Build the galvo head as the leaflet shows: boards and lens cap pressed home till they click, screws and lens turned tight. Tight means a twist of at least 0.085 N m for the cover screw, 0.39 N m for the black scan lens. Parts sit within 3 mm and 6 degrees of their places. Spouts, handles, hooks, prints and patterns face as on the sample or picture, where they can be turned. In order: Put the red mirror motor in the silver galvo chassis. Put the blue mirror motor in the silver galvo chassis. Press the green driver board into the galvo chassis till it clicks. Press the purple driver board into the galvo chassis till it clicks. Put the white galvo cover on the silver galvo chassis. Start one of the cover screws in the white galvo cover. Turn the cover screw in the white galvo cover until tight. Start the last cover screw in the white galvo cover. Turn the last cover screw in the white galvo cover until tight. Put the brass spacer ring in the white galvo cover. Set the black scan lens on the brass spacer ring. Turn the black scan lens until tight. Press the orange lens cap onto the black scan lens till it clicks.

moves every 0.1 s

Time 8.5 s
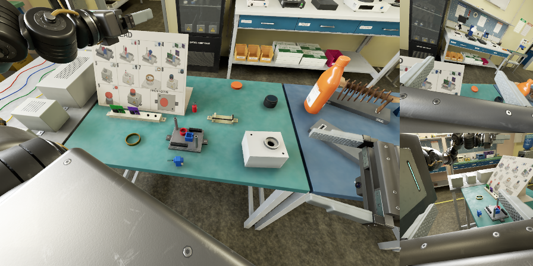C550 R545563287407507536535486593110e640594220 L454539388548507588587487453110e365562319 E531551

hold
hold
R498501502498500500500
R496504504494500500500
R493507507490500499500e502491513
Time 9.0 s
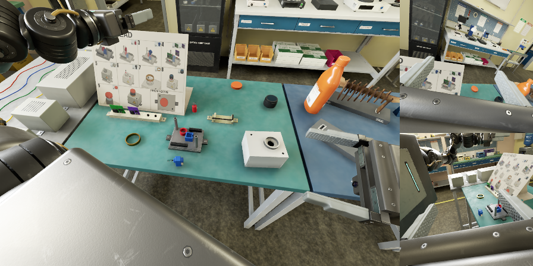C550 R544564288407509536535491593110e640594221 L454539388548507588587487453110e365562319 E531551

R490510509487500498500e503485518
R487513511483500497500e503481523
R486517513480501496500e501478528
R486521514476503494500e502472530
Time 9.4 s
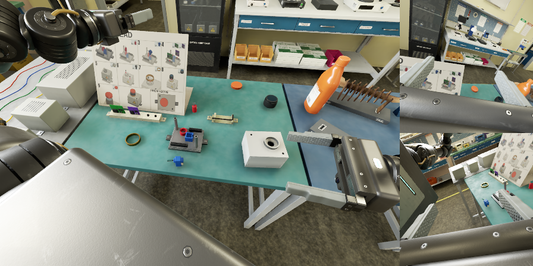C550 R538570292408521533536512593110e641587230 L454539388548507588587487453110e365561319 E531551

R487525515474505492500e501466533
R490529516473508489500e500461534
R494533517473511487500e498456534
R501536518473514485500e496452532
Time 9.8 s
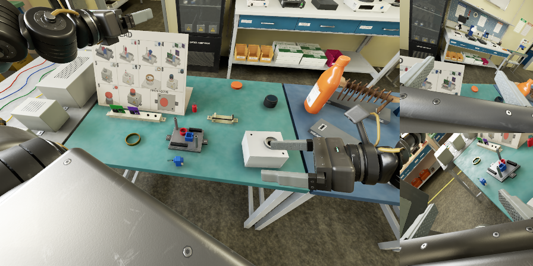C551 R535582299417546530550538578110e641573243 L454539388548507588588487454110e365561319 E531551

R509537518474517483500e494446530
R519537518476521481500e492442527
R529535519479525480500e489442523
R539531520483528479500e487441519
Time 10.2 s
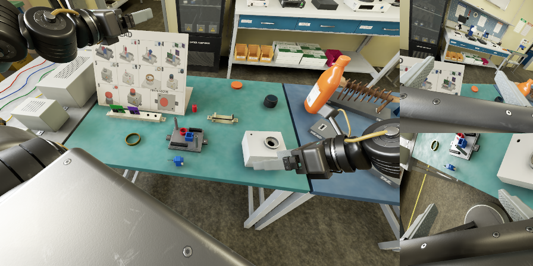C551 R543596306442575532579542545110e638551254 L454539388548507588588487454110e365562319 E531551

R547525520487529479500e485441515
R554518519491529480500e483443510
R558510517494529481500e483446506
R559502515497528482500e483451503
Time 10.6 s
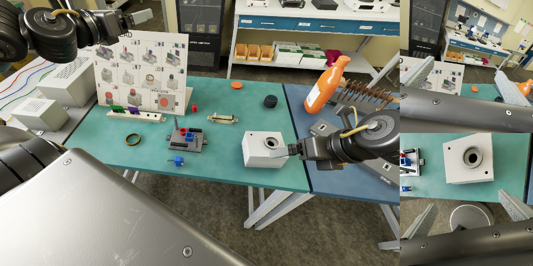C551 R565603314479590539598521505110e632529258 L454539388548507588587487453110e365562319 E531551

R558496513500526484500e482456501
R553492511502523486500e484462499
R545490508503519488500e487469498
R536489506503515491500e488476498
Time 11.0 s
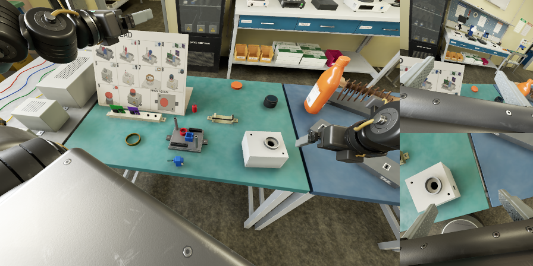C550 R585600318508590543597504475110e626514257 L454539388548507588587487453110e365562319 E531551

R525491503503511494500e492483498
R514495502502506496500e495490499
R506498500
hold
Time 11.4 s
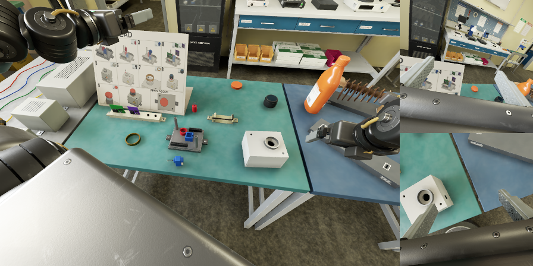C551 R590597319515588544595500468110e624509257 L454539388548507588587487453110e365561319 E531551

hold
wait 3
L501502500499500499500
L501505500498500499500
L502508501497501498500
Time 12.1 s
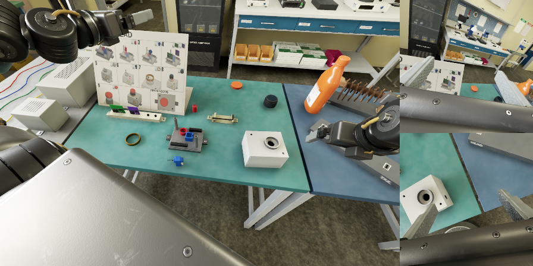C551 R590597319515588544595500468110e624509256 L454540388548508588587485454110e365561319 E531551

R500500500 L503510501496501498500e502509503
L504513501495501497500e504511504
L506515501494501496500e504512505
L508519501493502496500e504512503
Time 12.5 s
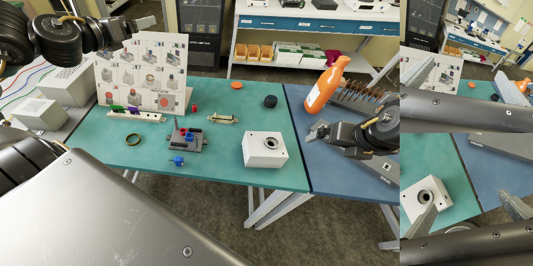C551 R590598319515588544595500468110e624509257 L455545388549511586586479454110e366565320 E531551

L510520500492503496500e505512504
L513521499491503495500e507513507
L516523499490504495500e509515509
L520525498490505495500e511514509
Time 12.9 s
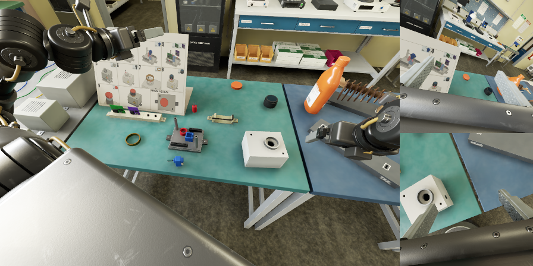C550 R590598319515588544595500468110e624509257 L460554388554518582582467453110e369571323 E531551

L524526496489506495500e512516511
L528525494489506495500e514515514
L532525492488507495500e518515517
L536525489488509495500e520513516
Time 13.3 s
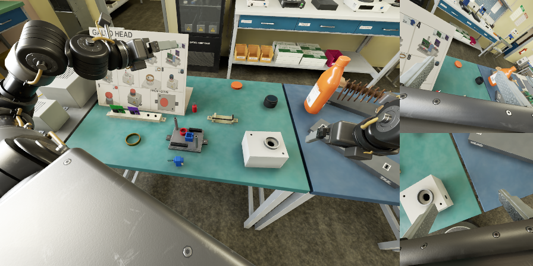C550 R590598319515588544595500468110e624509257 L471564386562526574575455453110e375577328 E531551

L540524487488510496500e520511518
L543523484488510497500e524508521
L545521481488511498500e526505523
L546520478489512500500e528502524
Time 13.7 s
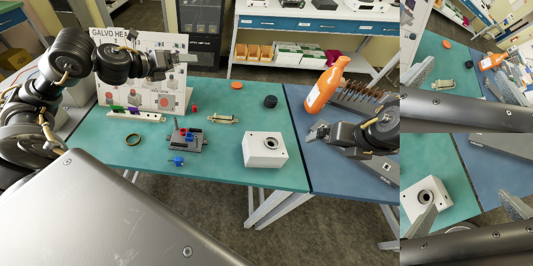C551 R590598319515588544595500468110e624509257 L488573380573534560566443451110e384580336 E531551

L546519476490512501500e528498524
L545517473490512503500e530494526
L543517471491512504500e532490525
L540516470492512506500e533485525
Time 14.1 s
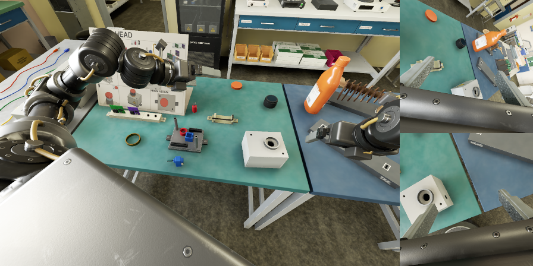C551 R590598319515588544595500468110e624509257 L506581370580543542560438449110e397579347 E531551

L536517470493512508500e532481524
L532517471494511510500e533476524
L526517473495510511500e531473521
L520517476497509512500e529469518
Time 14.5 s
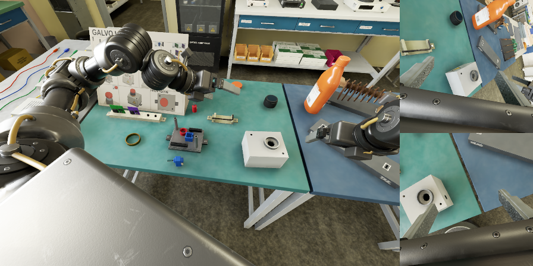C551 R590598319515588544595500468110e624509257 L519587359579556526560441445110e410570356 E531551

L514517480498507513500e526467516
L508517484499506514500e526465513
L502516488501504515500e526463511
L497516493502502515500e523461508
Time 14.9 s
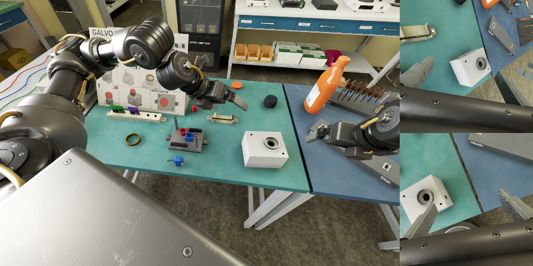C551 R590598319515588544595500468110e624509257 L523594352569570519565452441110e420556361 E531551

L493514498503501515500e521460505
L489512503503500514500e516462502
L486510507504498514500e516461500
L483506510504497513500e515462497
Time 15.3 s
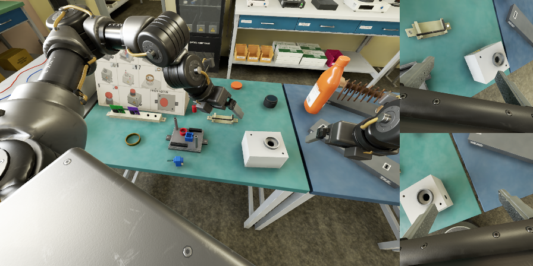C551 R590598319515588544595500468110e624509257 L519599353554581523573468439110e427541363 E531551

L481505512505496513500e511464497
L481503513505496512500e510469496
L481500514505495511500e510469495
L481499514505495509500e507472494
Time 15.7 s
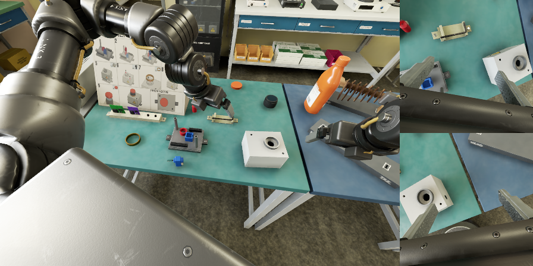C550 R590598319515588544595500468110e624509257 L512601358538587531580485442110e431528361 E531551

L482498514504495508500e504476494
L483497513504496507500e503480494
L485496511504496506500e504481494
L488497508503497504500e502486495
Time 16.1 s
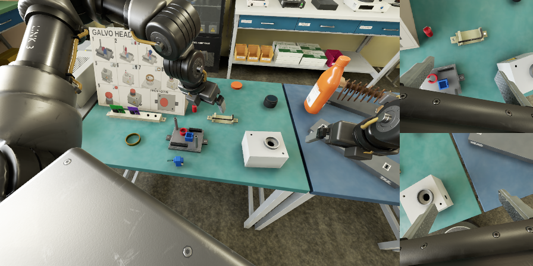C551 R590598319515588544595500468110e624509257 L505599364528588538585496447110e433519358 E531551

L491498506502497503500e501491497
L494498504501498502500e501495498
Le501497499
L499500501
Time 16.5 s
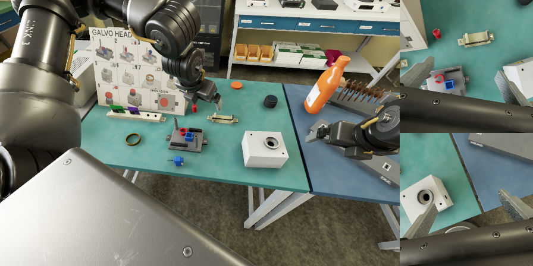C551 R590598319515588544595500468110e624509257 L502599365524588540586500449110e433516357 E531551

hold
L500500500
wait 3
B501500504
B503500513
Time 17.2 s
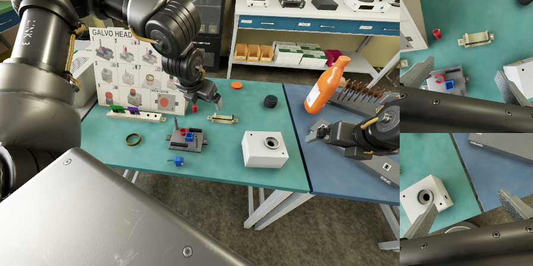C550 R590598319515588544595500468110e624509257 L502599366524588540586500449110e433517358 E531551

B505500526
R499500502 L499501501 B507500540
R498500502 L498501501 B510500552
B512501562
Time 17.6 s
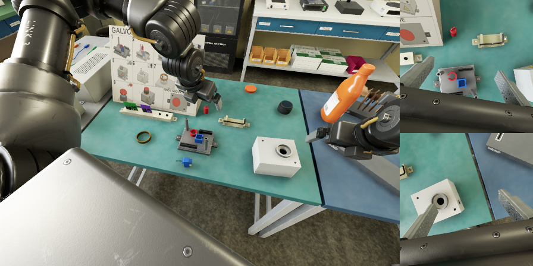C550 R590598319515588545595500468110e624509257 L502599366524588540586500449110e433517358 E531551

R498500501 L498500501 B513501569
R499500501 B514501574
B515501576
B515501578
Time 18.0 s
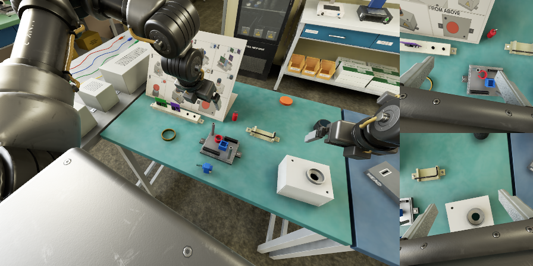C551 R590598319515588544595500468110e624509257 L502599366524588540586500449110e432517357 E531551

B515501577
B514501572
B513501566
B511501557
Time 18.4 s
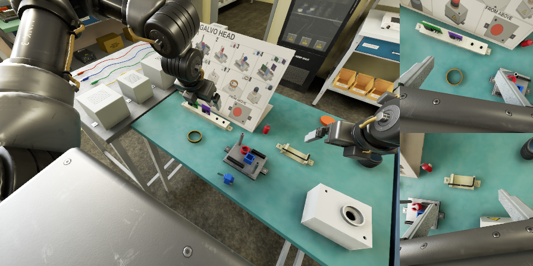C551 R590598319515588544595500468110e624509257 L502599365524588540586499449110e432517357 E531551

B509501546
B506500533
R501500498 B504500520
L502499498 B502500509
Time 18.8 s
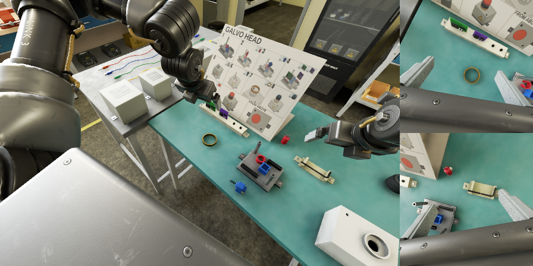C551 R590598319515588544595500468110e624509257 L502599365524588540586499449110e433517357 E531551

R502500498
L502500499
hold
hold
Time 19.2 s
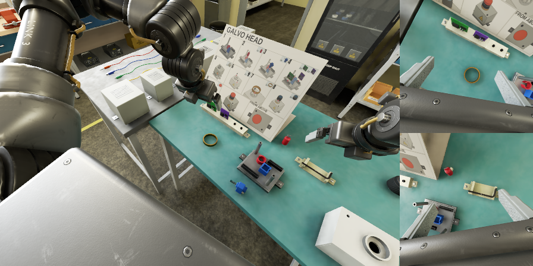C550 R590598319515588544595500468110e624509257 L502599365524588540586500449110e433517358 E531551

hold
E490501
E465504
E431508
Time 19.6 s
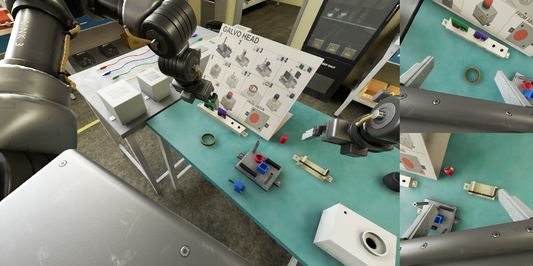C551 R586598323513588545596500472110e623509262 L497599365523588541588500453110e428517355 E529552

E402511
E389512
E395512
E420509
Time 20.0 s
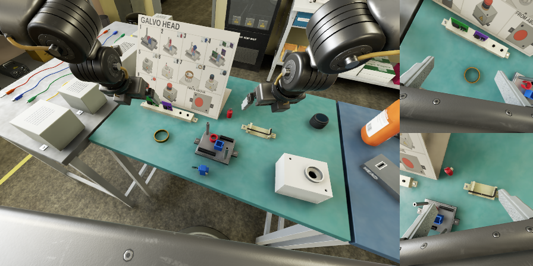C553 R542597351494588546599500514110e600508311 L442598354504588547600500493110e384516316 E504554

hold
hold
hold
hold
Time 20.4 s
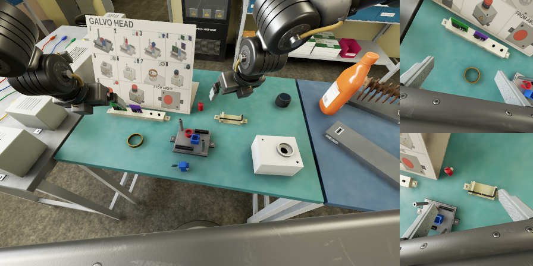C555 R522597357486588545596500530110e586508326 L424598343496588547600500509110e372515296 E495555

hold
hold
hold
R492507509499504500460
R484515518497508499460
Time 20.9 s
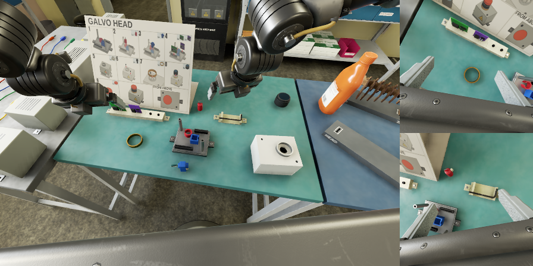C554 R520598360488589544596500527110e584509327 L424598343496588547600500509110e372515297 E495555

R475524527495512499460
R470527531494514499460
R468529533494515499460
R469528533495515499460
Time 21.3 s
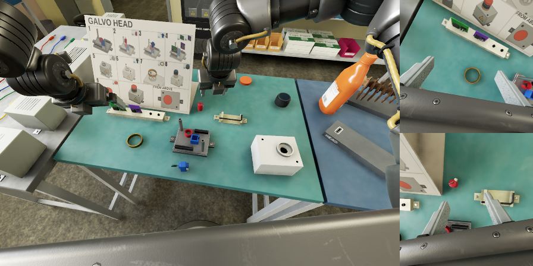C555 R509609371497592538600500508055e567517333 L424598343496588547600500509110e372515296 E495555

R470530532495515500473
R472532530495514500500
R480532521497509501500
R489528511499505501500
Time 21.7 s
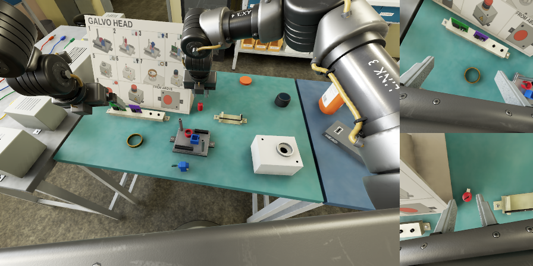C555 R499621381503595532600500492036e549530336 L424598343496588547600500509110e373515296 E495555

R498518503
R500507500
hold
hold
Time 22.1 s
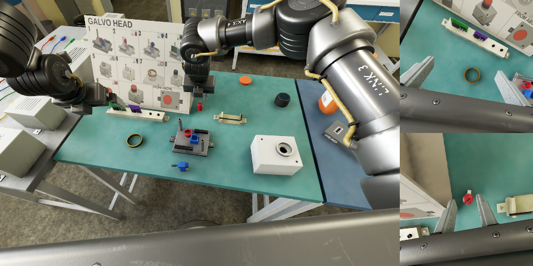C555 R499625382503595532600500491036e547534337 L424598343496588547600500509110e372515296 E495555

hold
hold
R501511500500498500500
R501523500500497500500e497513502
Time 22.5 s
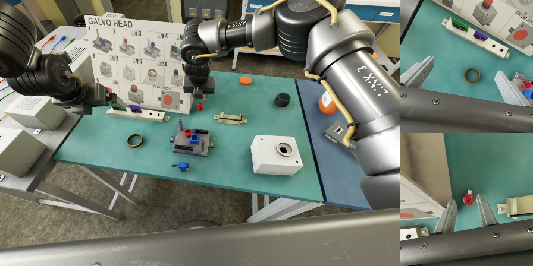C554 R499627382502595532600500492036e547534337 L424598343496588547600500509110e372515296 E495555

R501529500500497500500
R500525500
R500515500
R501506499
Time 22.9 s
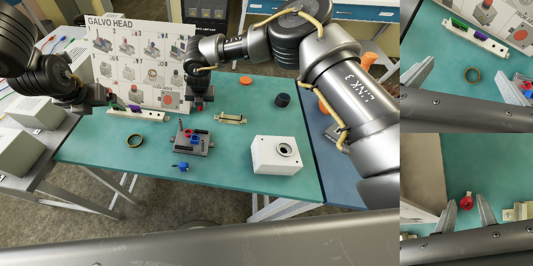C555 R499636382502595532600500494036e546540337 L424598343496588547600500509110e372516296 E495555

hold
R500500499500500500464
hold
hold
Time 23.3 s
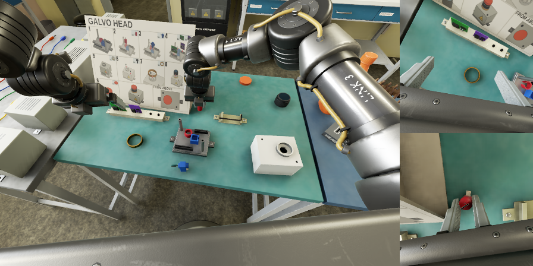C555 R499636382502595532600500494021e546541337 L424598343496588547600500509110e372516296 E495555

hold
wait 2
R501493500
R501486499500498500500
R505476490500487500500
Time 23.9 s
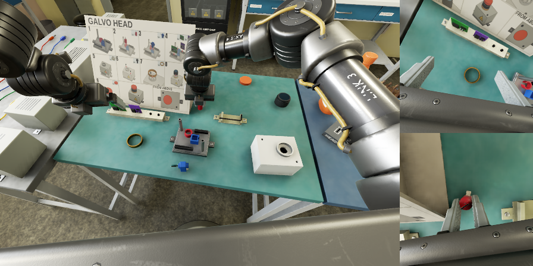C555 R499633382501595533600500495021e547539337 L424598343496588547600500509110e372515296 E495555

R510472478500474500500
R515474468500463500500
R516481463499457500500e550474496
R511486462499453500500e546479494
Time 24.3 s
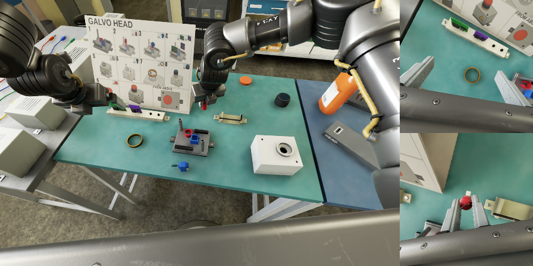C555 R504624371488594530592500539021e564528337 L424598343496588547600500509110e372516296 E495555

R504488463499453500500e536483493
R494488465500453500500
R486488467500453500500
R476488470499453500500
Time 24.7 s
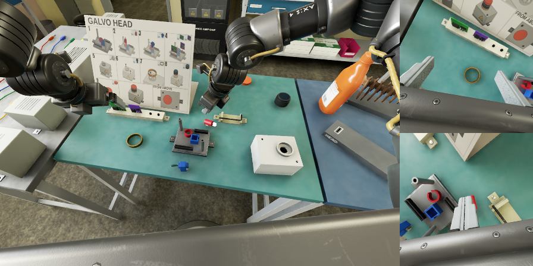C555 R503619357472595517550499586000e574522334 L424598343496588547600500509110e372515296 E495555

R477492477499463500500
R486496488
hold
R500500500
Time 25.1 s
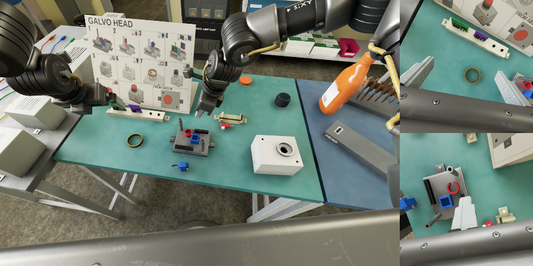C555 R497617351469595507520500598000e572521334 L424598343496588547600499509110e373515296 E495555

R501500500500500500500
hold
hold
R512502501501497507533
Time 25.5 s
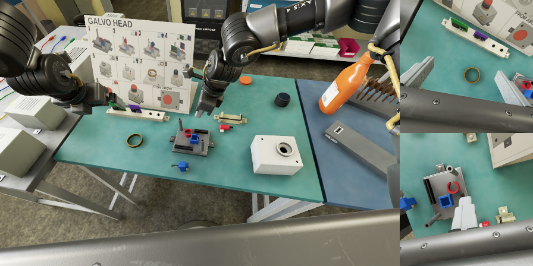C555 R497617351469595507520500598000e572521334 L424598343496588547600500509110e372515296 E495555

R527505503502494514500
R543507505503492521500
R550508505503491524500
R551511505502490526500
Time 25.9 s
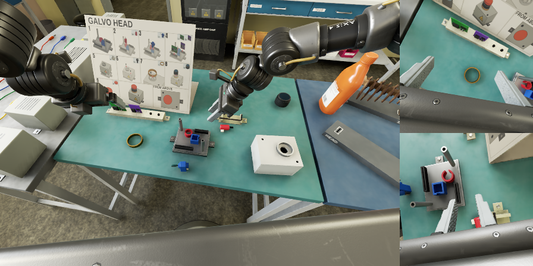C555 R511619353446584505510500600033e600532330 L424598343496588547600500509110e372515296 E495555

R546513504501490525500e568543468
R532519503501493518500
R518522502501496510500
R505516500
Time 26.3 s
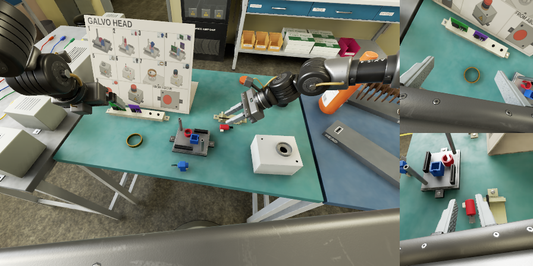C555 R524626354426567500500500600033e619546321 L424597343496588547600500509110e372515296 E495555

R501507500
hold
hold
R500509500
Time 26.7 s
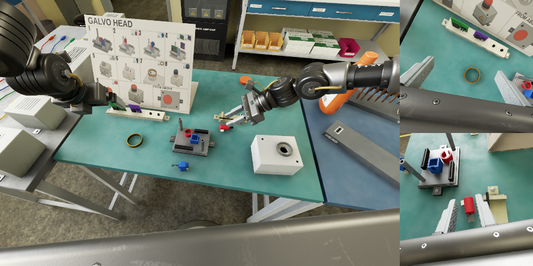C555 R525628354426567500499499600033e620547321 L424597343496588547600500509110e372515296 E495555

R500518500
R500523499499499500500
R500522499
R501517500
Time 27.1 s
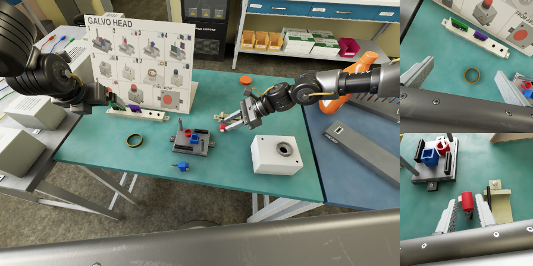C555 R525635354426567499498500600033e618552322 L424597343496588547600500509110e372515296 E495555

R501513500
R500506500
R500503499
hold
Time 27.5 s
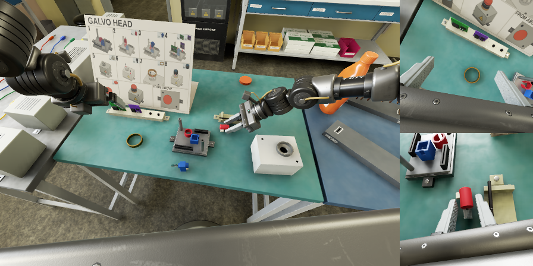C555 R525639354426567499498500600033e617554322 L424597343496588547600500509110e372515296 E495555

R500500500500500500467
hold
hold
hold
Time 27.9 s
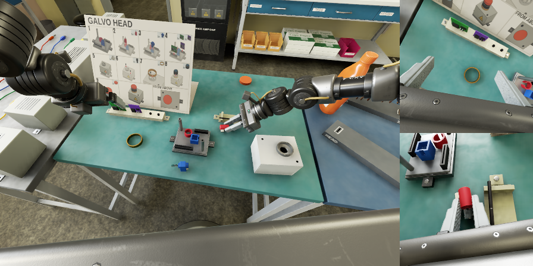C555 R525639354426567499498500600020e617554322 L424597343496588547600500509110e372515296 E495555

hold
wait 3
R500493500
R500484500
R500468500
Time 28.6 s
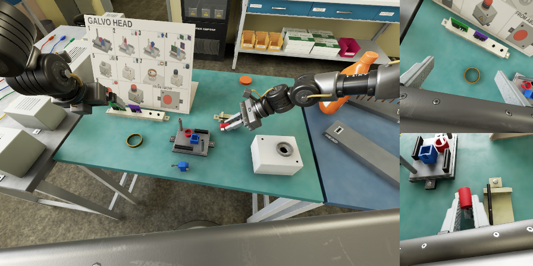C555 R525635354426567499498500600021e618553322 L424597343496588547600500509110e372515296 E495555

R500457499500501499500e509470494
R500451500500508494500e505460494
R500455501499516487500
R500471501497524479500
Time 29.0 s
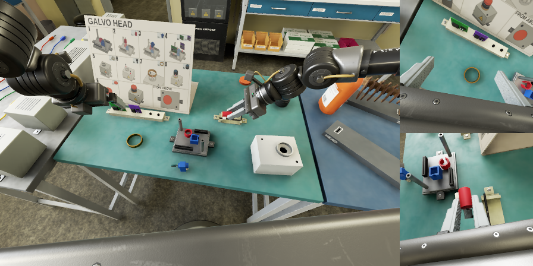C555 R525618354435575508513500599021e620539320 L424598343496588547600500509110e372515296 E495555

R501487500494530474500
R502500499491533473500
R503505499488534473500
R503510497484534475500e424471523
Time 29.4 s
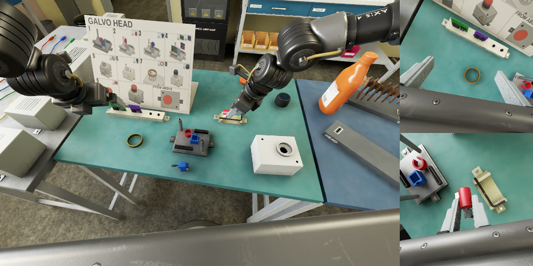C555 R526617354472594518555501584021e602523327 L424598343496588547600500509110e372515296 E495555

R503511495482535476500
R502512492479535479500
R500513491477534481500
R499514490475534485500
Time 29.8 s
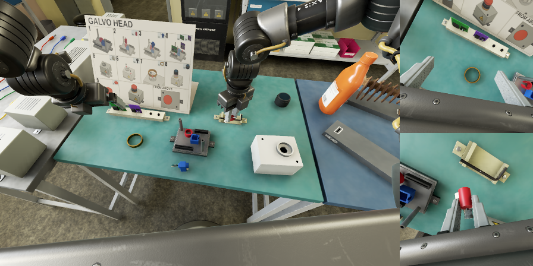C555 R527622351503600494587500549021e577520333 L424598343496588547600500509110e372515296 E495555

R497513490474534488500
R496512489473534492500
R494512489472534495500
R493513490471533498500
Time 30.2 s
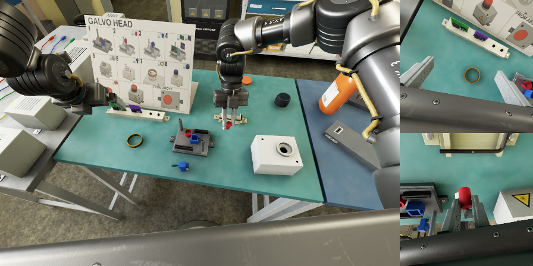C555 R525627347501590456600500503021e565532337 L424598343496588547600500509110e372515296 E495555

R491514491472532501500
R492517494479525503500
R495519496487516503500
R498516498494508502500
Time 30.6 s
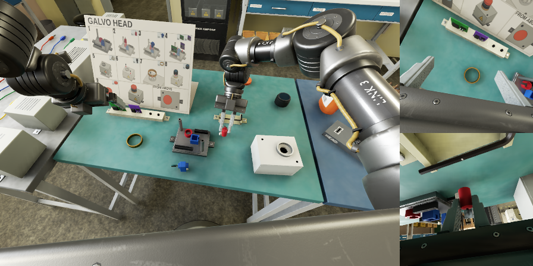C555 R522634344482575436596500472021e563547339 L424598343496588547600500509110e372515296 E495555

R499511499
hold
hold
hold
hold
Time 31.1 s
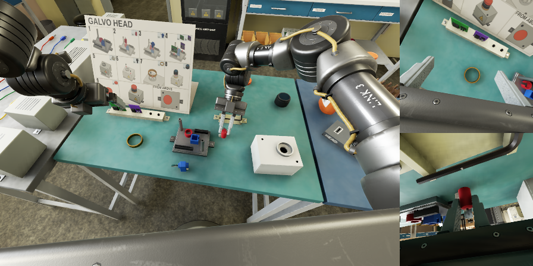C555 R522636345481574436596500471021e563550339 L424598343496588547600500509110e372515296 E495555

R500501500500500500519
hold
hold
hold
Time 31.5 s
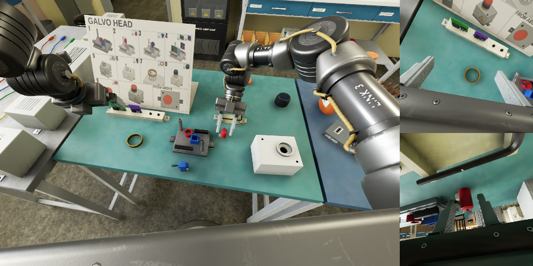C555 R522636345481574436596500471040e563550339 L424598343496588547600500509110e372515296 E495555

R501495500
R501488500
R500480500
R500474499
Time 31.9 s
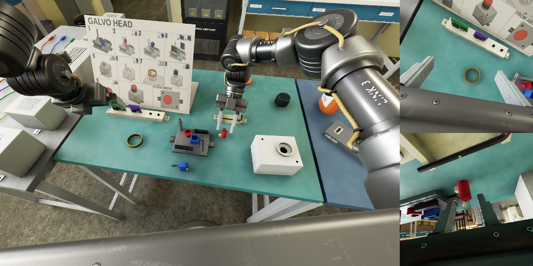C555 R522631345481574436596500471040e564547339 L424598343496588547600500509110e372515296 E495555

R501472499505495499500
R503475499513485497500
R504482500522476497500
R504488500527470498500e503460493
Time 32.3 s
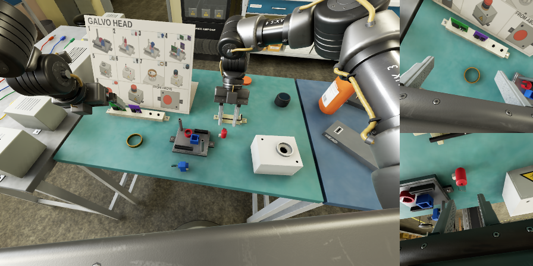C555 R523622344496587451600501494040e566535338 L424598343496588547600500509110e372515296 E495555

R504493501530468501500e510461491
R503496502530468504500e514468491
R501497503530468508500
R499497503529468511500
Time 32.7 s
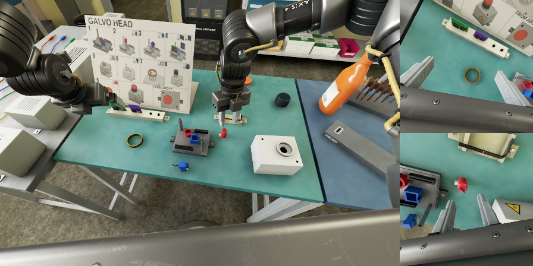C555 R524620345503600491592501538040e572522335 L424598343496588547600500509110e372515296 E495555

R497497502527468514500
R495499501525468517500
R495505500520473516500
R497514499513482512500
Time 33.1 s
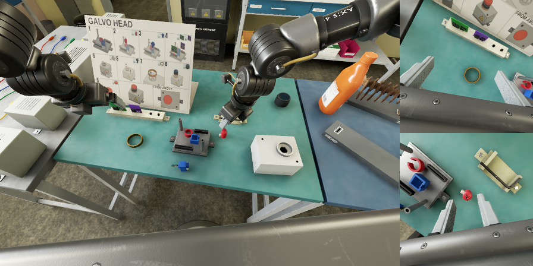C554 R522621346480596519570500572040e587522332 L424598343496588547600500509110e372515296 E495555

R499516500507491506500
R499511500
hold
hold
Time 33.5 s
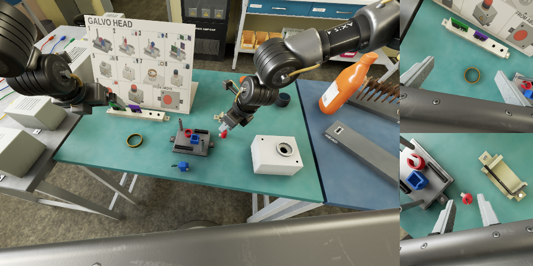C555 R522624345476595522566499575040e592527332 L424598343496588547600500509110e372515296 E495555

hold
R500512500500499501500
R500523500500498501500e498517504
R500529500
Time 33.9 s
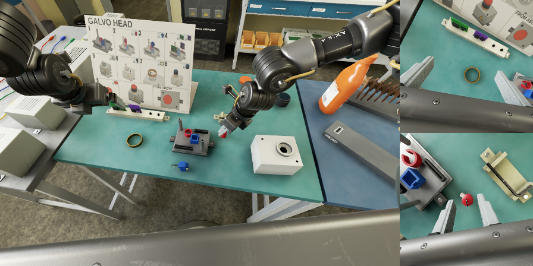C555 R522630345475594521565500576040e592530333 L424597343496588547600500509110e372515296 E495555

R500524500
R500515499
R500506499
hold
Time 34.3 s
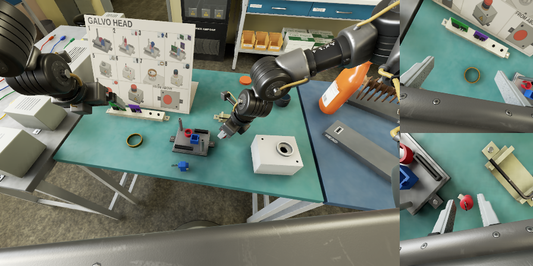C555 R522635345475594521565500576040e591536334 L424597343496588547600500509110e372515296 E495555

R500500500500500500460
hold
hold
hold
hold
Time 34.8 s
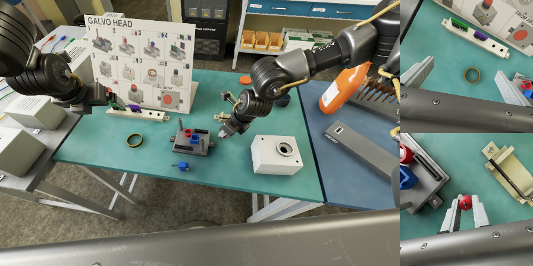C555 R522635345475594521565500576021e591536334 L424597343496588547600500509110e372515296 E495555

hold
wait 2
R500493500
R499485500
R489475500500502500500
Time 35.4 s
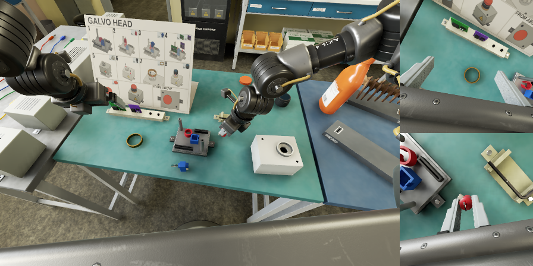C555 R521632345475594521565500576021e591534333 L424597343496588547600500509110e372515296 E495555

R477471499500505499500
R464471499500507499500
R456475499500508500500e452478504
R452479500500509500500e446480502
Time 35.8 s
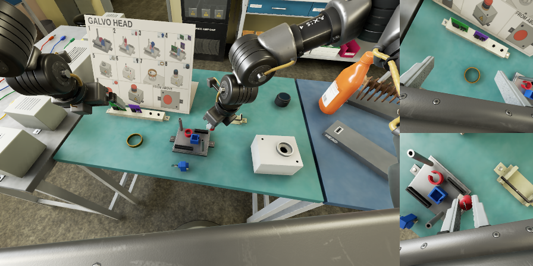C555 R507621345477595524572500569021e578525335 L424598343496588547600500509110e372515296 E495555

R451483500500509500500e445484500
R452494499500509500500e445495500
R456505499501509501500e450505500
R472517499
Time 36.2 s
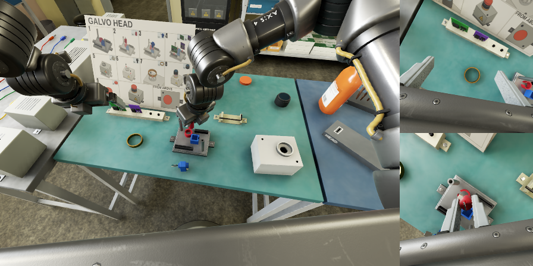C555 R489620345480594527580500560021e556522335 L424598343496588547600500509110e372515296 E495555

R488522500
R499516500500500500500
hold
hold
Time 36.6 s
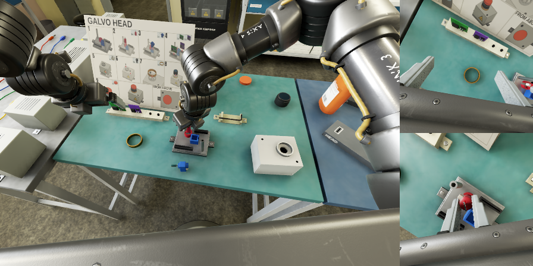C555 R487625345481594527580500559021e551527335 L424597343496588547600500509110e372515296 E495555

R500500499
hold
R500503500
R500507500
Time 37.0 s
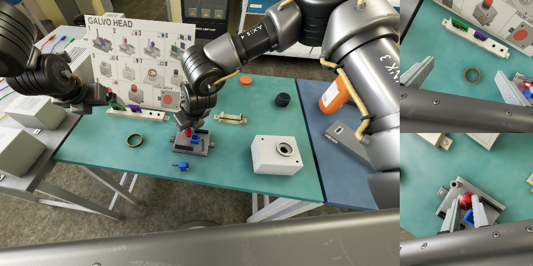C555 R487626345481594527580500559021e552527336 L424598343496588547600500509110e372515296 E495555

R500510500
R500510500
R500510500
R500511499
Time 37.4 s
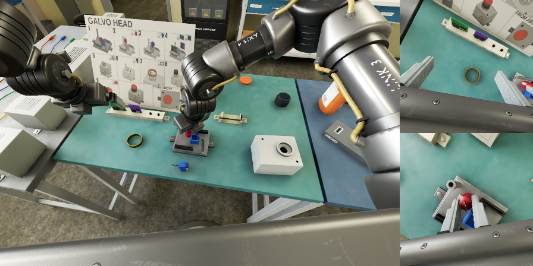C555 R487630345481594527580499559021e551530336 L424598343496588547600500509110e372515296 E495555

R500508499
R500504500
hold
hold
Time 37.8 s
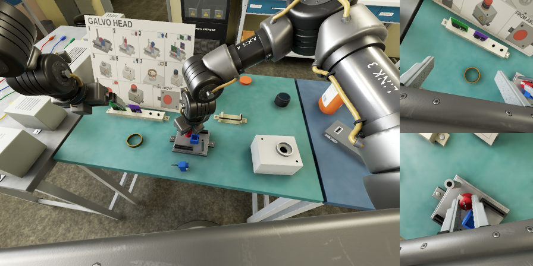C554 R487632345481594527580500559021e551532337 L424597343496588547600500509110e372515296 E495555

hold
R500502500500501500511
hold
R500502500500500500500
hold
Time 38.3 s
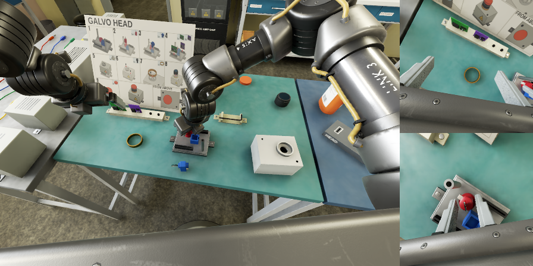C555 R487632345481594527581500559032e551532337 L424598343496588547600500509110e372515296 E495555

R500498500
R500492499
R500484499
R500478500
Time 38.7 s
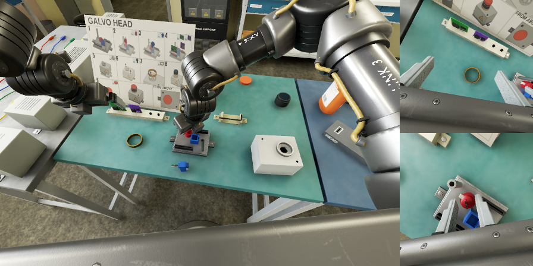C555 R487628345481594527581500559032e551530336 L424597343496588547600500509110e372515296 E495555

R500474498500498500500
R498473487500489500500
R497474473500479500500e509476494
R496481461499469500500
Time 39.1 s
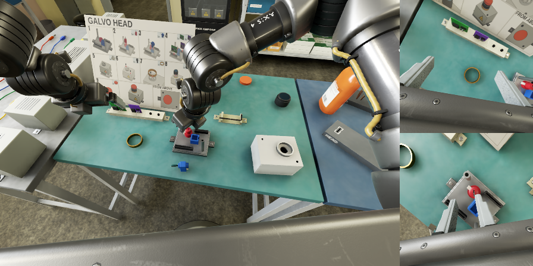C555 R486618338476594523568500573032e554522334 L424598343496588547600500509110e372515296 E495555

R495488453499463500510
R495495450499460500500
R495500450500460500500
R496512453500463499500
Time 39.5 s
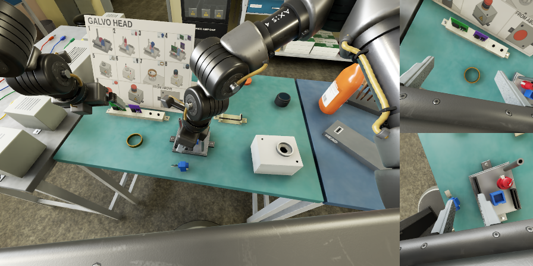C555 R484616319468594507521499598042e556520334 L424598343496588547600500509110e372515296 E495555

R496522459499469500500e488518504
R498527475499480500500e490522505
R499526490e493524505
R500517499
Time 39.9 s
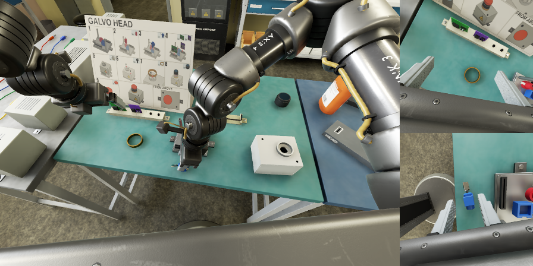C555 R484626310468595499497500600042e553528336 L424598343496588547600500509110e372515296 E495555

hold
hold
hold
hold
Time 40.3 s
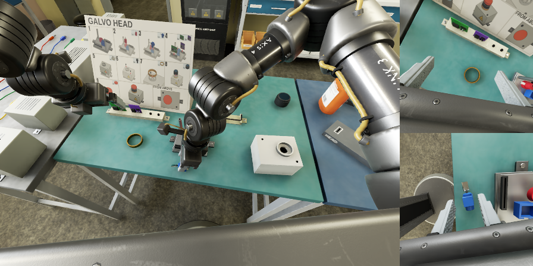C555 R484627310467595499497500600042e553530337 L424598343496588547600500509110e372515296 E495555

hold
R500509501
R500518501500501500500
R500522500
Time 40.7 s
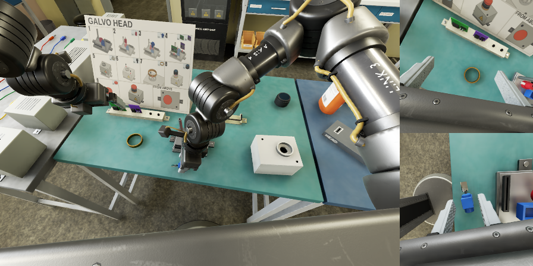C555 R483632310467595499498500600042e552533337 L424598343496588547600500509110e372515296 E495555

R500518501
R500511500
R500504500
hold
R500500500500500500460
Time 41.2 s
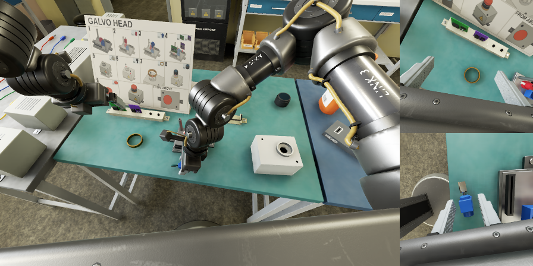C555 R483635310467595499498500600042e552538338 L424598343496588547600500509110e372515296 E495555

R500500500500500500460
R500501500500500500460
hold
hold
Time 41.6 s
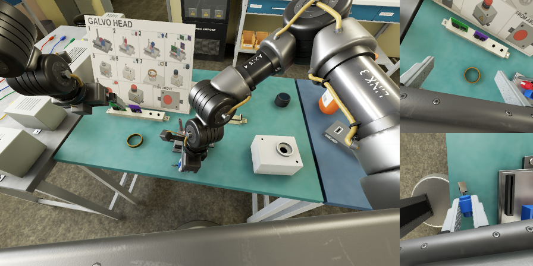C555 R483636311467595499498500600019e552538338 L424598343496588547600500509110e372515296 E495555

hold
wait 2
R501494499
R501485501
R503472509500502500500
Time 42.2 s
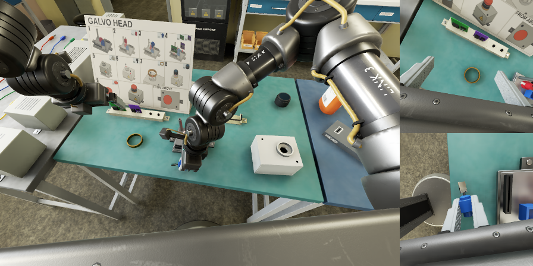C555 R484632311467595499498500600019e552536337 L424598343496588547600500509110e372515296 E495555

R506463518500504500500e518466495
R510460528500505500500e525464493
R513462535500506500500e530469493
R514465541500507500500e531474493
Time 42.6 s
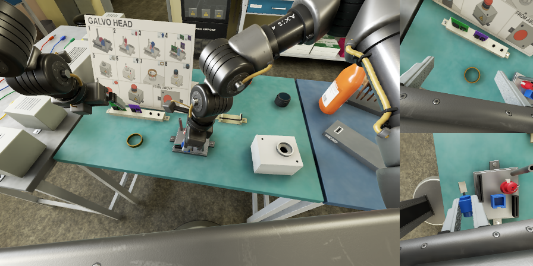C555 R488617322468595502506500600019e561523335 L424597343496588547600500509110e372515296 E495555

R515472542500508500500e527481493
R514494538500507500500
R511518530500506500500
R506531518
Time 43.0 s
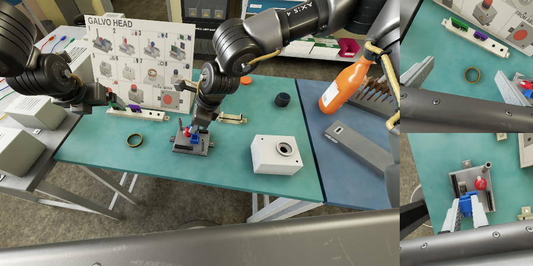C555 R493616336468595504515501599019e570521335 L424597343496588547600500509110e372515296 E495555

R502530508501502500500
R500519501
R500507499
hold
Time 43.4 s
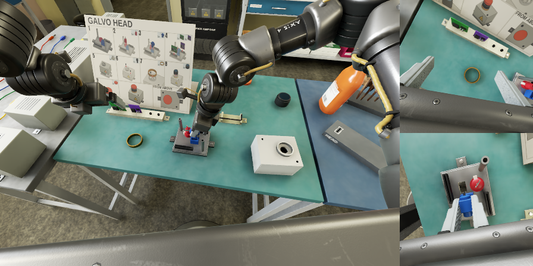C555 R493623337468595505516500599019e570528337 L424597343496588547600500509110e372515296 E495555

hold
hold
R500503500
R500507500
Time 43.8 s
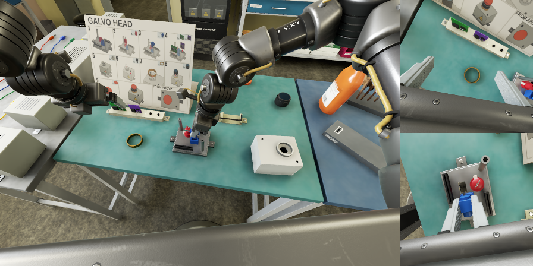C555 R493624337468595505516500599019e569528336 L424597343496588547600500509110e372515296 E495555

R500509500
R501508500
R501508500
R500507500
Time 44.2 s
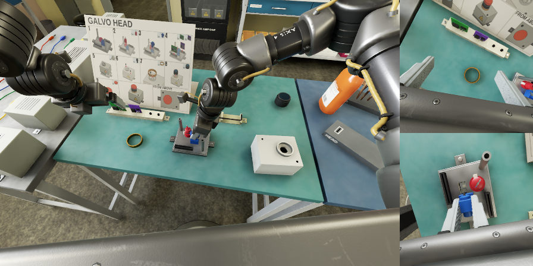C555 R493627337468595505516500599019e569531337 L424597343496588547600500509110e372515296 E495555

R500505500
hold
hold
hold
R500502500500500500511
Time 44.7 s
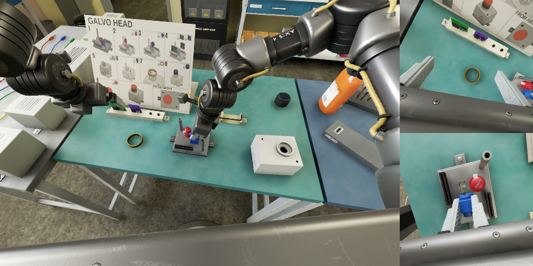C555 R493628337468595505516500599019e569532337 L424597343496588547600500509110e372515296 E495555

R500500500 L499501502500500500466e502496499
R500490499 L496506511499502500500e498502499
R502477500500501500500 L492511523497505500500
R512467502500508500500 L488517534496508500500
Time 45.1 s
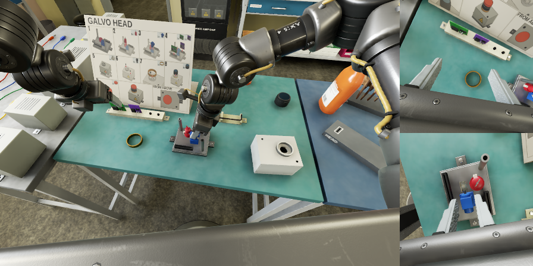C555 R494622337468595506517500599030e570529337 L422600349498590544600500505077e371517296 E495555

R524465505500517499540e521468489 L485521542495509500500
R538467507499526499540e529468486 L485523545495510500500
R546472508499532499536 L486523545495510500500
R552475508499536499500 L486525544495509500500
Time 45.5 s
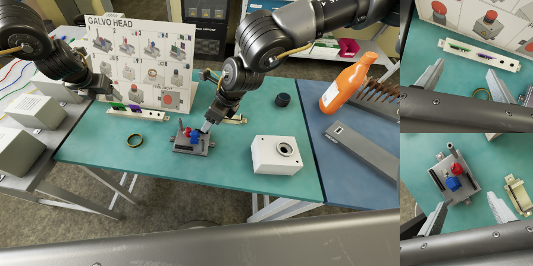C555 R509610340473595516552500586079e581517332 L416610367503593537600500491076e371526300 E495555

R552476508499536499500 L487527540496508501500
R553476508499537499500 L490529528497506501500
R553476508499537498500e528475478 L494527515e507514511
R554478507499537498500e525477478 L498517504500501500500e503507504
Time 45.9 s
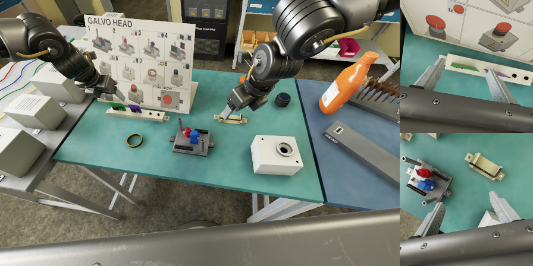C555 R530600343485595526587500550080e594508324 L412621376505594533599500485076e376533305 E495555

R552482506499536499500e524482479 L500506500
R539497504499527499500
R522511503499515499500
R509513503
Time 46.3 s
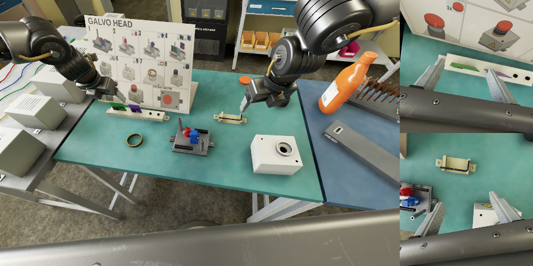C554 R543600345494596528598500520080e601505319 L412621377505594534599500485076e376533306 E495555

R502506502500502500500
hold
hold
hold
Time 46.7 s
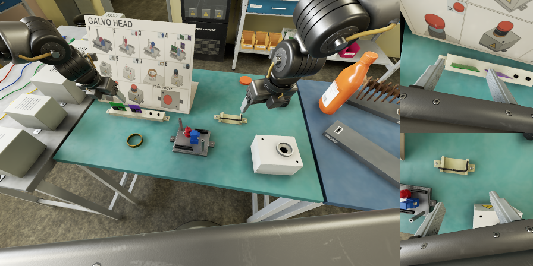C554 R544601345494596528598500519080e601506320 L412621377505594534599500485076e376533306 E495555

hold
L500510501
L500518500
L500522499
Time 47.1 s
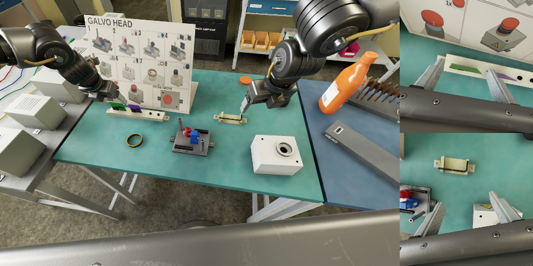C555 R544601345494596528598500519080e601506320 L412626376505594533599500485076e376536307 E495555

L500518500
L500511500
hold
hold
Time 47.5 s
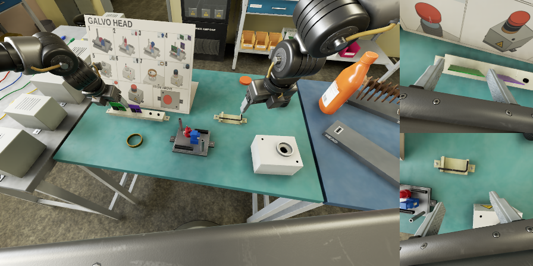C555 R543601345494596528598500519080e601506320 L412630376505594534599500485076e376539307 E495555

L500499500500500500460
L500500500500500500460
L500500500500500500460
L500501500500500500460
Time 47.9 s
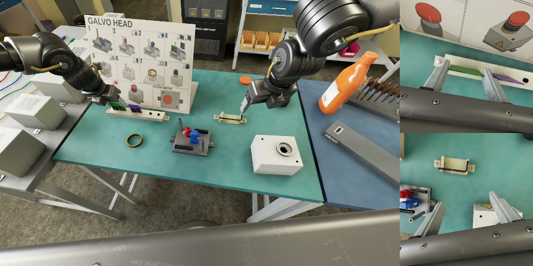C555 R543601345494596528598500519080e601506320 L412629377505594534599500485059e376539308 E495555

L500501500500500500490
L500501500500500500490
L500501500500500500490
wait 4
L500491500
L501480498
L505466492
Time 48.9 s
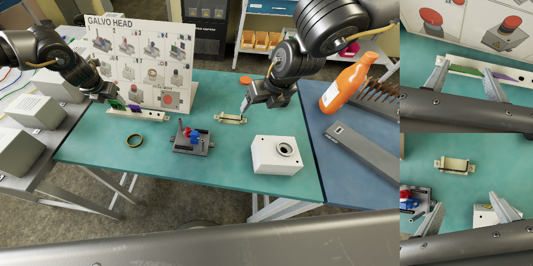C555 R544601345494596528598500519080e601506319 L412625376505594533599500485059e376537307 E495555

L511461483
L521468470
L528482459e497483493
L533494454e501487497
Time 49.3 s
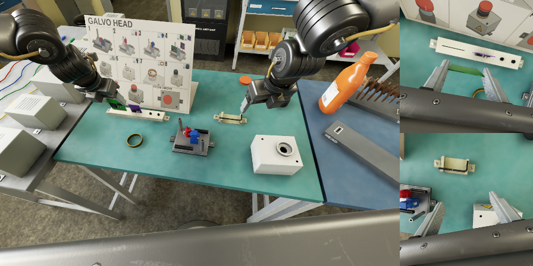C555 R543601345494596528598500519080e601507320 L421614364505594534599500485059e374529303 E495555

L535499453
L538502454
L541501456
L545501461
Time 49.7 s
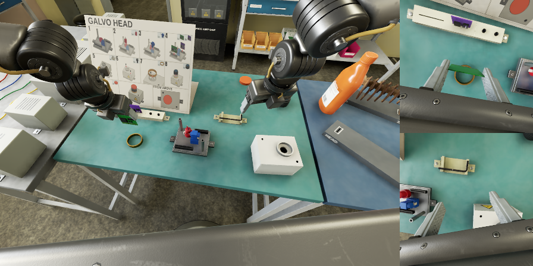C555 R544601345494596528598500519080e601506320 L436614346505594534599500485059e378526306 E495555

L549502466499501500500e542489524
L553502472
L555502477
L557502482499500500500
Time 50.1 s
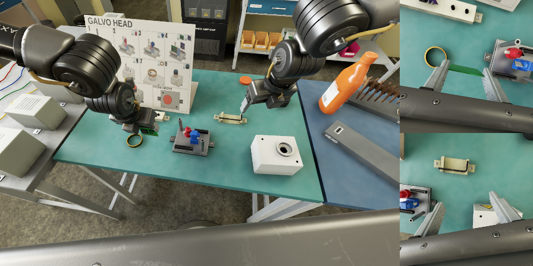C555 R543601345494596528598500519080e601506320 L457615335505594533599500484059e397522316 E495555

L557502486
L558503488499500500500e566496515
L555506489e562499511
L542512491
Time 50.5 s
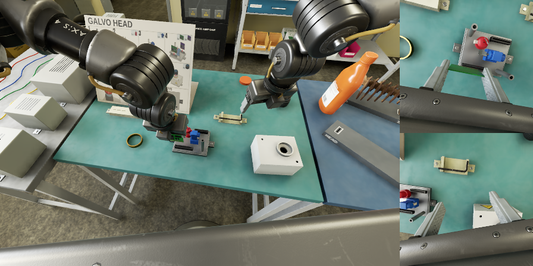C555 R543601345494596528598500519080e601506320 L479617331505595532599500484059e423520322 E495555

L527518494
L510514498500500499500
hold
L499500500
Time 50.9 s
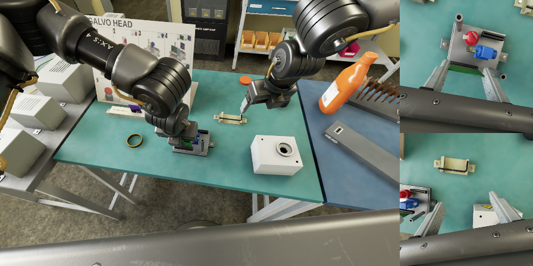C555 R544601345494596528598500519080e601506320 L484622330505595532599500484059e432525324 E495555

hold
hold
hold
L499504501
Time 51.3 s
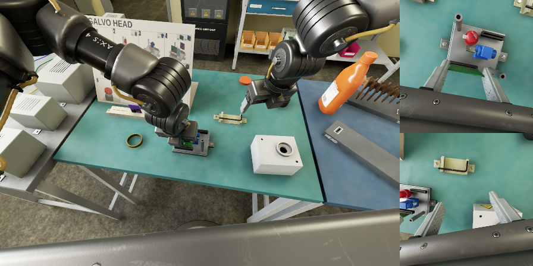C555 R543601345494596528598500519080e601507320 L484621330505595532599500484059e431525324 E495555

L499508501
L499509500
L500508499
L500508499
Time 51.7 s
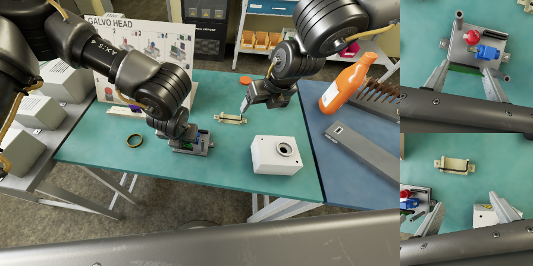C555 R543601345494596528598500519080e601507320 L484625330505595532599500484059e432528325 E495555

L500508500
L500505500
hold
L500502500500499500500
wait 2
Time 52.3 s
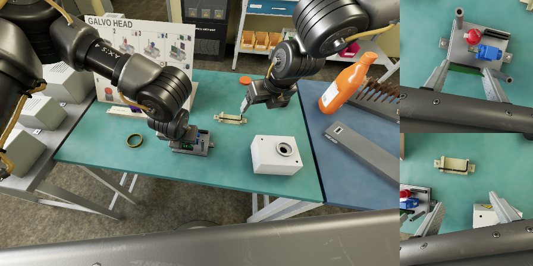C555 R543601345494596528598500519080e601507320 L484626330505595532599500484059e432529325 E495555

hold
R500500500 L500505500
L500509500
L500512500
L500514500
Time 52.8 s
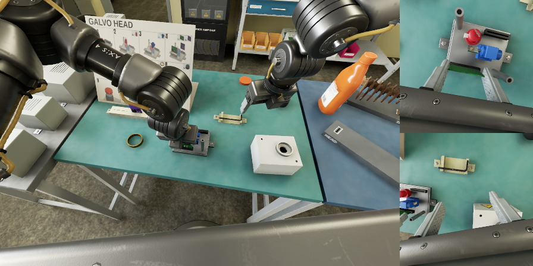C554 R544601345494596528598500519080e601507321 L484626331505594532599500484059e432530326 E495555

L500515500
hold
L500511500
L500506500
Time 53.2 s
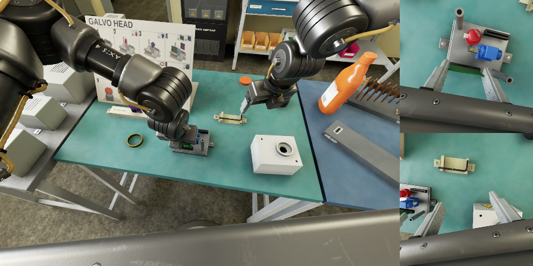C554 R544601345494596528598500519080e601507320 L484626330505594533599500484059e432530326 E495555

L500503500
L500500500
L500499500
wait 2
R510496501500503500500 L500499499499500500511
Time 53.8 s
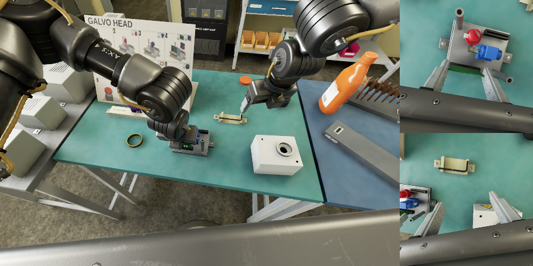C555 R544601345494596528598500519080e601506320 L484626330505594533599500484059e432529325 E495555

R522491502500506500500 L500497499
R535489503500510500500 L500487499
R539491503500511500500 L498475501
R529502502500508500500 L487472510e479475492
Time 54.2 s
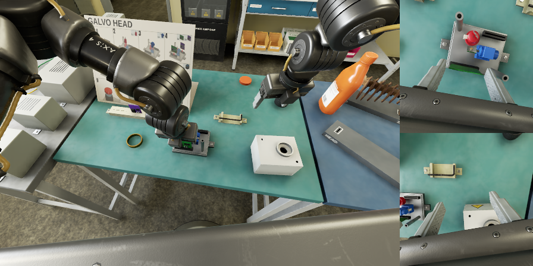C555 R555597346497596529600501508080e611506314 L484622330505595532599500484070e431526324 E495555

R515513501500504499500 L475475521500500500492
R502513501 L463485531
R498506501 L457494536
L454499537
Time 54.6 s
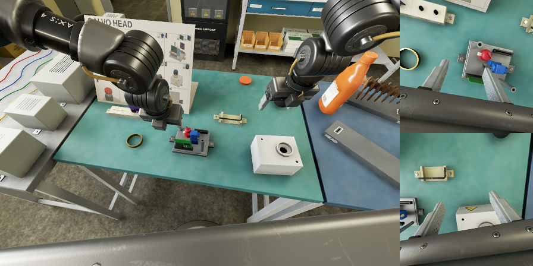C555 R559601347499596529600500504080e613509314 L471615340505595532599500484062e414521321 E495555

L455500536
L456500536501500500500
L455500537
L454500538e467505487
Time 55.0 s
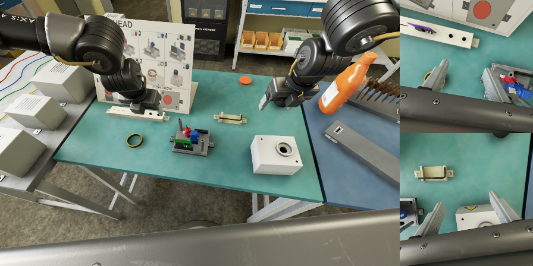C555 R559601347499596529600500504080e613509314 L453614355505594532599500484062e396525316 E495555

L455501537501500500500e473505488
L456503537e477507490
L459506534e482511493
L469514526501500500500e488514497
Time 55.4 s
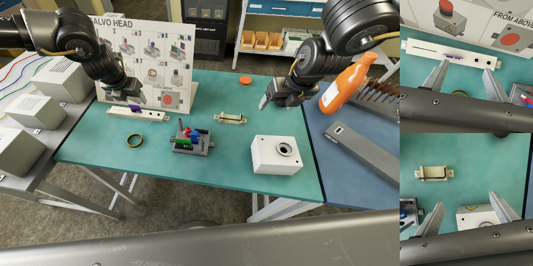C555 R559601347499596529600500504080e613509314 L436616370505594533599500484062e387527312 E495555

L482520515e494514500
L494516505e499510502
hold
hold
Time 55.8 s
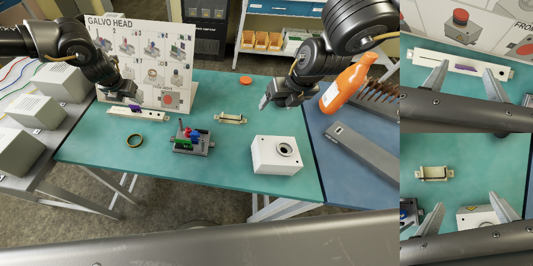C555 R559601346499596529600500504080e613509314 L431621373505594533599500484062e386531312 E495555

hold
hold
L500509500
L501518499500499500500
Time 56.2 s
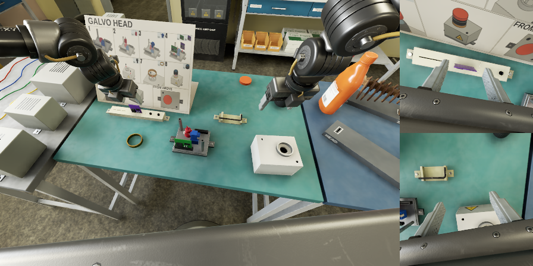C555 R559601347499596529600500504080e613509314 L431622374505594534599500484062e386532313 E495555

L501522499
L500518500
R500500500 L500512500
hold
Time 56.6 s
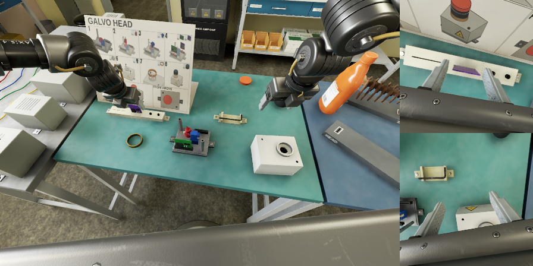C555 R559601347499596529600500504080e613509314 L431630373505594534599500485062e386537314 E495555

hold
L500499499500500500460
L500500500500500500460
L500500500500500500460
L500501500500500500460
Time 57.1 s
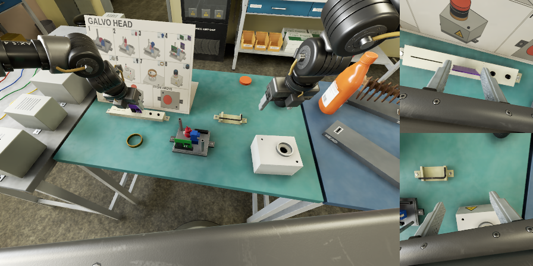C555 R559601347499596529600500504080e613509314 L431630373505594534599500485046e386537314 E495555

L500500500500500500460
L500500500500500500490
L500500500500500500490
L500500500500500500490
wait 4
L500490499
L501479500
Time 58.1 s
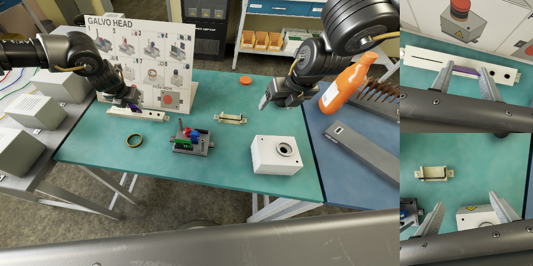C555 R559601347499596529600500504080e613509314 L431628373505594534599500485045e386537314 E495555

L509467500
L519462501
L536469503
L550482505e540486516
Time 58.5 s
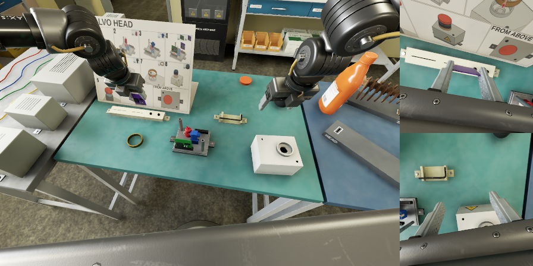C554 R559601347499596529600500504080e613509314 L441615374505594534599500485045e391529315 E495555

L558494504e548493519
L559499502e550498518
L558502496e547502515
L558501489e546501512
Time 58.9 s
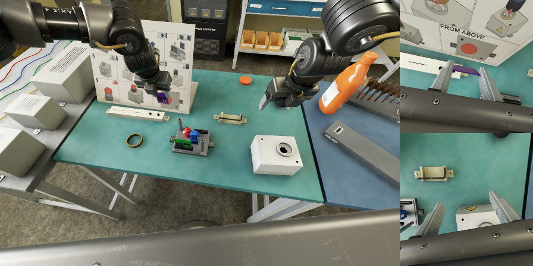C555 R559601347499596529600500504080e613509314 L464614374505594533599500485045e410527321 E495555

L555501481500501500500
L552501474499501500500
L548502466
L545502461
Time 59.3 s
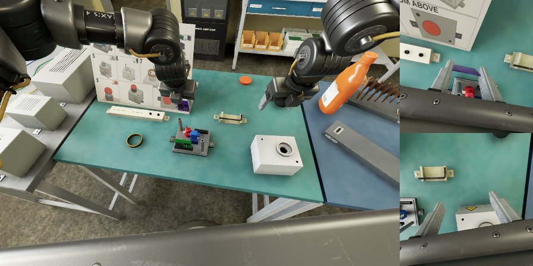C555 R559601347499596529600500504080e613509314 L485615363505594533599500484045e426527324 E495555

L542503458
L539506459
L529513469499500500500
L518518481
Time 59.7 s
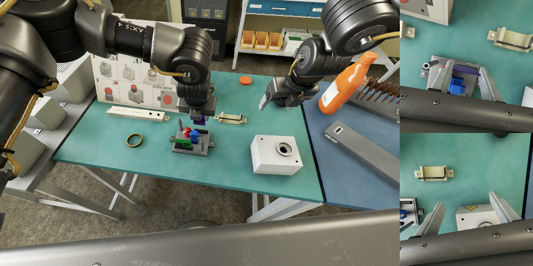C554 R559601347499596529600500504080e613509314 L499619349505595532599500484045e439528325 E495555

L508515492
hold
L500501500
hold
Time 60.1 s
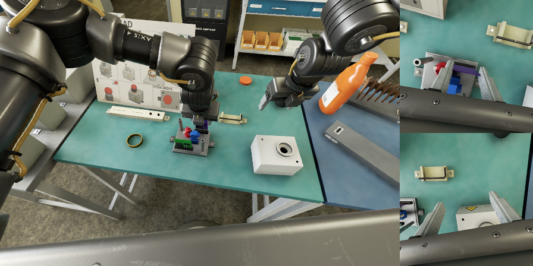C555 R559601347499596529600500504080e613509314 L500621348505595532599500484045e442531325 E495555

hold
L499504500e500500500
L499508500e502501500
L499509499e501505501
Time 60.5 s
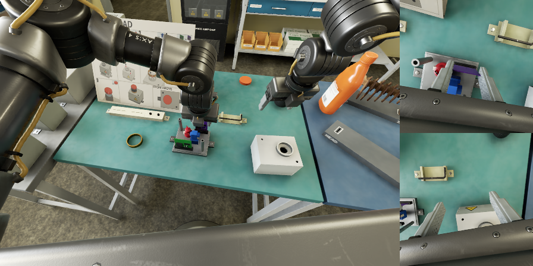C555 R559601347499596529600500504080e613509314 L500623348505595532599500484045e442531325 E495555

L500508499e501506501
L500508500
L500509500
hold
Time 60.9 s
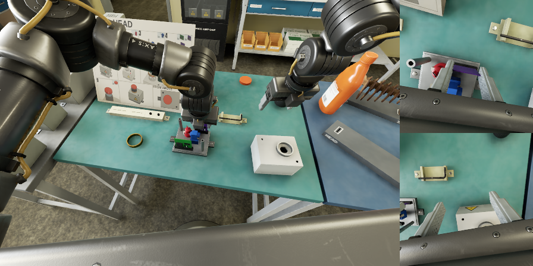C555 R559601347499596529600500504080e613509314 L500626348505595532599500484045e443534326 E495555

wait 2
L500505499
L500509499
L500512499
L500514499
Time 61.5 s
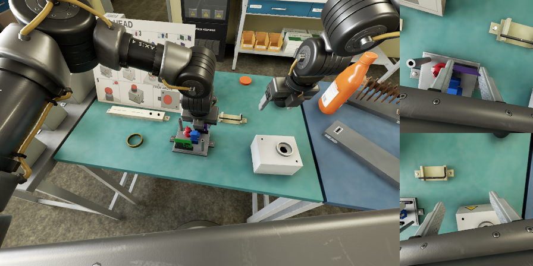C554 R559601347499596529600500504080e613509315 L500626348505595532599500484045e443534326 E495555

L500515499
hold
L500511499
L500506499
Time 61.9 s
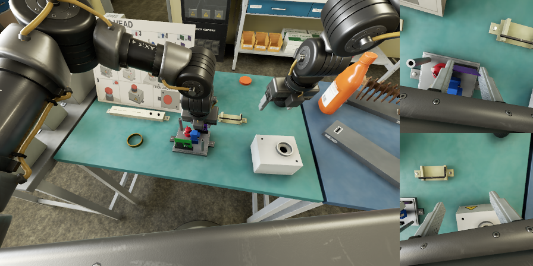C554 R559601347499596529600500504080e613509315 L500626348505594533599500484045e442534326 E495555

L500503499
L500500499
L500499499
hold
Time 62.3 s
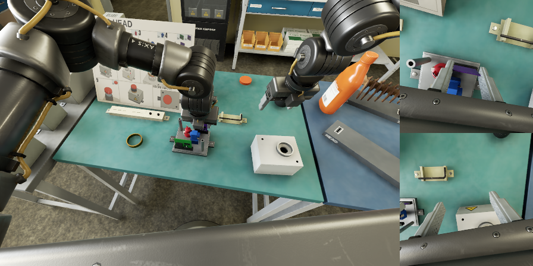C555 R559601347499596529600500504080e613509314 L500626348505595532599500484045e442534325 E495555

hold
L500499499500500500510
hold
hold
hold
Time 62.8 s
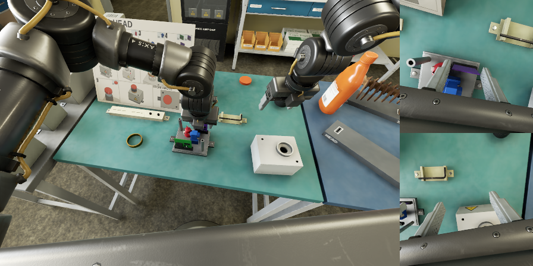C555 R559601347499596529600500504080e613509314 L500626348505595532599500484055e442534326 E495555

R502502493497501500494e500497498 L499493500
R506504481491502500500 L500481500
R510507466484503500500 L494470505500499500500
R514509454479504500500 L483466514
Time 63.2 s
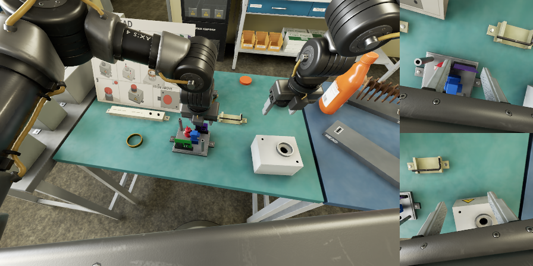C555 R561602340500598518600500502074e615509312 L499619348505595532599500485055e441529325 E495555

R515512449476505500500 L469469524501498500525
R515515449475505500500e513511496 L459474531
R511519460479504500500e510512500 L455480534502498499500
R506522476488503500500 L453482536
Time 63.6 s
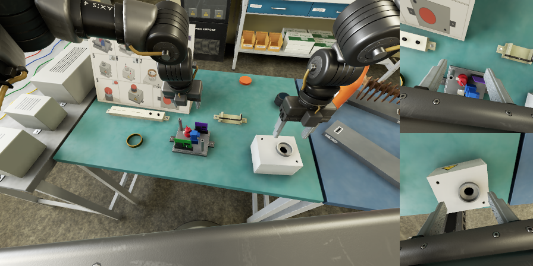C555 R567608321499599487600500496074e620513311 L485609359505594534599500487075e427522323 E495555

R502519490495501500500 L454483535502498500500
L454482536502498500500
L454483536502498500500e472493492
L453482535502498500500e475491491
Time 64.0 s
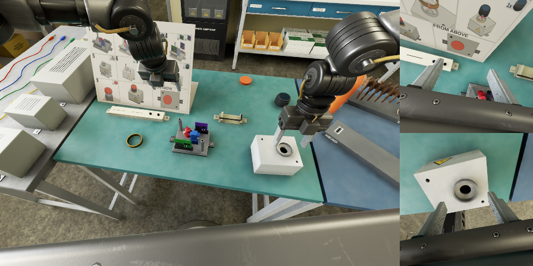C555 R567613318499598483600500495074e620516313 L466602373504593536599500489080e413520320 E495555

R500500500 L453483535502498500500
L453485536502498500500
L460495531502498500500
L473509521
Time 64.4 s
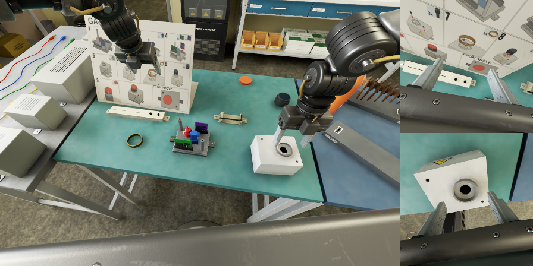C555 R567613319499599483600500495074e620516313 L448596387503592538600500492080e405519318 E495555

L487515510
L496510504
hold
hold
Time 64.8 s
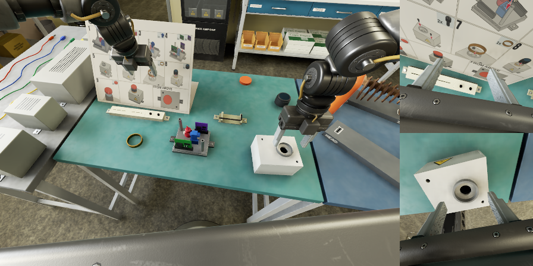C555 R567613319499598483600500495074e620516313 L445601390503592539600500492080e404522318 E495555

L500499499
hold
hold
R500508500
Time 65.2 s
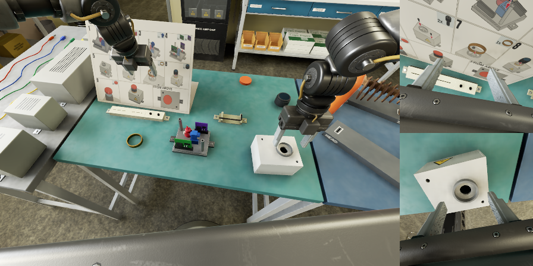C555 R567613319499599483600500495074e620516313 L445600390503592539600500492080e404522318 E495555

R500516500e501516507
R500520500e503524508
R500518501
R500511500
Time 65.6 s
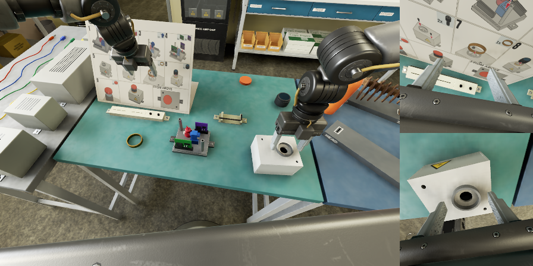C555 R567620319499598483600500495074e620524315 L445601390503592539600500492080e404522318 E495555

hold
hold
R500500499500500500460
R500501500500500500460
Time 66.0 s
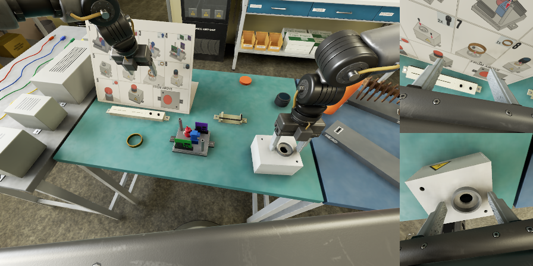C555 R567621319499599483600500495070e620524316 L445600390503592539600500492080e404522318 E495555

R500501500500500500460
R500500500500500500460
R500500500500500500490
R500500500500500500490
R500500500500500500490
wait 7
R500493500
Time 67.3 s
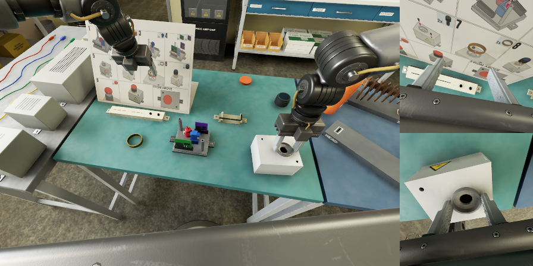C555 R567621319499598483600500495052e620525316 L445600390503592539600500492080e404522318 E495555

R498484500500499500500
R492469502500492500500
R484456503500483501500
R472456506501471501500
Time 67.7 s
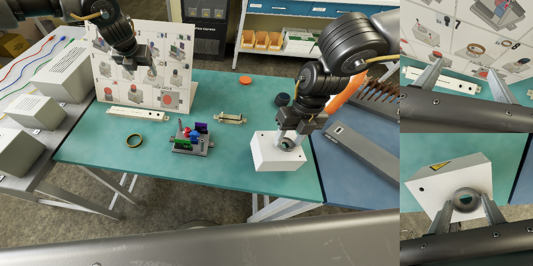C555 R564611319501598482600500506052e617517315 L445600390503592539600500492080e403522318 E495555

R463466508501461500500e454468515
R458477510500455500500e444473519
R457482512500454500500e444477516
R457485511500453501500e445481512
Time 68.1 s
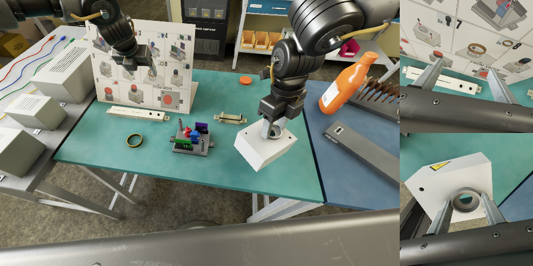C555 R550601323511598486580499560052e597507321 L445601390503592539600500492080e404522318 E495555

R458486510500454501500e447484509
R458486510499454501500e449484505
R458486511500455500500e451484501
R457485511500454500500e453484497
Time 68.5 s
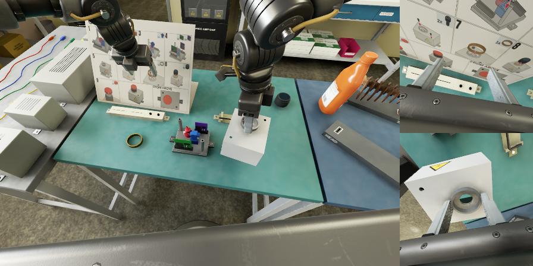C555 R533596327517598495528500596052e576500324 L445600390503592539600500492080e404522318 E495555

R456485511500453501500e456486495
R456486511499453501500e460487493
R456486511499454500500e462488491
R457486510500454500500e464489490
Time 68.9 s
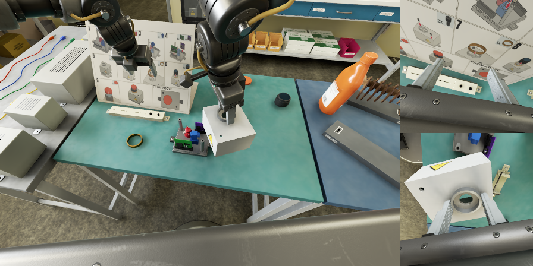C555 R515592332516598506464500593052e559495322 L445601390503592539600500492080e404522318 E495555

R456486510500454500500e469490489
R455486510500453500500e470491489
R456490509499454500500e472494490
R457498509500455500500e473500494
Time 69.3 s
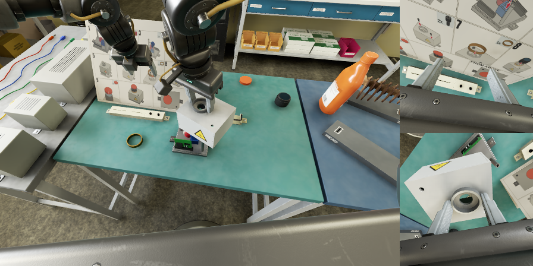C555 R498587336509598515415500553052e547492318 L445600390503592539600500492080e404522318 E495555

R461510509500459500500e474507499
R474522505500473500500e480514505
R489526502e487517508
R499519500500498500500e494512507
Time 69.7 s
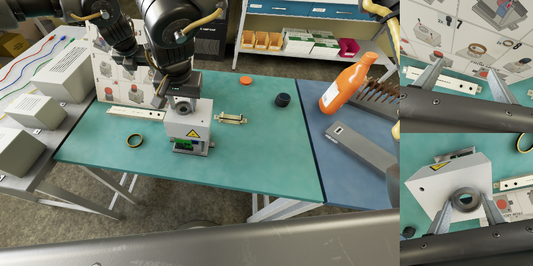C555 R486595339502598518401500515052e540497319 L445601390503592539600500492080e404522318 E495555

Re497505503
hold
R501497498500500499500
hold
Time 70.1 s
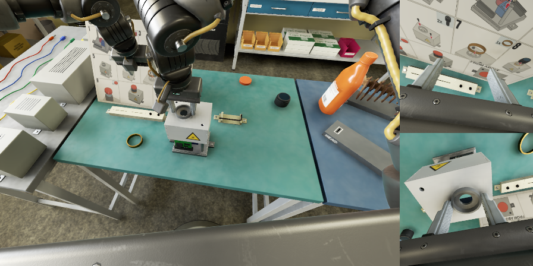C555 R486597339502598517401499515052e539499320 L445601390503592539600500492080e404522318 E495555

R501504499
R502516500
R502529499
R501536499
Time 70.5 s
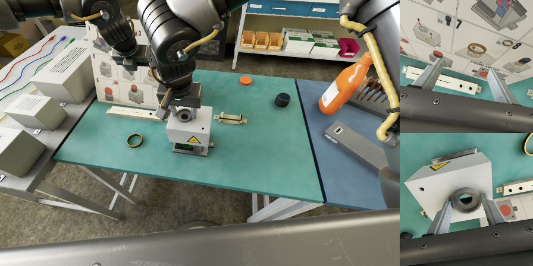C555 R487604339502598518401499515052e538503323 L445601390503592539600500492080e404522318 E495555

R500534498
R500527498
R501517499
R501510499
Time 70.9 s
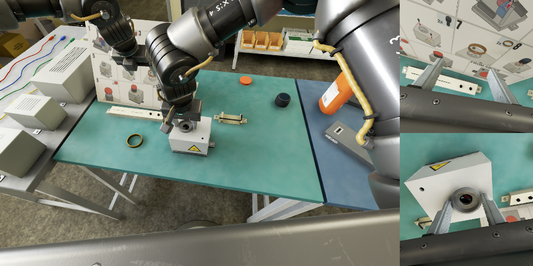C555 R487616339502598517401500515052e535511326 L445601390503592539600500492080e404522318 E495555

R500505499
R500501499
hold
hold
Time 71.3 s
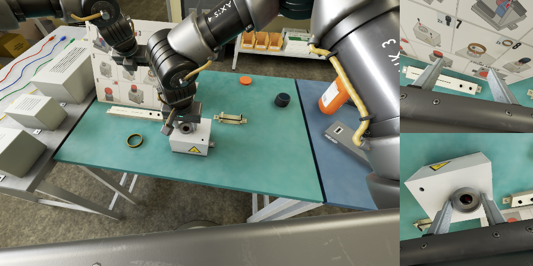C555 R487618339502598518401500515052e535513327 L445601390503592539600500492080e404522318 E495555

R500502499500500500516
hold
hold
hold
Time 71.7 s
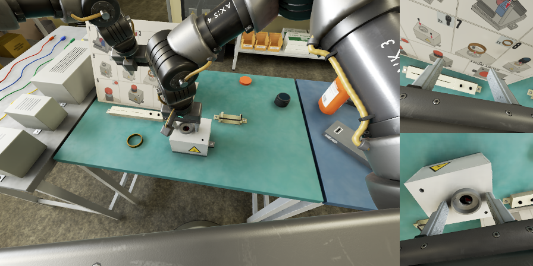C555 R487618339502598518401500515068e534513327 L445601390503592539600500492080e404522318 E495555

R501497500 L500502498499494500460
R501490500 L501506494497484500460
R506482502499508500500 L503511490494472499460
R515476505496521501500 L505514487493464499460e533505510
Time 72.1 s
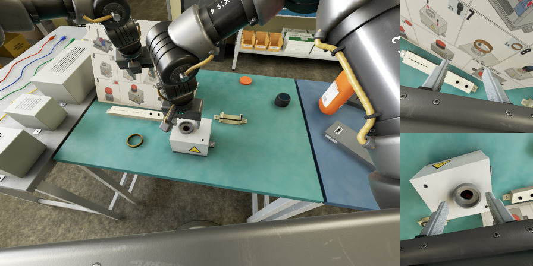C555 R488614339504599516402500522068e536511326 L446604387495594533598499519054e408523320 E495555

R524477508494533502512 L506516485492459498463e537500508
R529481510493540503500 L506516484492458497500e536500507
R530487510494543504500 L506515484493458496500e530503506
R530490510494544505500 L506516483493458495500e524508505
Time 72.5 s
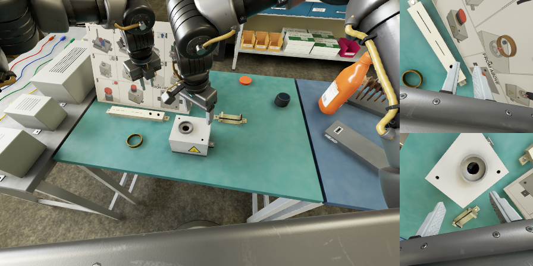C555 R499607343505600505428500570080e548509328 L448610381484597517572500569024e421524323 E495555

R529491510495545506500 L507516484494458494500e517508503
R529491511496545507500 L508517484496457493500e511508503
R530491512497545508500 L509516485497457492500e500509502
R530491512498544508500e549504499 L509517484498458492500e492513503
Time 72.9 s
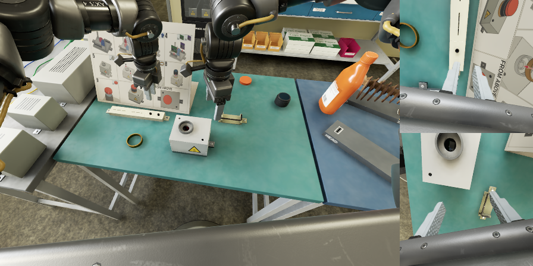C555 R511603348495600499483500599080e567511331 L451617375489599503521499598024e426527324 E495555

R529491513500544508500 L508518485499458492500e487513502
R528491514501545507500 L508521486500458491500e480516501
R529491514502546508500 L507523489501464492500
R529491515503545507500 L505525493501477495500
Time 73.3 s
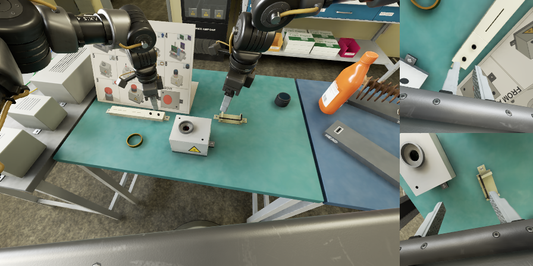C555 R523599353486599507544500590080e586513329 L454625370499600500470500595024e419534325 E495555

R531491516505545507500 L503521496500488498500
R531492515505544506500
R532493515506545505500e524498490
R532495515507545504500e515496492
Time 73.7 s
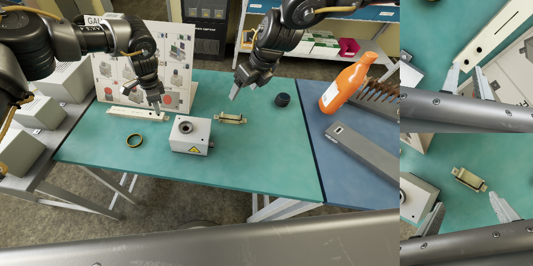C555 R535597360487596523588500548080e598514325 L454629369500600500464500593024e418538325 E495555

R527501513507538503500
R519512509504526501500
R510516505502513500500
R504511502501505500500
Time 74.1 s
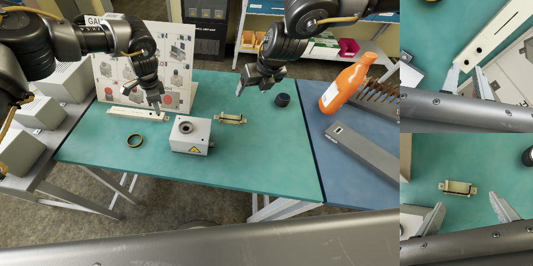C555 R542601363494595531598500518080e601516324 L455630369500600500464500593024e418538325 E495555

L500500500
hold
hold
hold
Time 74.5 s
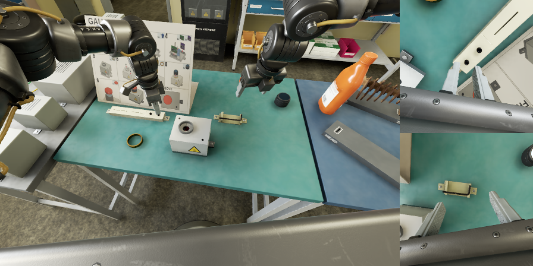C554 R542601363494595532598500518080e601517325 L455629369500600500464500593024e418538326 E495555

hold
L500508500
L500514500
L499518500
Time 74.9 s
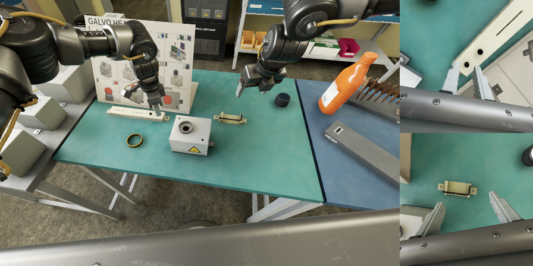C555 R542601363494595532598500518080e601517325 L455633369500600500464500593024e418540326 E495555

L499515501
L500510500
hold
hold
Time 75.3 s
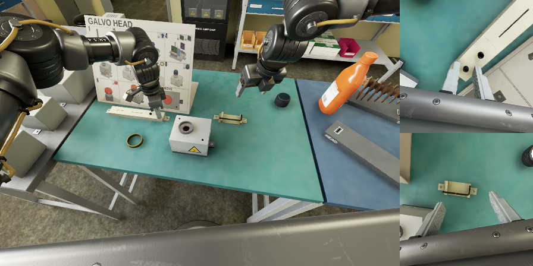C555 R542601363494595532598500518080e601516325 L455637369500600500464500593024e419543326 E495555

L500499499500500500476
hold
L500500500
hold
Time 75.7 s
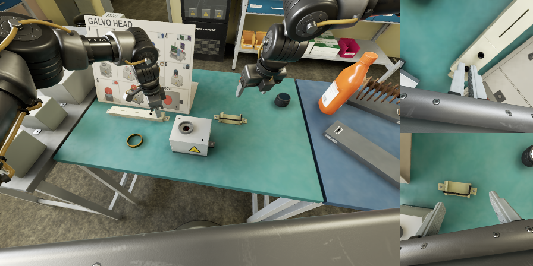C555 R542601363494595532598500518080e601516325 L455636369500600500464500593008e419543326 E495555

hold
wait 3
L500491500
L500480499500499500500
L504466497501495500500
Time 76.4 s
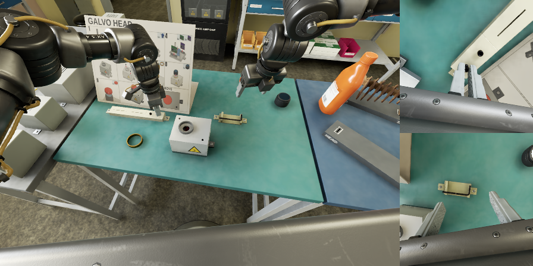C555 R542601363494595532598500518080e601516324 L455633369500600500464500593008e418541326 E495555

L509459492500488500500e498469495
L520459485500477500500e505466495
L529464478499467500500e511467495
L535472474500461500500e515473496
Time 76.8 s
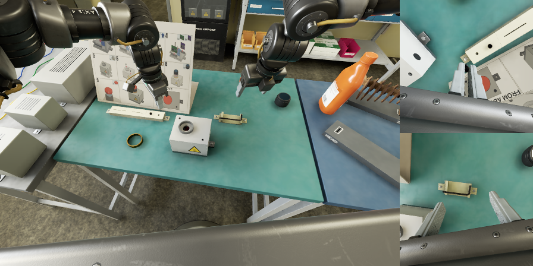C555 R542601363494595532598500518080e601516325 L462618364500600500439500579008e419529324 E495555

L536477473500458500500e516477496
L536484472499457500500e518483497
L534488474499459499500e518491499
L526499479500469499500e513500501
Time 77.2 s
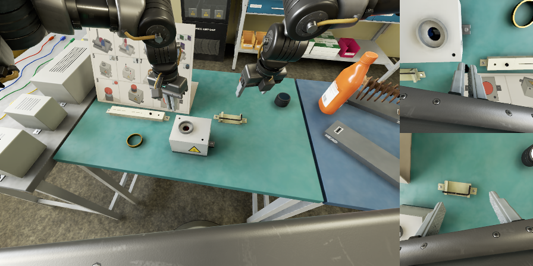C555 R542601363494595532598500518080e601516325 L476610353500600500406500533008e426522323 E495555

L516509487500480500500
L507510495
hold
L499501500500499499500
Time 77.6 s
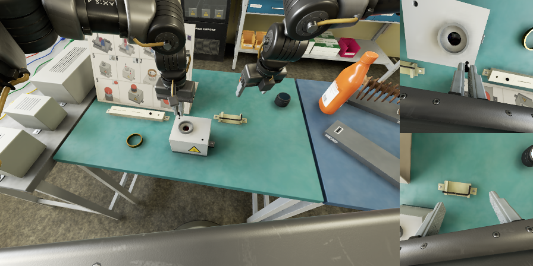C555 R542601363494595532598500518080e601516324 L480613350500600500401500516008e429524323 E495555

hold
L500500499500500500500
hold
L500500501
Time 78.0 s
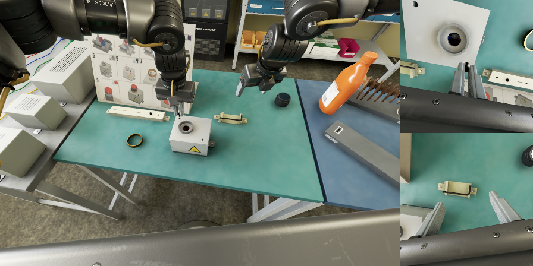C555 R542600363494595532598500518080e601516325 L480613350500600500401500516008e428524324 E495555

L499504501
L499509500
L499512499
L499511500
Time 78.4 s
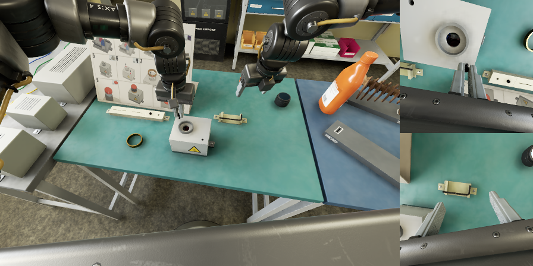C555 R542601363494595532598500518080e601516325 L480616350500600500401500516008e428526324 E495555

L500507500
hold
hold
hold
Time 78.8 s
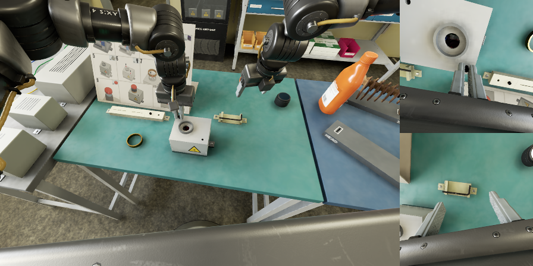C554 R542600363494595532598500518080e601516325 L480617350500600500401500516008e428527325 E495555

L500501500500525500500
L500501500500550500500e504488497
L500501499500564500500
L500501499500565500500
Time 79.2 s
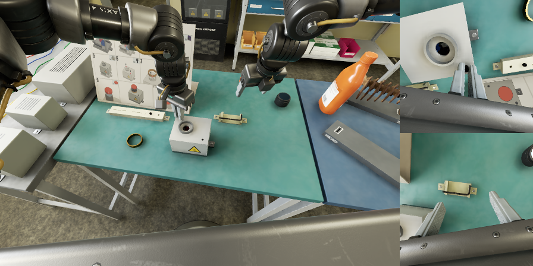C554 R542601363494595532598500518080e601516325 L480617350500600500423500564008e430524324 E495555

L500501499500565500500e507486496
L500501499500566500500
L500501499500565500500
L500501499500565500500e510486495
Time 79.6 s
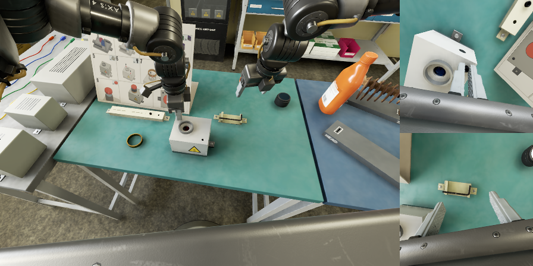C555 R542601363494595532598500518080e601516325 L480617350500600500503500600008e432518322 E495555

L500501499500565500500
L500501499500566500500
L500501499500565501500e506494497
L500501499500565500500e503500500
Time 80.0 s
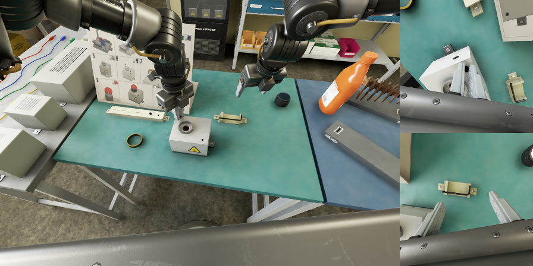C555 R542601363494595532598500518080e601516325 L480617350500600500579500561008e435513320 E495555

L500501498500566500500
L500501498500565500500e500500500
L500501498500565500500e499502501
L500501498499565500500e498502501
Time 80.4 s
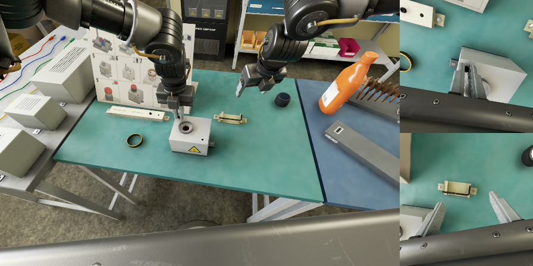C555 R542601363494595532598500518080e601516324 L480617350500600501597500476008e435513320 E495555

L500501498499565500500e499502501
L499501499500566500500
L499501499500565500500e500500500
L499501499500565500500e501500500
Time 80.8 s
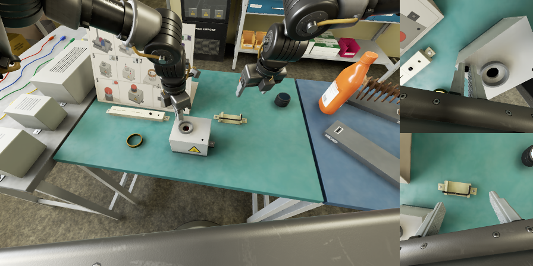C555 R542601363494595532598500518080e601516325 L480617350500600501541500409008e436513320 E495555

L499501499499565500500e500502501
L499501499500565501500e499503501
L499501499500565501500
L499501499500564500500e500500500
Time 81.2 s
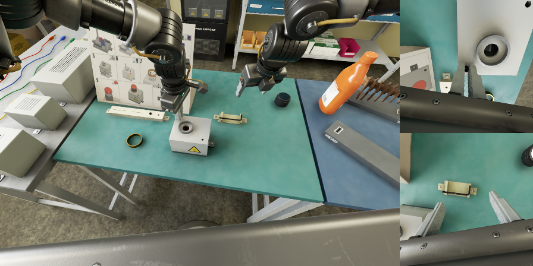C555 R542601363494595532598500518080e601516325 L480617350500600500455501411008e436513320 E495555

L499501499500565500500
L499501499499561500500
L499501499500540501500
L499501499500517501500
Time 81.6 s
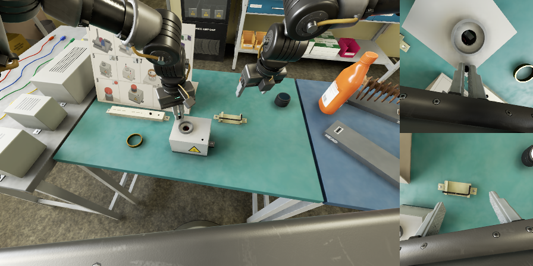C555 R542601363494595532598500518080e601516325 L480617350501600500405501468008e438510319 E495555

hold
hold
L499501499499500500510
L499501499499499500509
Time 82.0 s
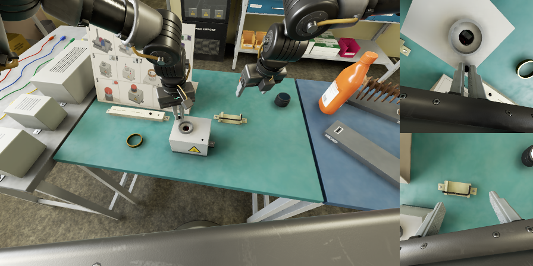C555 R542601363494595532598500518080e601516325 L480617350500600500404500472008e438510319 E495555

hold
L500500500
L501499500500496500500
L501499500500475500500
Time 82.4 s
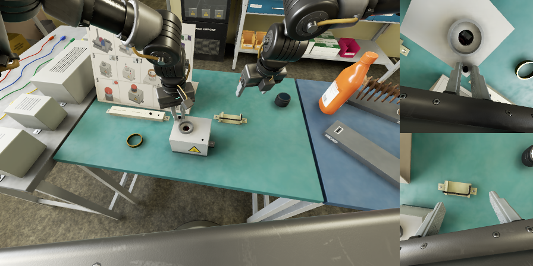C555 R542601363494595532598500518080e601516325 L480618350500600500405500469017e438511319 E495555

L500499500500452500500
L500499500500438500500
L500499500500435501500
L500500500500435501500
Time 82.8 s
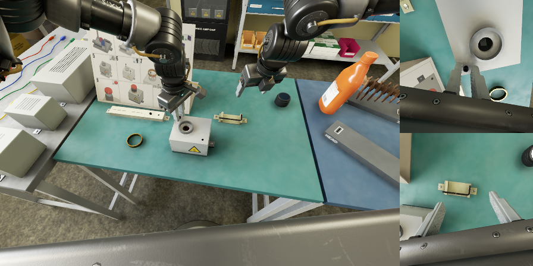C555 R542601363494595532598500518080e601516325 L480617350500600500451500413017e434515321 E495555

L500500500500435500500
L500500500501434500500
L500500500500434500500
L500500500500434500500
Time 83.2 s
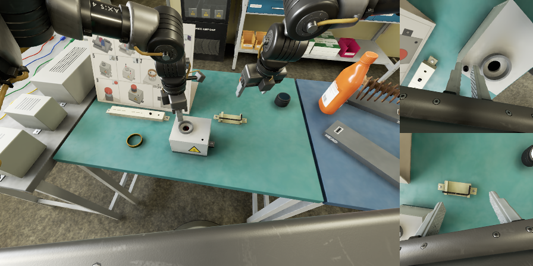C555 R542601363494595532598500518080e601516325 L480617350500600500537500407017e431521323 E495555

L500500500500435500500
L500500500500436500500e495512503
L500500499500435500500e497508502
L500500499500435500500e500503501
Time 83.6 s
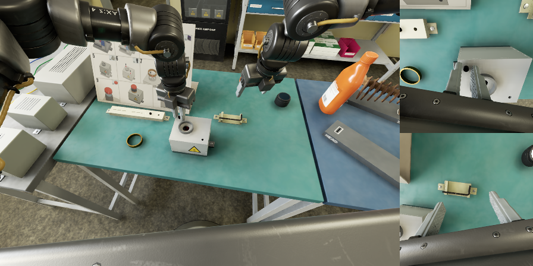C555 R542601363494595532598500518080e601516324 L480617350500600500596500471017e428526324 E495555

L500500499500434500500e501499500
L500500500500434500500e501499500
L500500500500435500500e501500500
L500500500500435500500e501501500
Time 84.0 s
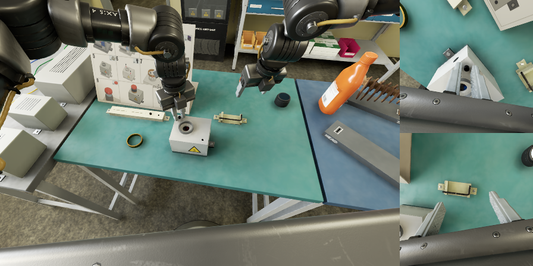C555 R542601363494595532598500518080e601516325 L480618350500600500582500557017e428527324 E495555

L500500500500435500500e502500500
L500499500500435500500e501500500
L500499500500435500500e501499500
L500500500500435500500e500500500
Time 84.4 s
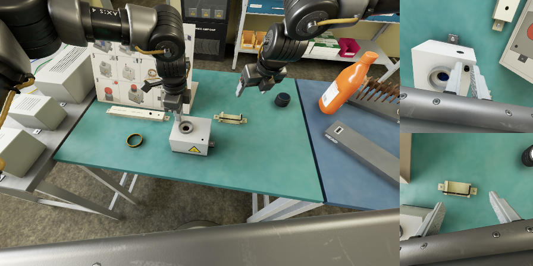C555 R542601363494595532598500518080e601516325 L480617350500600500506500600017e429526324 E495555

L500500500500439500483e500500500
L500500499500459500500
L500500499
hold
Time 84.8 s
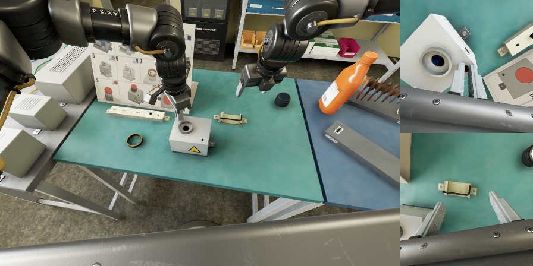C555 R542601363494595532598500518080e601516324 L480617350500600500450499587009e429527324 E495555

L500500499500504500500
L500500499499525500500
L500500499499548500500e504489497
L500500499500562500500
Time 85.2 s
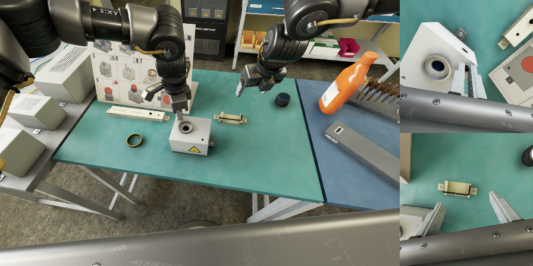C555 R542601363494595532598500518080e601516324 L480617350500600500479500598008e429525324 E495555

L500500499500566500500
L500500499500565500500e507485496
L500501499500565500500
L500501499500565500500
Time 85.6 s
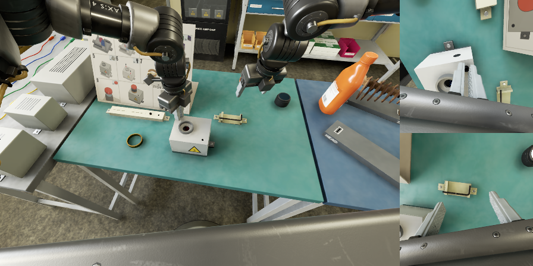C555 R542601363494595532598500518080e601516325 L480618350500600500564500577008e432519322 E495555

L500501499500565500500e510485494
L500501499500566500500
L500501499500565500500
L500501499500566500500e505495498
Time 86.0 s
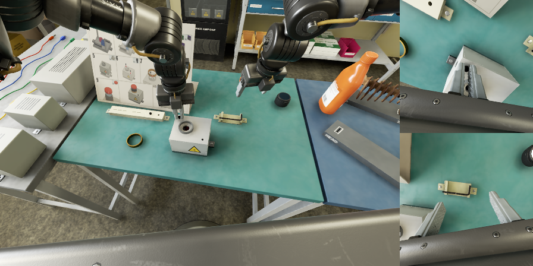C555 R542600363494595532598500518080e601516325 L480617350500600500600500499008e435513320 E495555

L500501499500566500500e500501501
L500501499500565500500e500501501
L500501499500566500500e500502501
L500501499500565500500e501501500
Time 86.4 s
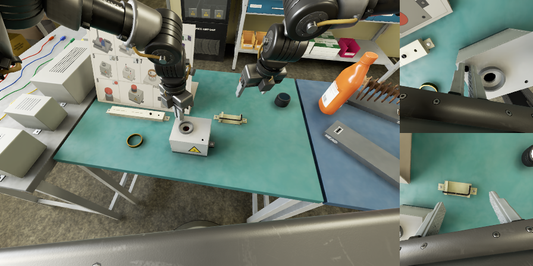C555 R542601363494595532598500518080e601516325 L480618350500600500561500421008e436513320 E495555

L500501499500565500500e500501500
L500501499500565500500e499502501
L500501499500565500500e500501501
L500501499500565500500e500502501
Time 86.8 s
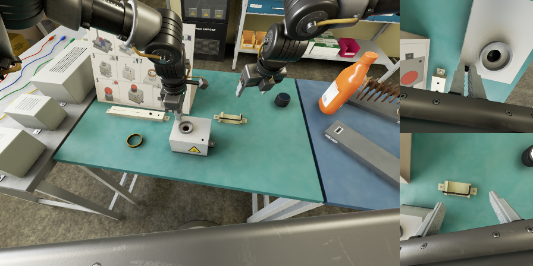C555 R542601363494595532598500518080e601516325 L480618350500600500476500403008e436513320 E495555

L500501499500565500500
L500501499500566500500
L500501499500562500500
L500501499500541501500
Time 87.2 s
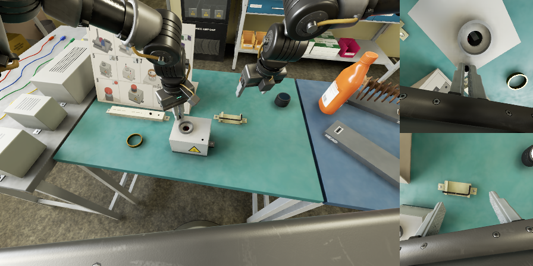C555 R542601363494595532598500518080e601516325 L480617350501600500410501457008e438510319 E495555

L500501499500517501500
hold
hold
L500501499499500500510
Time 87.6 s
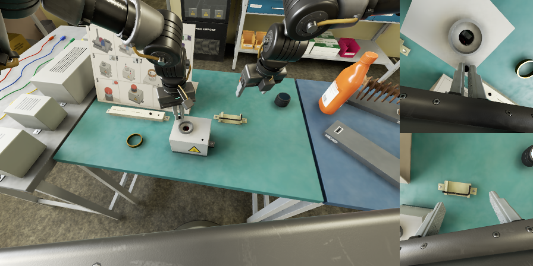C555 R542601363494595532598500518080e601516325 L480617350500600501404500471008e439509318 E495555

L500501499499500500509
hold
hold
L500499500500495500500
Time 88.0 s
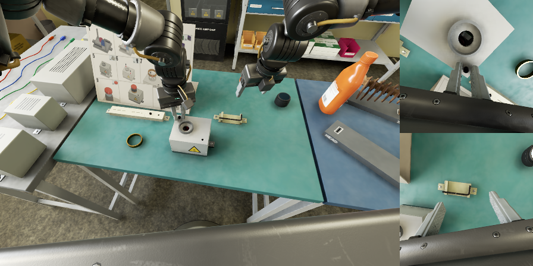C555 R542601363494595532598500518080e601516325 L480618350500600500404500472017e439510318 E495555

L500499500500474500500
L500500500501451500500
L499500501501438500500
L499500501500435500500
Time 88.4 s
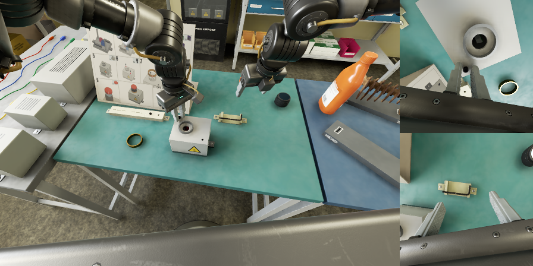C555 R542601363494595532598500518080e601516325 L480618350500600500433500426017e436513320 E495555

L500500500500435499500
L500500500500435500500e491513505
L500500500500434500500
L500499500500435500500
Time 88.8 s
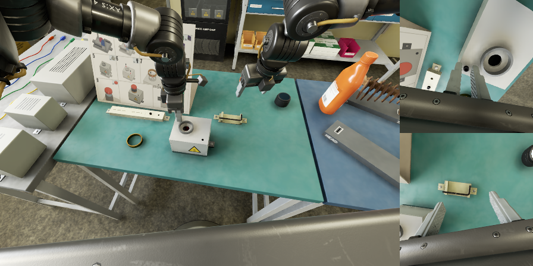C555 R542601363494595532598500518080e601516325 L480618350500600500516500401017e432519322 E495555

L500500499500435500500
L500500500500435500500
L500500500500435500500e495511503
L500500500500434500500
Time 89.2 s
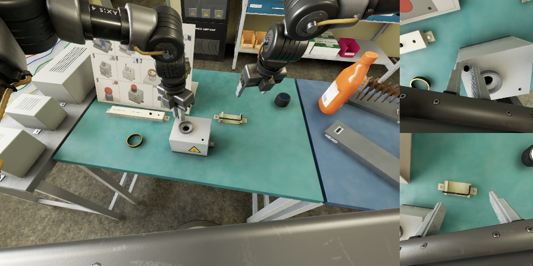C555 R542601363494595532598500518080e601516325 L480618350500600500587499451017e429524324 E495555

L501500500500434501500e498508502
L500500499500435501500e500504501
L500500499500434500500e501500500
L500500500500435500500e500500500
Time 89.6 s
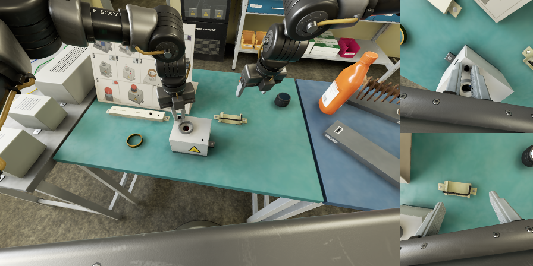C555 R542601363494595532598500518080e601516325 L480618350500600500593500538017e429526324 E495555

L500500500500435500500e500500500
L500500500500434500500e500500500
L500500500500435500500e500500500
L500500500500434500500e500500500
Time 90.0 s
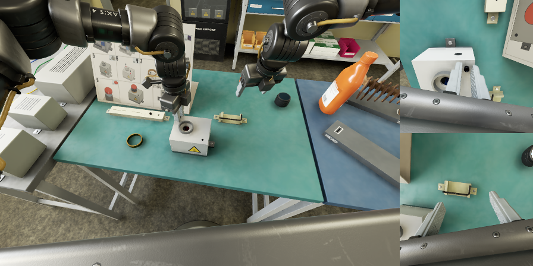C555 R542601363494595532598500518080e601516325 L480618350500600500528500596017e428527324 E495555

L500500499500435500500e500500500
L500500499500439500483e500500500
L500499500500460500500
hold
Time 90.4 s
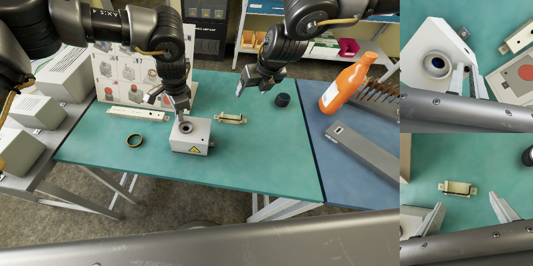C555 R542601363494595532598500518080e601516325 L480618350500600500452500588009e429527324 E495555

L500500499500497500500
L500500499500504500500
L500500499500525500500
L500500499500548500500e505488497
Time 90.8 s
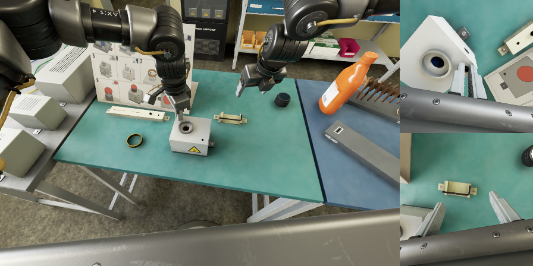C555 R542601363494595532598500518080e601516325 L480618350500600500460500592009e429526324 E495555

L500500499500562500500
L500500499500565500500
L500500499500566500500
L500500499500566500500e509484495
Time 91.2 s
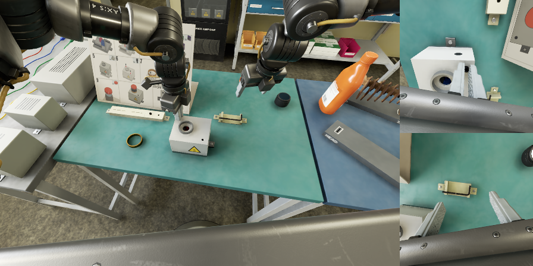C555 R542601363494595532598500518080e601516324 L480618350500600500545500589009e431521323 E495555

L500500499500565500500
L500500499500566501500
L500500499500565501500
L500500498500565500500
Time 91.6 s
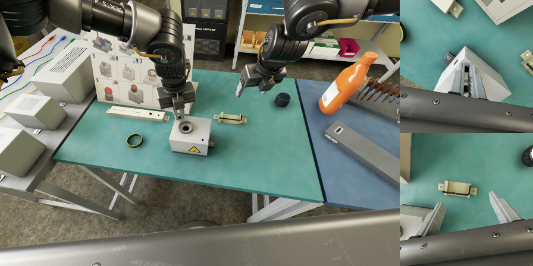C555 R542601363494595532598500518080e601516325 L480618350500600500598500520009e434515321 E495555

L500500498500565500500e505493497
L500500498500566500500e502500500
L500500498500565500500
L500500499500565500500e501500500
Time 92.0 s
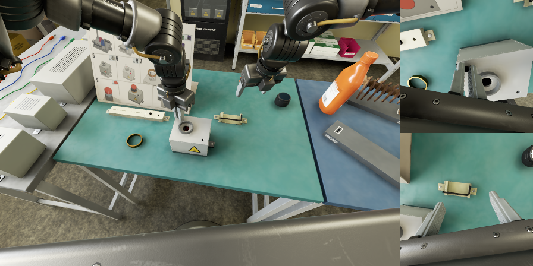C555 R542601363494595532598500518080e601516324 L480618350500600500577500436009e436513320 E495555

L500500499500565501500e499502501
L500500499500565501500
L499500499499565500500e500500500
L499500499499565500500e499501500
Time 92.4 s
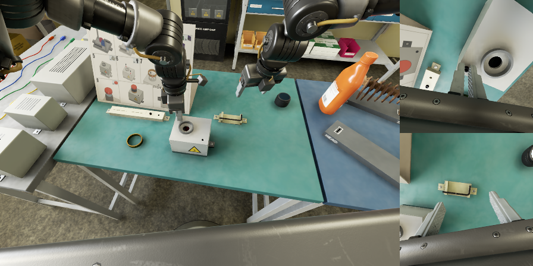C555 R542601363494595532598500518080e601516325 L480618350500600500498500400009e436513320 E495555

L499500499500565500500e499502501
L499500499500565500500
L500500499500565500500
L500500499500561500500
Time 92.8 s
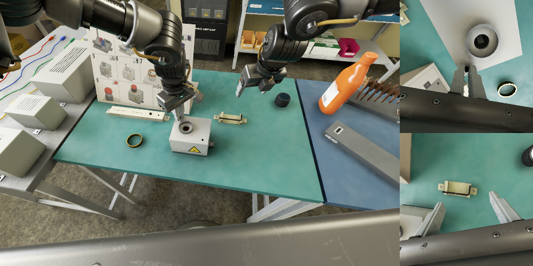C555 R542601363494595532598500518080e601516325 L480618350500600500421500439009e437512319 E495555

L500500499500541501500
L500500499500517501500
hold
hold
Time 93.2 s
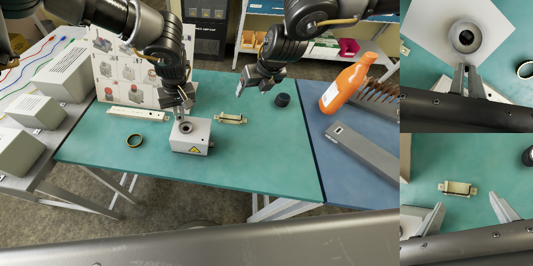C555 R542601363494595532598500518080e601516324 L480618350500600500404500471009e439510318 E495555

L500500499500500500510
L500500499500500500509
hold
hold
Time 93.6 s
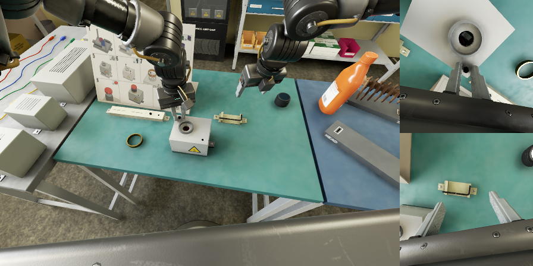C555 R542601363494595532598500518080e601516325 L480618350500600500404500471018e439510318 E495555

L500500501500496500500
L500500501500475500500
L499500500500452500500
L499500500500438500500
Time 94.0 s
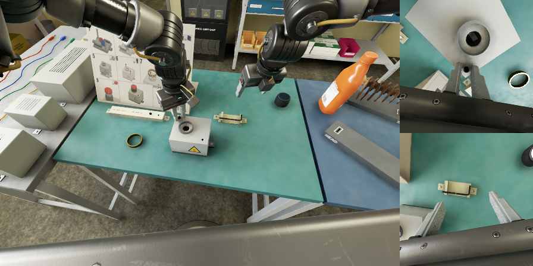C555 R542601363494595532598500518080e601516325 L480618350500600500418500442018e437512319 E495555

L499500500500435500500
L500499500500435500500
L500500500500434500500
L501500500500434500500e492512504
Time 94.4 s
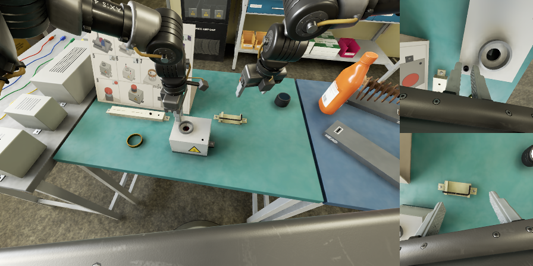C555 R542601363494595532598500518080e601516325 L480618350500600500494500400018e433518322 E495555

L500500500500435500500
L500500499500435500500
L500500499500435500500
L500500500500435500500
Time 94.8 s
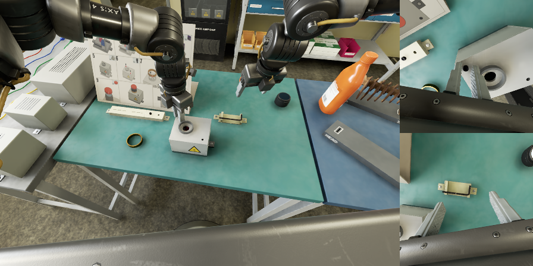C555 R542601363494595532598500518080e601516325 L480618350500600500574500433018e430523323 E495555

L500500501500435500500
L500500500500435500500e497511503
L500500499500434500500e500503501
L500499500500435501500e501496499
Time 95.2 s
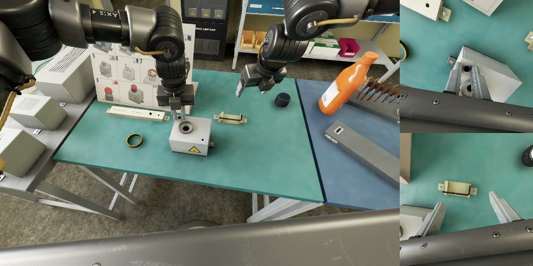C555 R542601363494595532598500518080e601516324 L480618350500600500599500516018e428527324 E495555

L500500499500434500500e502499500
L500500500500434500500e501499500
L500500500500435500500e500500500
L500500500500435500500e501500500
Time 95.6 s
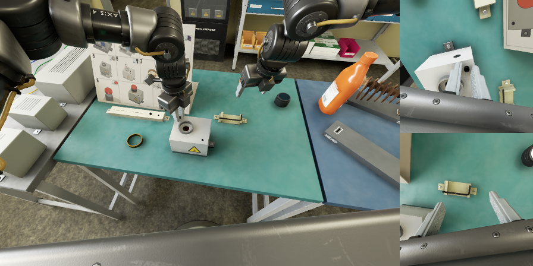C555 R542601363494595532598500518080e601516325 L480618350500600500549500587018e428527324 E495555

L500500499500435500500e500501500
L500500499500434500500e500500500
L500499500500439500482e501499500
L500499500500460500500
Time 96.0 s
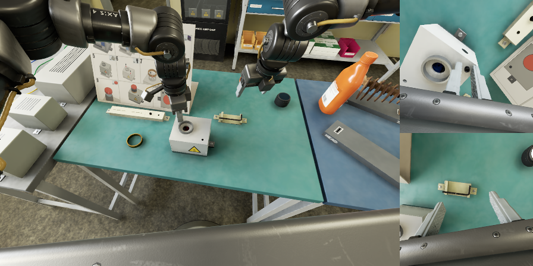C555 R542601363494595532598500518080e601516325 L480618350500600500464500593018e429527324 E495555

L500500500
hold
hold
hold
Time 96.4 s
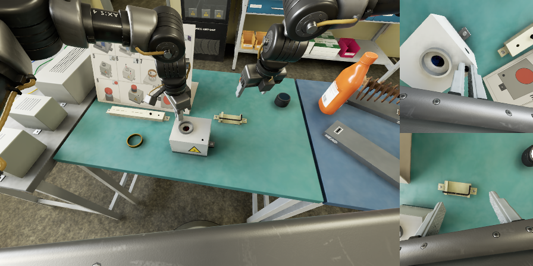C555 R542601363494595532598500518080e601517325 L480618350500600500450500587008e429527325 E495555

L500500499500504500500
L500500499500525500500
L500500499500548500500e504489497
L500501499499562500500
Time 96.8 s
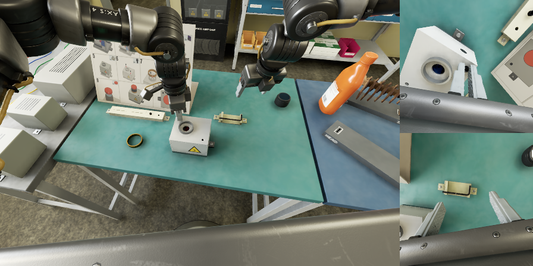C555 R542601363494595532598500518080e601516325 L480618350500600500490500600008e429525324 E495555

L501500499499565500500
L501501499500565500500e508486496
L501501499500565500500
L500501499500565500500
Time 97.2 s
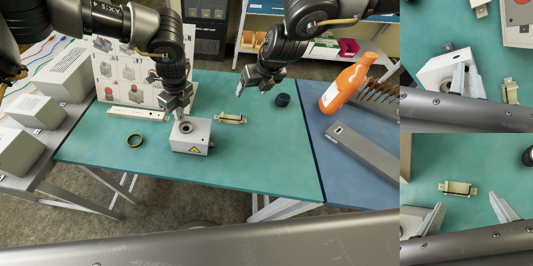C555 R542601363494595532598500518080e601516325 L480618350500600500572500570008e432519322 E495555

L500501499500565500500e510484494
L500501498500566500500
L500501498500566500500e508490496
L500501498500565500500e504496498
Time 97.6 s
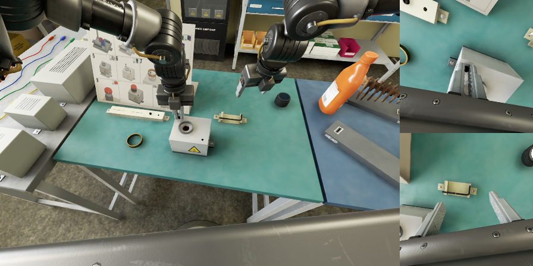C555 R542601363494595532598500518080e601516325 L480618350500600501599500487008e435514320 E495555

L500501498499565500500e501500500
L500501498500566501500e502500500
L500501498500566501500e501501501
L500501498500565500500e499502501
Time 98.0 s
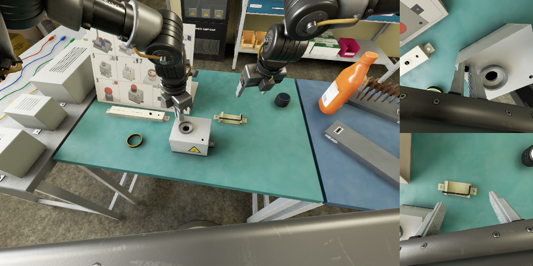C555 R542601363494595532598500518080e601516324 L480618350500600501551501414008e436513320 E495555

L499501499499565500500e500501500
L499501499499565500500e500501500
L499501499499565500500e499503501
L499501499500565500500e500501501
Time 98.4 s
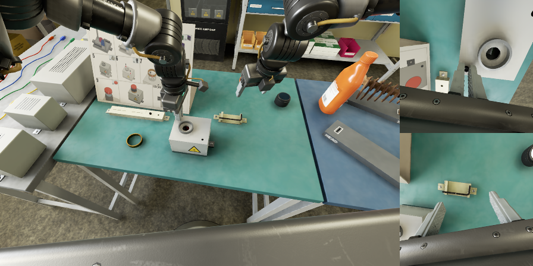C555 R542600363494595532598500518080e601516325 L480618350500600500465500406008e436513320 E495555

L499501499500565500500
L499501499500565500500
L499501499500562501500
L500501499500540501500
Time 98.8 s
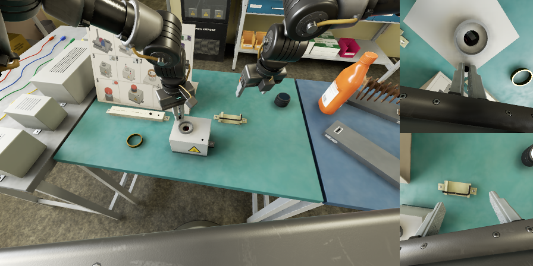C555 R542601363494595532598500518080e601516325 L480618350500600500407500464008e438510319 E495555

hold
L500501499500503500500
hold
hold
L500501499499500500510
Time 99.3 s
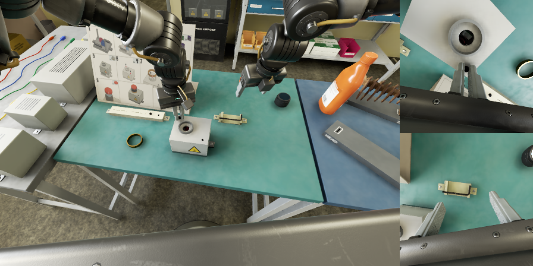C555 R542601363494595532598500518080e601516325 L480618350500600501404500471008e439509318 E495555

L500501499499500500509
hold
L500501499500499500500
hold
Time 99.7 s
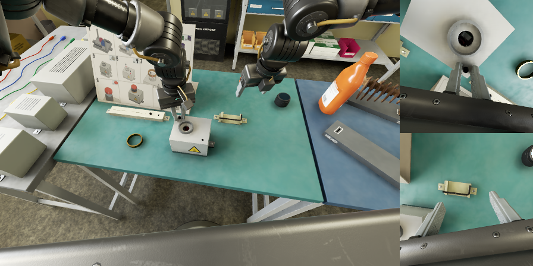C555 R542601363494595532598500518080e601516325 L480618350500600500404500471017e439510318 E495555

hold
L500499500500486500500
L500499500500463500500
L499500500500443500500
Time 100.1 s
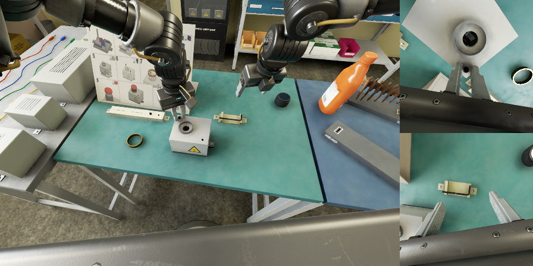C555 R542601363494595532598500518080e601516325 L480618350500600500412500452017e438511319 E495555

L499501501500436500500
L500501501500435500500
L500500500500435500500
L500499500500435500500
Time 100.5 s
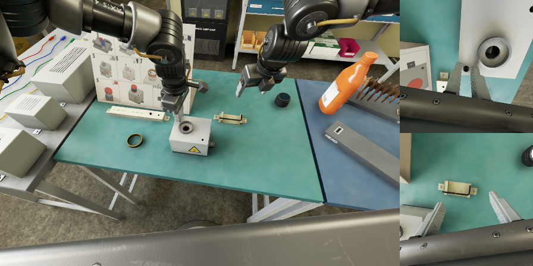C555 R542601363494595532598500518080e601516325 L480618350500600500483500401017e434517321 E495555

L500500499500435500500e493512504
L500500500500435500500
L500500500500435500500
L500500500500435500500
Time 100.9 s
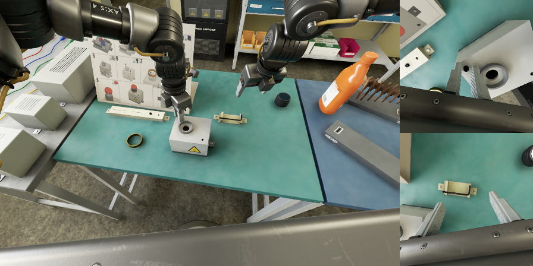C555 R542601363494595532598500518080e601516325 L480618350501600500566500425017e430522323 E495555

L500500500500435501500
L500500499500434500500
L500500499500435500500e498505501
L499500499500434500500e500500500
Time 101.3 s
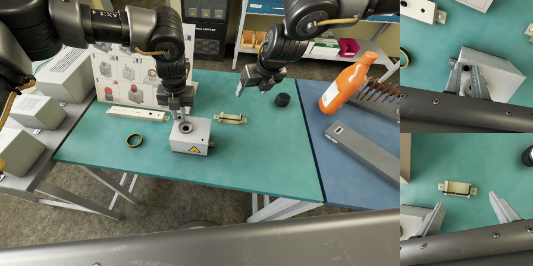C555 R542601363494595532598500518080e601516324 L480618350500600500600500504017e428527324 E495555

L500500500500435500500e502499500
L500500500500435500500e500503501
L500500500500435500500e501500500
L500500500500434500500e501500500
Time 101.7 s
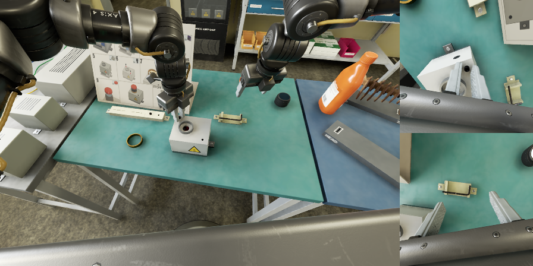C555 R542601363494595532598500518080e601516325 L480618350500600500558500581017e428527325 E495555

L500500500500435500500e501496499
L500499500500435500500
L500499500500435500500e501499500
L500500500500435500500e500501500
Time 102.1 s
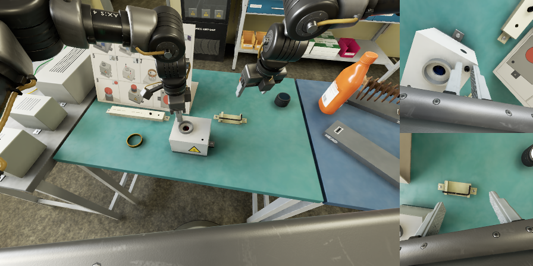C555 R542601363494595532598500518080e601516325 L480618350500600500473500596017e428527325 E495555

L500500500500435500500e501497499
L500500499500435500500e498501500
L500499500500435500500
L500500500500448500500
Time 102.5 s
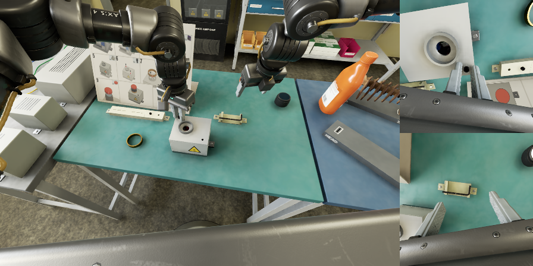C555 R542601363494595532598500518080e601516325 L480618350500600500408500540017e428528325 E495555

L499501500500472500500
L499500500500491500500
hold
hold
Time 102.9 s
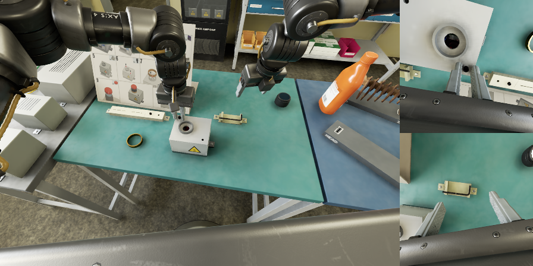C555 R542601363494595532598500518080e601516325 L480618350500600500401500515017e428530325 E495555

L500500499500501500483
hold
L500500500
hold
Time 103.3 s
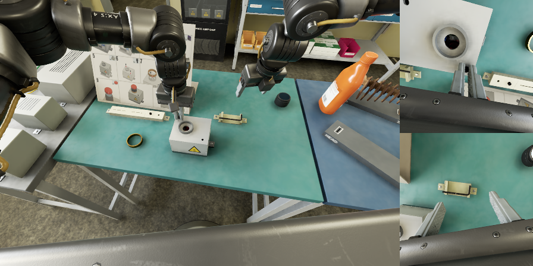C555 R542601363494595532598500518080e601516325 L480618350500600500401500516008e428530325 E495555

L500500500500504500500
L500500500500524500500
L500500500500547500500e502487497
L500501500500561500500
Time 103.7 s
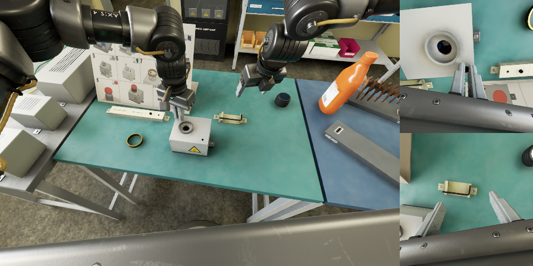C555 R542601363494595532598500518080e601516325 L480618350500600500416500555008e428528325 E495555

L501501500500565500500
L501501500500564500500e506486496
L501501500500564500500
R500500500 L501501499500564500500
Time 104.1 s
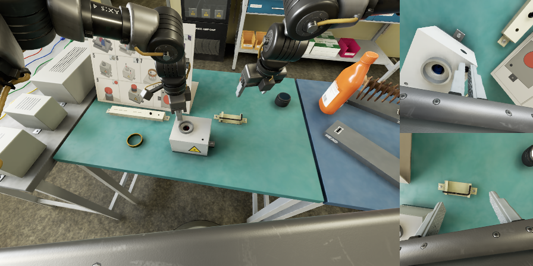C555 R542600363494595532598500518080e601516325 L480618350500600500489500599008e431522323 E495555

L501501499500565500500e507486496
L501501499500565500500
L501501499500564500500
L501501498500565500500e510486494
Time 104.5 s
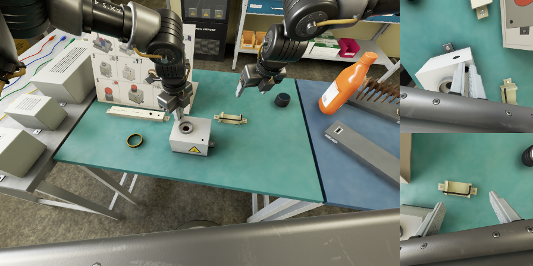C555 R542601363494595532598500518080e601516325 L480618350500600500570500571008e434517322 E495555

L501501498500565500500e508490496
L501501498499565500500
L501501498499565500500e501500500
L500501498500564500500e501501500
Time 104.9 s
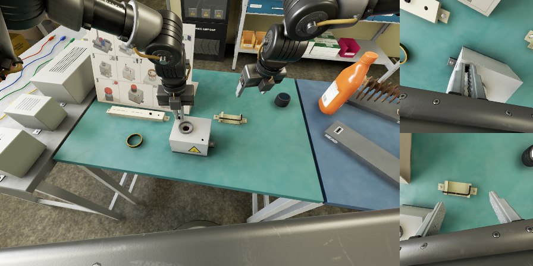C555 R542601363494595532598500518080e601516325 L480618350500600500600500490008e436513320 E495555

L500501498500565500500e498502501
L500501498500565500500e500501501
L499501498500564500500e500501501
L499501498500564501500e499503501
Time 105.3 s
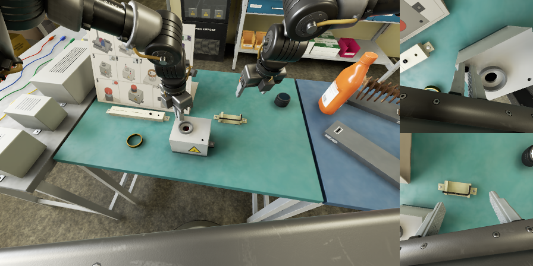C555 R542601363494595532598500518080e601516325 L480618350501600501555500417008e436514320 E495555

L499501498500564501500
L499501498499564501500e500501500
L499501499499565500500e500502501
L499501499499565500500e500500500
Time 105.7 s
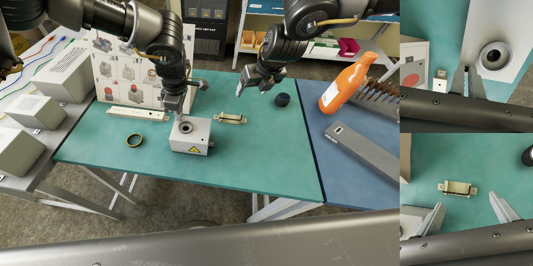C555 R542601363494595532598500518080e601516325 L480618350500600500471500404008e436514320 E495555

L499501499500562500500e499500500
L499501499500541500500
L500501499500518500500e498504502
hold
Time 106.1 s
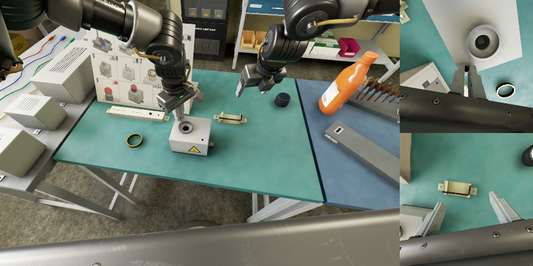C555 R542601363494595532598500518080e601516325 L480618350500600500430500429008e436514320 E495555

hold
hold
L499501499500520500500
L499501499500538500500
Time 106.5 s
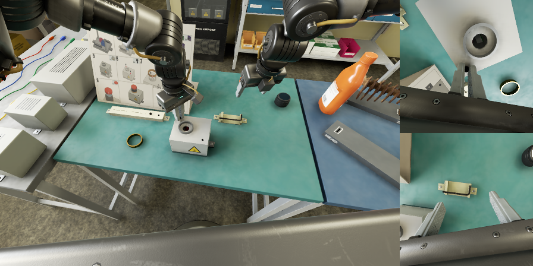C555 R542601363494595532598500518080e601516325 L480618350500600500419500441008e436514320 E495555

L499501500500533500500
hold
L499501500500504500500
hold
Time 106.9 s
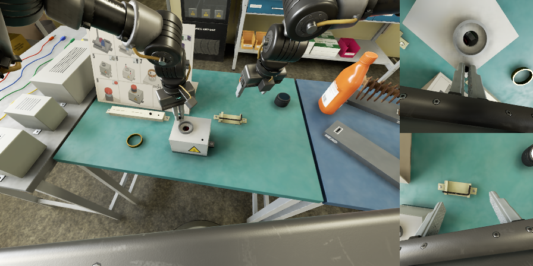C555 R542601363494595532598500518080e601516325 L480618350500600500409500459008e437512320 E495555

hold
L499501500500500500511
hold
hold
hold
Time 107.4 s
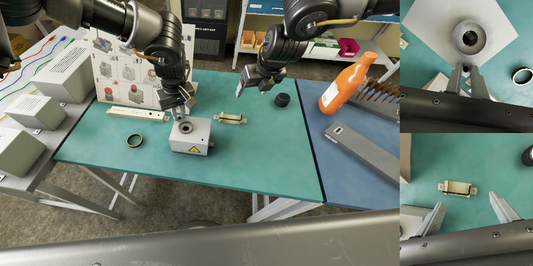C555 R542601363494595532598500518080e601516325 L480618350500600500409500459019e437512320 E495555

hold
hold
L501496500
L501489500
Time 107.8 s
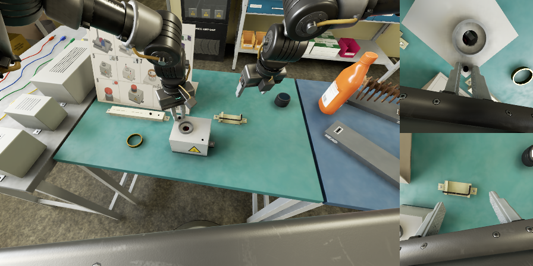C555 R542601363494595532598500518080e601516325 L480618350500600500409500459019e437512320 E495555

L498485502500492500500
L492485504500477500500
L487489507500463500505
L485495509500456500500
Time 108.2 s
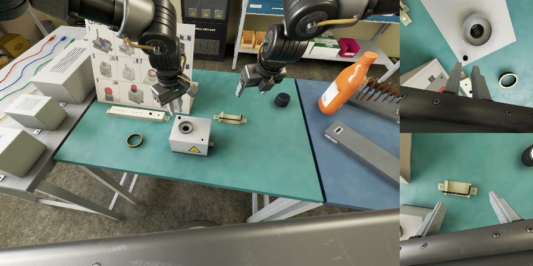C555 R542601363494595532598500518080e601516325 L477612352500600500428500431019e433510319 E495555

L485501509500454500500
L485504509500453500500
L485504509500452500500
L485504509500452500500
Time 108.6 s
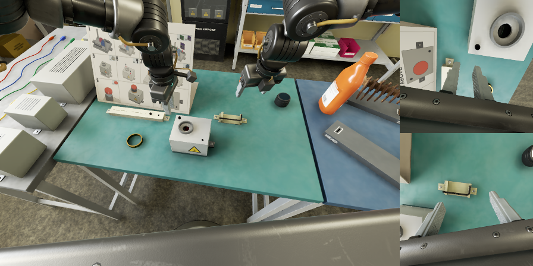C555 R542601363494595532598500518080e601516325 L471614355500600500485500401024e427515321 E495555

L484505510500452500500
L484506509500452500500
L484506509500452500500
L485505509500452500500e490511502
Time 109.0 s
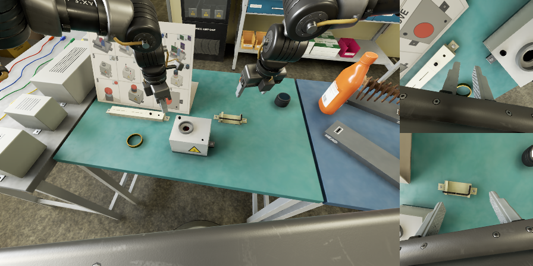C555 R542601363494595532598500518080e601516325 L464616359501600500549500413024e421521322 E495555

L485505509500452500500
L485505509500452501500
L485506509500453500500
L485507510500453500500
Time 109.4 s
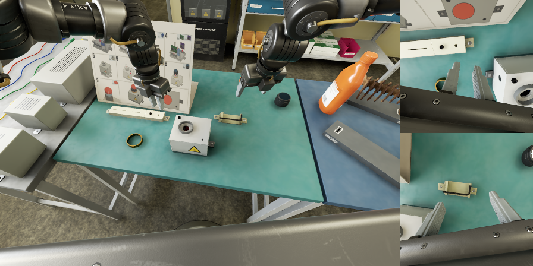C555 R542601363494595532598500518080e601516325 L458618363500600500592500462024e417526323 E495555

L484507510500452500500
L485506509500452500500
L485507509500452500500e494506500
L485507509500453500500e496504500
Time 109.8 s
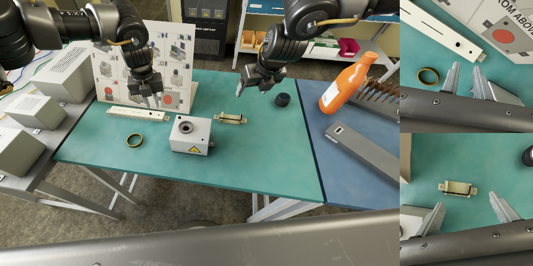C555 R542601363494595532598500518080e601516325 L452621367500600500596500527024e414531323 E495555

L485508509500453501500
L485510509500453500500e496509501
L487515508500459500500e497510501
L490519506500472500500
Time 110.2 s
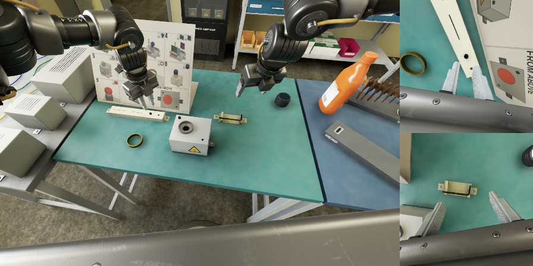C555 R542601363494595532598500518080e601516325 L447625370500600500565500576024e412534324 E495555

L496519502500484500500
hold
L500503500
hold
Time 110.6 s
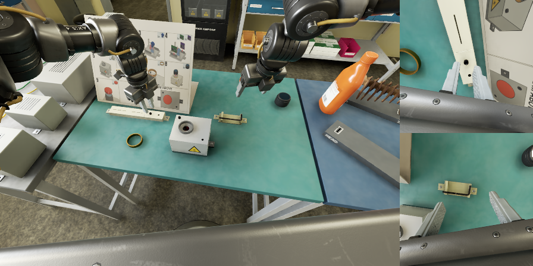C555 R542601363494595532598500518080e601516325 L446629370500600500557500582024e412538324 E495555

hold
L500507500
L500514500
L500518500
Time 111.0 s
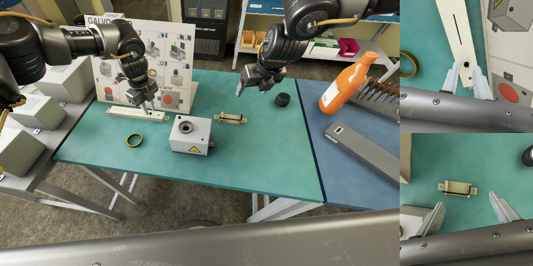C555 R542601363494595532598500518080e601516325 L446633370500600500558500582024e412540325 E495555

L500515500
L500509500
hold
L500500500
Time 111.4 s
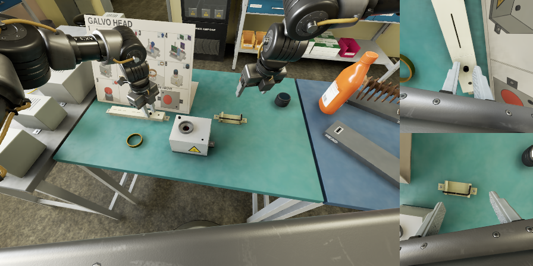C555 R542601363494595532598500518080e601516325 L446636371500600500558500582024e413543325 E495555

L500500499500500500476
hold
hold
L500500500
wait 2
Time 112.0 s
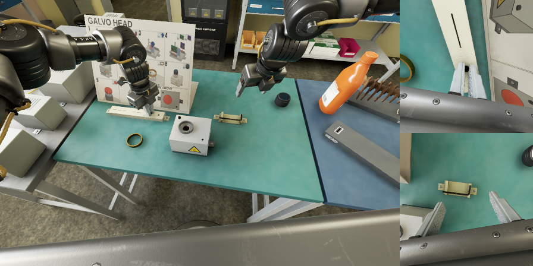C555 R542601363494595532598500518080e601516325 L446636370500600500558500582008e413543325 E495555

L500491500
L500479499500499500500
L505465496500495500500
L512458490500489500500e501469496
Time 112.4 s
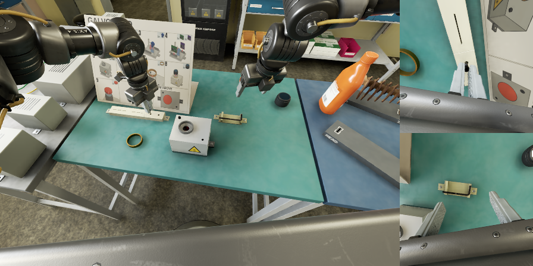C555 R542601363494595532598500518080e601516324 L447629370500600500556500583008e412538324 E495555

L524460481500479500500e505467496
L534468472500470500500e509470496
L541477467500464500500e514475497
L543482466499461500500e519479498
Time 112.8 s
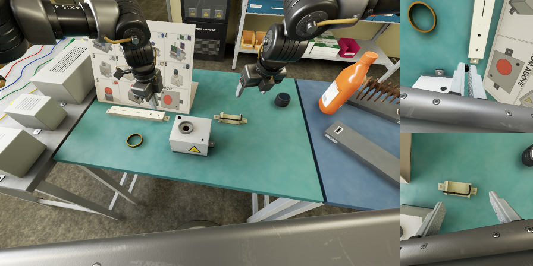C555 R542601363494595532598500518080e601516325 L459616360500600501522499598008e414526323 E495555

L544484465499461500500e524481499
L544485465499461500500e524484499
L544485464500460499500e527483498
L543485465500460499500e527486498
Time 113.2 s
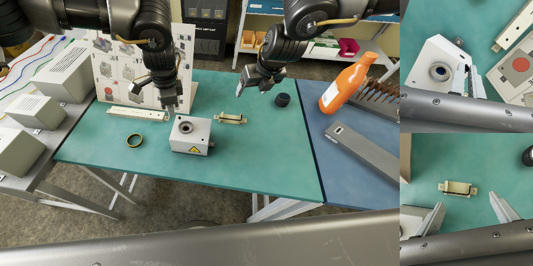C555 R542601363494595532598500518080e601516325 L476610347500600501468499595008e424519322 E495555

L544485465499460499500e531486497
L543487465499460500500e534487496
L543496465499461500500e535496498
L540506468500464500500
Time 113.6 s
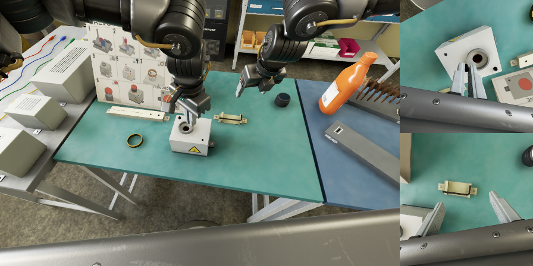C555 R542601363494595532598500518080e601516325 L494605333500600500424500565008e437515321 E495555

L526519478500475500500
L512525490500488499500
L503519498500496499500
L500508500
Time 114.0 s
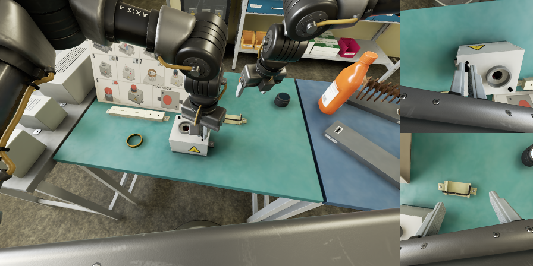C555 R542601363494595532598500518080e601516325 L501613327500600500411500545008e444522323 E495555

hold
hold
hold
L499505500
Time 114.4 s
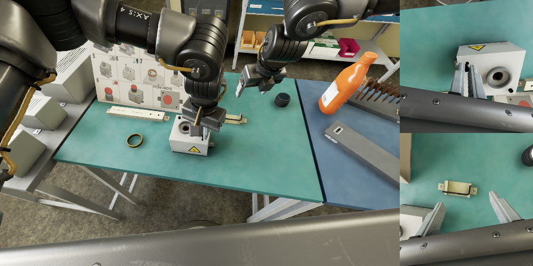C555 R542601363494595532598500518080e601516325 L501613327500600500411500545008e444522323 E495555

L498510501
L499512500
L500510500
L500506500
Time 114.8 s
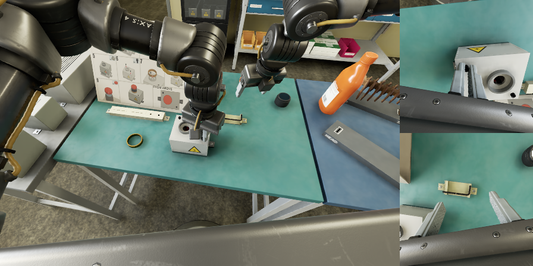C555 R542601363494595532598500518080e601516325 L501617327500600500411500545008e444525323 E495555

hold
hold
L500501499500525500500e502494498
L500501499500550500500
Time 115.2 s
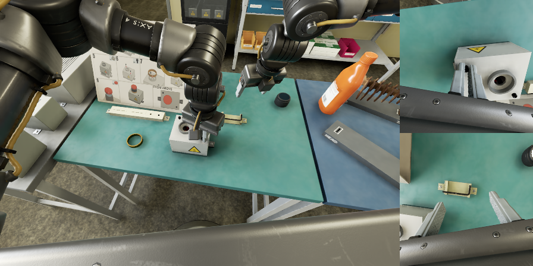C555 R542601363494595532598500518080e601516325 L501618327500600500416500554008e444525323 E495555

L500501499500564500500
L500501499500565501500e506487495
L500501499500565501500
L500501499500566501500e509484493
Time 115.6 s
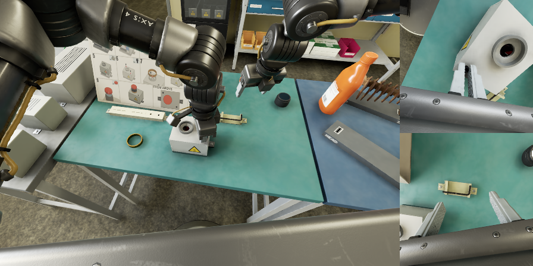C555 R542601363494595532598500518080e601516325 L501617327500600500489500599008e446519322 E495555

L500501499500565500500
L500501499500566500500
L500501498500565500500e508487493
L500501498500566501500
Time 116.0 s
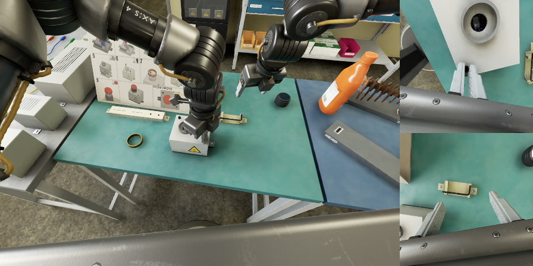C555 R542601363494595532598500518080e601516325 L501617327501600500570500571008e449514319 E495555

L500501498500565501500
L499501498500565500500
L499501498499565500500e503496498
L499501498499565500500
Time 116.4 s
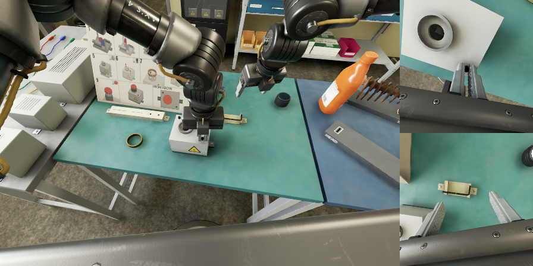C555 R542601363494595532598500518080e601516325 L501617327500600500599500489008e451510317 E495555

L499501498500565500500e500502501
L499501498500565500500
L499501499500565501500e500502501
L499501499500566501500
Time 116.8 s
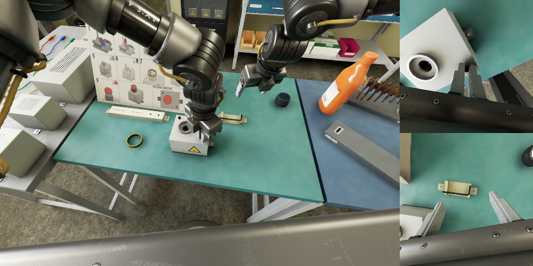C555 R542601363494595532598500518080e601516325 L501618327500600501553500415008e451509316 E495555

L499501499500565501500e499502501
L499501499499565500500
L499501499499565500500e498503502
L499501499500565500500
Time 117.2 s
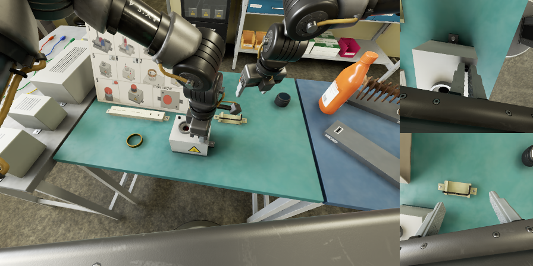C555 R542601363494595532598500518080e601516325 L501618327500600500467500405008e452509316 E495555

L499501499500565500500e499503502
L499501499500565501500
L499501499500565501500
L499501499500561501500
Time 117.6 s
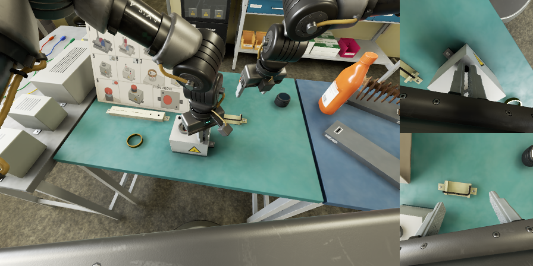C555 R542601363494595532598500518080e601517325 L501618327500600500406501466008e453508316 E495555

L499501499500540500500
L499501499500517500500
hold
hold
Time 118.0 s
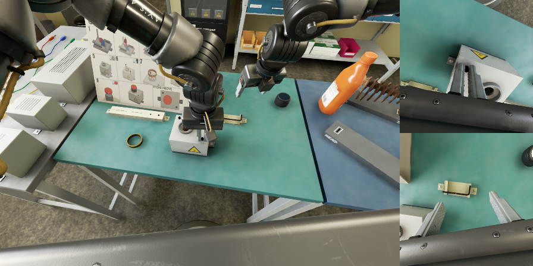C555 R542601363494595532598500518080e601517325 L501618327501600501400501502008e454507314 E495555

hold
L499501499499499501510
L499501499499499501509
hold
L499501500500499500500
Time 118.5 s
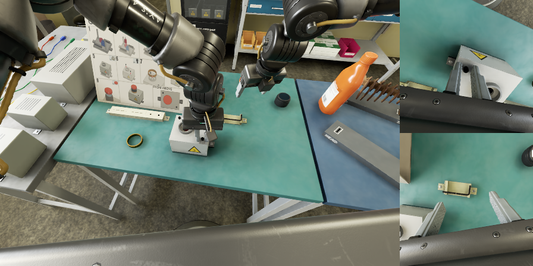C555 R542601363494595532598500518080e601517325 L500618327500600500400500502017e454507315 E495555

L500499500500486500500
L500499500500462500500
L501499499500443500500
L500499500500436500500
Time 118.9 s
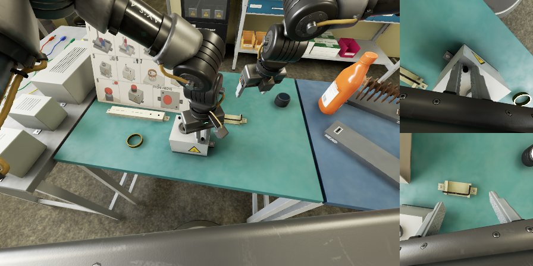C555 R542601363494595532598500518080e601516325 L501618327500600500409500459017e452509316 E495555

L500500500501436500500
L500500501501435500500
L500500499500434500500
L500499500500435500500
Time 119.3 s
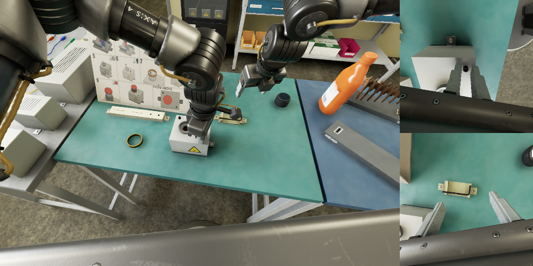C555 R542601363494595532598500518080e601516325 L501618327500600500474500403017e448515320 E495555

L500500500500435500500
L500500500500435500500e494512505
L500500500500435500500
L500500500500435500500
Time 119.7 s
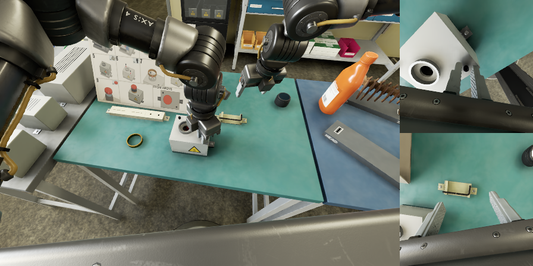C555 R542601363494595532598500518080e601516325 L501617327500600500560500420017e446520322 E495555

L500500499500435500500
L500500500500435500500e497512504
L500500500500435500500
L500500500500435500500e499503501
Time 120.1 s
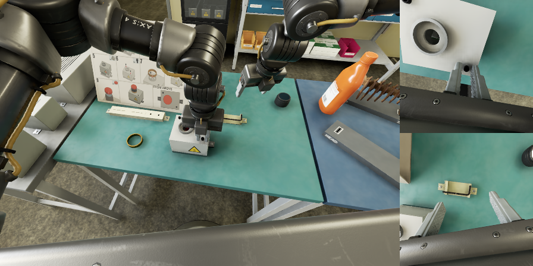C555 R542601363494595532598500518080e601516325 L501618327501600500600499497017e444525324 E495555

L500500499500435500500e500500500
L500500500500435501500
L500500499500434500500e502498499
L500500500500435500500
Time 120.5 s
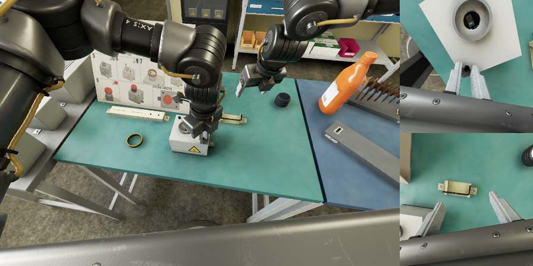C555 R542601363494595532598500518080e601516325 L501618327500600500566500575017e444526324 E495555

L499499500500434500500e501494498
L500500499499435500500e500499500
L500500500500449500483
L500500500500472500500
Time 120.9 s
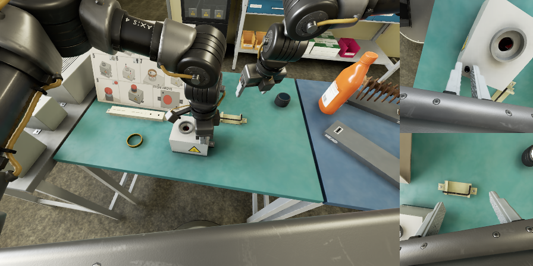C555 R542601363494595532598500518080e601516325 L501618327500600500487500599017e444525324 E495555

L500500500500491500500
L500500499
hold
hold
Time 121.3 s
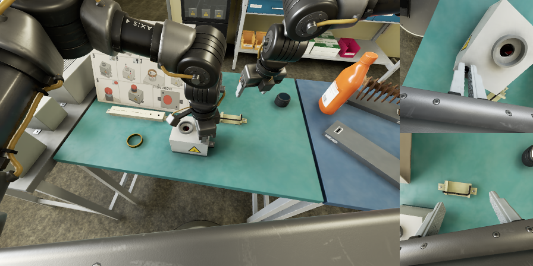C555 R542601363494595532598500518080e601516325 L501618327500600500478500598008e444526324 E495555

L500500499500514500500
L500500499500538500500
L500500499500557500500e504488496
L500500499500564500500
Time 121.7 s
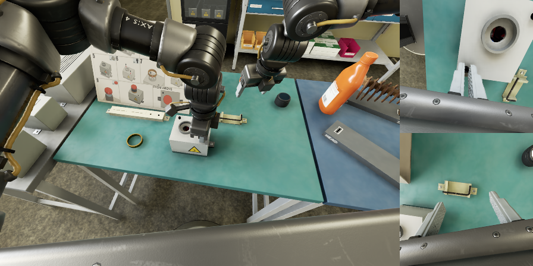C555 R542601363494595532598500518080e601516325 L501618327500600500532500595008e445524323 E495555

L500500499500566500500
L500500499500566500500e506486494
L500500498500566500500
L500500498500565500500
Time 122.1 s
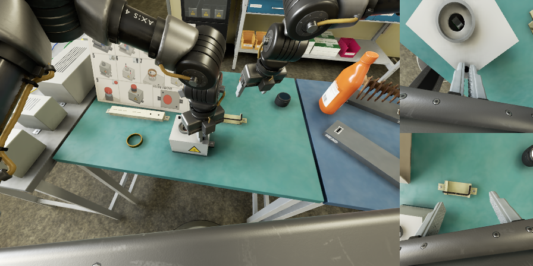C555 R542601363494595532598500518080e601516324 L501617327500600500594500534008e447518321 E495555

L500500498500566500500e507486494
L500500498500565500500
L500500498500566500500
L499500498500566500500
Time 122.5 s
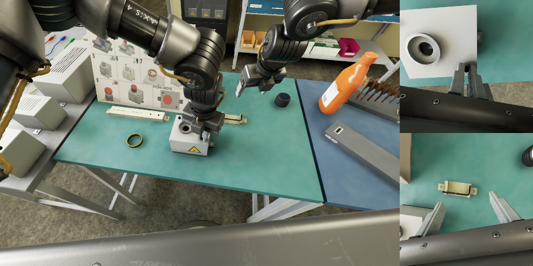C555 R542601363494595532598500518080e601516325 L501618327500600500585500447008e449513319 E495555

L499500498500565501500e510487492
L499500498500565501500e507492495
L499500498500566501500
L499500498499566500500e500501500
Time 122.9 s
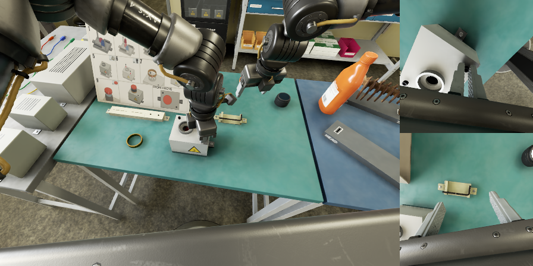C555 R542601363494595532598500518080e601516324 L501618327500600501512501401008e452510316 E495555

L499500499499566500500
L499500499500565500500e498503502
L499500499500564500500
L499500499500565500500e498503502
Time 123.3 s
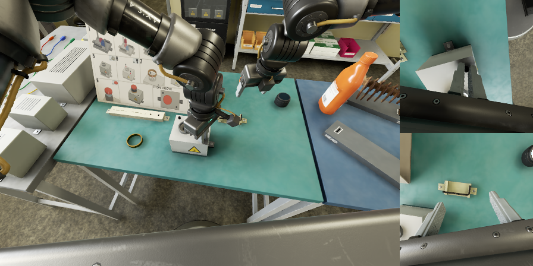C555 R542601363494595532598500518080e601516325 L501618327500600500430500429008e452510316 E495555

L499500499500565501500e500501500
L499500499500566501500
L499500499500552500500
L499500499500527500500
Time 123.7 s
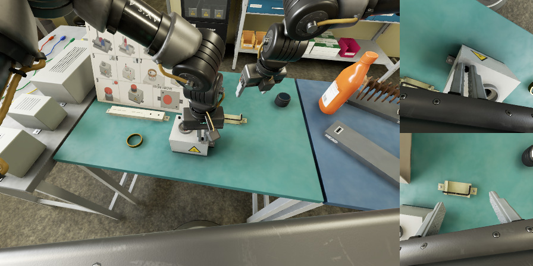C555 R542601363494595532598500518080e601516325 L501618327501600500400501499008e452508316 E495555

hold
L499500499500501501500
hold
hold
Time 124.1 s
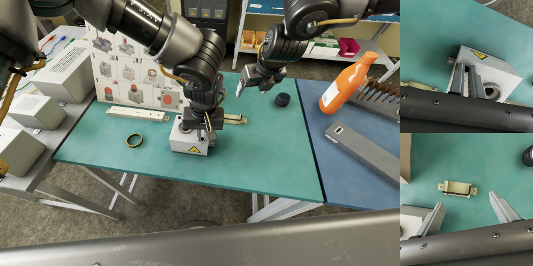C555 R542601363494595532598500518080e601516324 L501618327500600500400500502008e453508315 E495555

L499500499500499500510
L499500499500499500509
hold
hold
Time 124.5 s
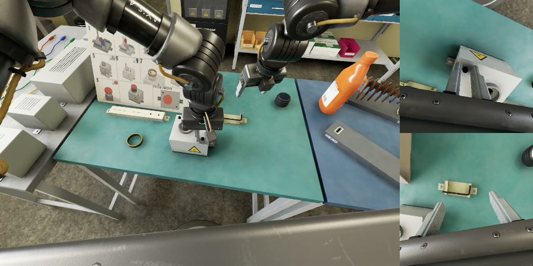C555 R542601363494595532598500518080e601516325 L500618327500600500400500501017e453508316 E495555

L501500500500496500500
L501500500500475500500
L500500500500452500500
L499500501500438500500
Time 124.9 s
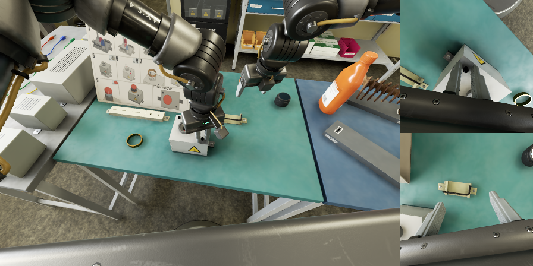C555 R542601363494595532598500518080e601516325 L501618327500600500408500460017e451510317 E495555

L499500500500435500500
L500500500500435500500e493511506
L501500500500435500500
L500500500500435500500
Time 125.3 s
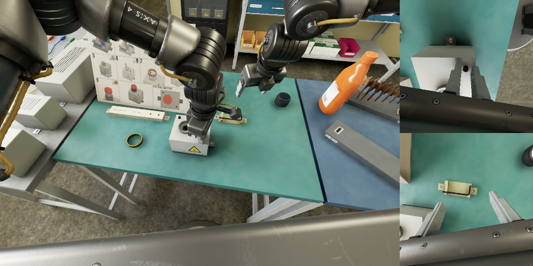C555 R542600363494595532598500518080e601516325 L501618327500600500474500403017e448515319 E495555

L500500500500435500500
L499500500500435500500
L500500500500435500500e495511505
L500500500500434500500
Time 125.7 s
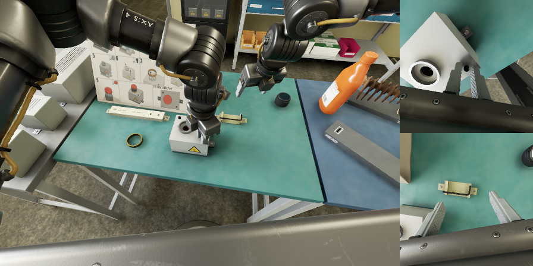C555 R542601363494595532598500518080e601516324 L501618327500600500559500419017e446521322 E495555

L501500499500434500500
L500500499500434500500
L500500500500434500500
L500500500500434500500e501501500
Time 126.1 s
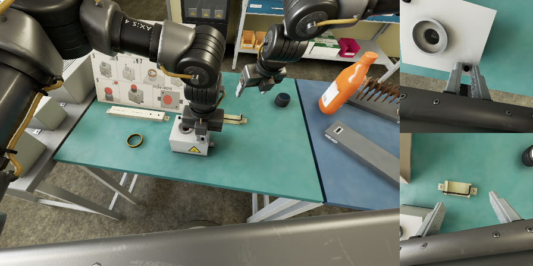C555 R542601363494595532598500518080e601516325 L501618327501600500600499497017e444526324 E495555

L500500500500435501500
L500499500500435501500e502497499
L500500499500435500500e501498499
L500500500500435500500
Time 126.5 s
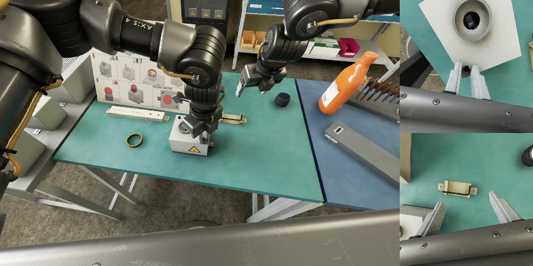C555 R542601363494595532598500518080e601516325 L501618327500600500565500576017e444525324 E495555

L499500499500435500500e500499500
L499500500500435500500e500499500
L500499500500438500483
L500500499500460500500
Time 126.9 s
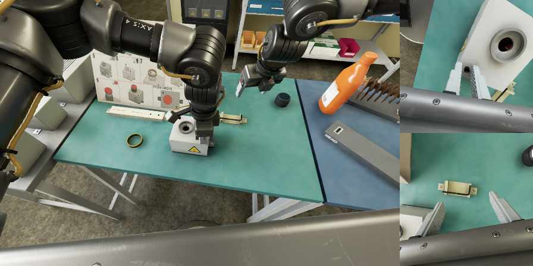C555 R542601363494595532598500518080e601516325 L501618327500600500486500599017e444526324 E495555

L500500500500483500500
hold
hold
hold
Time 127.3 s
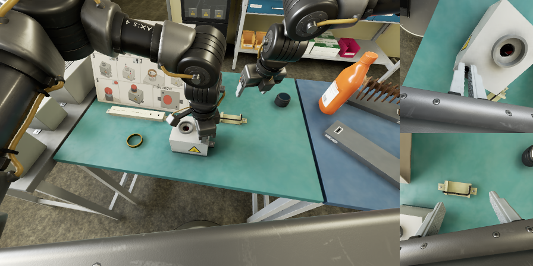C555 R542601363494595532598500518080e601516325 L501618327500600500479500598009e444527324 E495555

L500500499500505500500
L500500499500525500500
L500500499500548500500e503490497
L500500499500562500500
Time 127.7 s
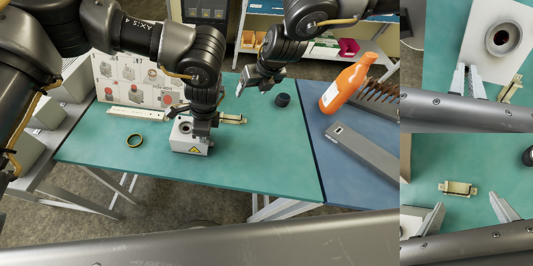C555 R542601363494595532598500518080e601516325 L501618327500600500521500598009e444525324 E495555

L500500499500565500500
L500500499500566500500e506487495
L500500499500566500500
L500500498500565500500
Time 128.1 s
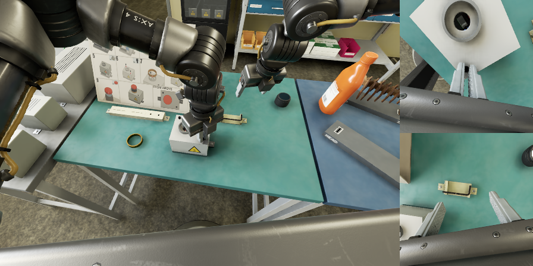C555 R542601363494595532598500518080e601516325 L501618327500600500590500545009e446520322 E495555

L500500498500566500500e506486494
L500500498500566500500
L500500498500565500500
L499500498500565500500e509487493
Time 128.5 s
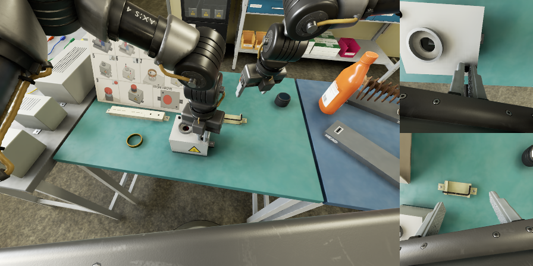C555 R542601363494595532598500518080e601516325 L501618327500600500590500457009e448515319 E495555

L499500498500565500500
L499501498500565500500
L499501498500566501500
L499501499500566501500e505495497
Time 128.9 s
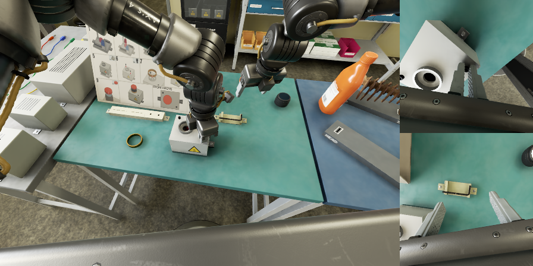C555 R542601363494595532598500518080e601516325 L501618327500600500524500403009e451510317 E495555

L499501499500566501500e501500500
L499500499500566500500e499502501
L499500499500565500500
L499500499500565500500e501501500
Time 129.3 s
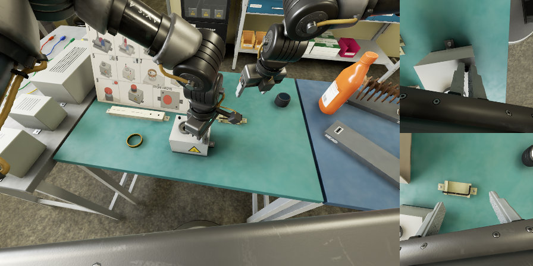C555 R542601363494595532598500518080e601516325 L501618327500600500438501421009e452509316 E495555

L499500499500565501500
L499501499500566501500
L499501499500561500500
L499501499500540500500
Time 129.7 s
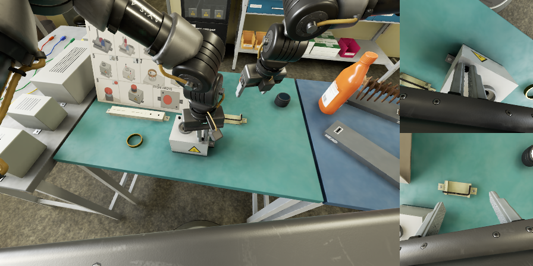C555 R542601363494595532598500518080e601516325 L501618327501600501400501495009e453507315 E495555

L499500499500517501500
hold
hold
hold
L499500499499499500510
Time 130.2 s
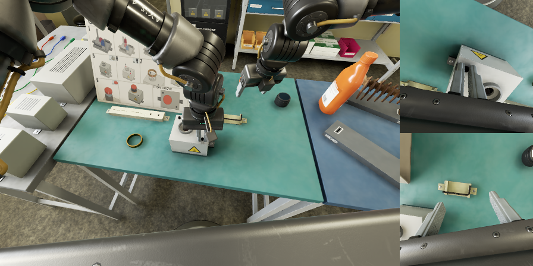C555 R542601363494595532598500518080e601516325 L501618327500600501400500502009e454507314 E495555

L499500499499500500508
hold
L500500500
L501500500500486500500
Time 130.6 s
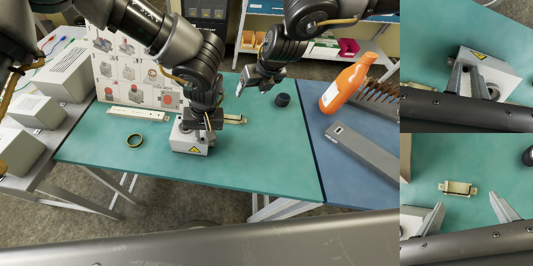C555 R542601363494595532598500518080e601516325 L501618327500600500400500501017e454507315 E495555

L501500500500462500500
L500500500500443500500
L499500500500435500500e493511507
L499500500500435500500
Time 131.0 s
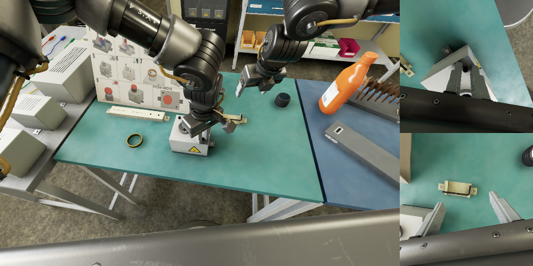C555 R542601363494595532598500518080e601516325 L501618327500600500427500432017e451511317 E495555

L500500500500435500500
L500500500500435500500
L500500500500435500500
L500500500500435500500
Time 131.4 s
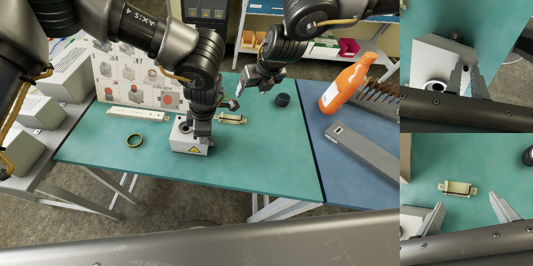C555 R542601363494595532598500518080e601517325 L501618327501600500508500400017e448516320 E495555

L500500500500435500500e496510504
L500500500500435501500
L500500500500435500500
L500500499500435500500
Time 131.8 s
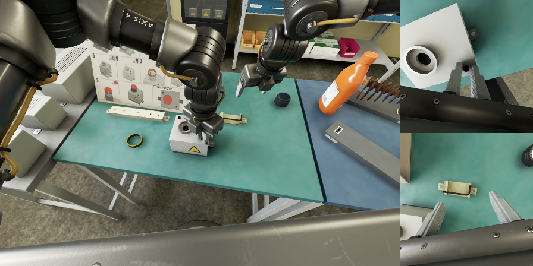C555 R542601363494595532598500518080e601516325 L500618327500600500582500443017e446520322 E495555

L500500500500434500500
L500500500500435500500
L500500500500435500500e498510503
L500500499500434500500e501500500
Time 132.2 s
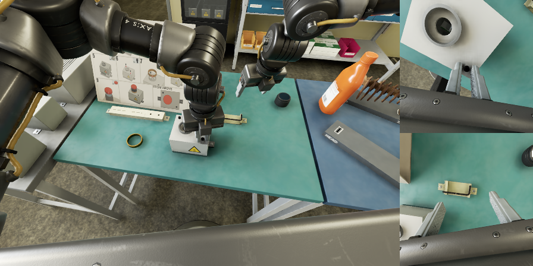C555 R542601363494595532598500518080e601516325 L501618327500600500596500529017e444526324 E495555

L500500500500435500500
L500500500500435500500e500500500
L500500500500435500500e501498499
L500499500500434500500
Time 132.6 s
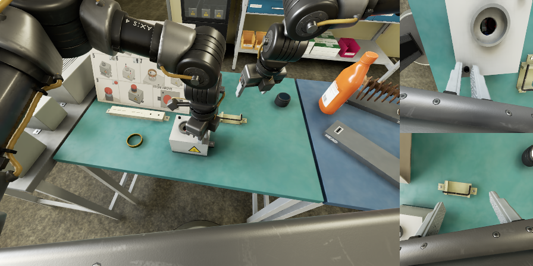C555 R542601363494595532598500518080e601516325 L501618327500600501536499593017e444525324 E495555

L500500499499435500500e500500500
L500500500499448500483e501496499
L500500500500472500500
L500500499
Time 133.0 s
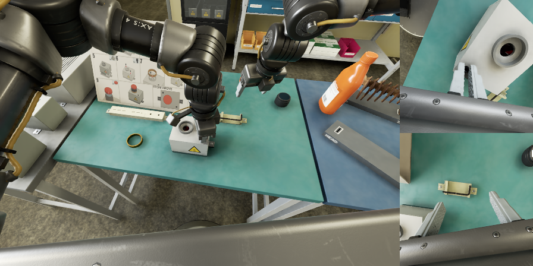C555 R542601363494595532598500518080e601516325 L501618327500600500479500598009e444525323 E495555

hold
hold
hold
L500500499500514500500
L500500499500538500500
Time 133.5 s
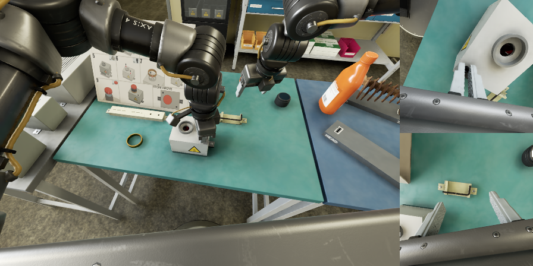C555 R542601363494595532598500518080e601516324 L501618327500600500484500599008e444525323 E495555

L500500499500557500500
L500500499500564500500e505486495
L500500499500565500500
L500500499500565500500
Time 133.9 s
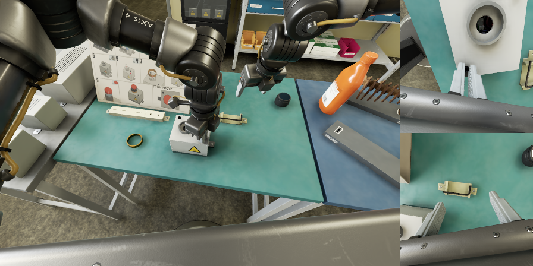C555 R542601363494595532598500518080e601516325 L501618327500600500562500579008e446520322 E495555

L500500499500565500500
L500500499500565500500e508487494
L500500499500565500500
L499500499500565500500
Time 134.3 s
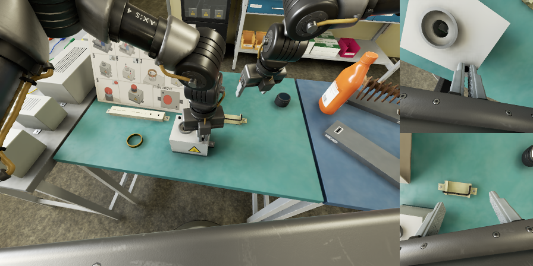C555 R542601363494595532598500518080e601516325 L501618327500600500600500501008e448515320 E495555

L499500499500566500500e509486492
L499500499500565500500
L499500499500565500500e506491495
L499500499501565500500e503497498
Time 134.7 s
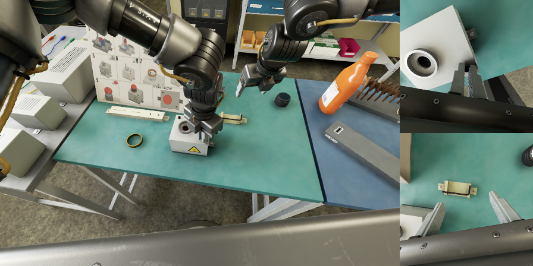C555 R542601363494595532598500518080e601516325 L501618327500600500563500422008e451510317 E495555

L499500499500565500500
L499500499500565500500e501500500
L499500499500566500500
L499500499500566500500e499502501
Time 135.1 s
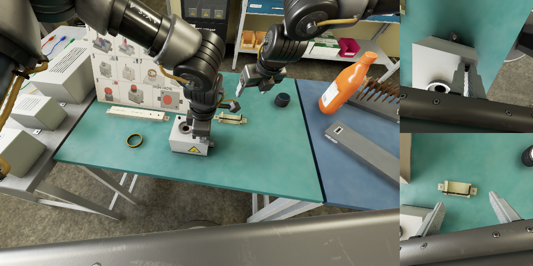C555 R542601363494595532598500518080e601516325 L501618327500600500478500402008e452510316 E495555

L499500499500565500500e500501500
L499500499500565500500e498503502
L499500499500565500500
L499500499500565500500
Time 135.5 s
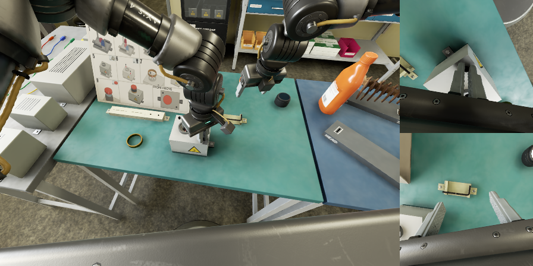C555 R542601363494595532598500518080e601516325 L501618327500600500410500456008e452510316 E495555

L499500499500552500500
L499500499500528500500
hold
hold
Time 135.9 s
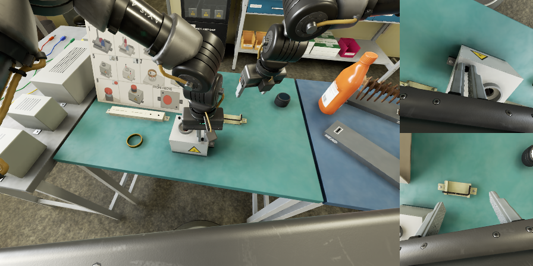C555 R542601363494595532598500518080e601517325 L501618327501600500400501502008e453508315 E495555

hold
L499500499500500501510
L499500499500500501509
hold
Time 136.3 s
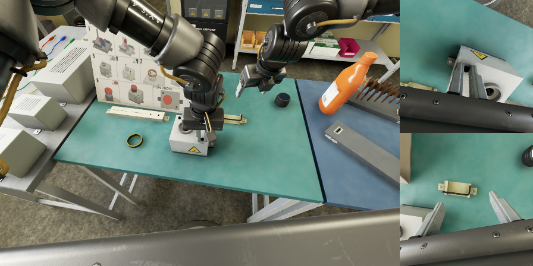C555 R542601363494595532598500518080e601517325 L500618327500600500400500502017e454507315 E495555

L500500499500499500500
L500500500
hold
L500500500500486500500
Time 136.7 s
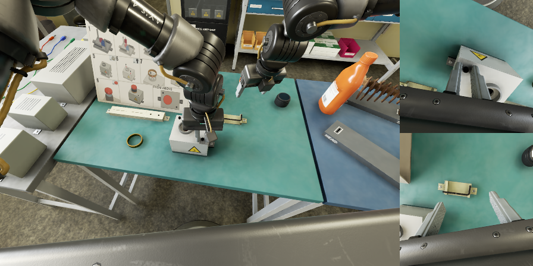C555 R542601363494595532598500518080e601517325 L501618327500600500400500501017e454508315 E495555

L500500500500463500500
L500500500500444500500
L500500500500436500500
L500500500500434500500
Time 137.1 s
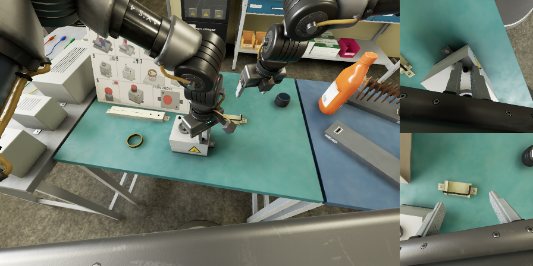C555 R542601363494595532598500518080e601517325 L501618327500600500427500432017e451512318 E495555

L500500500500434500500
L500500500500435500500e494511505
L500500500500435500500
L500499500500435500500
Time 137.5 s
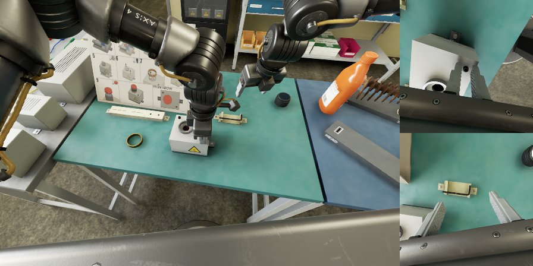C555 R542601363494595532598500518080e601516325 L501618327500600500508500400017e448516320 E495555

L499500500500435500500
L499500500500436501500
L500500500500436501500
L501500499500435500500e497511504
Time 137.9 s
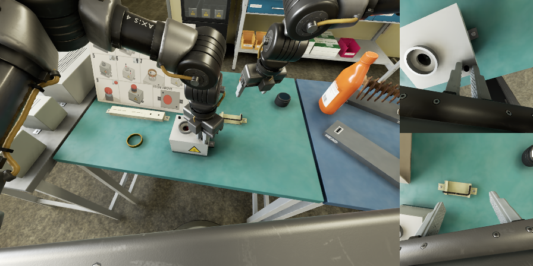C555 R542601363494595532598500518080e601516325 L501618327500600500582500443017e445522322 E495555

L500500499501434500500
L500500500500435500500
L500500500500434500500e500504501
L500500500500434500500e500500500
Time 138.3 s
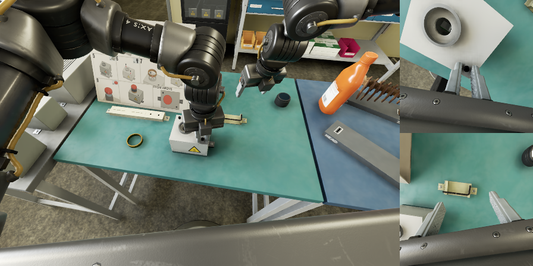C555 R542601363494595532598500518080e601516325 L501618327500600500596500529017e444526324 E495555

L500499500500435500500
L500500499500435500500e500500500
L500500500500435500500
L499500500500435500500e502494498
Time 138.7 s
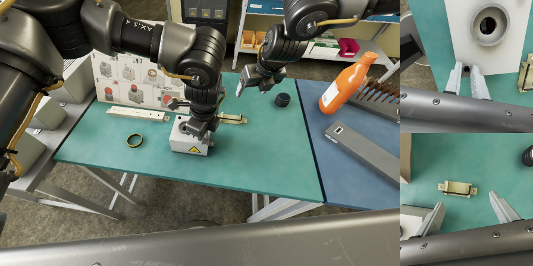C555 R542601363494595532598500518080e601516325 L501618327500600500537500593017e444526324 E495555

L500500500500434500500
L500499500500434500500e501500500
L500500499499435500500e501500500
L500500500500436500500e500499500
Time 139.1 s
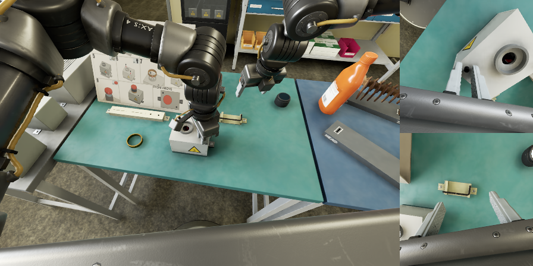C555 R542601363494595532598500518080e601516325 L501618327500600500451500587017e444526324 E495555

L500500500500435500500
L500500499500448500500
L500500500500472500500
hold
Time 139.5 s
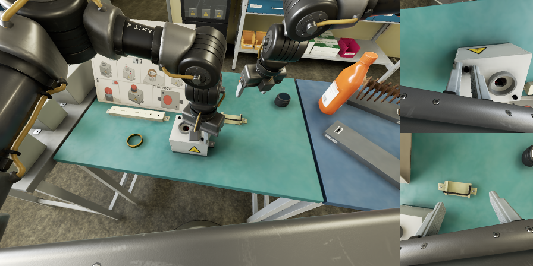C555 R542601363494595532598500518080e601516325 L501618327500600500411500545017e444529324 E495555

L500500500500499500500
hold
L499500500500500500483
L499500500
hold
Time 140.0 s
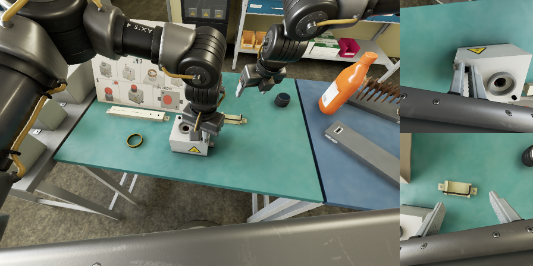C555 R542601363494595532598500518080e601516325 L501618327500600500411500545009e444529325 E495555

hold
L500500499500504500500
L500500499500525500500e501493498
L500500499500548500500
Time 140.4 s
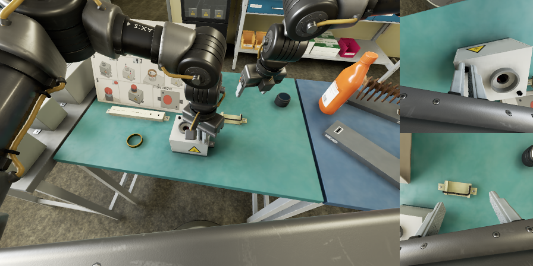C555 R542601363494595532598500518080e601516325 L501618327500600500423500563009e444528324 E495555

L500500499500561500500
L500500499500563500500e504486496
L500500499500565500500
L500500499500565500500
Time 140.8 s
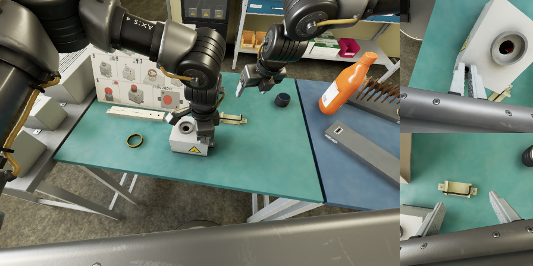C555 R542601363494595532598500518080e601516325 L500618327500600500498500600009e445523323 E495555

L500500499500565500500e506488495
L500500499500565500500
L500500499500564500500
L500500498500565500500e508486493
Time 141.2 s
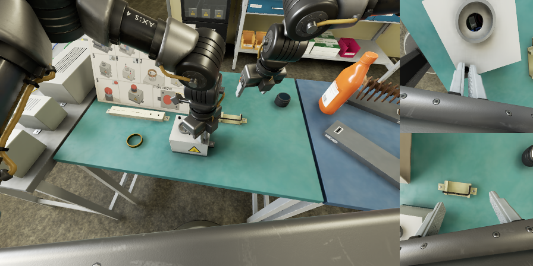C555 R542601363494595532598500518080e601516325 L500618327500600500576500565009e447518321 E495555

L500500498500565500500
L500500498500564500500
L500500498500564500500e509487493
L500500498500565500500
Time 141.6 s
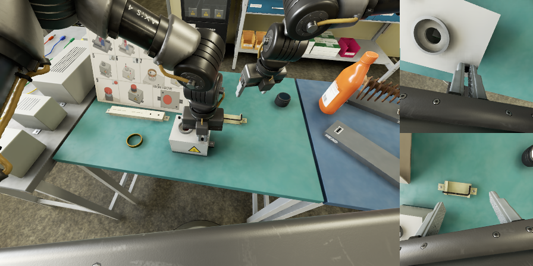C555 R542601363494595532598500518080e601516324 L501618327500600500598500482009e450512318 E495555

L499500498500565500500e506493496
L499500498500565501500
L499500498500564501500e502499499
L499500498500565501500e500501500
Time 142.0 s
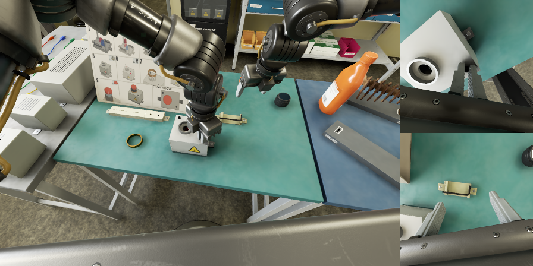C555 R542601363494595532598500518080e601516324 L501618327500600500548500412009e452510316 E495555

L499500498500565500500e499502501
L499500498500564500500e500500500
L499500499500565500500e500501501
L499500499500564501500e500502501
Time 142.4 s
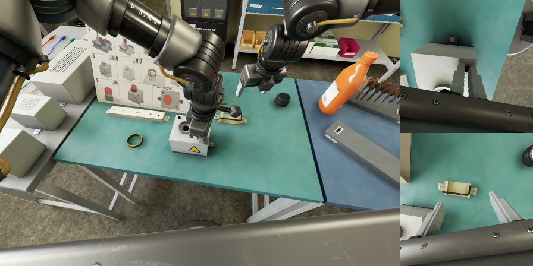C555 R542601363494595532598500518080e601517325 L501618327500600501462501408009e451510317 E495555

L499500499500565501500e500502501
L499500499499560500500e499501500
L499500499499540500500
L499500499500518500500
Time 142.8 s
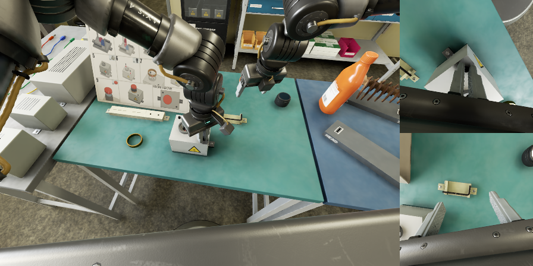C555 R542601363494595532598500518080e601516324 L501618327500600500412500452009e451510317 E495555

hold
hold
L499500499500521500500
L499500499500539500500
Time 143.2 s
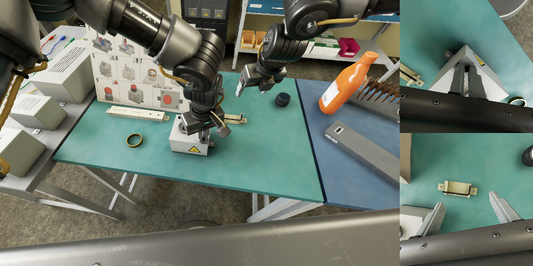C555 R542601363494595532598500518080e601516324 L501618327501600500405501469008e452510316 E495555

L499500499500533501500
L499500499500515501500
hold
hold
L499500499500500500510
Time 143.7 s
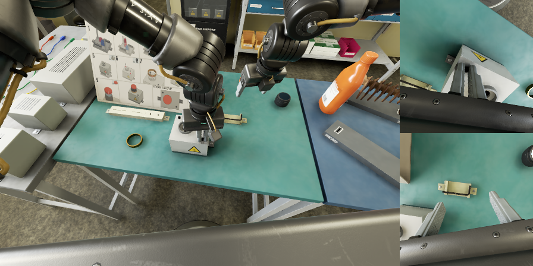C555 R542601363494595532598500518080e601516324 L501618327500600500401500489008e453508315 E495555

L499500499500500500509
hold
hold
L500500500500497500500
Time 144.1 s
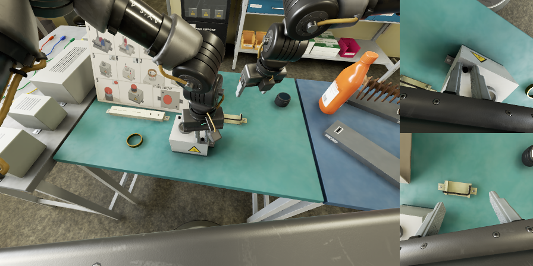C555 R542600363494595532598500518080e601516325 L500618327500600500401500489017e453508316 E495555

L501500501500480500500
L501500500500461500500
L500499500500449500500
L499500500500446500500
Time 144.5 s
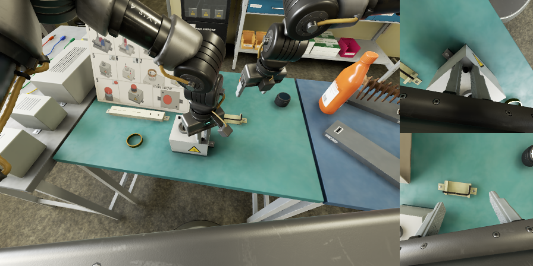C555 R542601363494595532598500518080e601516325 L501618327500600500414500448017e451511317 E495555

L500500500500446500500
L500500500500447500500
L500500500500448500500
L500500500500450500483
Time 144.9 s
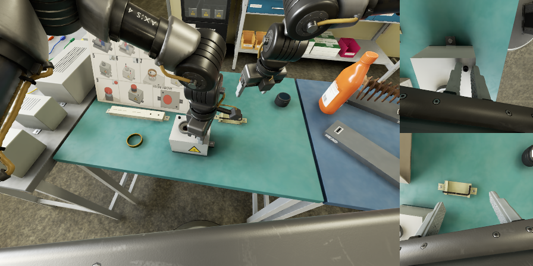C555 R542600363494595532598500518080e601516325 L500618327500600500471500404017e448516320 E495555

L500500500500467500500
hold
hold
L500500499500504500500
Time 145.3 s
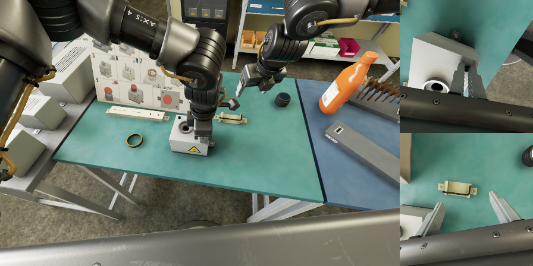C555 R542601363494595532598500518080e601516324 L501618327500600500500500400009e447517321 E495555

L500500499500524500500e504492497
L500500499500543500500
L500500499500536500500
L500500499500516500500
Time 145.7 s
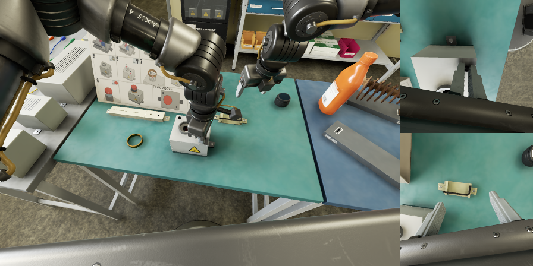C555 R542601363494595532598500518080e601517325 L501619327500600500461500408008e449515319 E495555

hold
hold
L500500499500501500511
hold
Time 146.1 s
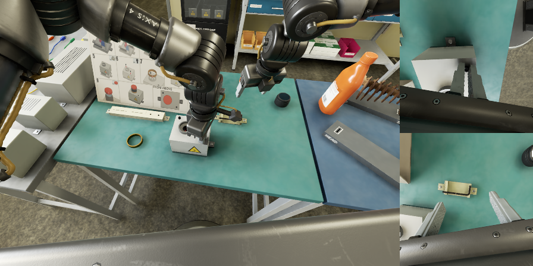C555 R542601363494595532598500518080e601517325 L501619327500600500458500409011e449515319 E495555

hold
hold
L500498500
L500493500
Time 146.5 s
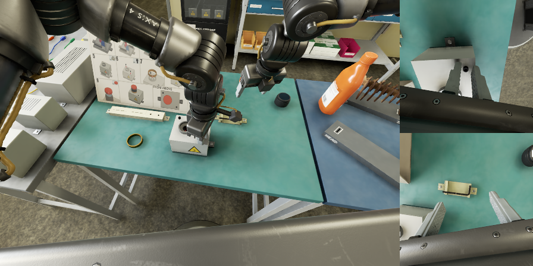C555 R542601363494595532598500518080e601517325 L501618327500600500458500409019e449515319 E495555

L497486500500497499500
L485481502499486498500
L470480505498473496540
L456486508499462494540
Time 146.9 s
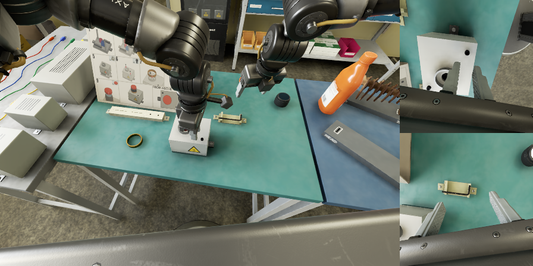C555 R542601363494595532598500518080e601517325 L493611328504600499481500402031e440511319 E495555

L450494509500457493540e433502499
L448500509500454493540e433505496
L449501510501454493530e436507492
L449501510503454493500e438507488
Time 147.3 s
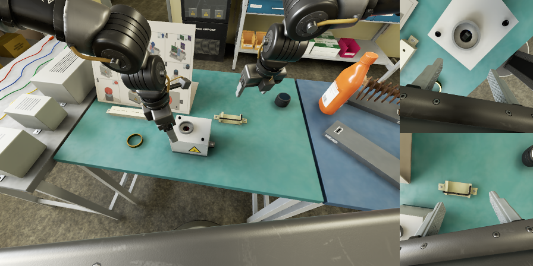C555 R542601363494595532598500518080e601516325 L473611332512599506542500409082e414513317 E495555

L448501511504454494500e445507485
L447501511505454495500e451505483
L447502512505454495500e457504482
L447507512506454496500
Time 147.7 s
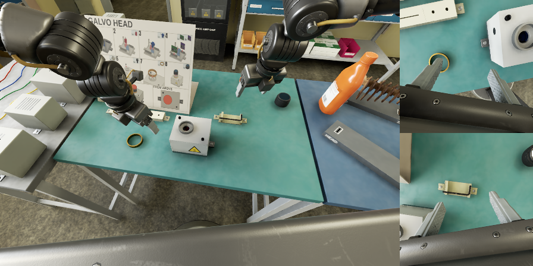C555 R542601363494595532598500518080e601516325 L452611336512597521588500453082e393515311 E495555

L448514511506456498500
L457529508506464499500
L469542506504474500500
L483546503502486500500
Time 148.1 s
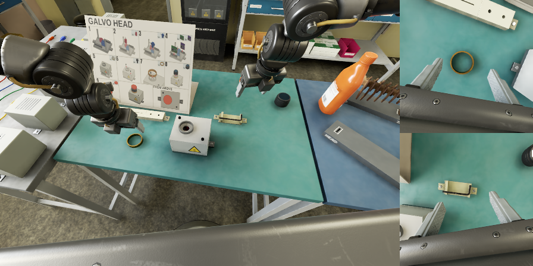C555 R542601363494595532598500518080e601516325 L436624339501595530600500496082e384524309 E495555

L494537502501495500500e503526509
L500521500e504514506
L501507499
L501500499
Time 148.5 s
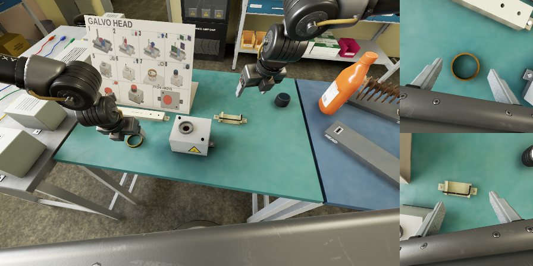C555 R542601363494595532598500518080e601516325 L435632339501595531600500498082e384531312 E495555

hold
hold
L500509501
L501517501
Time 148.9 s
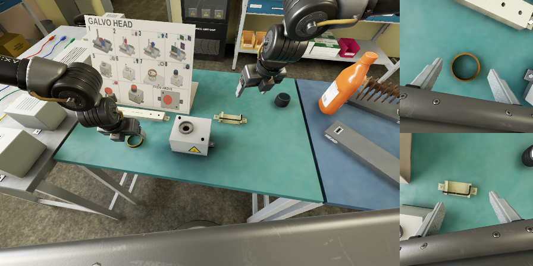C555 R542601363494595532598500518080e601516325 L435634340501595531600500498082e384532312 E495555

L501521500
L500518500
L499512500
hold
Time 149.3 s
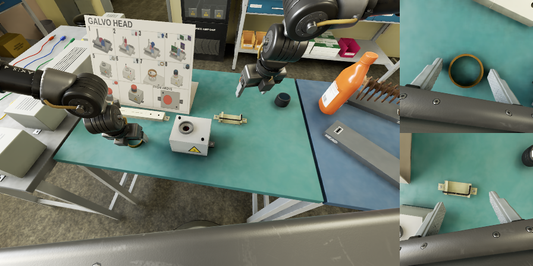C555 R542601363494595532598500518080e601516325 L435640340501595531600500498082e385538313 E495555

hold
L501500499500500500460
L501500499500500500460
L500500500500500500460
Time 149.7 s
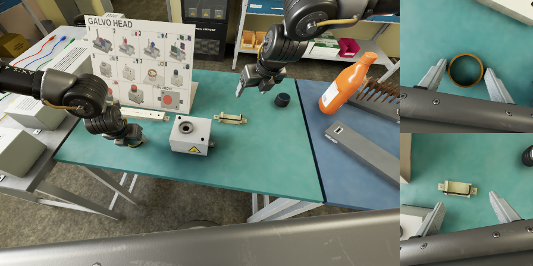C555 R542601363494595532598500518080e601516325 L435640340501595531600500498062e385538313 E495555

L500500500500500500460
L500500500500500500490
L500500500500500500490
L500500500500500500490
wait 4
L500493500
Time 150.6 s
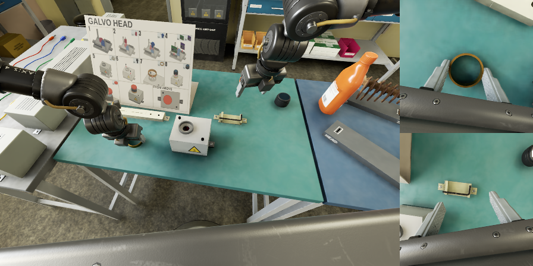C555 R542601363494595532598500518080e601516325 L435640340501595531600500498058e385538313 E495555

L500485500
L502470500
L505459499500501501500
L514454499500504501500e511460496
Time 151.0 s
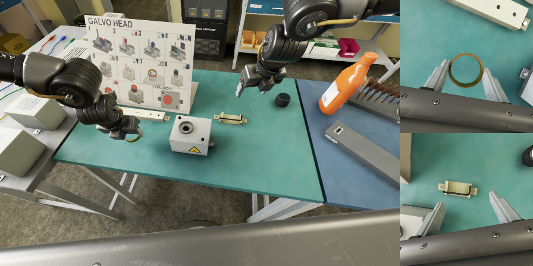C555 R542601363494595532598500518080e601516325 L437628340501595531600500497058e385530312 E495555

L525456500500506500500e519462499
L538465500500509500500e526468504
L546474500500511500500
L551483499500513500500
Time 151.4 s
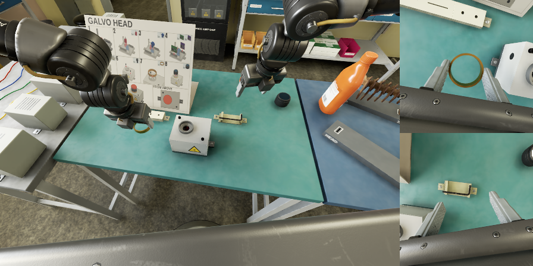C555 R542601363494595532598500518080e601516325 L452614340505595531599500484058e395517313 E495555

L553486500500513500500
L553489499500513500500
L553489499500513500500e541492509
L554491499500514499500e541493507
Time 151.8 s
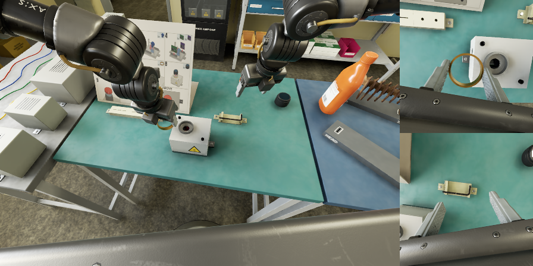C555 R542601363494595532598500518080e601516325 L473610339510595529594500467058e411514317 E495555

L552494500500513499500
L538504500500510500500
L522513499500506500500
L509512500
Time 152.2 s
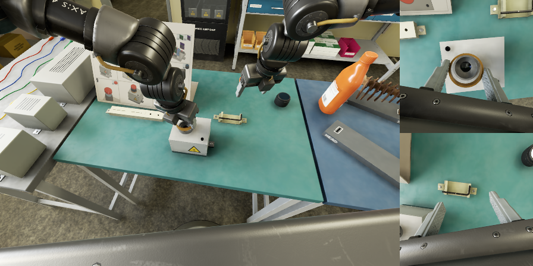C555 R542601363494595532598500518080e601516325 L486612339513595527589500455058e424515320 E495555

hold
hold
hold
hold
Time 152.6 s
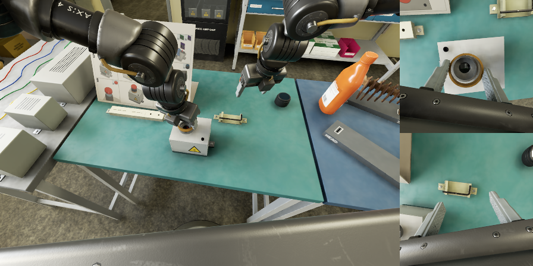C555 R542601363494595532598500518080e601516325 L487613340514595528589500455058e425516321 E495555

L499503499
L498507499
L498509499
L499508500
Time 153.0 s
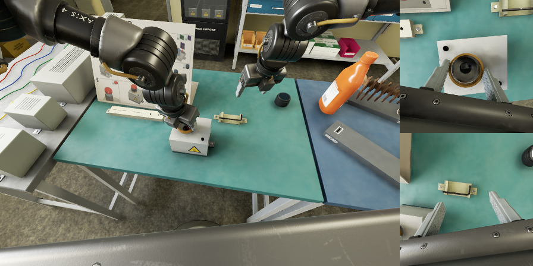C555 R542601363494595532598500518080e601516325 L487615339514595528589500455058e425518321 E495555

L500508500
L501507500
L500504499
hold
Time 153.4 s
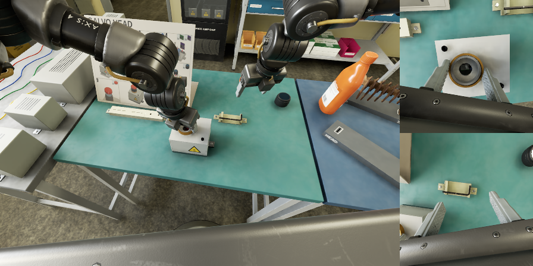C555 R542601363494595532598500518080e601516325 L487617339514595528589500455058e425520322 E495555

hold
L500501500
hold
L500501500500500500510
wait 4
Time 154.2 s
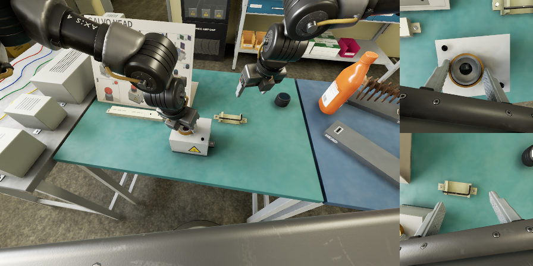C555 R542601363494595532598500518080e601516325 L487617339514595527589500455058e425520322 E495555

hold
hold
hold
R507502504499494499503 L500495500
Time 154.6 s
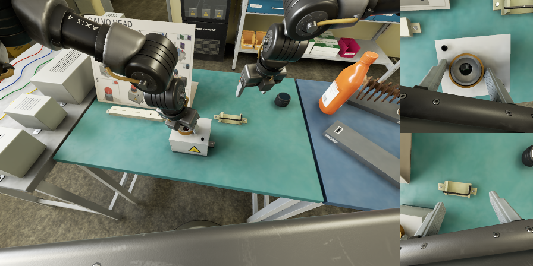C555 R542601363494595532598500518080e601516325 L487618339514595527589500455068e425520322 E495555

R519508511496484499500 L500488500
R533514518494473498500 L495480506500499500500
R543518524492465497500 L488474517501496500500
R548519526492461495500e515510495 L478473528501494500512
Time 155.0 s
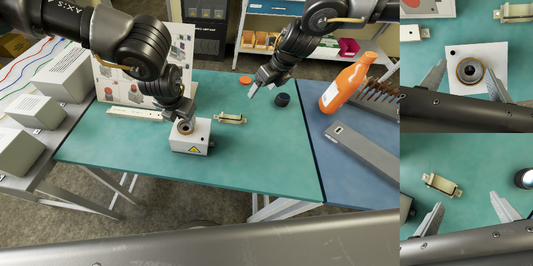C555 R555606371488597519584500554083e609522322 L483609343513595529591500458068e421516320 E495555

R549519527493459494500e502506501 L469478536501492499500
R549518528494458493500 L464483542502491499500
R550519529495458492500e483510513 L464487544502490499500e478496493
R551520529497459491500e479517517 L465487543502490499500
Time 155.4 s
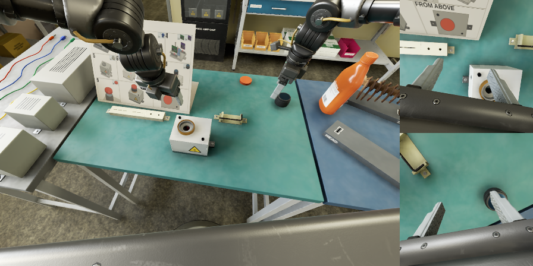C555 R576614382491599504542500591083e608525324 L470603360511594532595500470080e412513317 E495555

R552523528498460491500e475521519 L465487543502490500500
R543526523499466492500e476525518 L464487543503491500500
R527528516499478494500e482525513 L464487543503491500500
R512524507500489496500 L464489543503490500500
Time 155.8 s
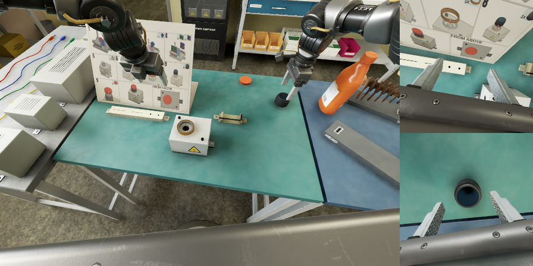C555 R591624390499600500504501600083e599534330 L456598377506593536598500483080e406512315 E495555

R504513502 L464491543502490500500
L471499535502492500500
R500500500 L481511523502495500500
L491516510
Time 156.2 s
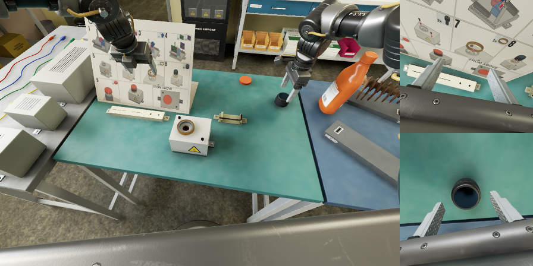C555 R591626390500600500502500600083e598536331 L445599389503592538600500492080e406516317 E495555

L497510503501499500500
hold
R500500499
hold
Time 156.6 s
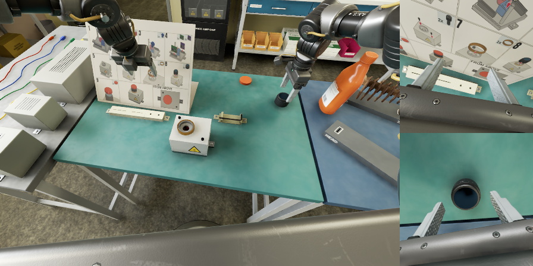C555 R591626390500600500502500600083e598536332 L445600390503592539600500493080e405518317 E495555

L500500500
hold
R500506500
R500516499
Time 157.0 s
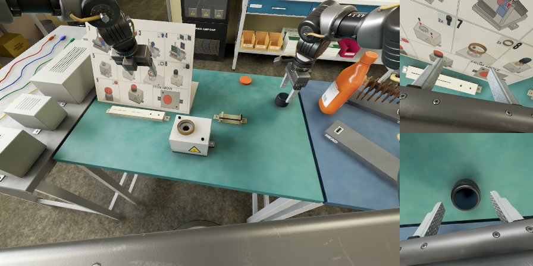C555 R591628390500600500502500600083e599537332 L445600390503592539600500493080e406518317 E495555

R501524499
R500525500
R500519500
R499509500
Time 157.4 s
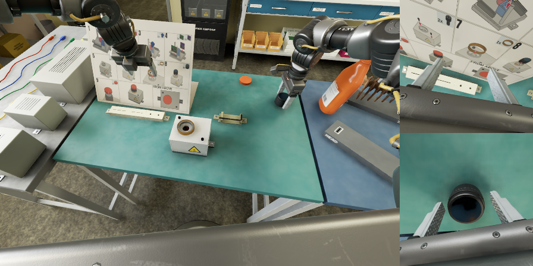C555 R591637390500600500502500600083e598543332 L445600390503592539600500493080e405518317 E495555

R500502500
hold
R500500500500500500460
R500500500500500500460
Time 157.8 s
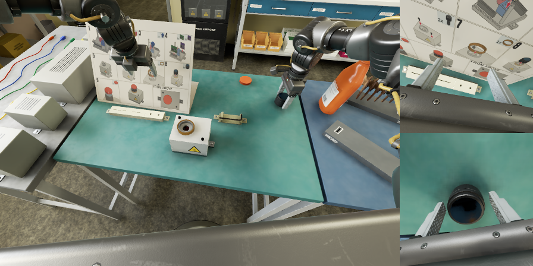C555 R591637390500600500502500600071e598543333 L445600390503592539600500493080e406518317 E495555

R500500500500500500460
R500500499500500500460
R500500500500500500490
R500500500500500500490
R500500500500500500490
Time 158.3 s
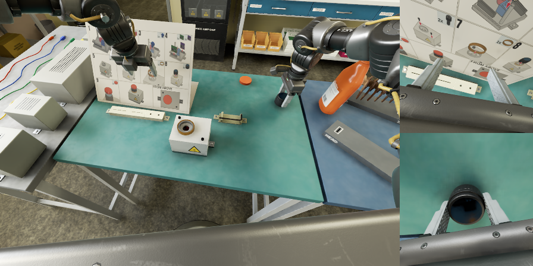C555 R591637390500600500502500600058e598543333 L445600390503592539600500493080e406518317 E495555

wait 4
R500493500
R499484499500499500500
R492468496500496500500
R483458491500492500500
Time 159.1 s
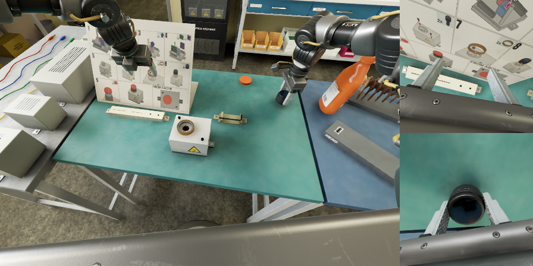C555 R590632389500600500500500600058e598539331 L445601389503592539600500493080e405518317 E495555

R468459484500486500500
R455470477500481500500
R448481474500477500500
R446487474500476500500
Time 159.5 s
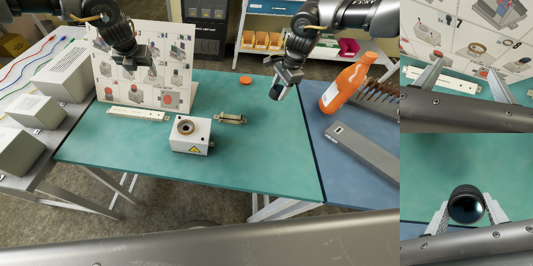C555 R575619382500600500476500597058e599528329 L445600390503592539600500493080e406518317 E495555

R445489473500476500500
R444489472500476500500
R444489472499476500500
R445489473499475500500
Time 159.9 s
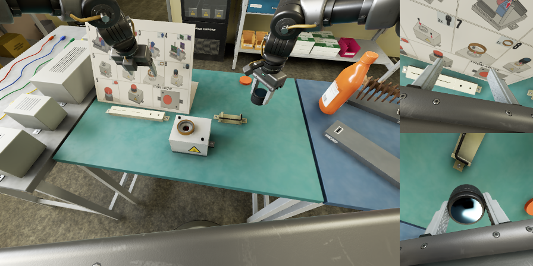C555 R553616371501600501446500584058e593523330 L445600390503592539600500493080e405518317 E495555

R445489473499475501500
R446489473500476501500
R446490473500476500500
R446489473500476500500
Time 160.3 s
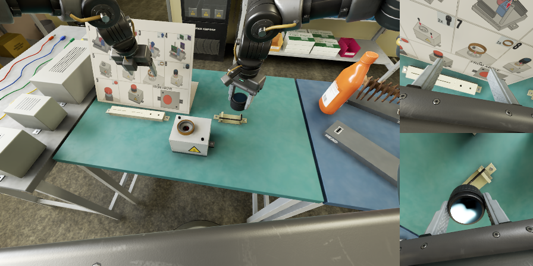C555 R531612361500600500421500561058e580518332 L445600390503592539600500493080e405518317 E495555

R445489473500476500500
R445489473500476500500
R446490473500476500500
R446490473499476500500
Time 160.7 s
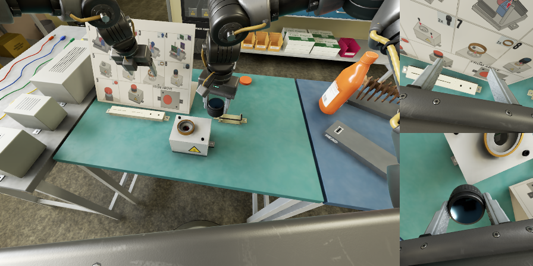C555 R510608350500600501405500531058e564514332 L445600390503592539600500493080e406518317 E495555

R446491473499476500500e452489493
R448494474500477500500e453491491
R459503479500482501500e462499494
R474512486500488501500
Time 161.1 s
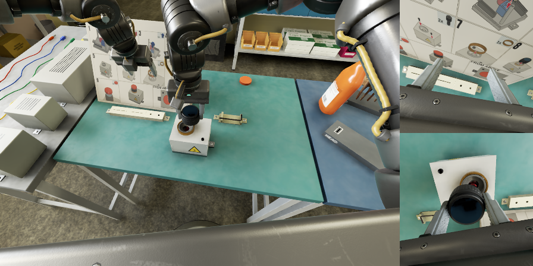C555 R490607340501600500400501501058e546512330 L445601390503592539600500493080e406518318 E495555

R489511495
R497505498500498500500
hold
hold
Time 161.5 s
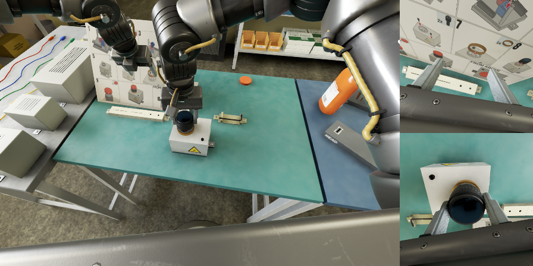C555 R486610338500600500400500496058e542514329 L445601390503592539600500493080e405518317 E495555

hold
R500499500
R501500501
R501503501
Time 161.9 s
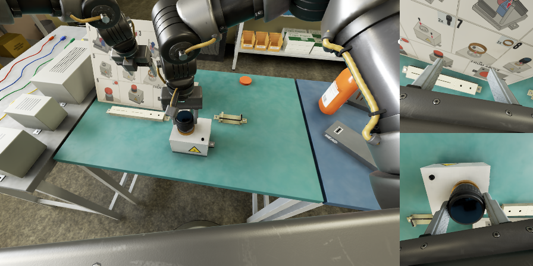C555 R486610338500600500400500496058e542514330 L445601390503592539600500493080e406518317 E495555

R501505501
R501507500
R500506500
R500504500
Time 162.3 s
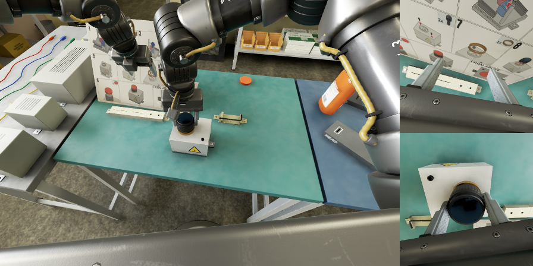C555 R487613339500600500400500496058e542516331 L445601390503592539600500493080e406518317 E495555

hold
hold
hold
R500500500500525500500
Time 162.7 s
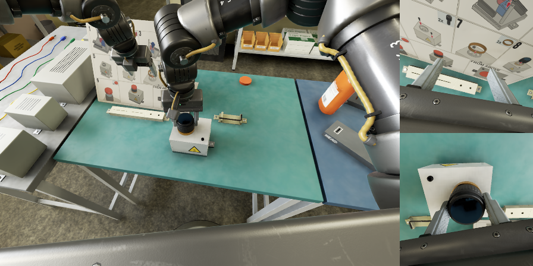C554 R487613339500600500400500498058e542516331 L445601390503592539600500493080e406518318 E495555

R500500500501550500500
R500500500500565500500
R500500500500565500500
R500500500500565500500e502509503
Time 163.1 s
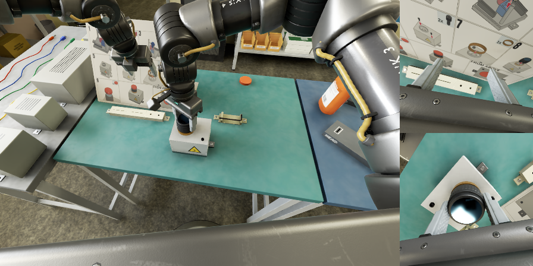C555 R487613339500600500433500574058e543521333 L445601390503592539600500493080e406518317 E495555

R500500500500565500500e501503501
R500500500500565500500
R500500499500565500500e500500500
R500500499500565500500e499498499
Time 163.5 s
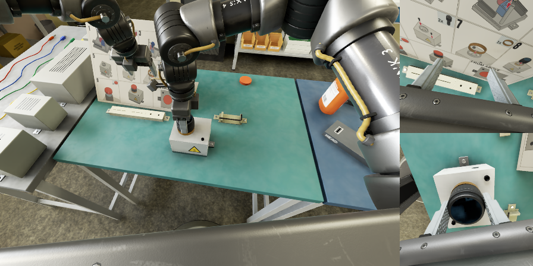C555 R487613339500600500516500599058e544522333 L445601390503592539600500493080e406518317 E495555

R500500499500565500500e498496498
R500500499500565500500
R500500499500566500500e499500500
R500500499500566500500e499500500
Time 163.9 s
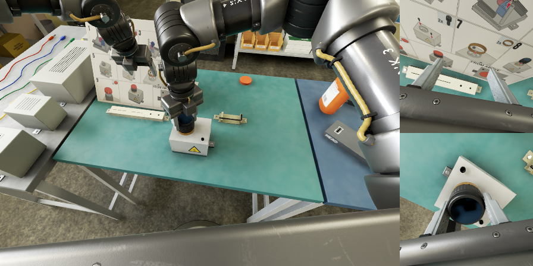C555 R487613339500600500587500549058e544522333 L445601390503592539600500493080e406518317 E495555

R500500499500565500500e498498499
R500500499500565500500e499501500
R500500499500566500500e498501500
R500500499500565500500e499501500
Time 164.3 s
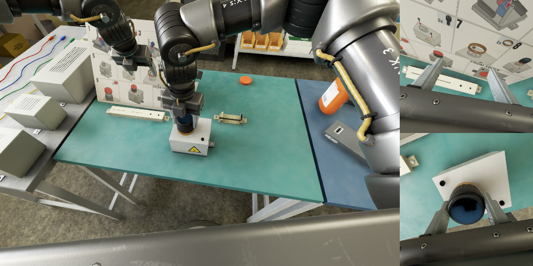C555 R487613339500600500593500462058e544522333 L445601390503592539600500493080e406518317 E495555

R499500499500565500500e499501500
R499500499500565500500e498501500
R499500499500565500500e498500500
R499500499500566500500e498498499
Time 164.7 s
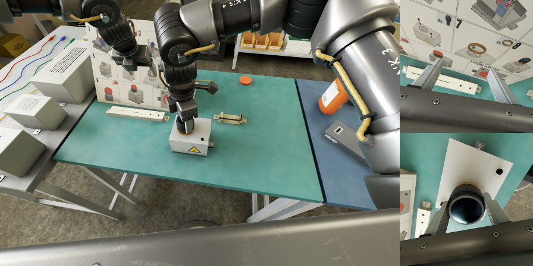C555 R487613339500600500528500404058e544522333 L445601390503592539600500493080e405518317 E495555

R499500499500565500500
R499500499500565500500e499501500
R499500499500566500500e499501500
R499500499500566500500
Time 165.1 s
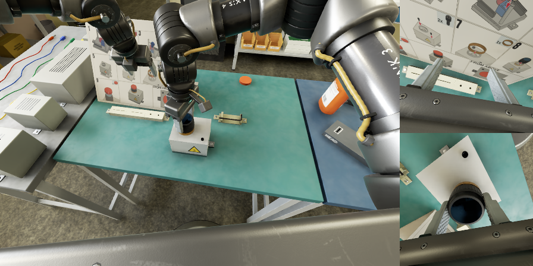C555 R487613339500600500443500418058e544522333 L445601390503592539600500493080e405518317 E495555

R499500500500561500500e501507502
R499500500500540500500
R499500500500517500500
hold
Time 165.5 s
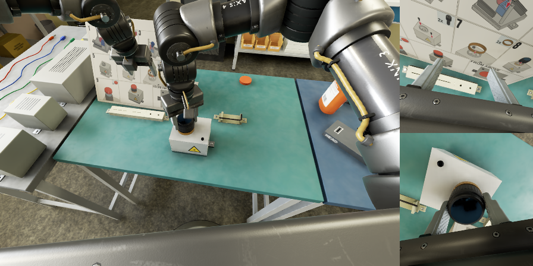C555 R487613339500600500412500453058e544524334 L445600390503592539600500493080e405518317 E495555

L500500500
hold
R499501500500500500512
hold
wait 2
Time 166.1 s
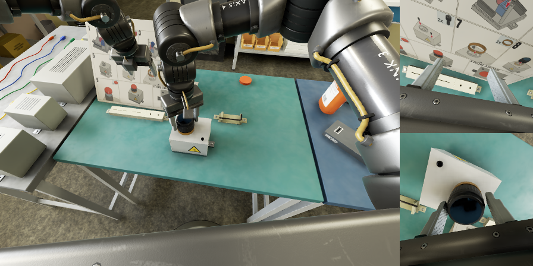C555 R486613339500600500412500453070e544524334 L445600390503592539600500493080e406518317 E495555

hold
hold
R501499499500486500500e499493498
R501499499500463500500
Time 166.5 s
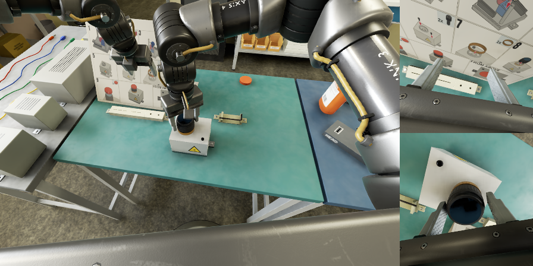C555 R486613339500600500415500448070e544524333 L445600390503592539600500493080e406518317 E495555

R500499500500444500500
R500500500500436500500e498486495
R501499500500435500500
R501499500500434500500
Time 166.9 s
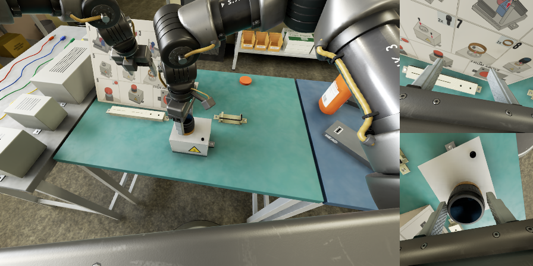C555 R487613338500600500479500402070e543519332 L445601390503592539600500493080e406518317 E495555

R500499500500434500500e495486493
R500500500500435500500
R500500500500435500500e494485492
R500500500500435500500
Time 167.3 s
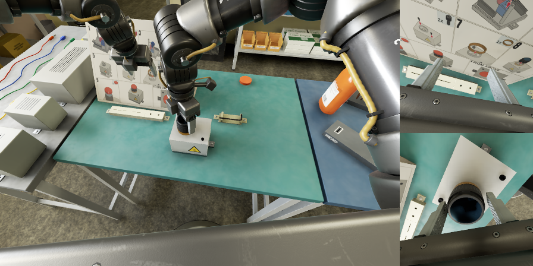C555 R487613339500600500564500423070e541513329 L445600390503592539600500493080e406518317 E495555

R500500500500435500500
R500500499500435500500e492486491
R500500500500434500500
R500499500500435500500e495491494
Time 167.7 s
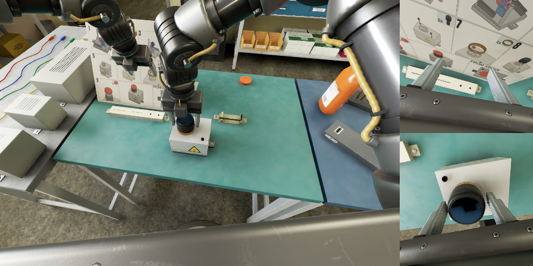C555 R487613339500600500600500502070e537508325 L445601390503592539600500493080e406518317 E495555

R500500499500435500500
R500500500500434500500e501500500
R501500500500434500500
R500500500500435500500e502502502
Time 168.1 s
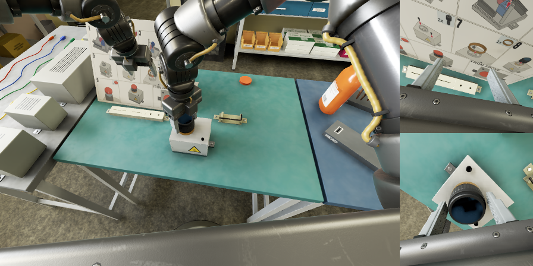C555 R487613339500600500561500580070e537507325 L445600390503592539600500493080e406518317 E495555

R500499500500435500500e501501501
R500500500500435500500e501501501
R500500500500434500500e500499499
R500500500500435500500e499498499
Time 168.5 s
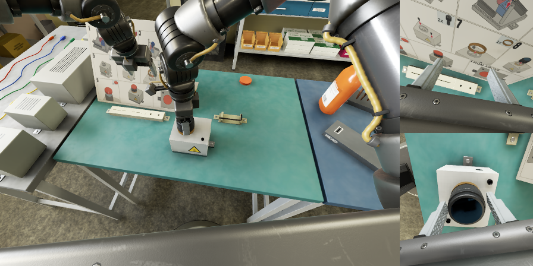C555 R487613339500600500476500597070e537506325 L445601390503592539600500493080e406518317 E495555

R500500500500448500460
R500499500500472500460
R500500499500491500460
R500500499500499500490
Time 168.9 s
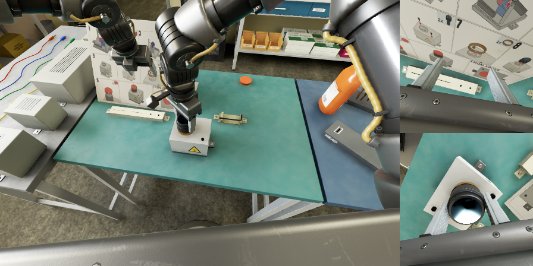C555 R487613339500600500434500575058e536506324 L445601390503592539600500493080e406518317 E495555

R500500499500514500490
R500500499500537500490
R500500499500556500500
R500500499500565500500
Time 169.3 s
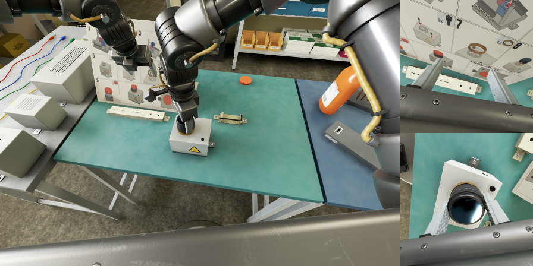C555 R487613338500600500471500596058e538508326 L445601390503592539600500493080e406518317 E495555

R500500499500566500500
R500500499500565500500
R500500499500565500500e506513507
R500500499500565500500
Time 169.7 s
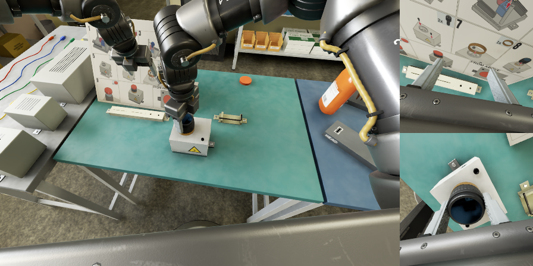C555 R487613338500600500557500582058e541514329 L445601390503592539600500493080e406518317 E495555

R500500499500565500500
R500500499500565500500
R500500499500565500500e505513506
R500500499500565500500
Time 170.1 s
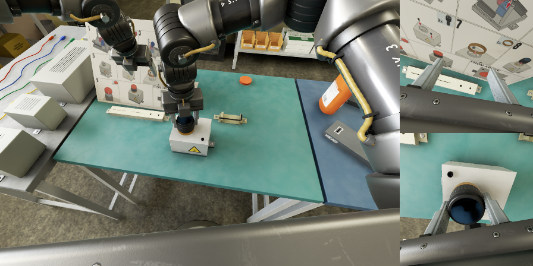C555 R487613339500600500600500506058e543520332 L445601390503592539600500493080e406518317 E495555

R500500499500565500500
R500500499500565500500e501503501
R500500499500566500500
R500500499500565500500e500497499
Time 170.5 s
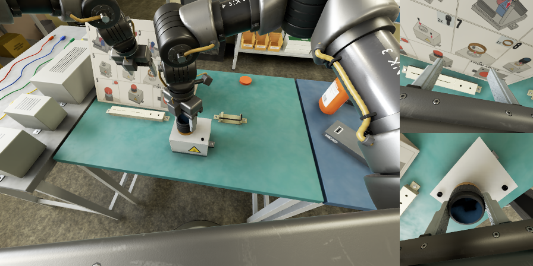C555 R487613339500600500567500426058e544522333 L445601390503592539600500493080e406518317 E495555

R500500499500565500500e500499500
R500500499501565500500e499497499
R500500499501565500500e500501500
R500500499501566500500e499498499
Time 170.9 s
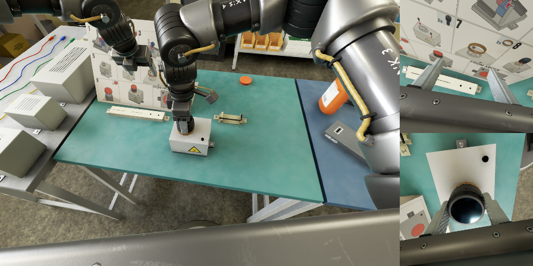C555 R487613338500600500485500401058e544522333 L445601390503592539600500493080e406518317 E495555

R500500499501566500500e500500500
R500500499500565500500
R500500499500551500500
R500499500500528500500
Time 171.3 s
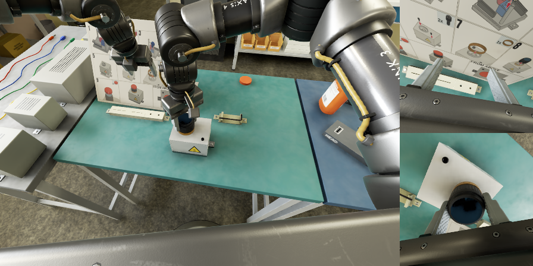C555 R487613338500600500416500446058e545524334 L445601390503592539600500493080e406518317 E495555

hold
hold
hold
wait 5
R500498499500500500512
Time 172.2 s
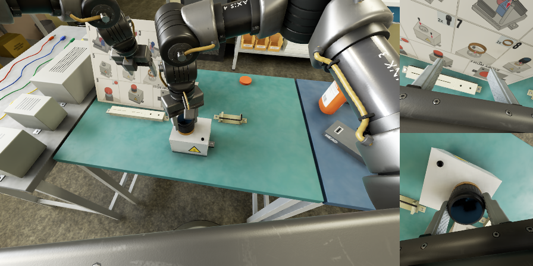C555 R487613339500600500412500453058e545525334 L445600390503592539600500493080e406518317 E495555

hold
hold
hold
R500500500500487500500e497495498
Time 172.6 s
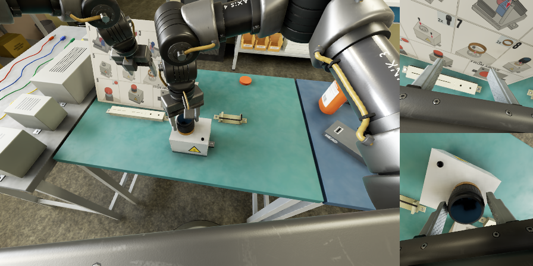C555 R487613338500600500412500452070e545525334 L445600390503592539600500493080e406518318 E495555

R500501500500463500500
R500500500500443500500
R500500500500435500500e495485494
R500499500501435500500
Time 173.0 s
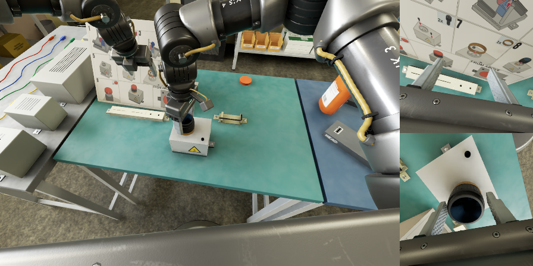C555 R487613339500600500469500405070e543520332 L445601390503592539600500493080e406518317 E495555

R500499500500435500500
R500500500500436500500e495486493
R500500500500435500500
R500500500500435500500
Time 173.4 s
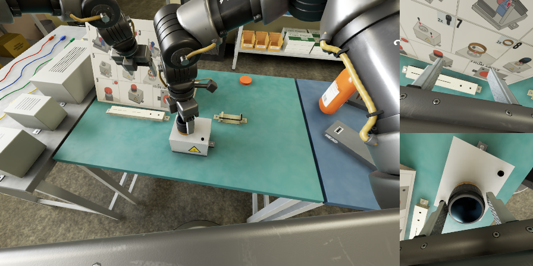C555 R487613338500600500555500417070e541514329 L445600390503592539600500493080e406518317 E495555

R500500499500435500500
R501500499500435500500e493484491
R500499500500435500500
R500499500500435500500
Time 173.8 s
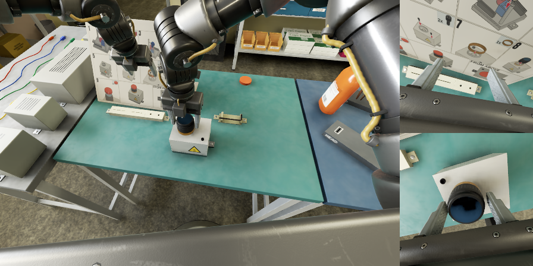C555 R487613339500600500600500491070e538509326 L445600390503592539600500493080e406518317 E495555

R500500500500435500500e496493495
R500500500500434500500
R500500500500434500500e500498499
R500500500500435500500
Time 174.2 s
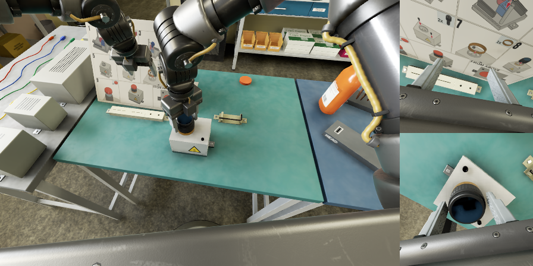C555 R487613338500600500569500573070e536506324 L445600390503592539600500493080e406518317 E495555

R501500500500435500500e503502502
R500499500500436500500
R500500500499435500500e502502502
R500500500500434500500e501501501
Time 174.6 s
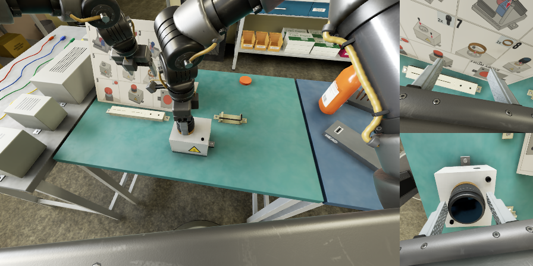C555 R487613339500600500487500599070e536506324 L445600390503592539600500493080e406518317 E495555

R500500500500434500500e502501501
R500500500500448500460
R500500499500472500460
R500500499500492500460
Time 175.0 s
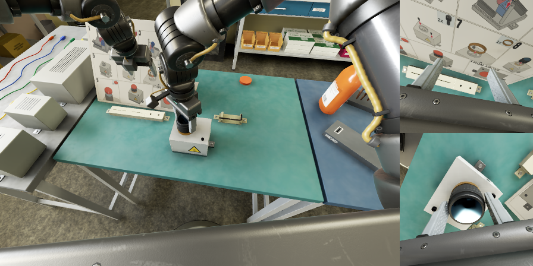C555 R487613339500600501434499575059e537506324 L445600390503592539600500493080e406518317 E495555

R500500500500499500460
R501499500499501500490
R501499500499501500490
R500499500499514500490
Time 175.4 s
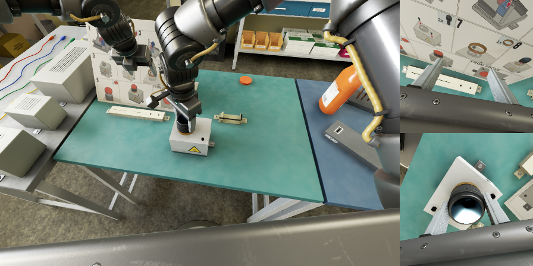C555 R487613339500600501435499576058e537506324 L445600390503592539600500493080e406518317 E495555

R500500500499537500500
R500500500499557500500
R500499499499564500500
R501499499500565500500
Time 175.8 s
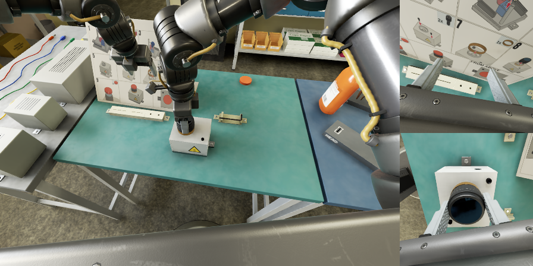C555 R487613338500600501505499600058e539510327 L445601389503592539600500493080e406518317 E495555

R501499499500565500500e507512508
R501499499500565501500
R500499499500565501500
R500499499500565501500
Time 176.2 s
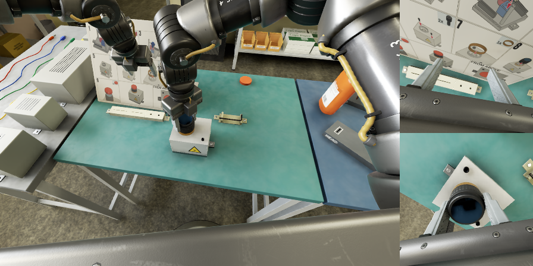C555 R487613339501600500581499558058e542516330 L445601390503592539600500493080e406518317 E495555

R500499499500565501500e506513506
R500499499500565501500
R500499498500565501500
R500499498501566500500e504510504
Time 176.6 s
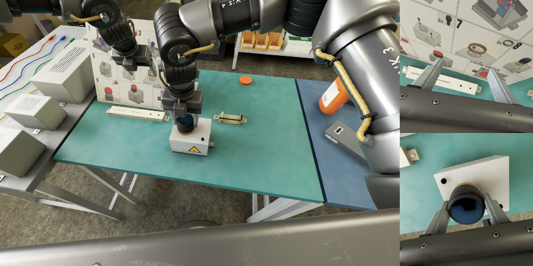C555 R487613339500600500596500473058e543521332 L445601389503592539600500493080e406518317 E495555

R500499498501565500500e501502501
R500499499501565500500e501502501
R499499499501565500500e500497499
R499499499501565500500e499498499
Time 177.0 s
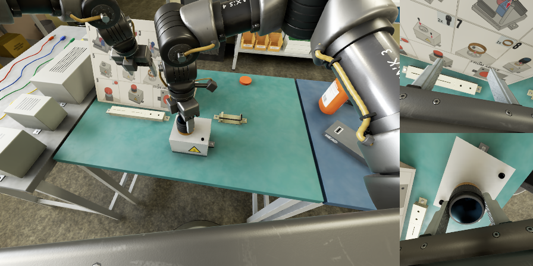C555 R487613339500600500539500408058e544523333 L445601390503592539600500493080e406518317 E495555

R499499499501565500500e498495498
R499499499501565500500e500500500
R499499499501564500500e498498499
R499499499501565500500e499500500
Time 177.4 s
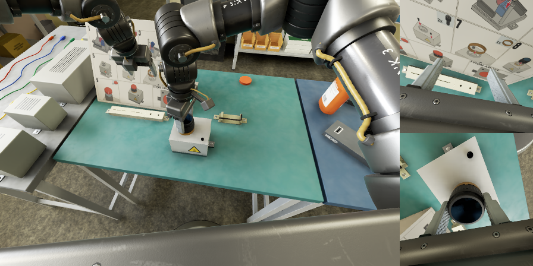C555 R487613338500600500453500412058e544522333 L445601390503592539600500493080e405518317 E495555

R499499499501565500500
R499499500500552500500
R499499500500528499500
hold
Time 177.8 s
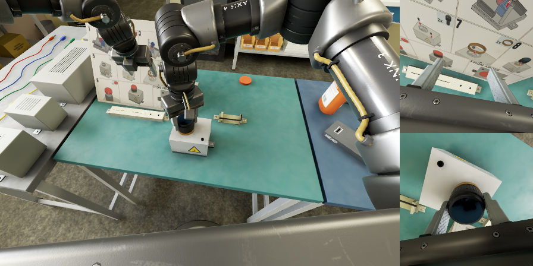C555 R487613339500600500412500453058e544525334 L445601390503592539600500493080e405518317 E495555

hold
hold
R499499500500499500512
hold
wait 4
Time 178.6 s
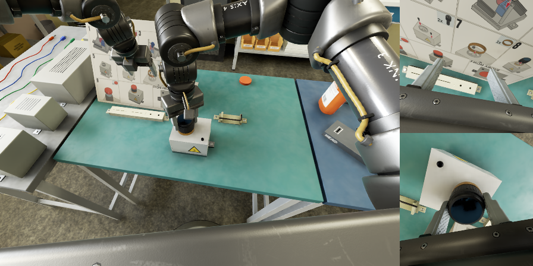C555 R486613339500600500412499453062e544525334 L445601390503592539600500493080e405518317 E495555

hold
hold
R501501500500487499500e498495498
R501501500501465500500
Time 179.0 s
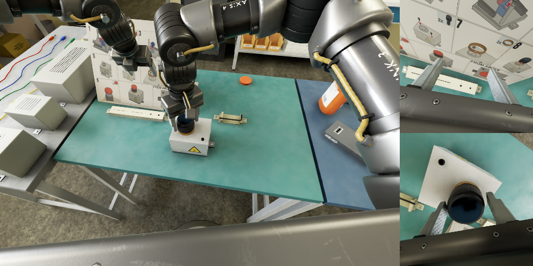C555 R487613339500600500418500443070e544524334 L445601390503592539600500493080e406518317 E495555

R500500499500447500500
R500499499500439500500e497484494
R500499499500438500500
R501499500500439500500
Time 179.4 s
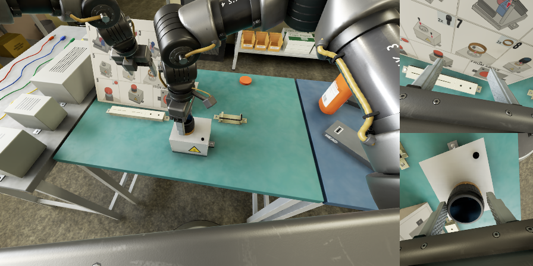C555 R487613338500600500486500401070e543519332 L445600390503592539600500493080e406518317 E495555

R500500500500439500500
R500500501500438500500e494486493
R500500500500438500500
R500499499500439500500
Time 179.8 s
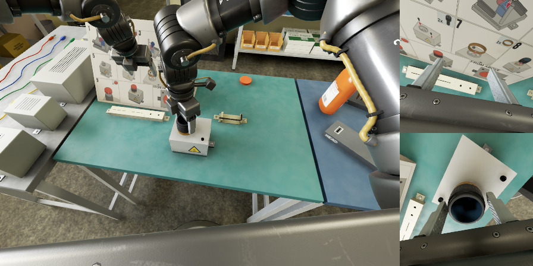C555 R487613339500600500565500424070e541514329 L445600390503592539600500493080e406518317 E495555

R500499499500439500500
R500500500500439500500e493486492
R501500501500439500500
R500500500500438500500
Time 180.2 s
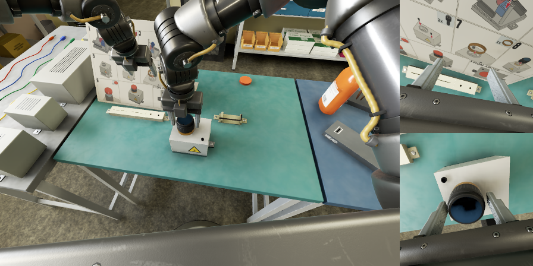C555 R487613339500600500600500498070e538509326 L445601390503592539600500493080e406518317 E495555

R500499500500438500500
R500500499500438500500e497495496
R500500500500439500500e502501501
R501500500500439500500
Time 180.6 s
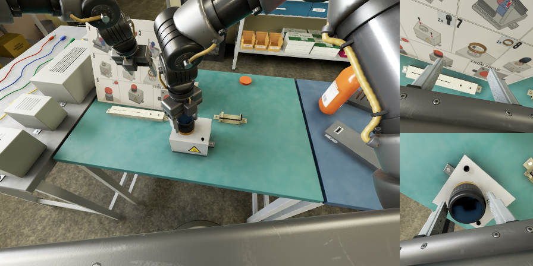C555 R487613339501600500567499574070e537507325 L445601390503592539600500493080e406518318 E495555

R500500501500452500460
R500499500500474500460
R500500499500492500460
R500500499500499500460
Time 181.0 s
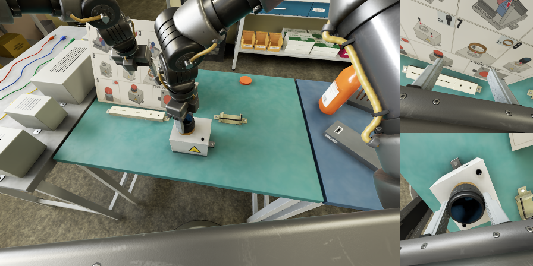C555 R487613339500600501539499592058e536506324 L445601390503592539600500493080e406518317 E495555

R500500499499500500460
R500500499499500500490
R500500499500513501490
R500500499500535501490
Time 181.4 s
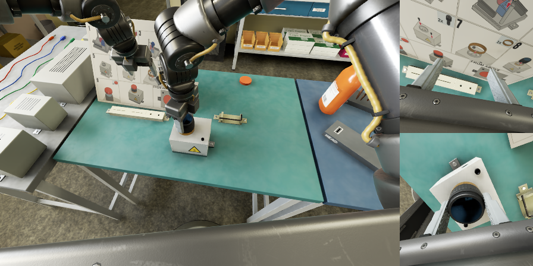C555 R487613339500600501549499587058e536506324 L445601390503592539600500493080e406518317 E495555

R500500499500554501500
R500500499500562501500
R500500499500562501500
R500500499500562501500e507511507
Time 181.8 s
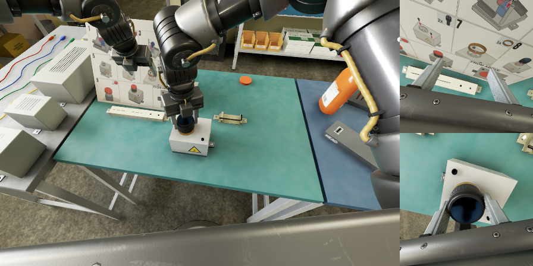C555 R487613338501600500597499524058e539511327 L445601390503592539600500493080e406518317 E495555

R500500499500562501500
R500500499500562501500
R500500499500561501500
R500500499500562501500
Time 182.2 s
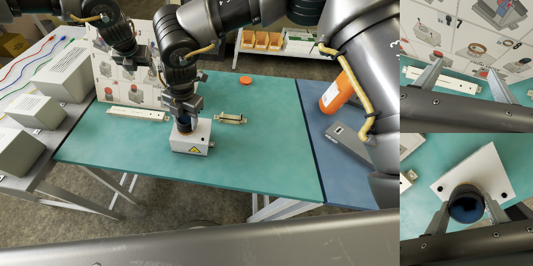C555 R487613338501600500582499442058e541516330 L445601389503592539600500493080e406518317 E495555

R500500499500562501500e506513506
R500500499501561501500
R500500499501562501500
R500500499501563501500e504509504
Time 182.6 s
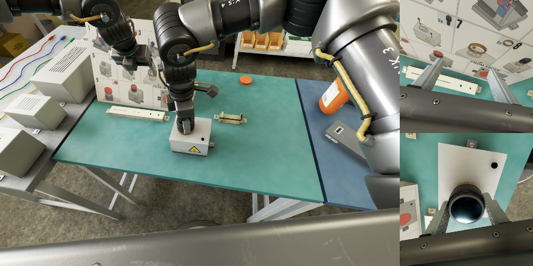C555 R487613338501600499511499401058e543521332 L445600389503592539600500493080e406518317 E495555

R500500499501562501500e501502501
R500500499501562500500
R500500499501549500500
R500500499501527500500
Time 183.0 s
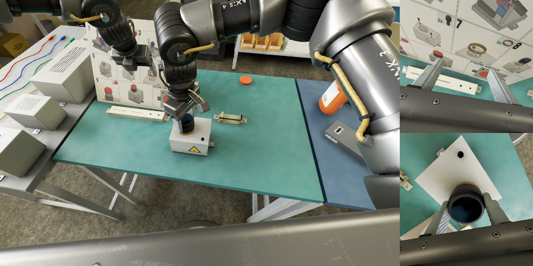C555 R487613338500600499442499419058e544524333 L445601389503592539600500493080e406518317 E495555

hold
hold
hold
R500500499501502500514
hold
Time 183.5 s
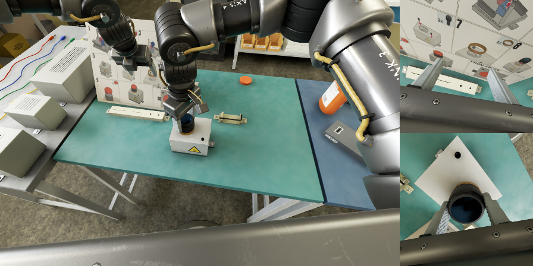C555 R487613338500600499440499420058e544524334 L445601390503592539600500493080e406518317 E495555

hold
hold
R500499500e499494498
R500494500e498485495
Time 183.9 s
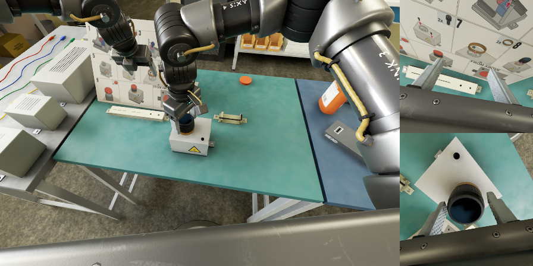C555 R487613338500600500439500421072e544524334 L445600390503592539600500493080e406518317 E495555

R500487500e498479493
R500480500e500480493
R501476501500499500500e503482494
R507469509499494499500e506478492
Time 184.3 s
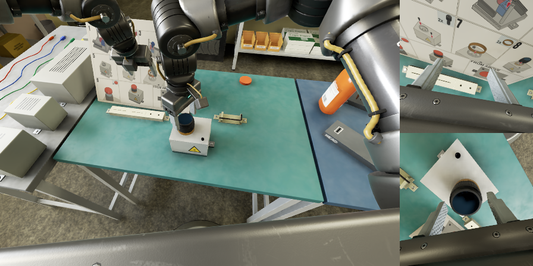C555 R487606339500600500439500421072e544516331 L445600390503592539600500493080e406518318 E495555

R515466518498487498510
R526478530498478496500
R534496540498470494500
R538510546498466493500
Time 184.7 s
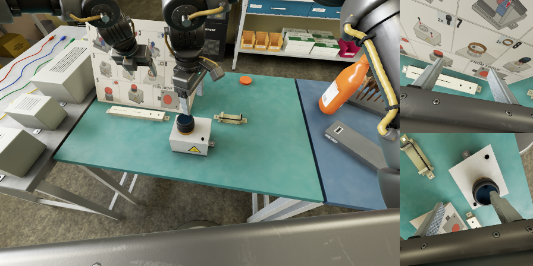C554 R496598350505600498463500407082e547509329 L445600390503592539600500493080e406518318 E495555

R538515547498466493500
R538516547499466493500
R538516547501466493500
R538516547502466493500e498513506
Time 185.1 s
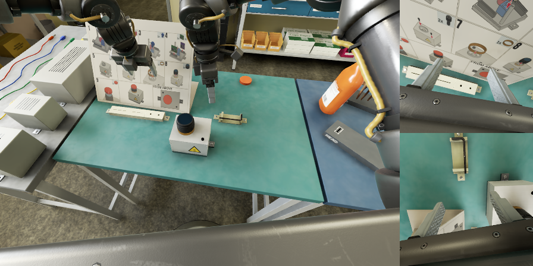C555 R511604368515599501509500400082e545511329 L445600390503592539600500493080e406518317 E495555

R538516549502465493500e504520509
R537516549503466494500e510525512
R538517550504465494500e516526512
R537517549505465494500e520527512
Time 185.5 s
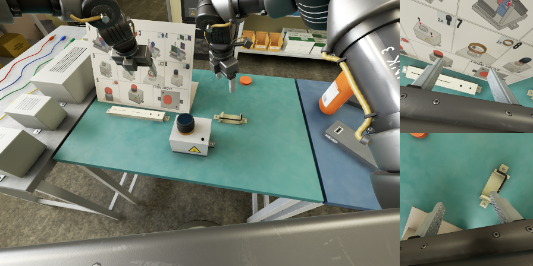C555 R526610387520597512553500415082e549520333 L445601390503592539600500493080e406518317 E495555

R536516549505466494500e523527510
R536516549506466495500e527528510
R535516550507466496500e531527508
R534517549507466497500e532529507
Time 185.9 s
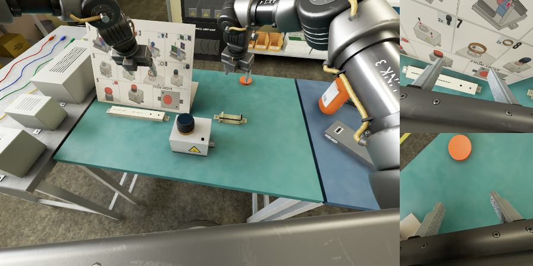C555 R540616407517595528585500448082e558531337 L445601390503592539600500493080e406518317 E495555

R534517550507465497500e530531505
R533518548508466498500e525535504
R531521546508468499500e517540503
R522525533506478500500e504539502
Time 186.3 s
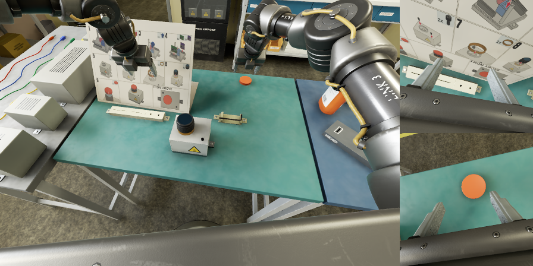C555 R553623426504591541600500492082e567545339 L445601390503592539600500493080e405518317 E495555

R513527519504487500500
R503519508502494500500
hold
R499500501
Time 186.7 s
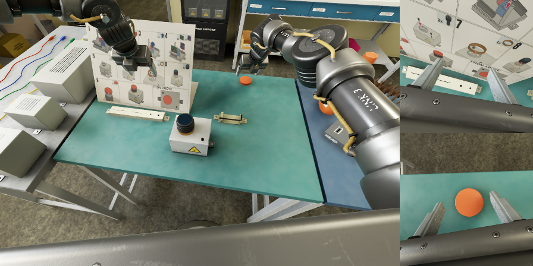C555 R556631431499590544600499504082e565554339 L445601390503592539600500493080e406518317 E495555

hold
hold
R501510500
R502518499
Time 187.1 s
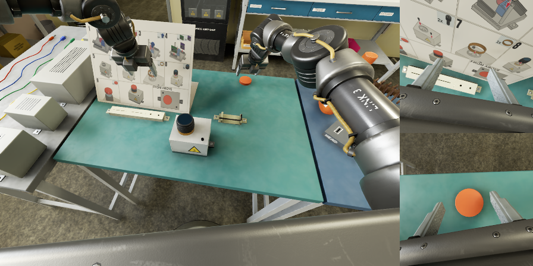C555 R556632431499590544600500504082e565555339 L445601390503592539600500493080e406518317 E495555

R501522499
R501517500
R500512500
R500504500
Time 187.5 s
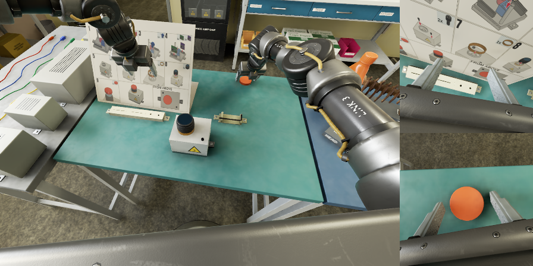C555 R557639430499590544600500504082e563561339 L445601390503592539600500493080e406518317 E495555

hold
R500499500500500500460
R500500500500500500460
R500501500500500500460
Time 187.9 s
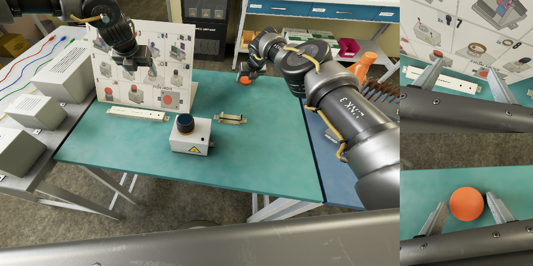C555 R557639431499590544600500504063e562561339 L445601390503592539600500493080e406518317 E495555

R500500500500500500460
R500500500500500500490
R500500500500500500490
R500500500500500500490
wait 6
R500501499
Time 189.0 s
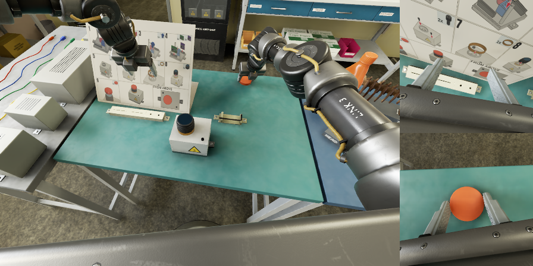C555 R557639431499590544600499504059e562561339 L445601390503592539600500493080e406518317 E495555

hold
hold
R500501500
hold
hold
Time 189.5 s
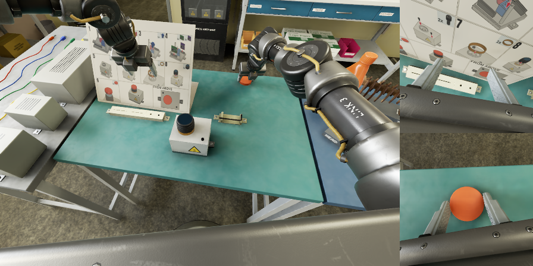C555 R557639431499590544600499504059e562561339 L445601390503592539600500493080e406518318 E495555

R500494500
R500486499
R496470494500499501500
R489459485500497501500
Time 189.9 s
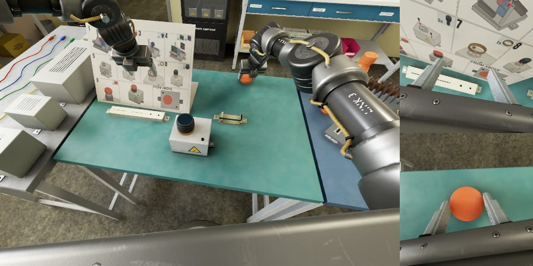C555 R556635430498590544600500504059e567555339 L445601389503592539600500493080e406518317 E495555

R480458473500495500500
R471468462500492500500
R465477455499491500500
R463482453499490500500e522474492
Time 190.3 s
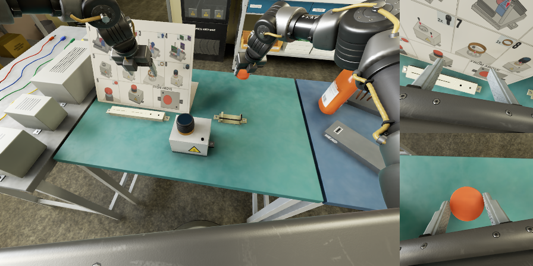C555 R546621417494590544599500513059e582540337 L445601390503592539600500493080e405518318 E495555

R462485452499490500500e513478494
R462486451499490500500e507480495
R463486451499490500500
R463486452499490500500
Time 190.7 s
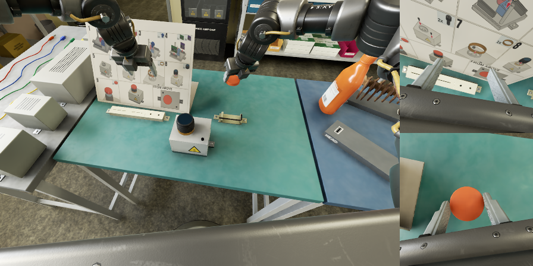C555 R531614398489590543596500527059e586531335 L445600390503592539600500493080e406518317 E495555

R462486452499490500500
R461486451499490500500
R462486452499490500500
R462486451499490500500
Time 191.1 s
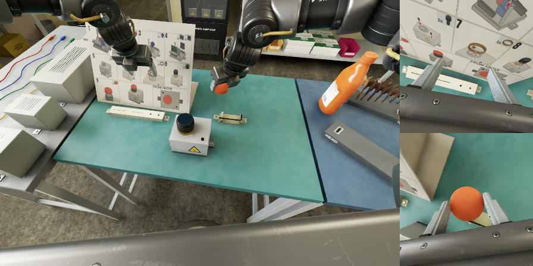C555 R517608379483590541592500539059e583525334 L445600390503592539600500493080e406518317 E495555

R463486452500490500500e478482499
R463486452500490500500e475480498
R463485452499490500500
R462486451499491500500
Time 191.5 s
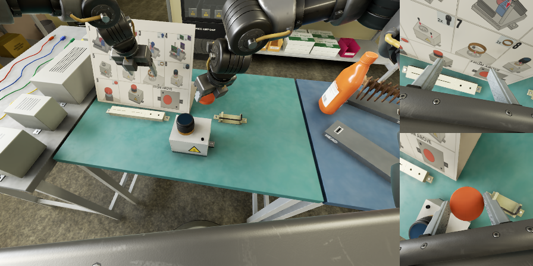C555 R502602360477590538586500552059e574518333 L445601390503592539600500493080e406518317 E495555

R463487452499491500500
R464490454500491500500
R472500464500492500500
R482511477500495500500
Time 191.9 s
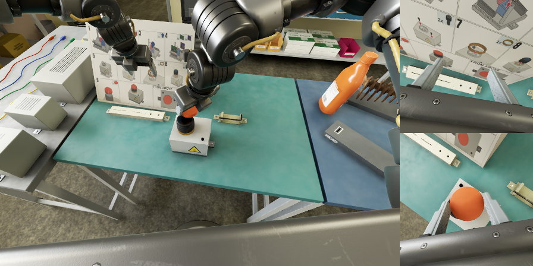C554 R488599342473590535579499561059e561513332 L445600390503592539600500493080e406518318 E495555

R491512489499497500500
hold
hold
hold
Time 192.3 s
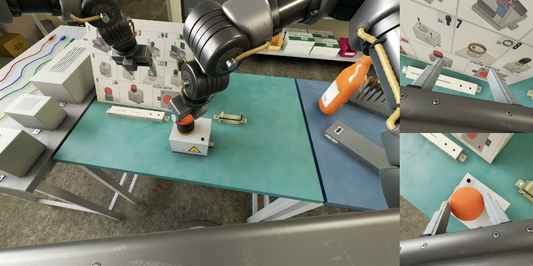C555 R486602339472590534577500563059e558515332 L445601390503592539600500493080e406518317 E495555

hold
R500504500
R501508501
R501511500
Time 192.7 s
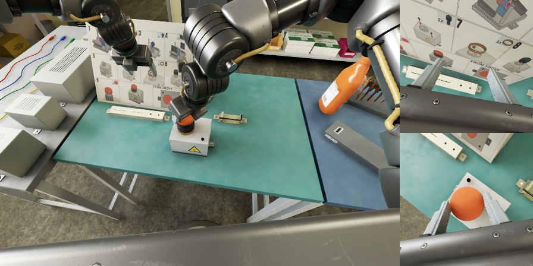C555 R486603339472590534577500563059e558516333 L445600390503592539600500493080e406518317 E495555

R500510500
hold
hold
hold
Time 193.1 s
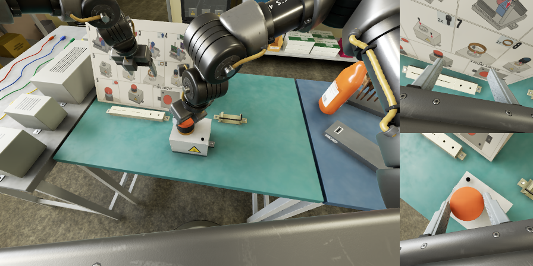C555 R486606339472590534577500563059e557518334 L445600390503592539600500493080e406518317 E495555

R500505500
R500509500
R500512500
R500514500
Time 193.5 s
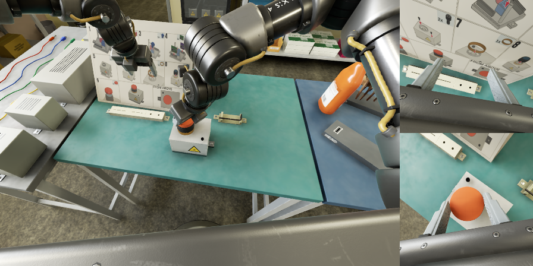C554 R486606340472589535577500563059e557519335 L445600390503592539600500493080e405518318 E495555

R500514500
R500513500
R500510500e497502500
R500505500
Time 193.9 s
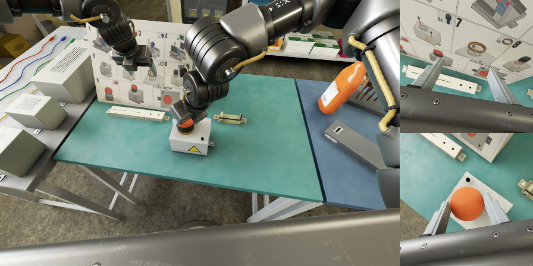C554 R486606340472589535577500563059e557519334 L445600390503592539600500493080e405518318 E495555

R500502499
R500499499
R500498499
hold
hold
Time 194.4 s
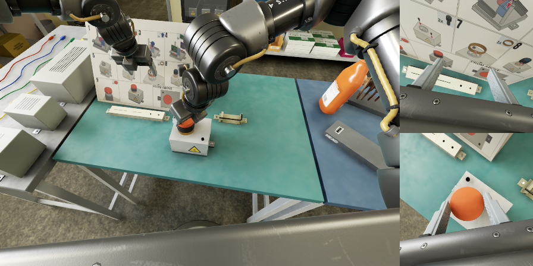C555 R486606339473590534577500563059e557517333 L445600390503592539600500493080e406518317 E495555

R500498500500500500515
hold
hold
R500500499
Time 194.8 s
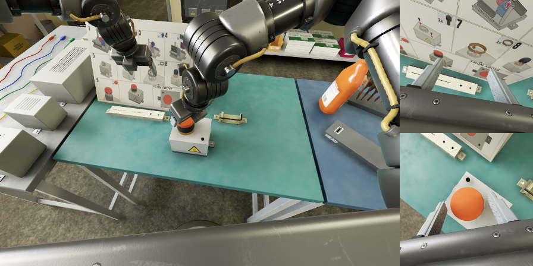C555 R486605340473590534577500563074e557517333 L445600390503592539600500493080e406518317 E495555

R500494499500500500516
R500484500
R503473502
R508468504499500499500
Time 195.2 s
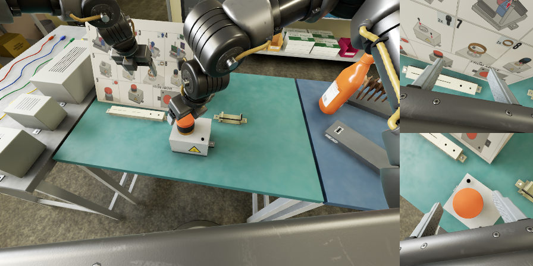C555 R486600340473590534577500563090e559513332 L445600390503592539600500493080e406518317 E495555

R516468509497500498500
R526472516496500497500
R534476522495500496500
R539479524495500496500
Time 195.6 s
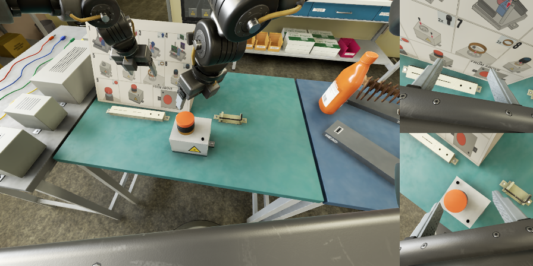C555 R495588345476592530577500563090e570507329 L445600390503592539600500493080e406518317 E495555

R536482522495500496500e531490491
R529486518496500497500
R518490512497500498500
R508496505
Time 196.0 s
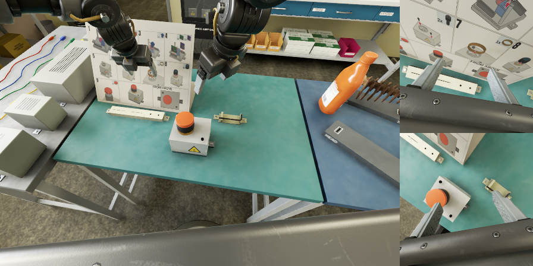C555 R507582353480595524577500563090e580504326 L445600390503592539600500493080e405518317 E495555

hold
hold
hold
hold
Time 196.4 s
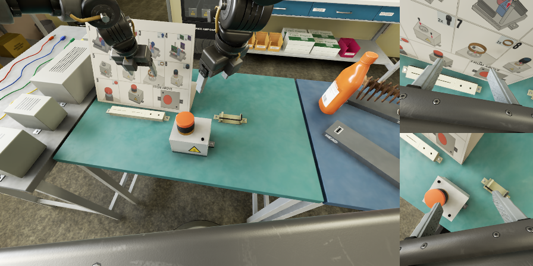C555 R508582353480595524577500563090e581504326 L445600390503592539600500493080e406518317 E495555

hold
R500500500
hold
hold
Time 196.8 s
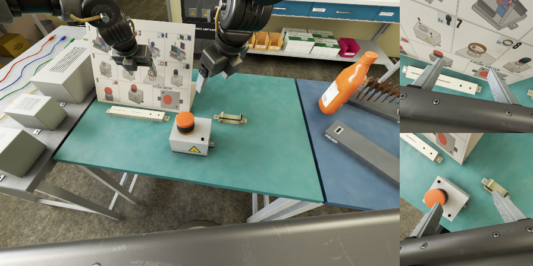C555 R508582353480595524577500563090e581504326 L445600390503592539600500493080e406518317 E495555

hold
hold
hold
hold
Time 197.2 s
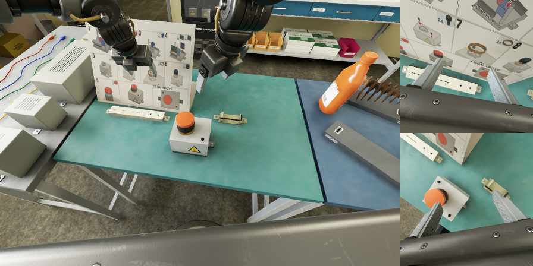C555 R508582353480595524577500563090e581504326 L445600390503592539600500493080e406518317 E495555

done
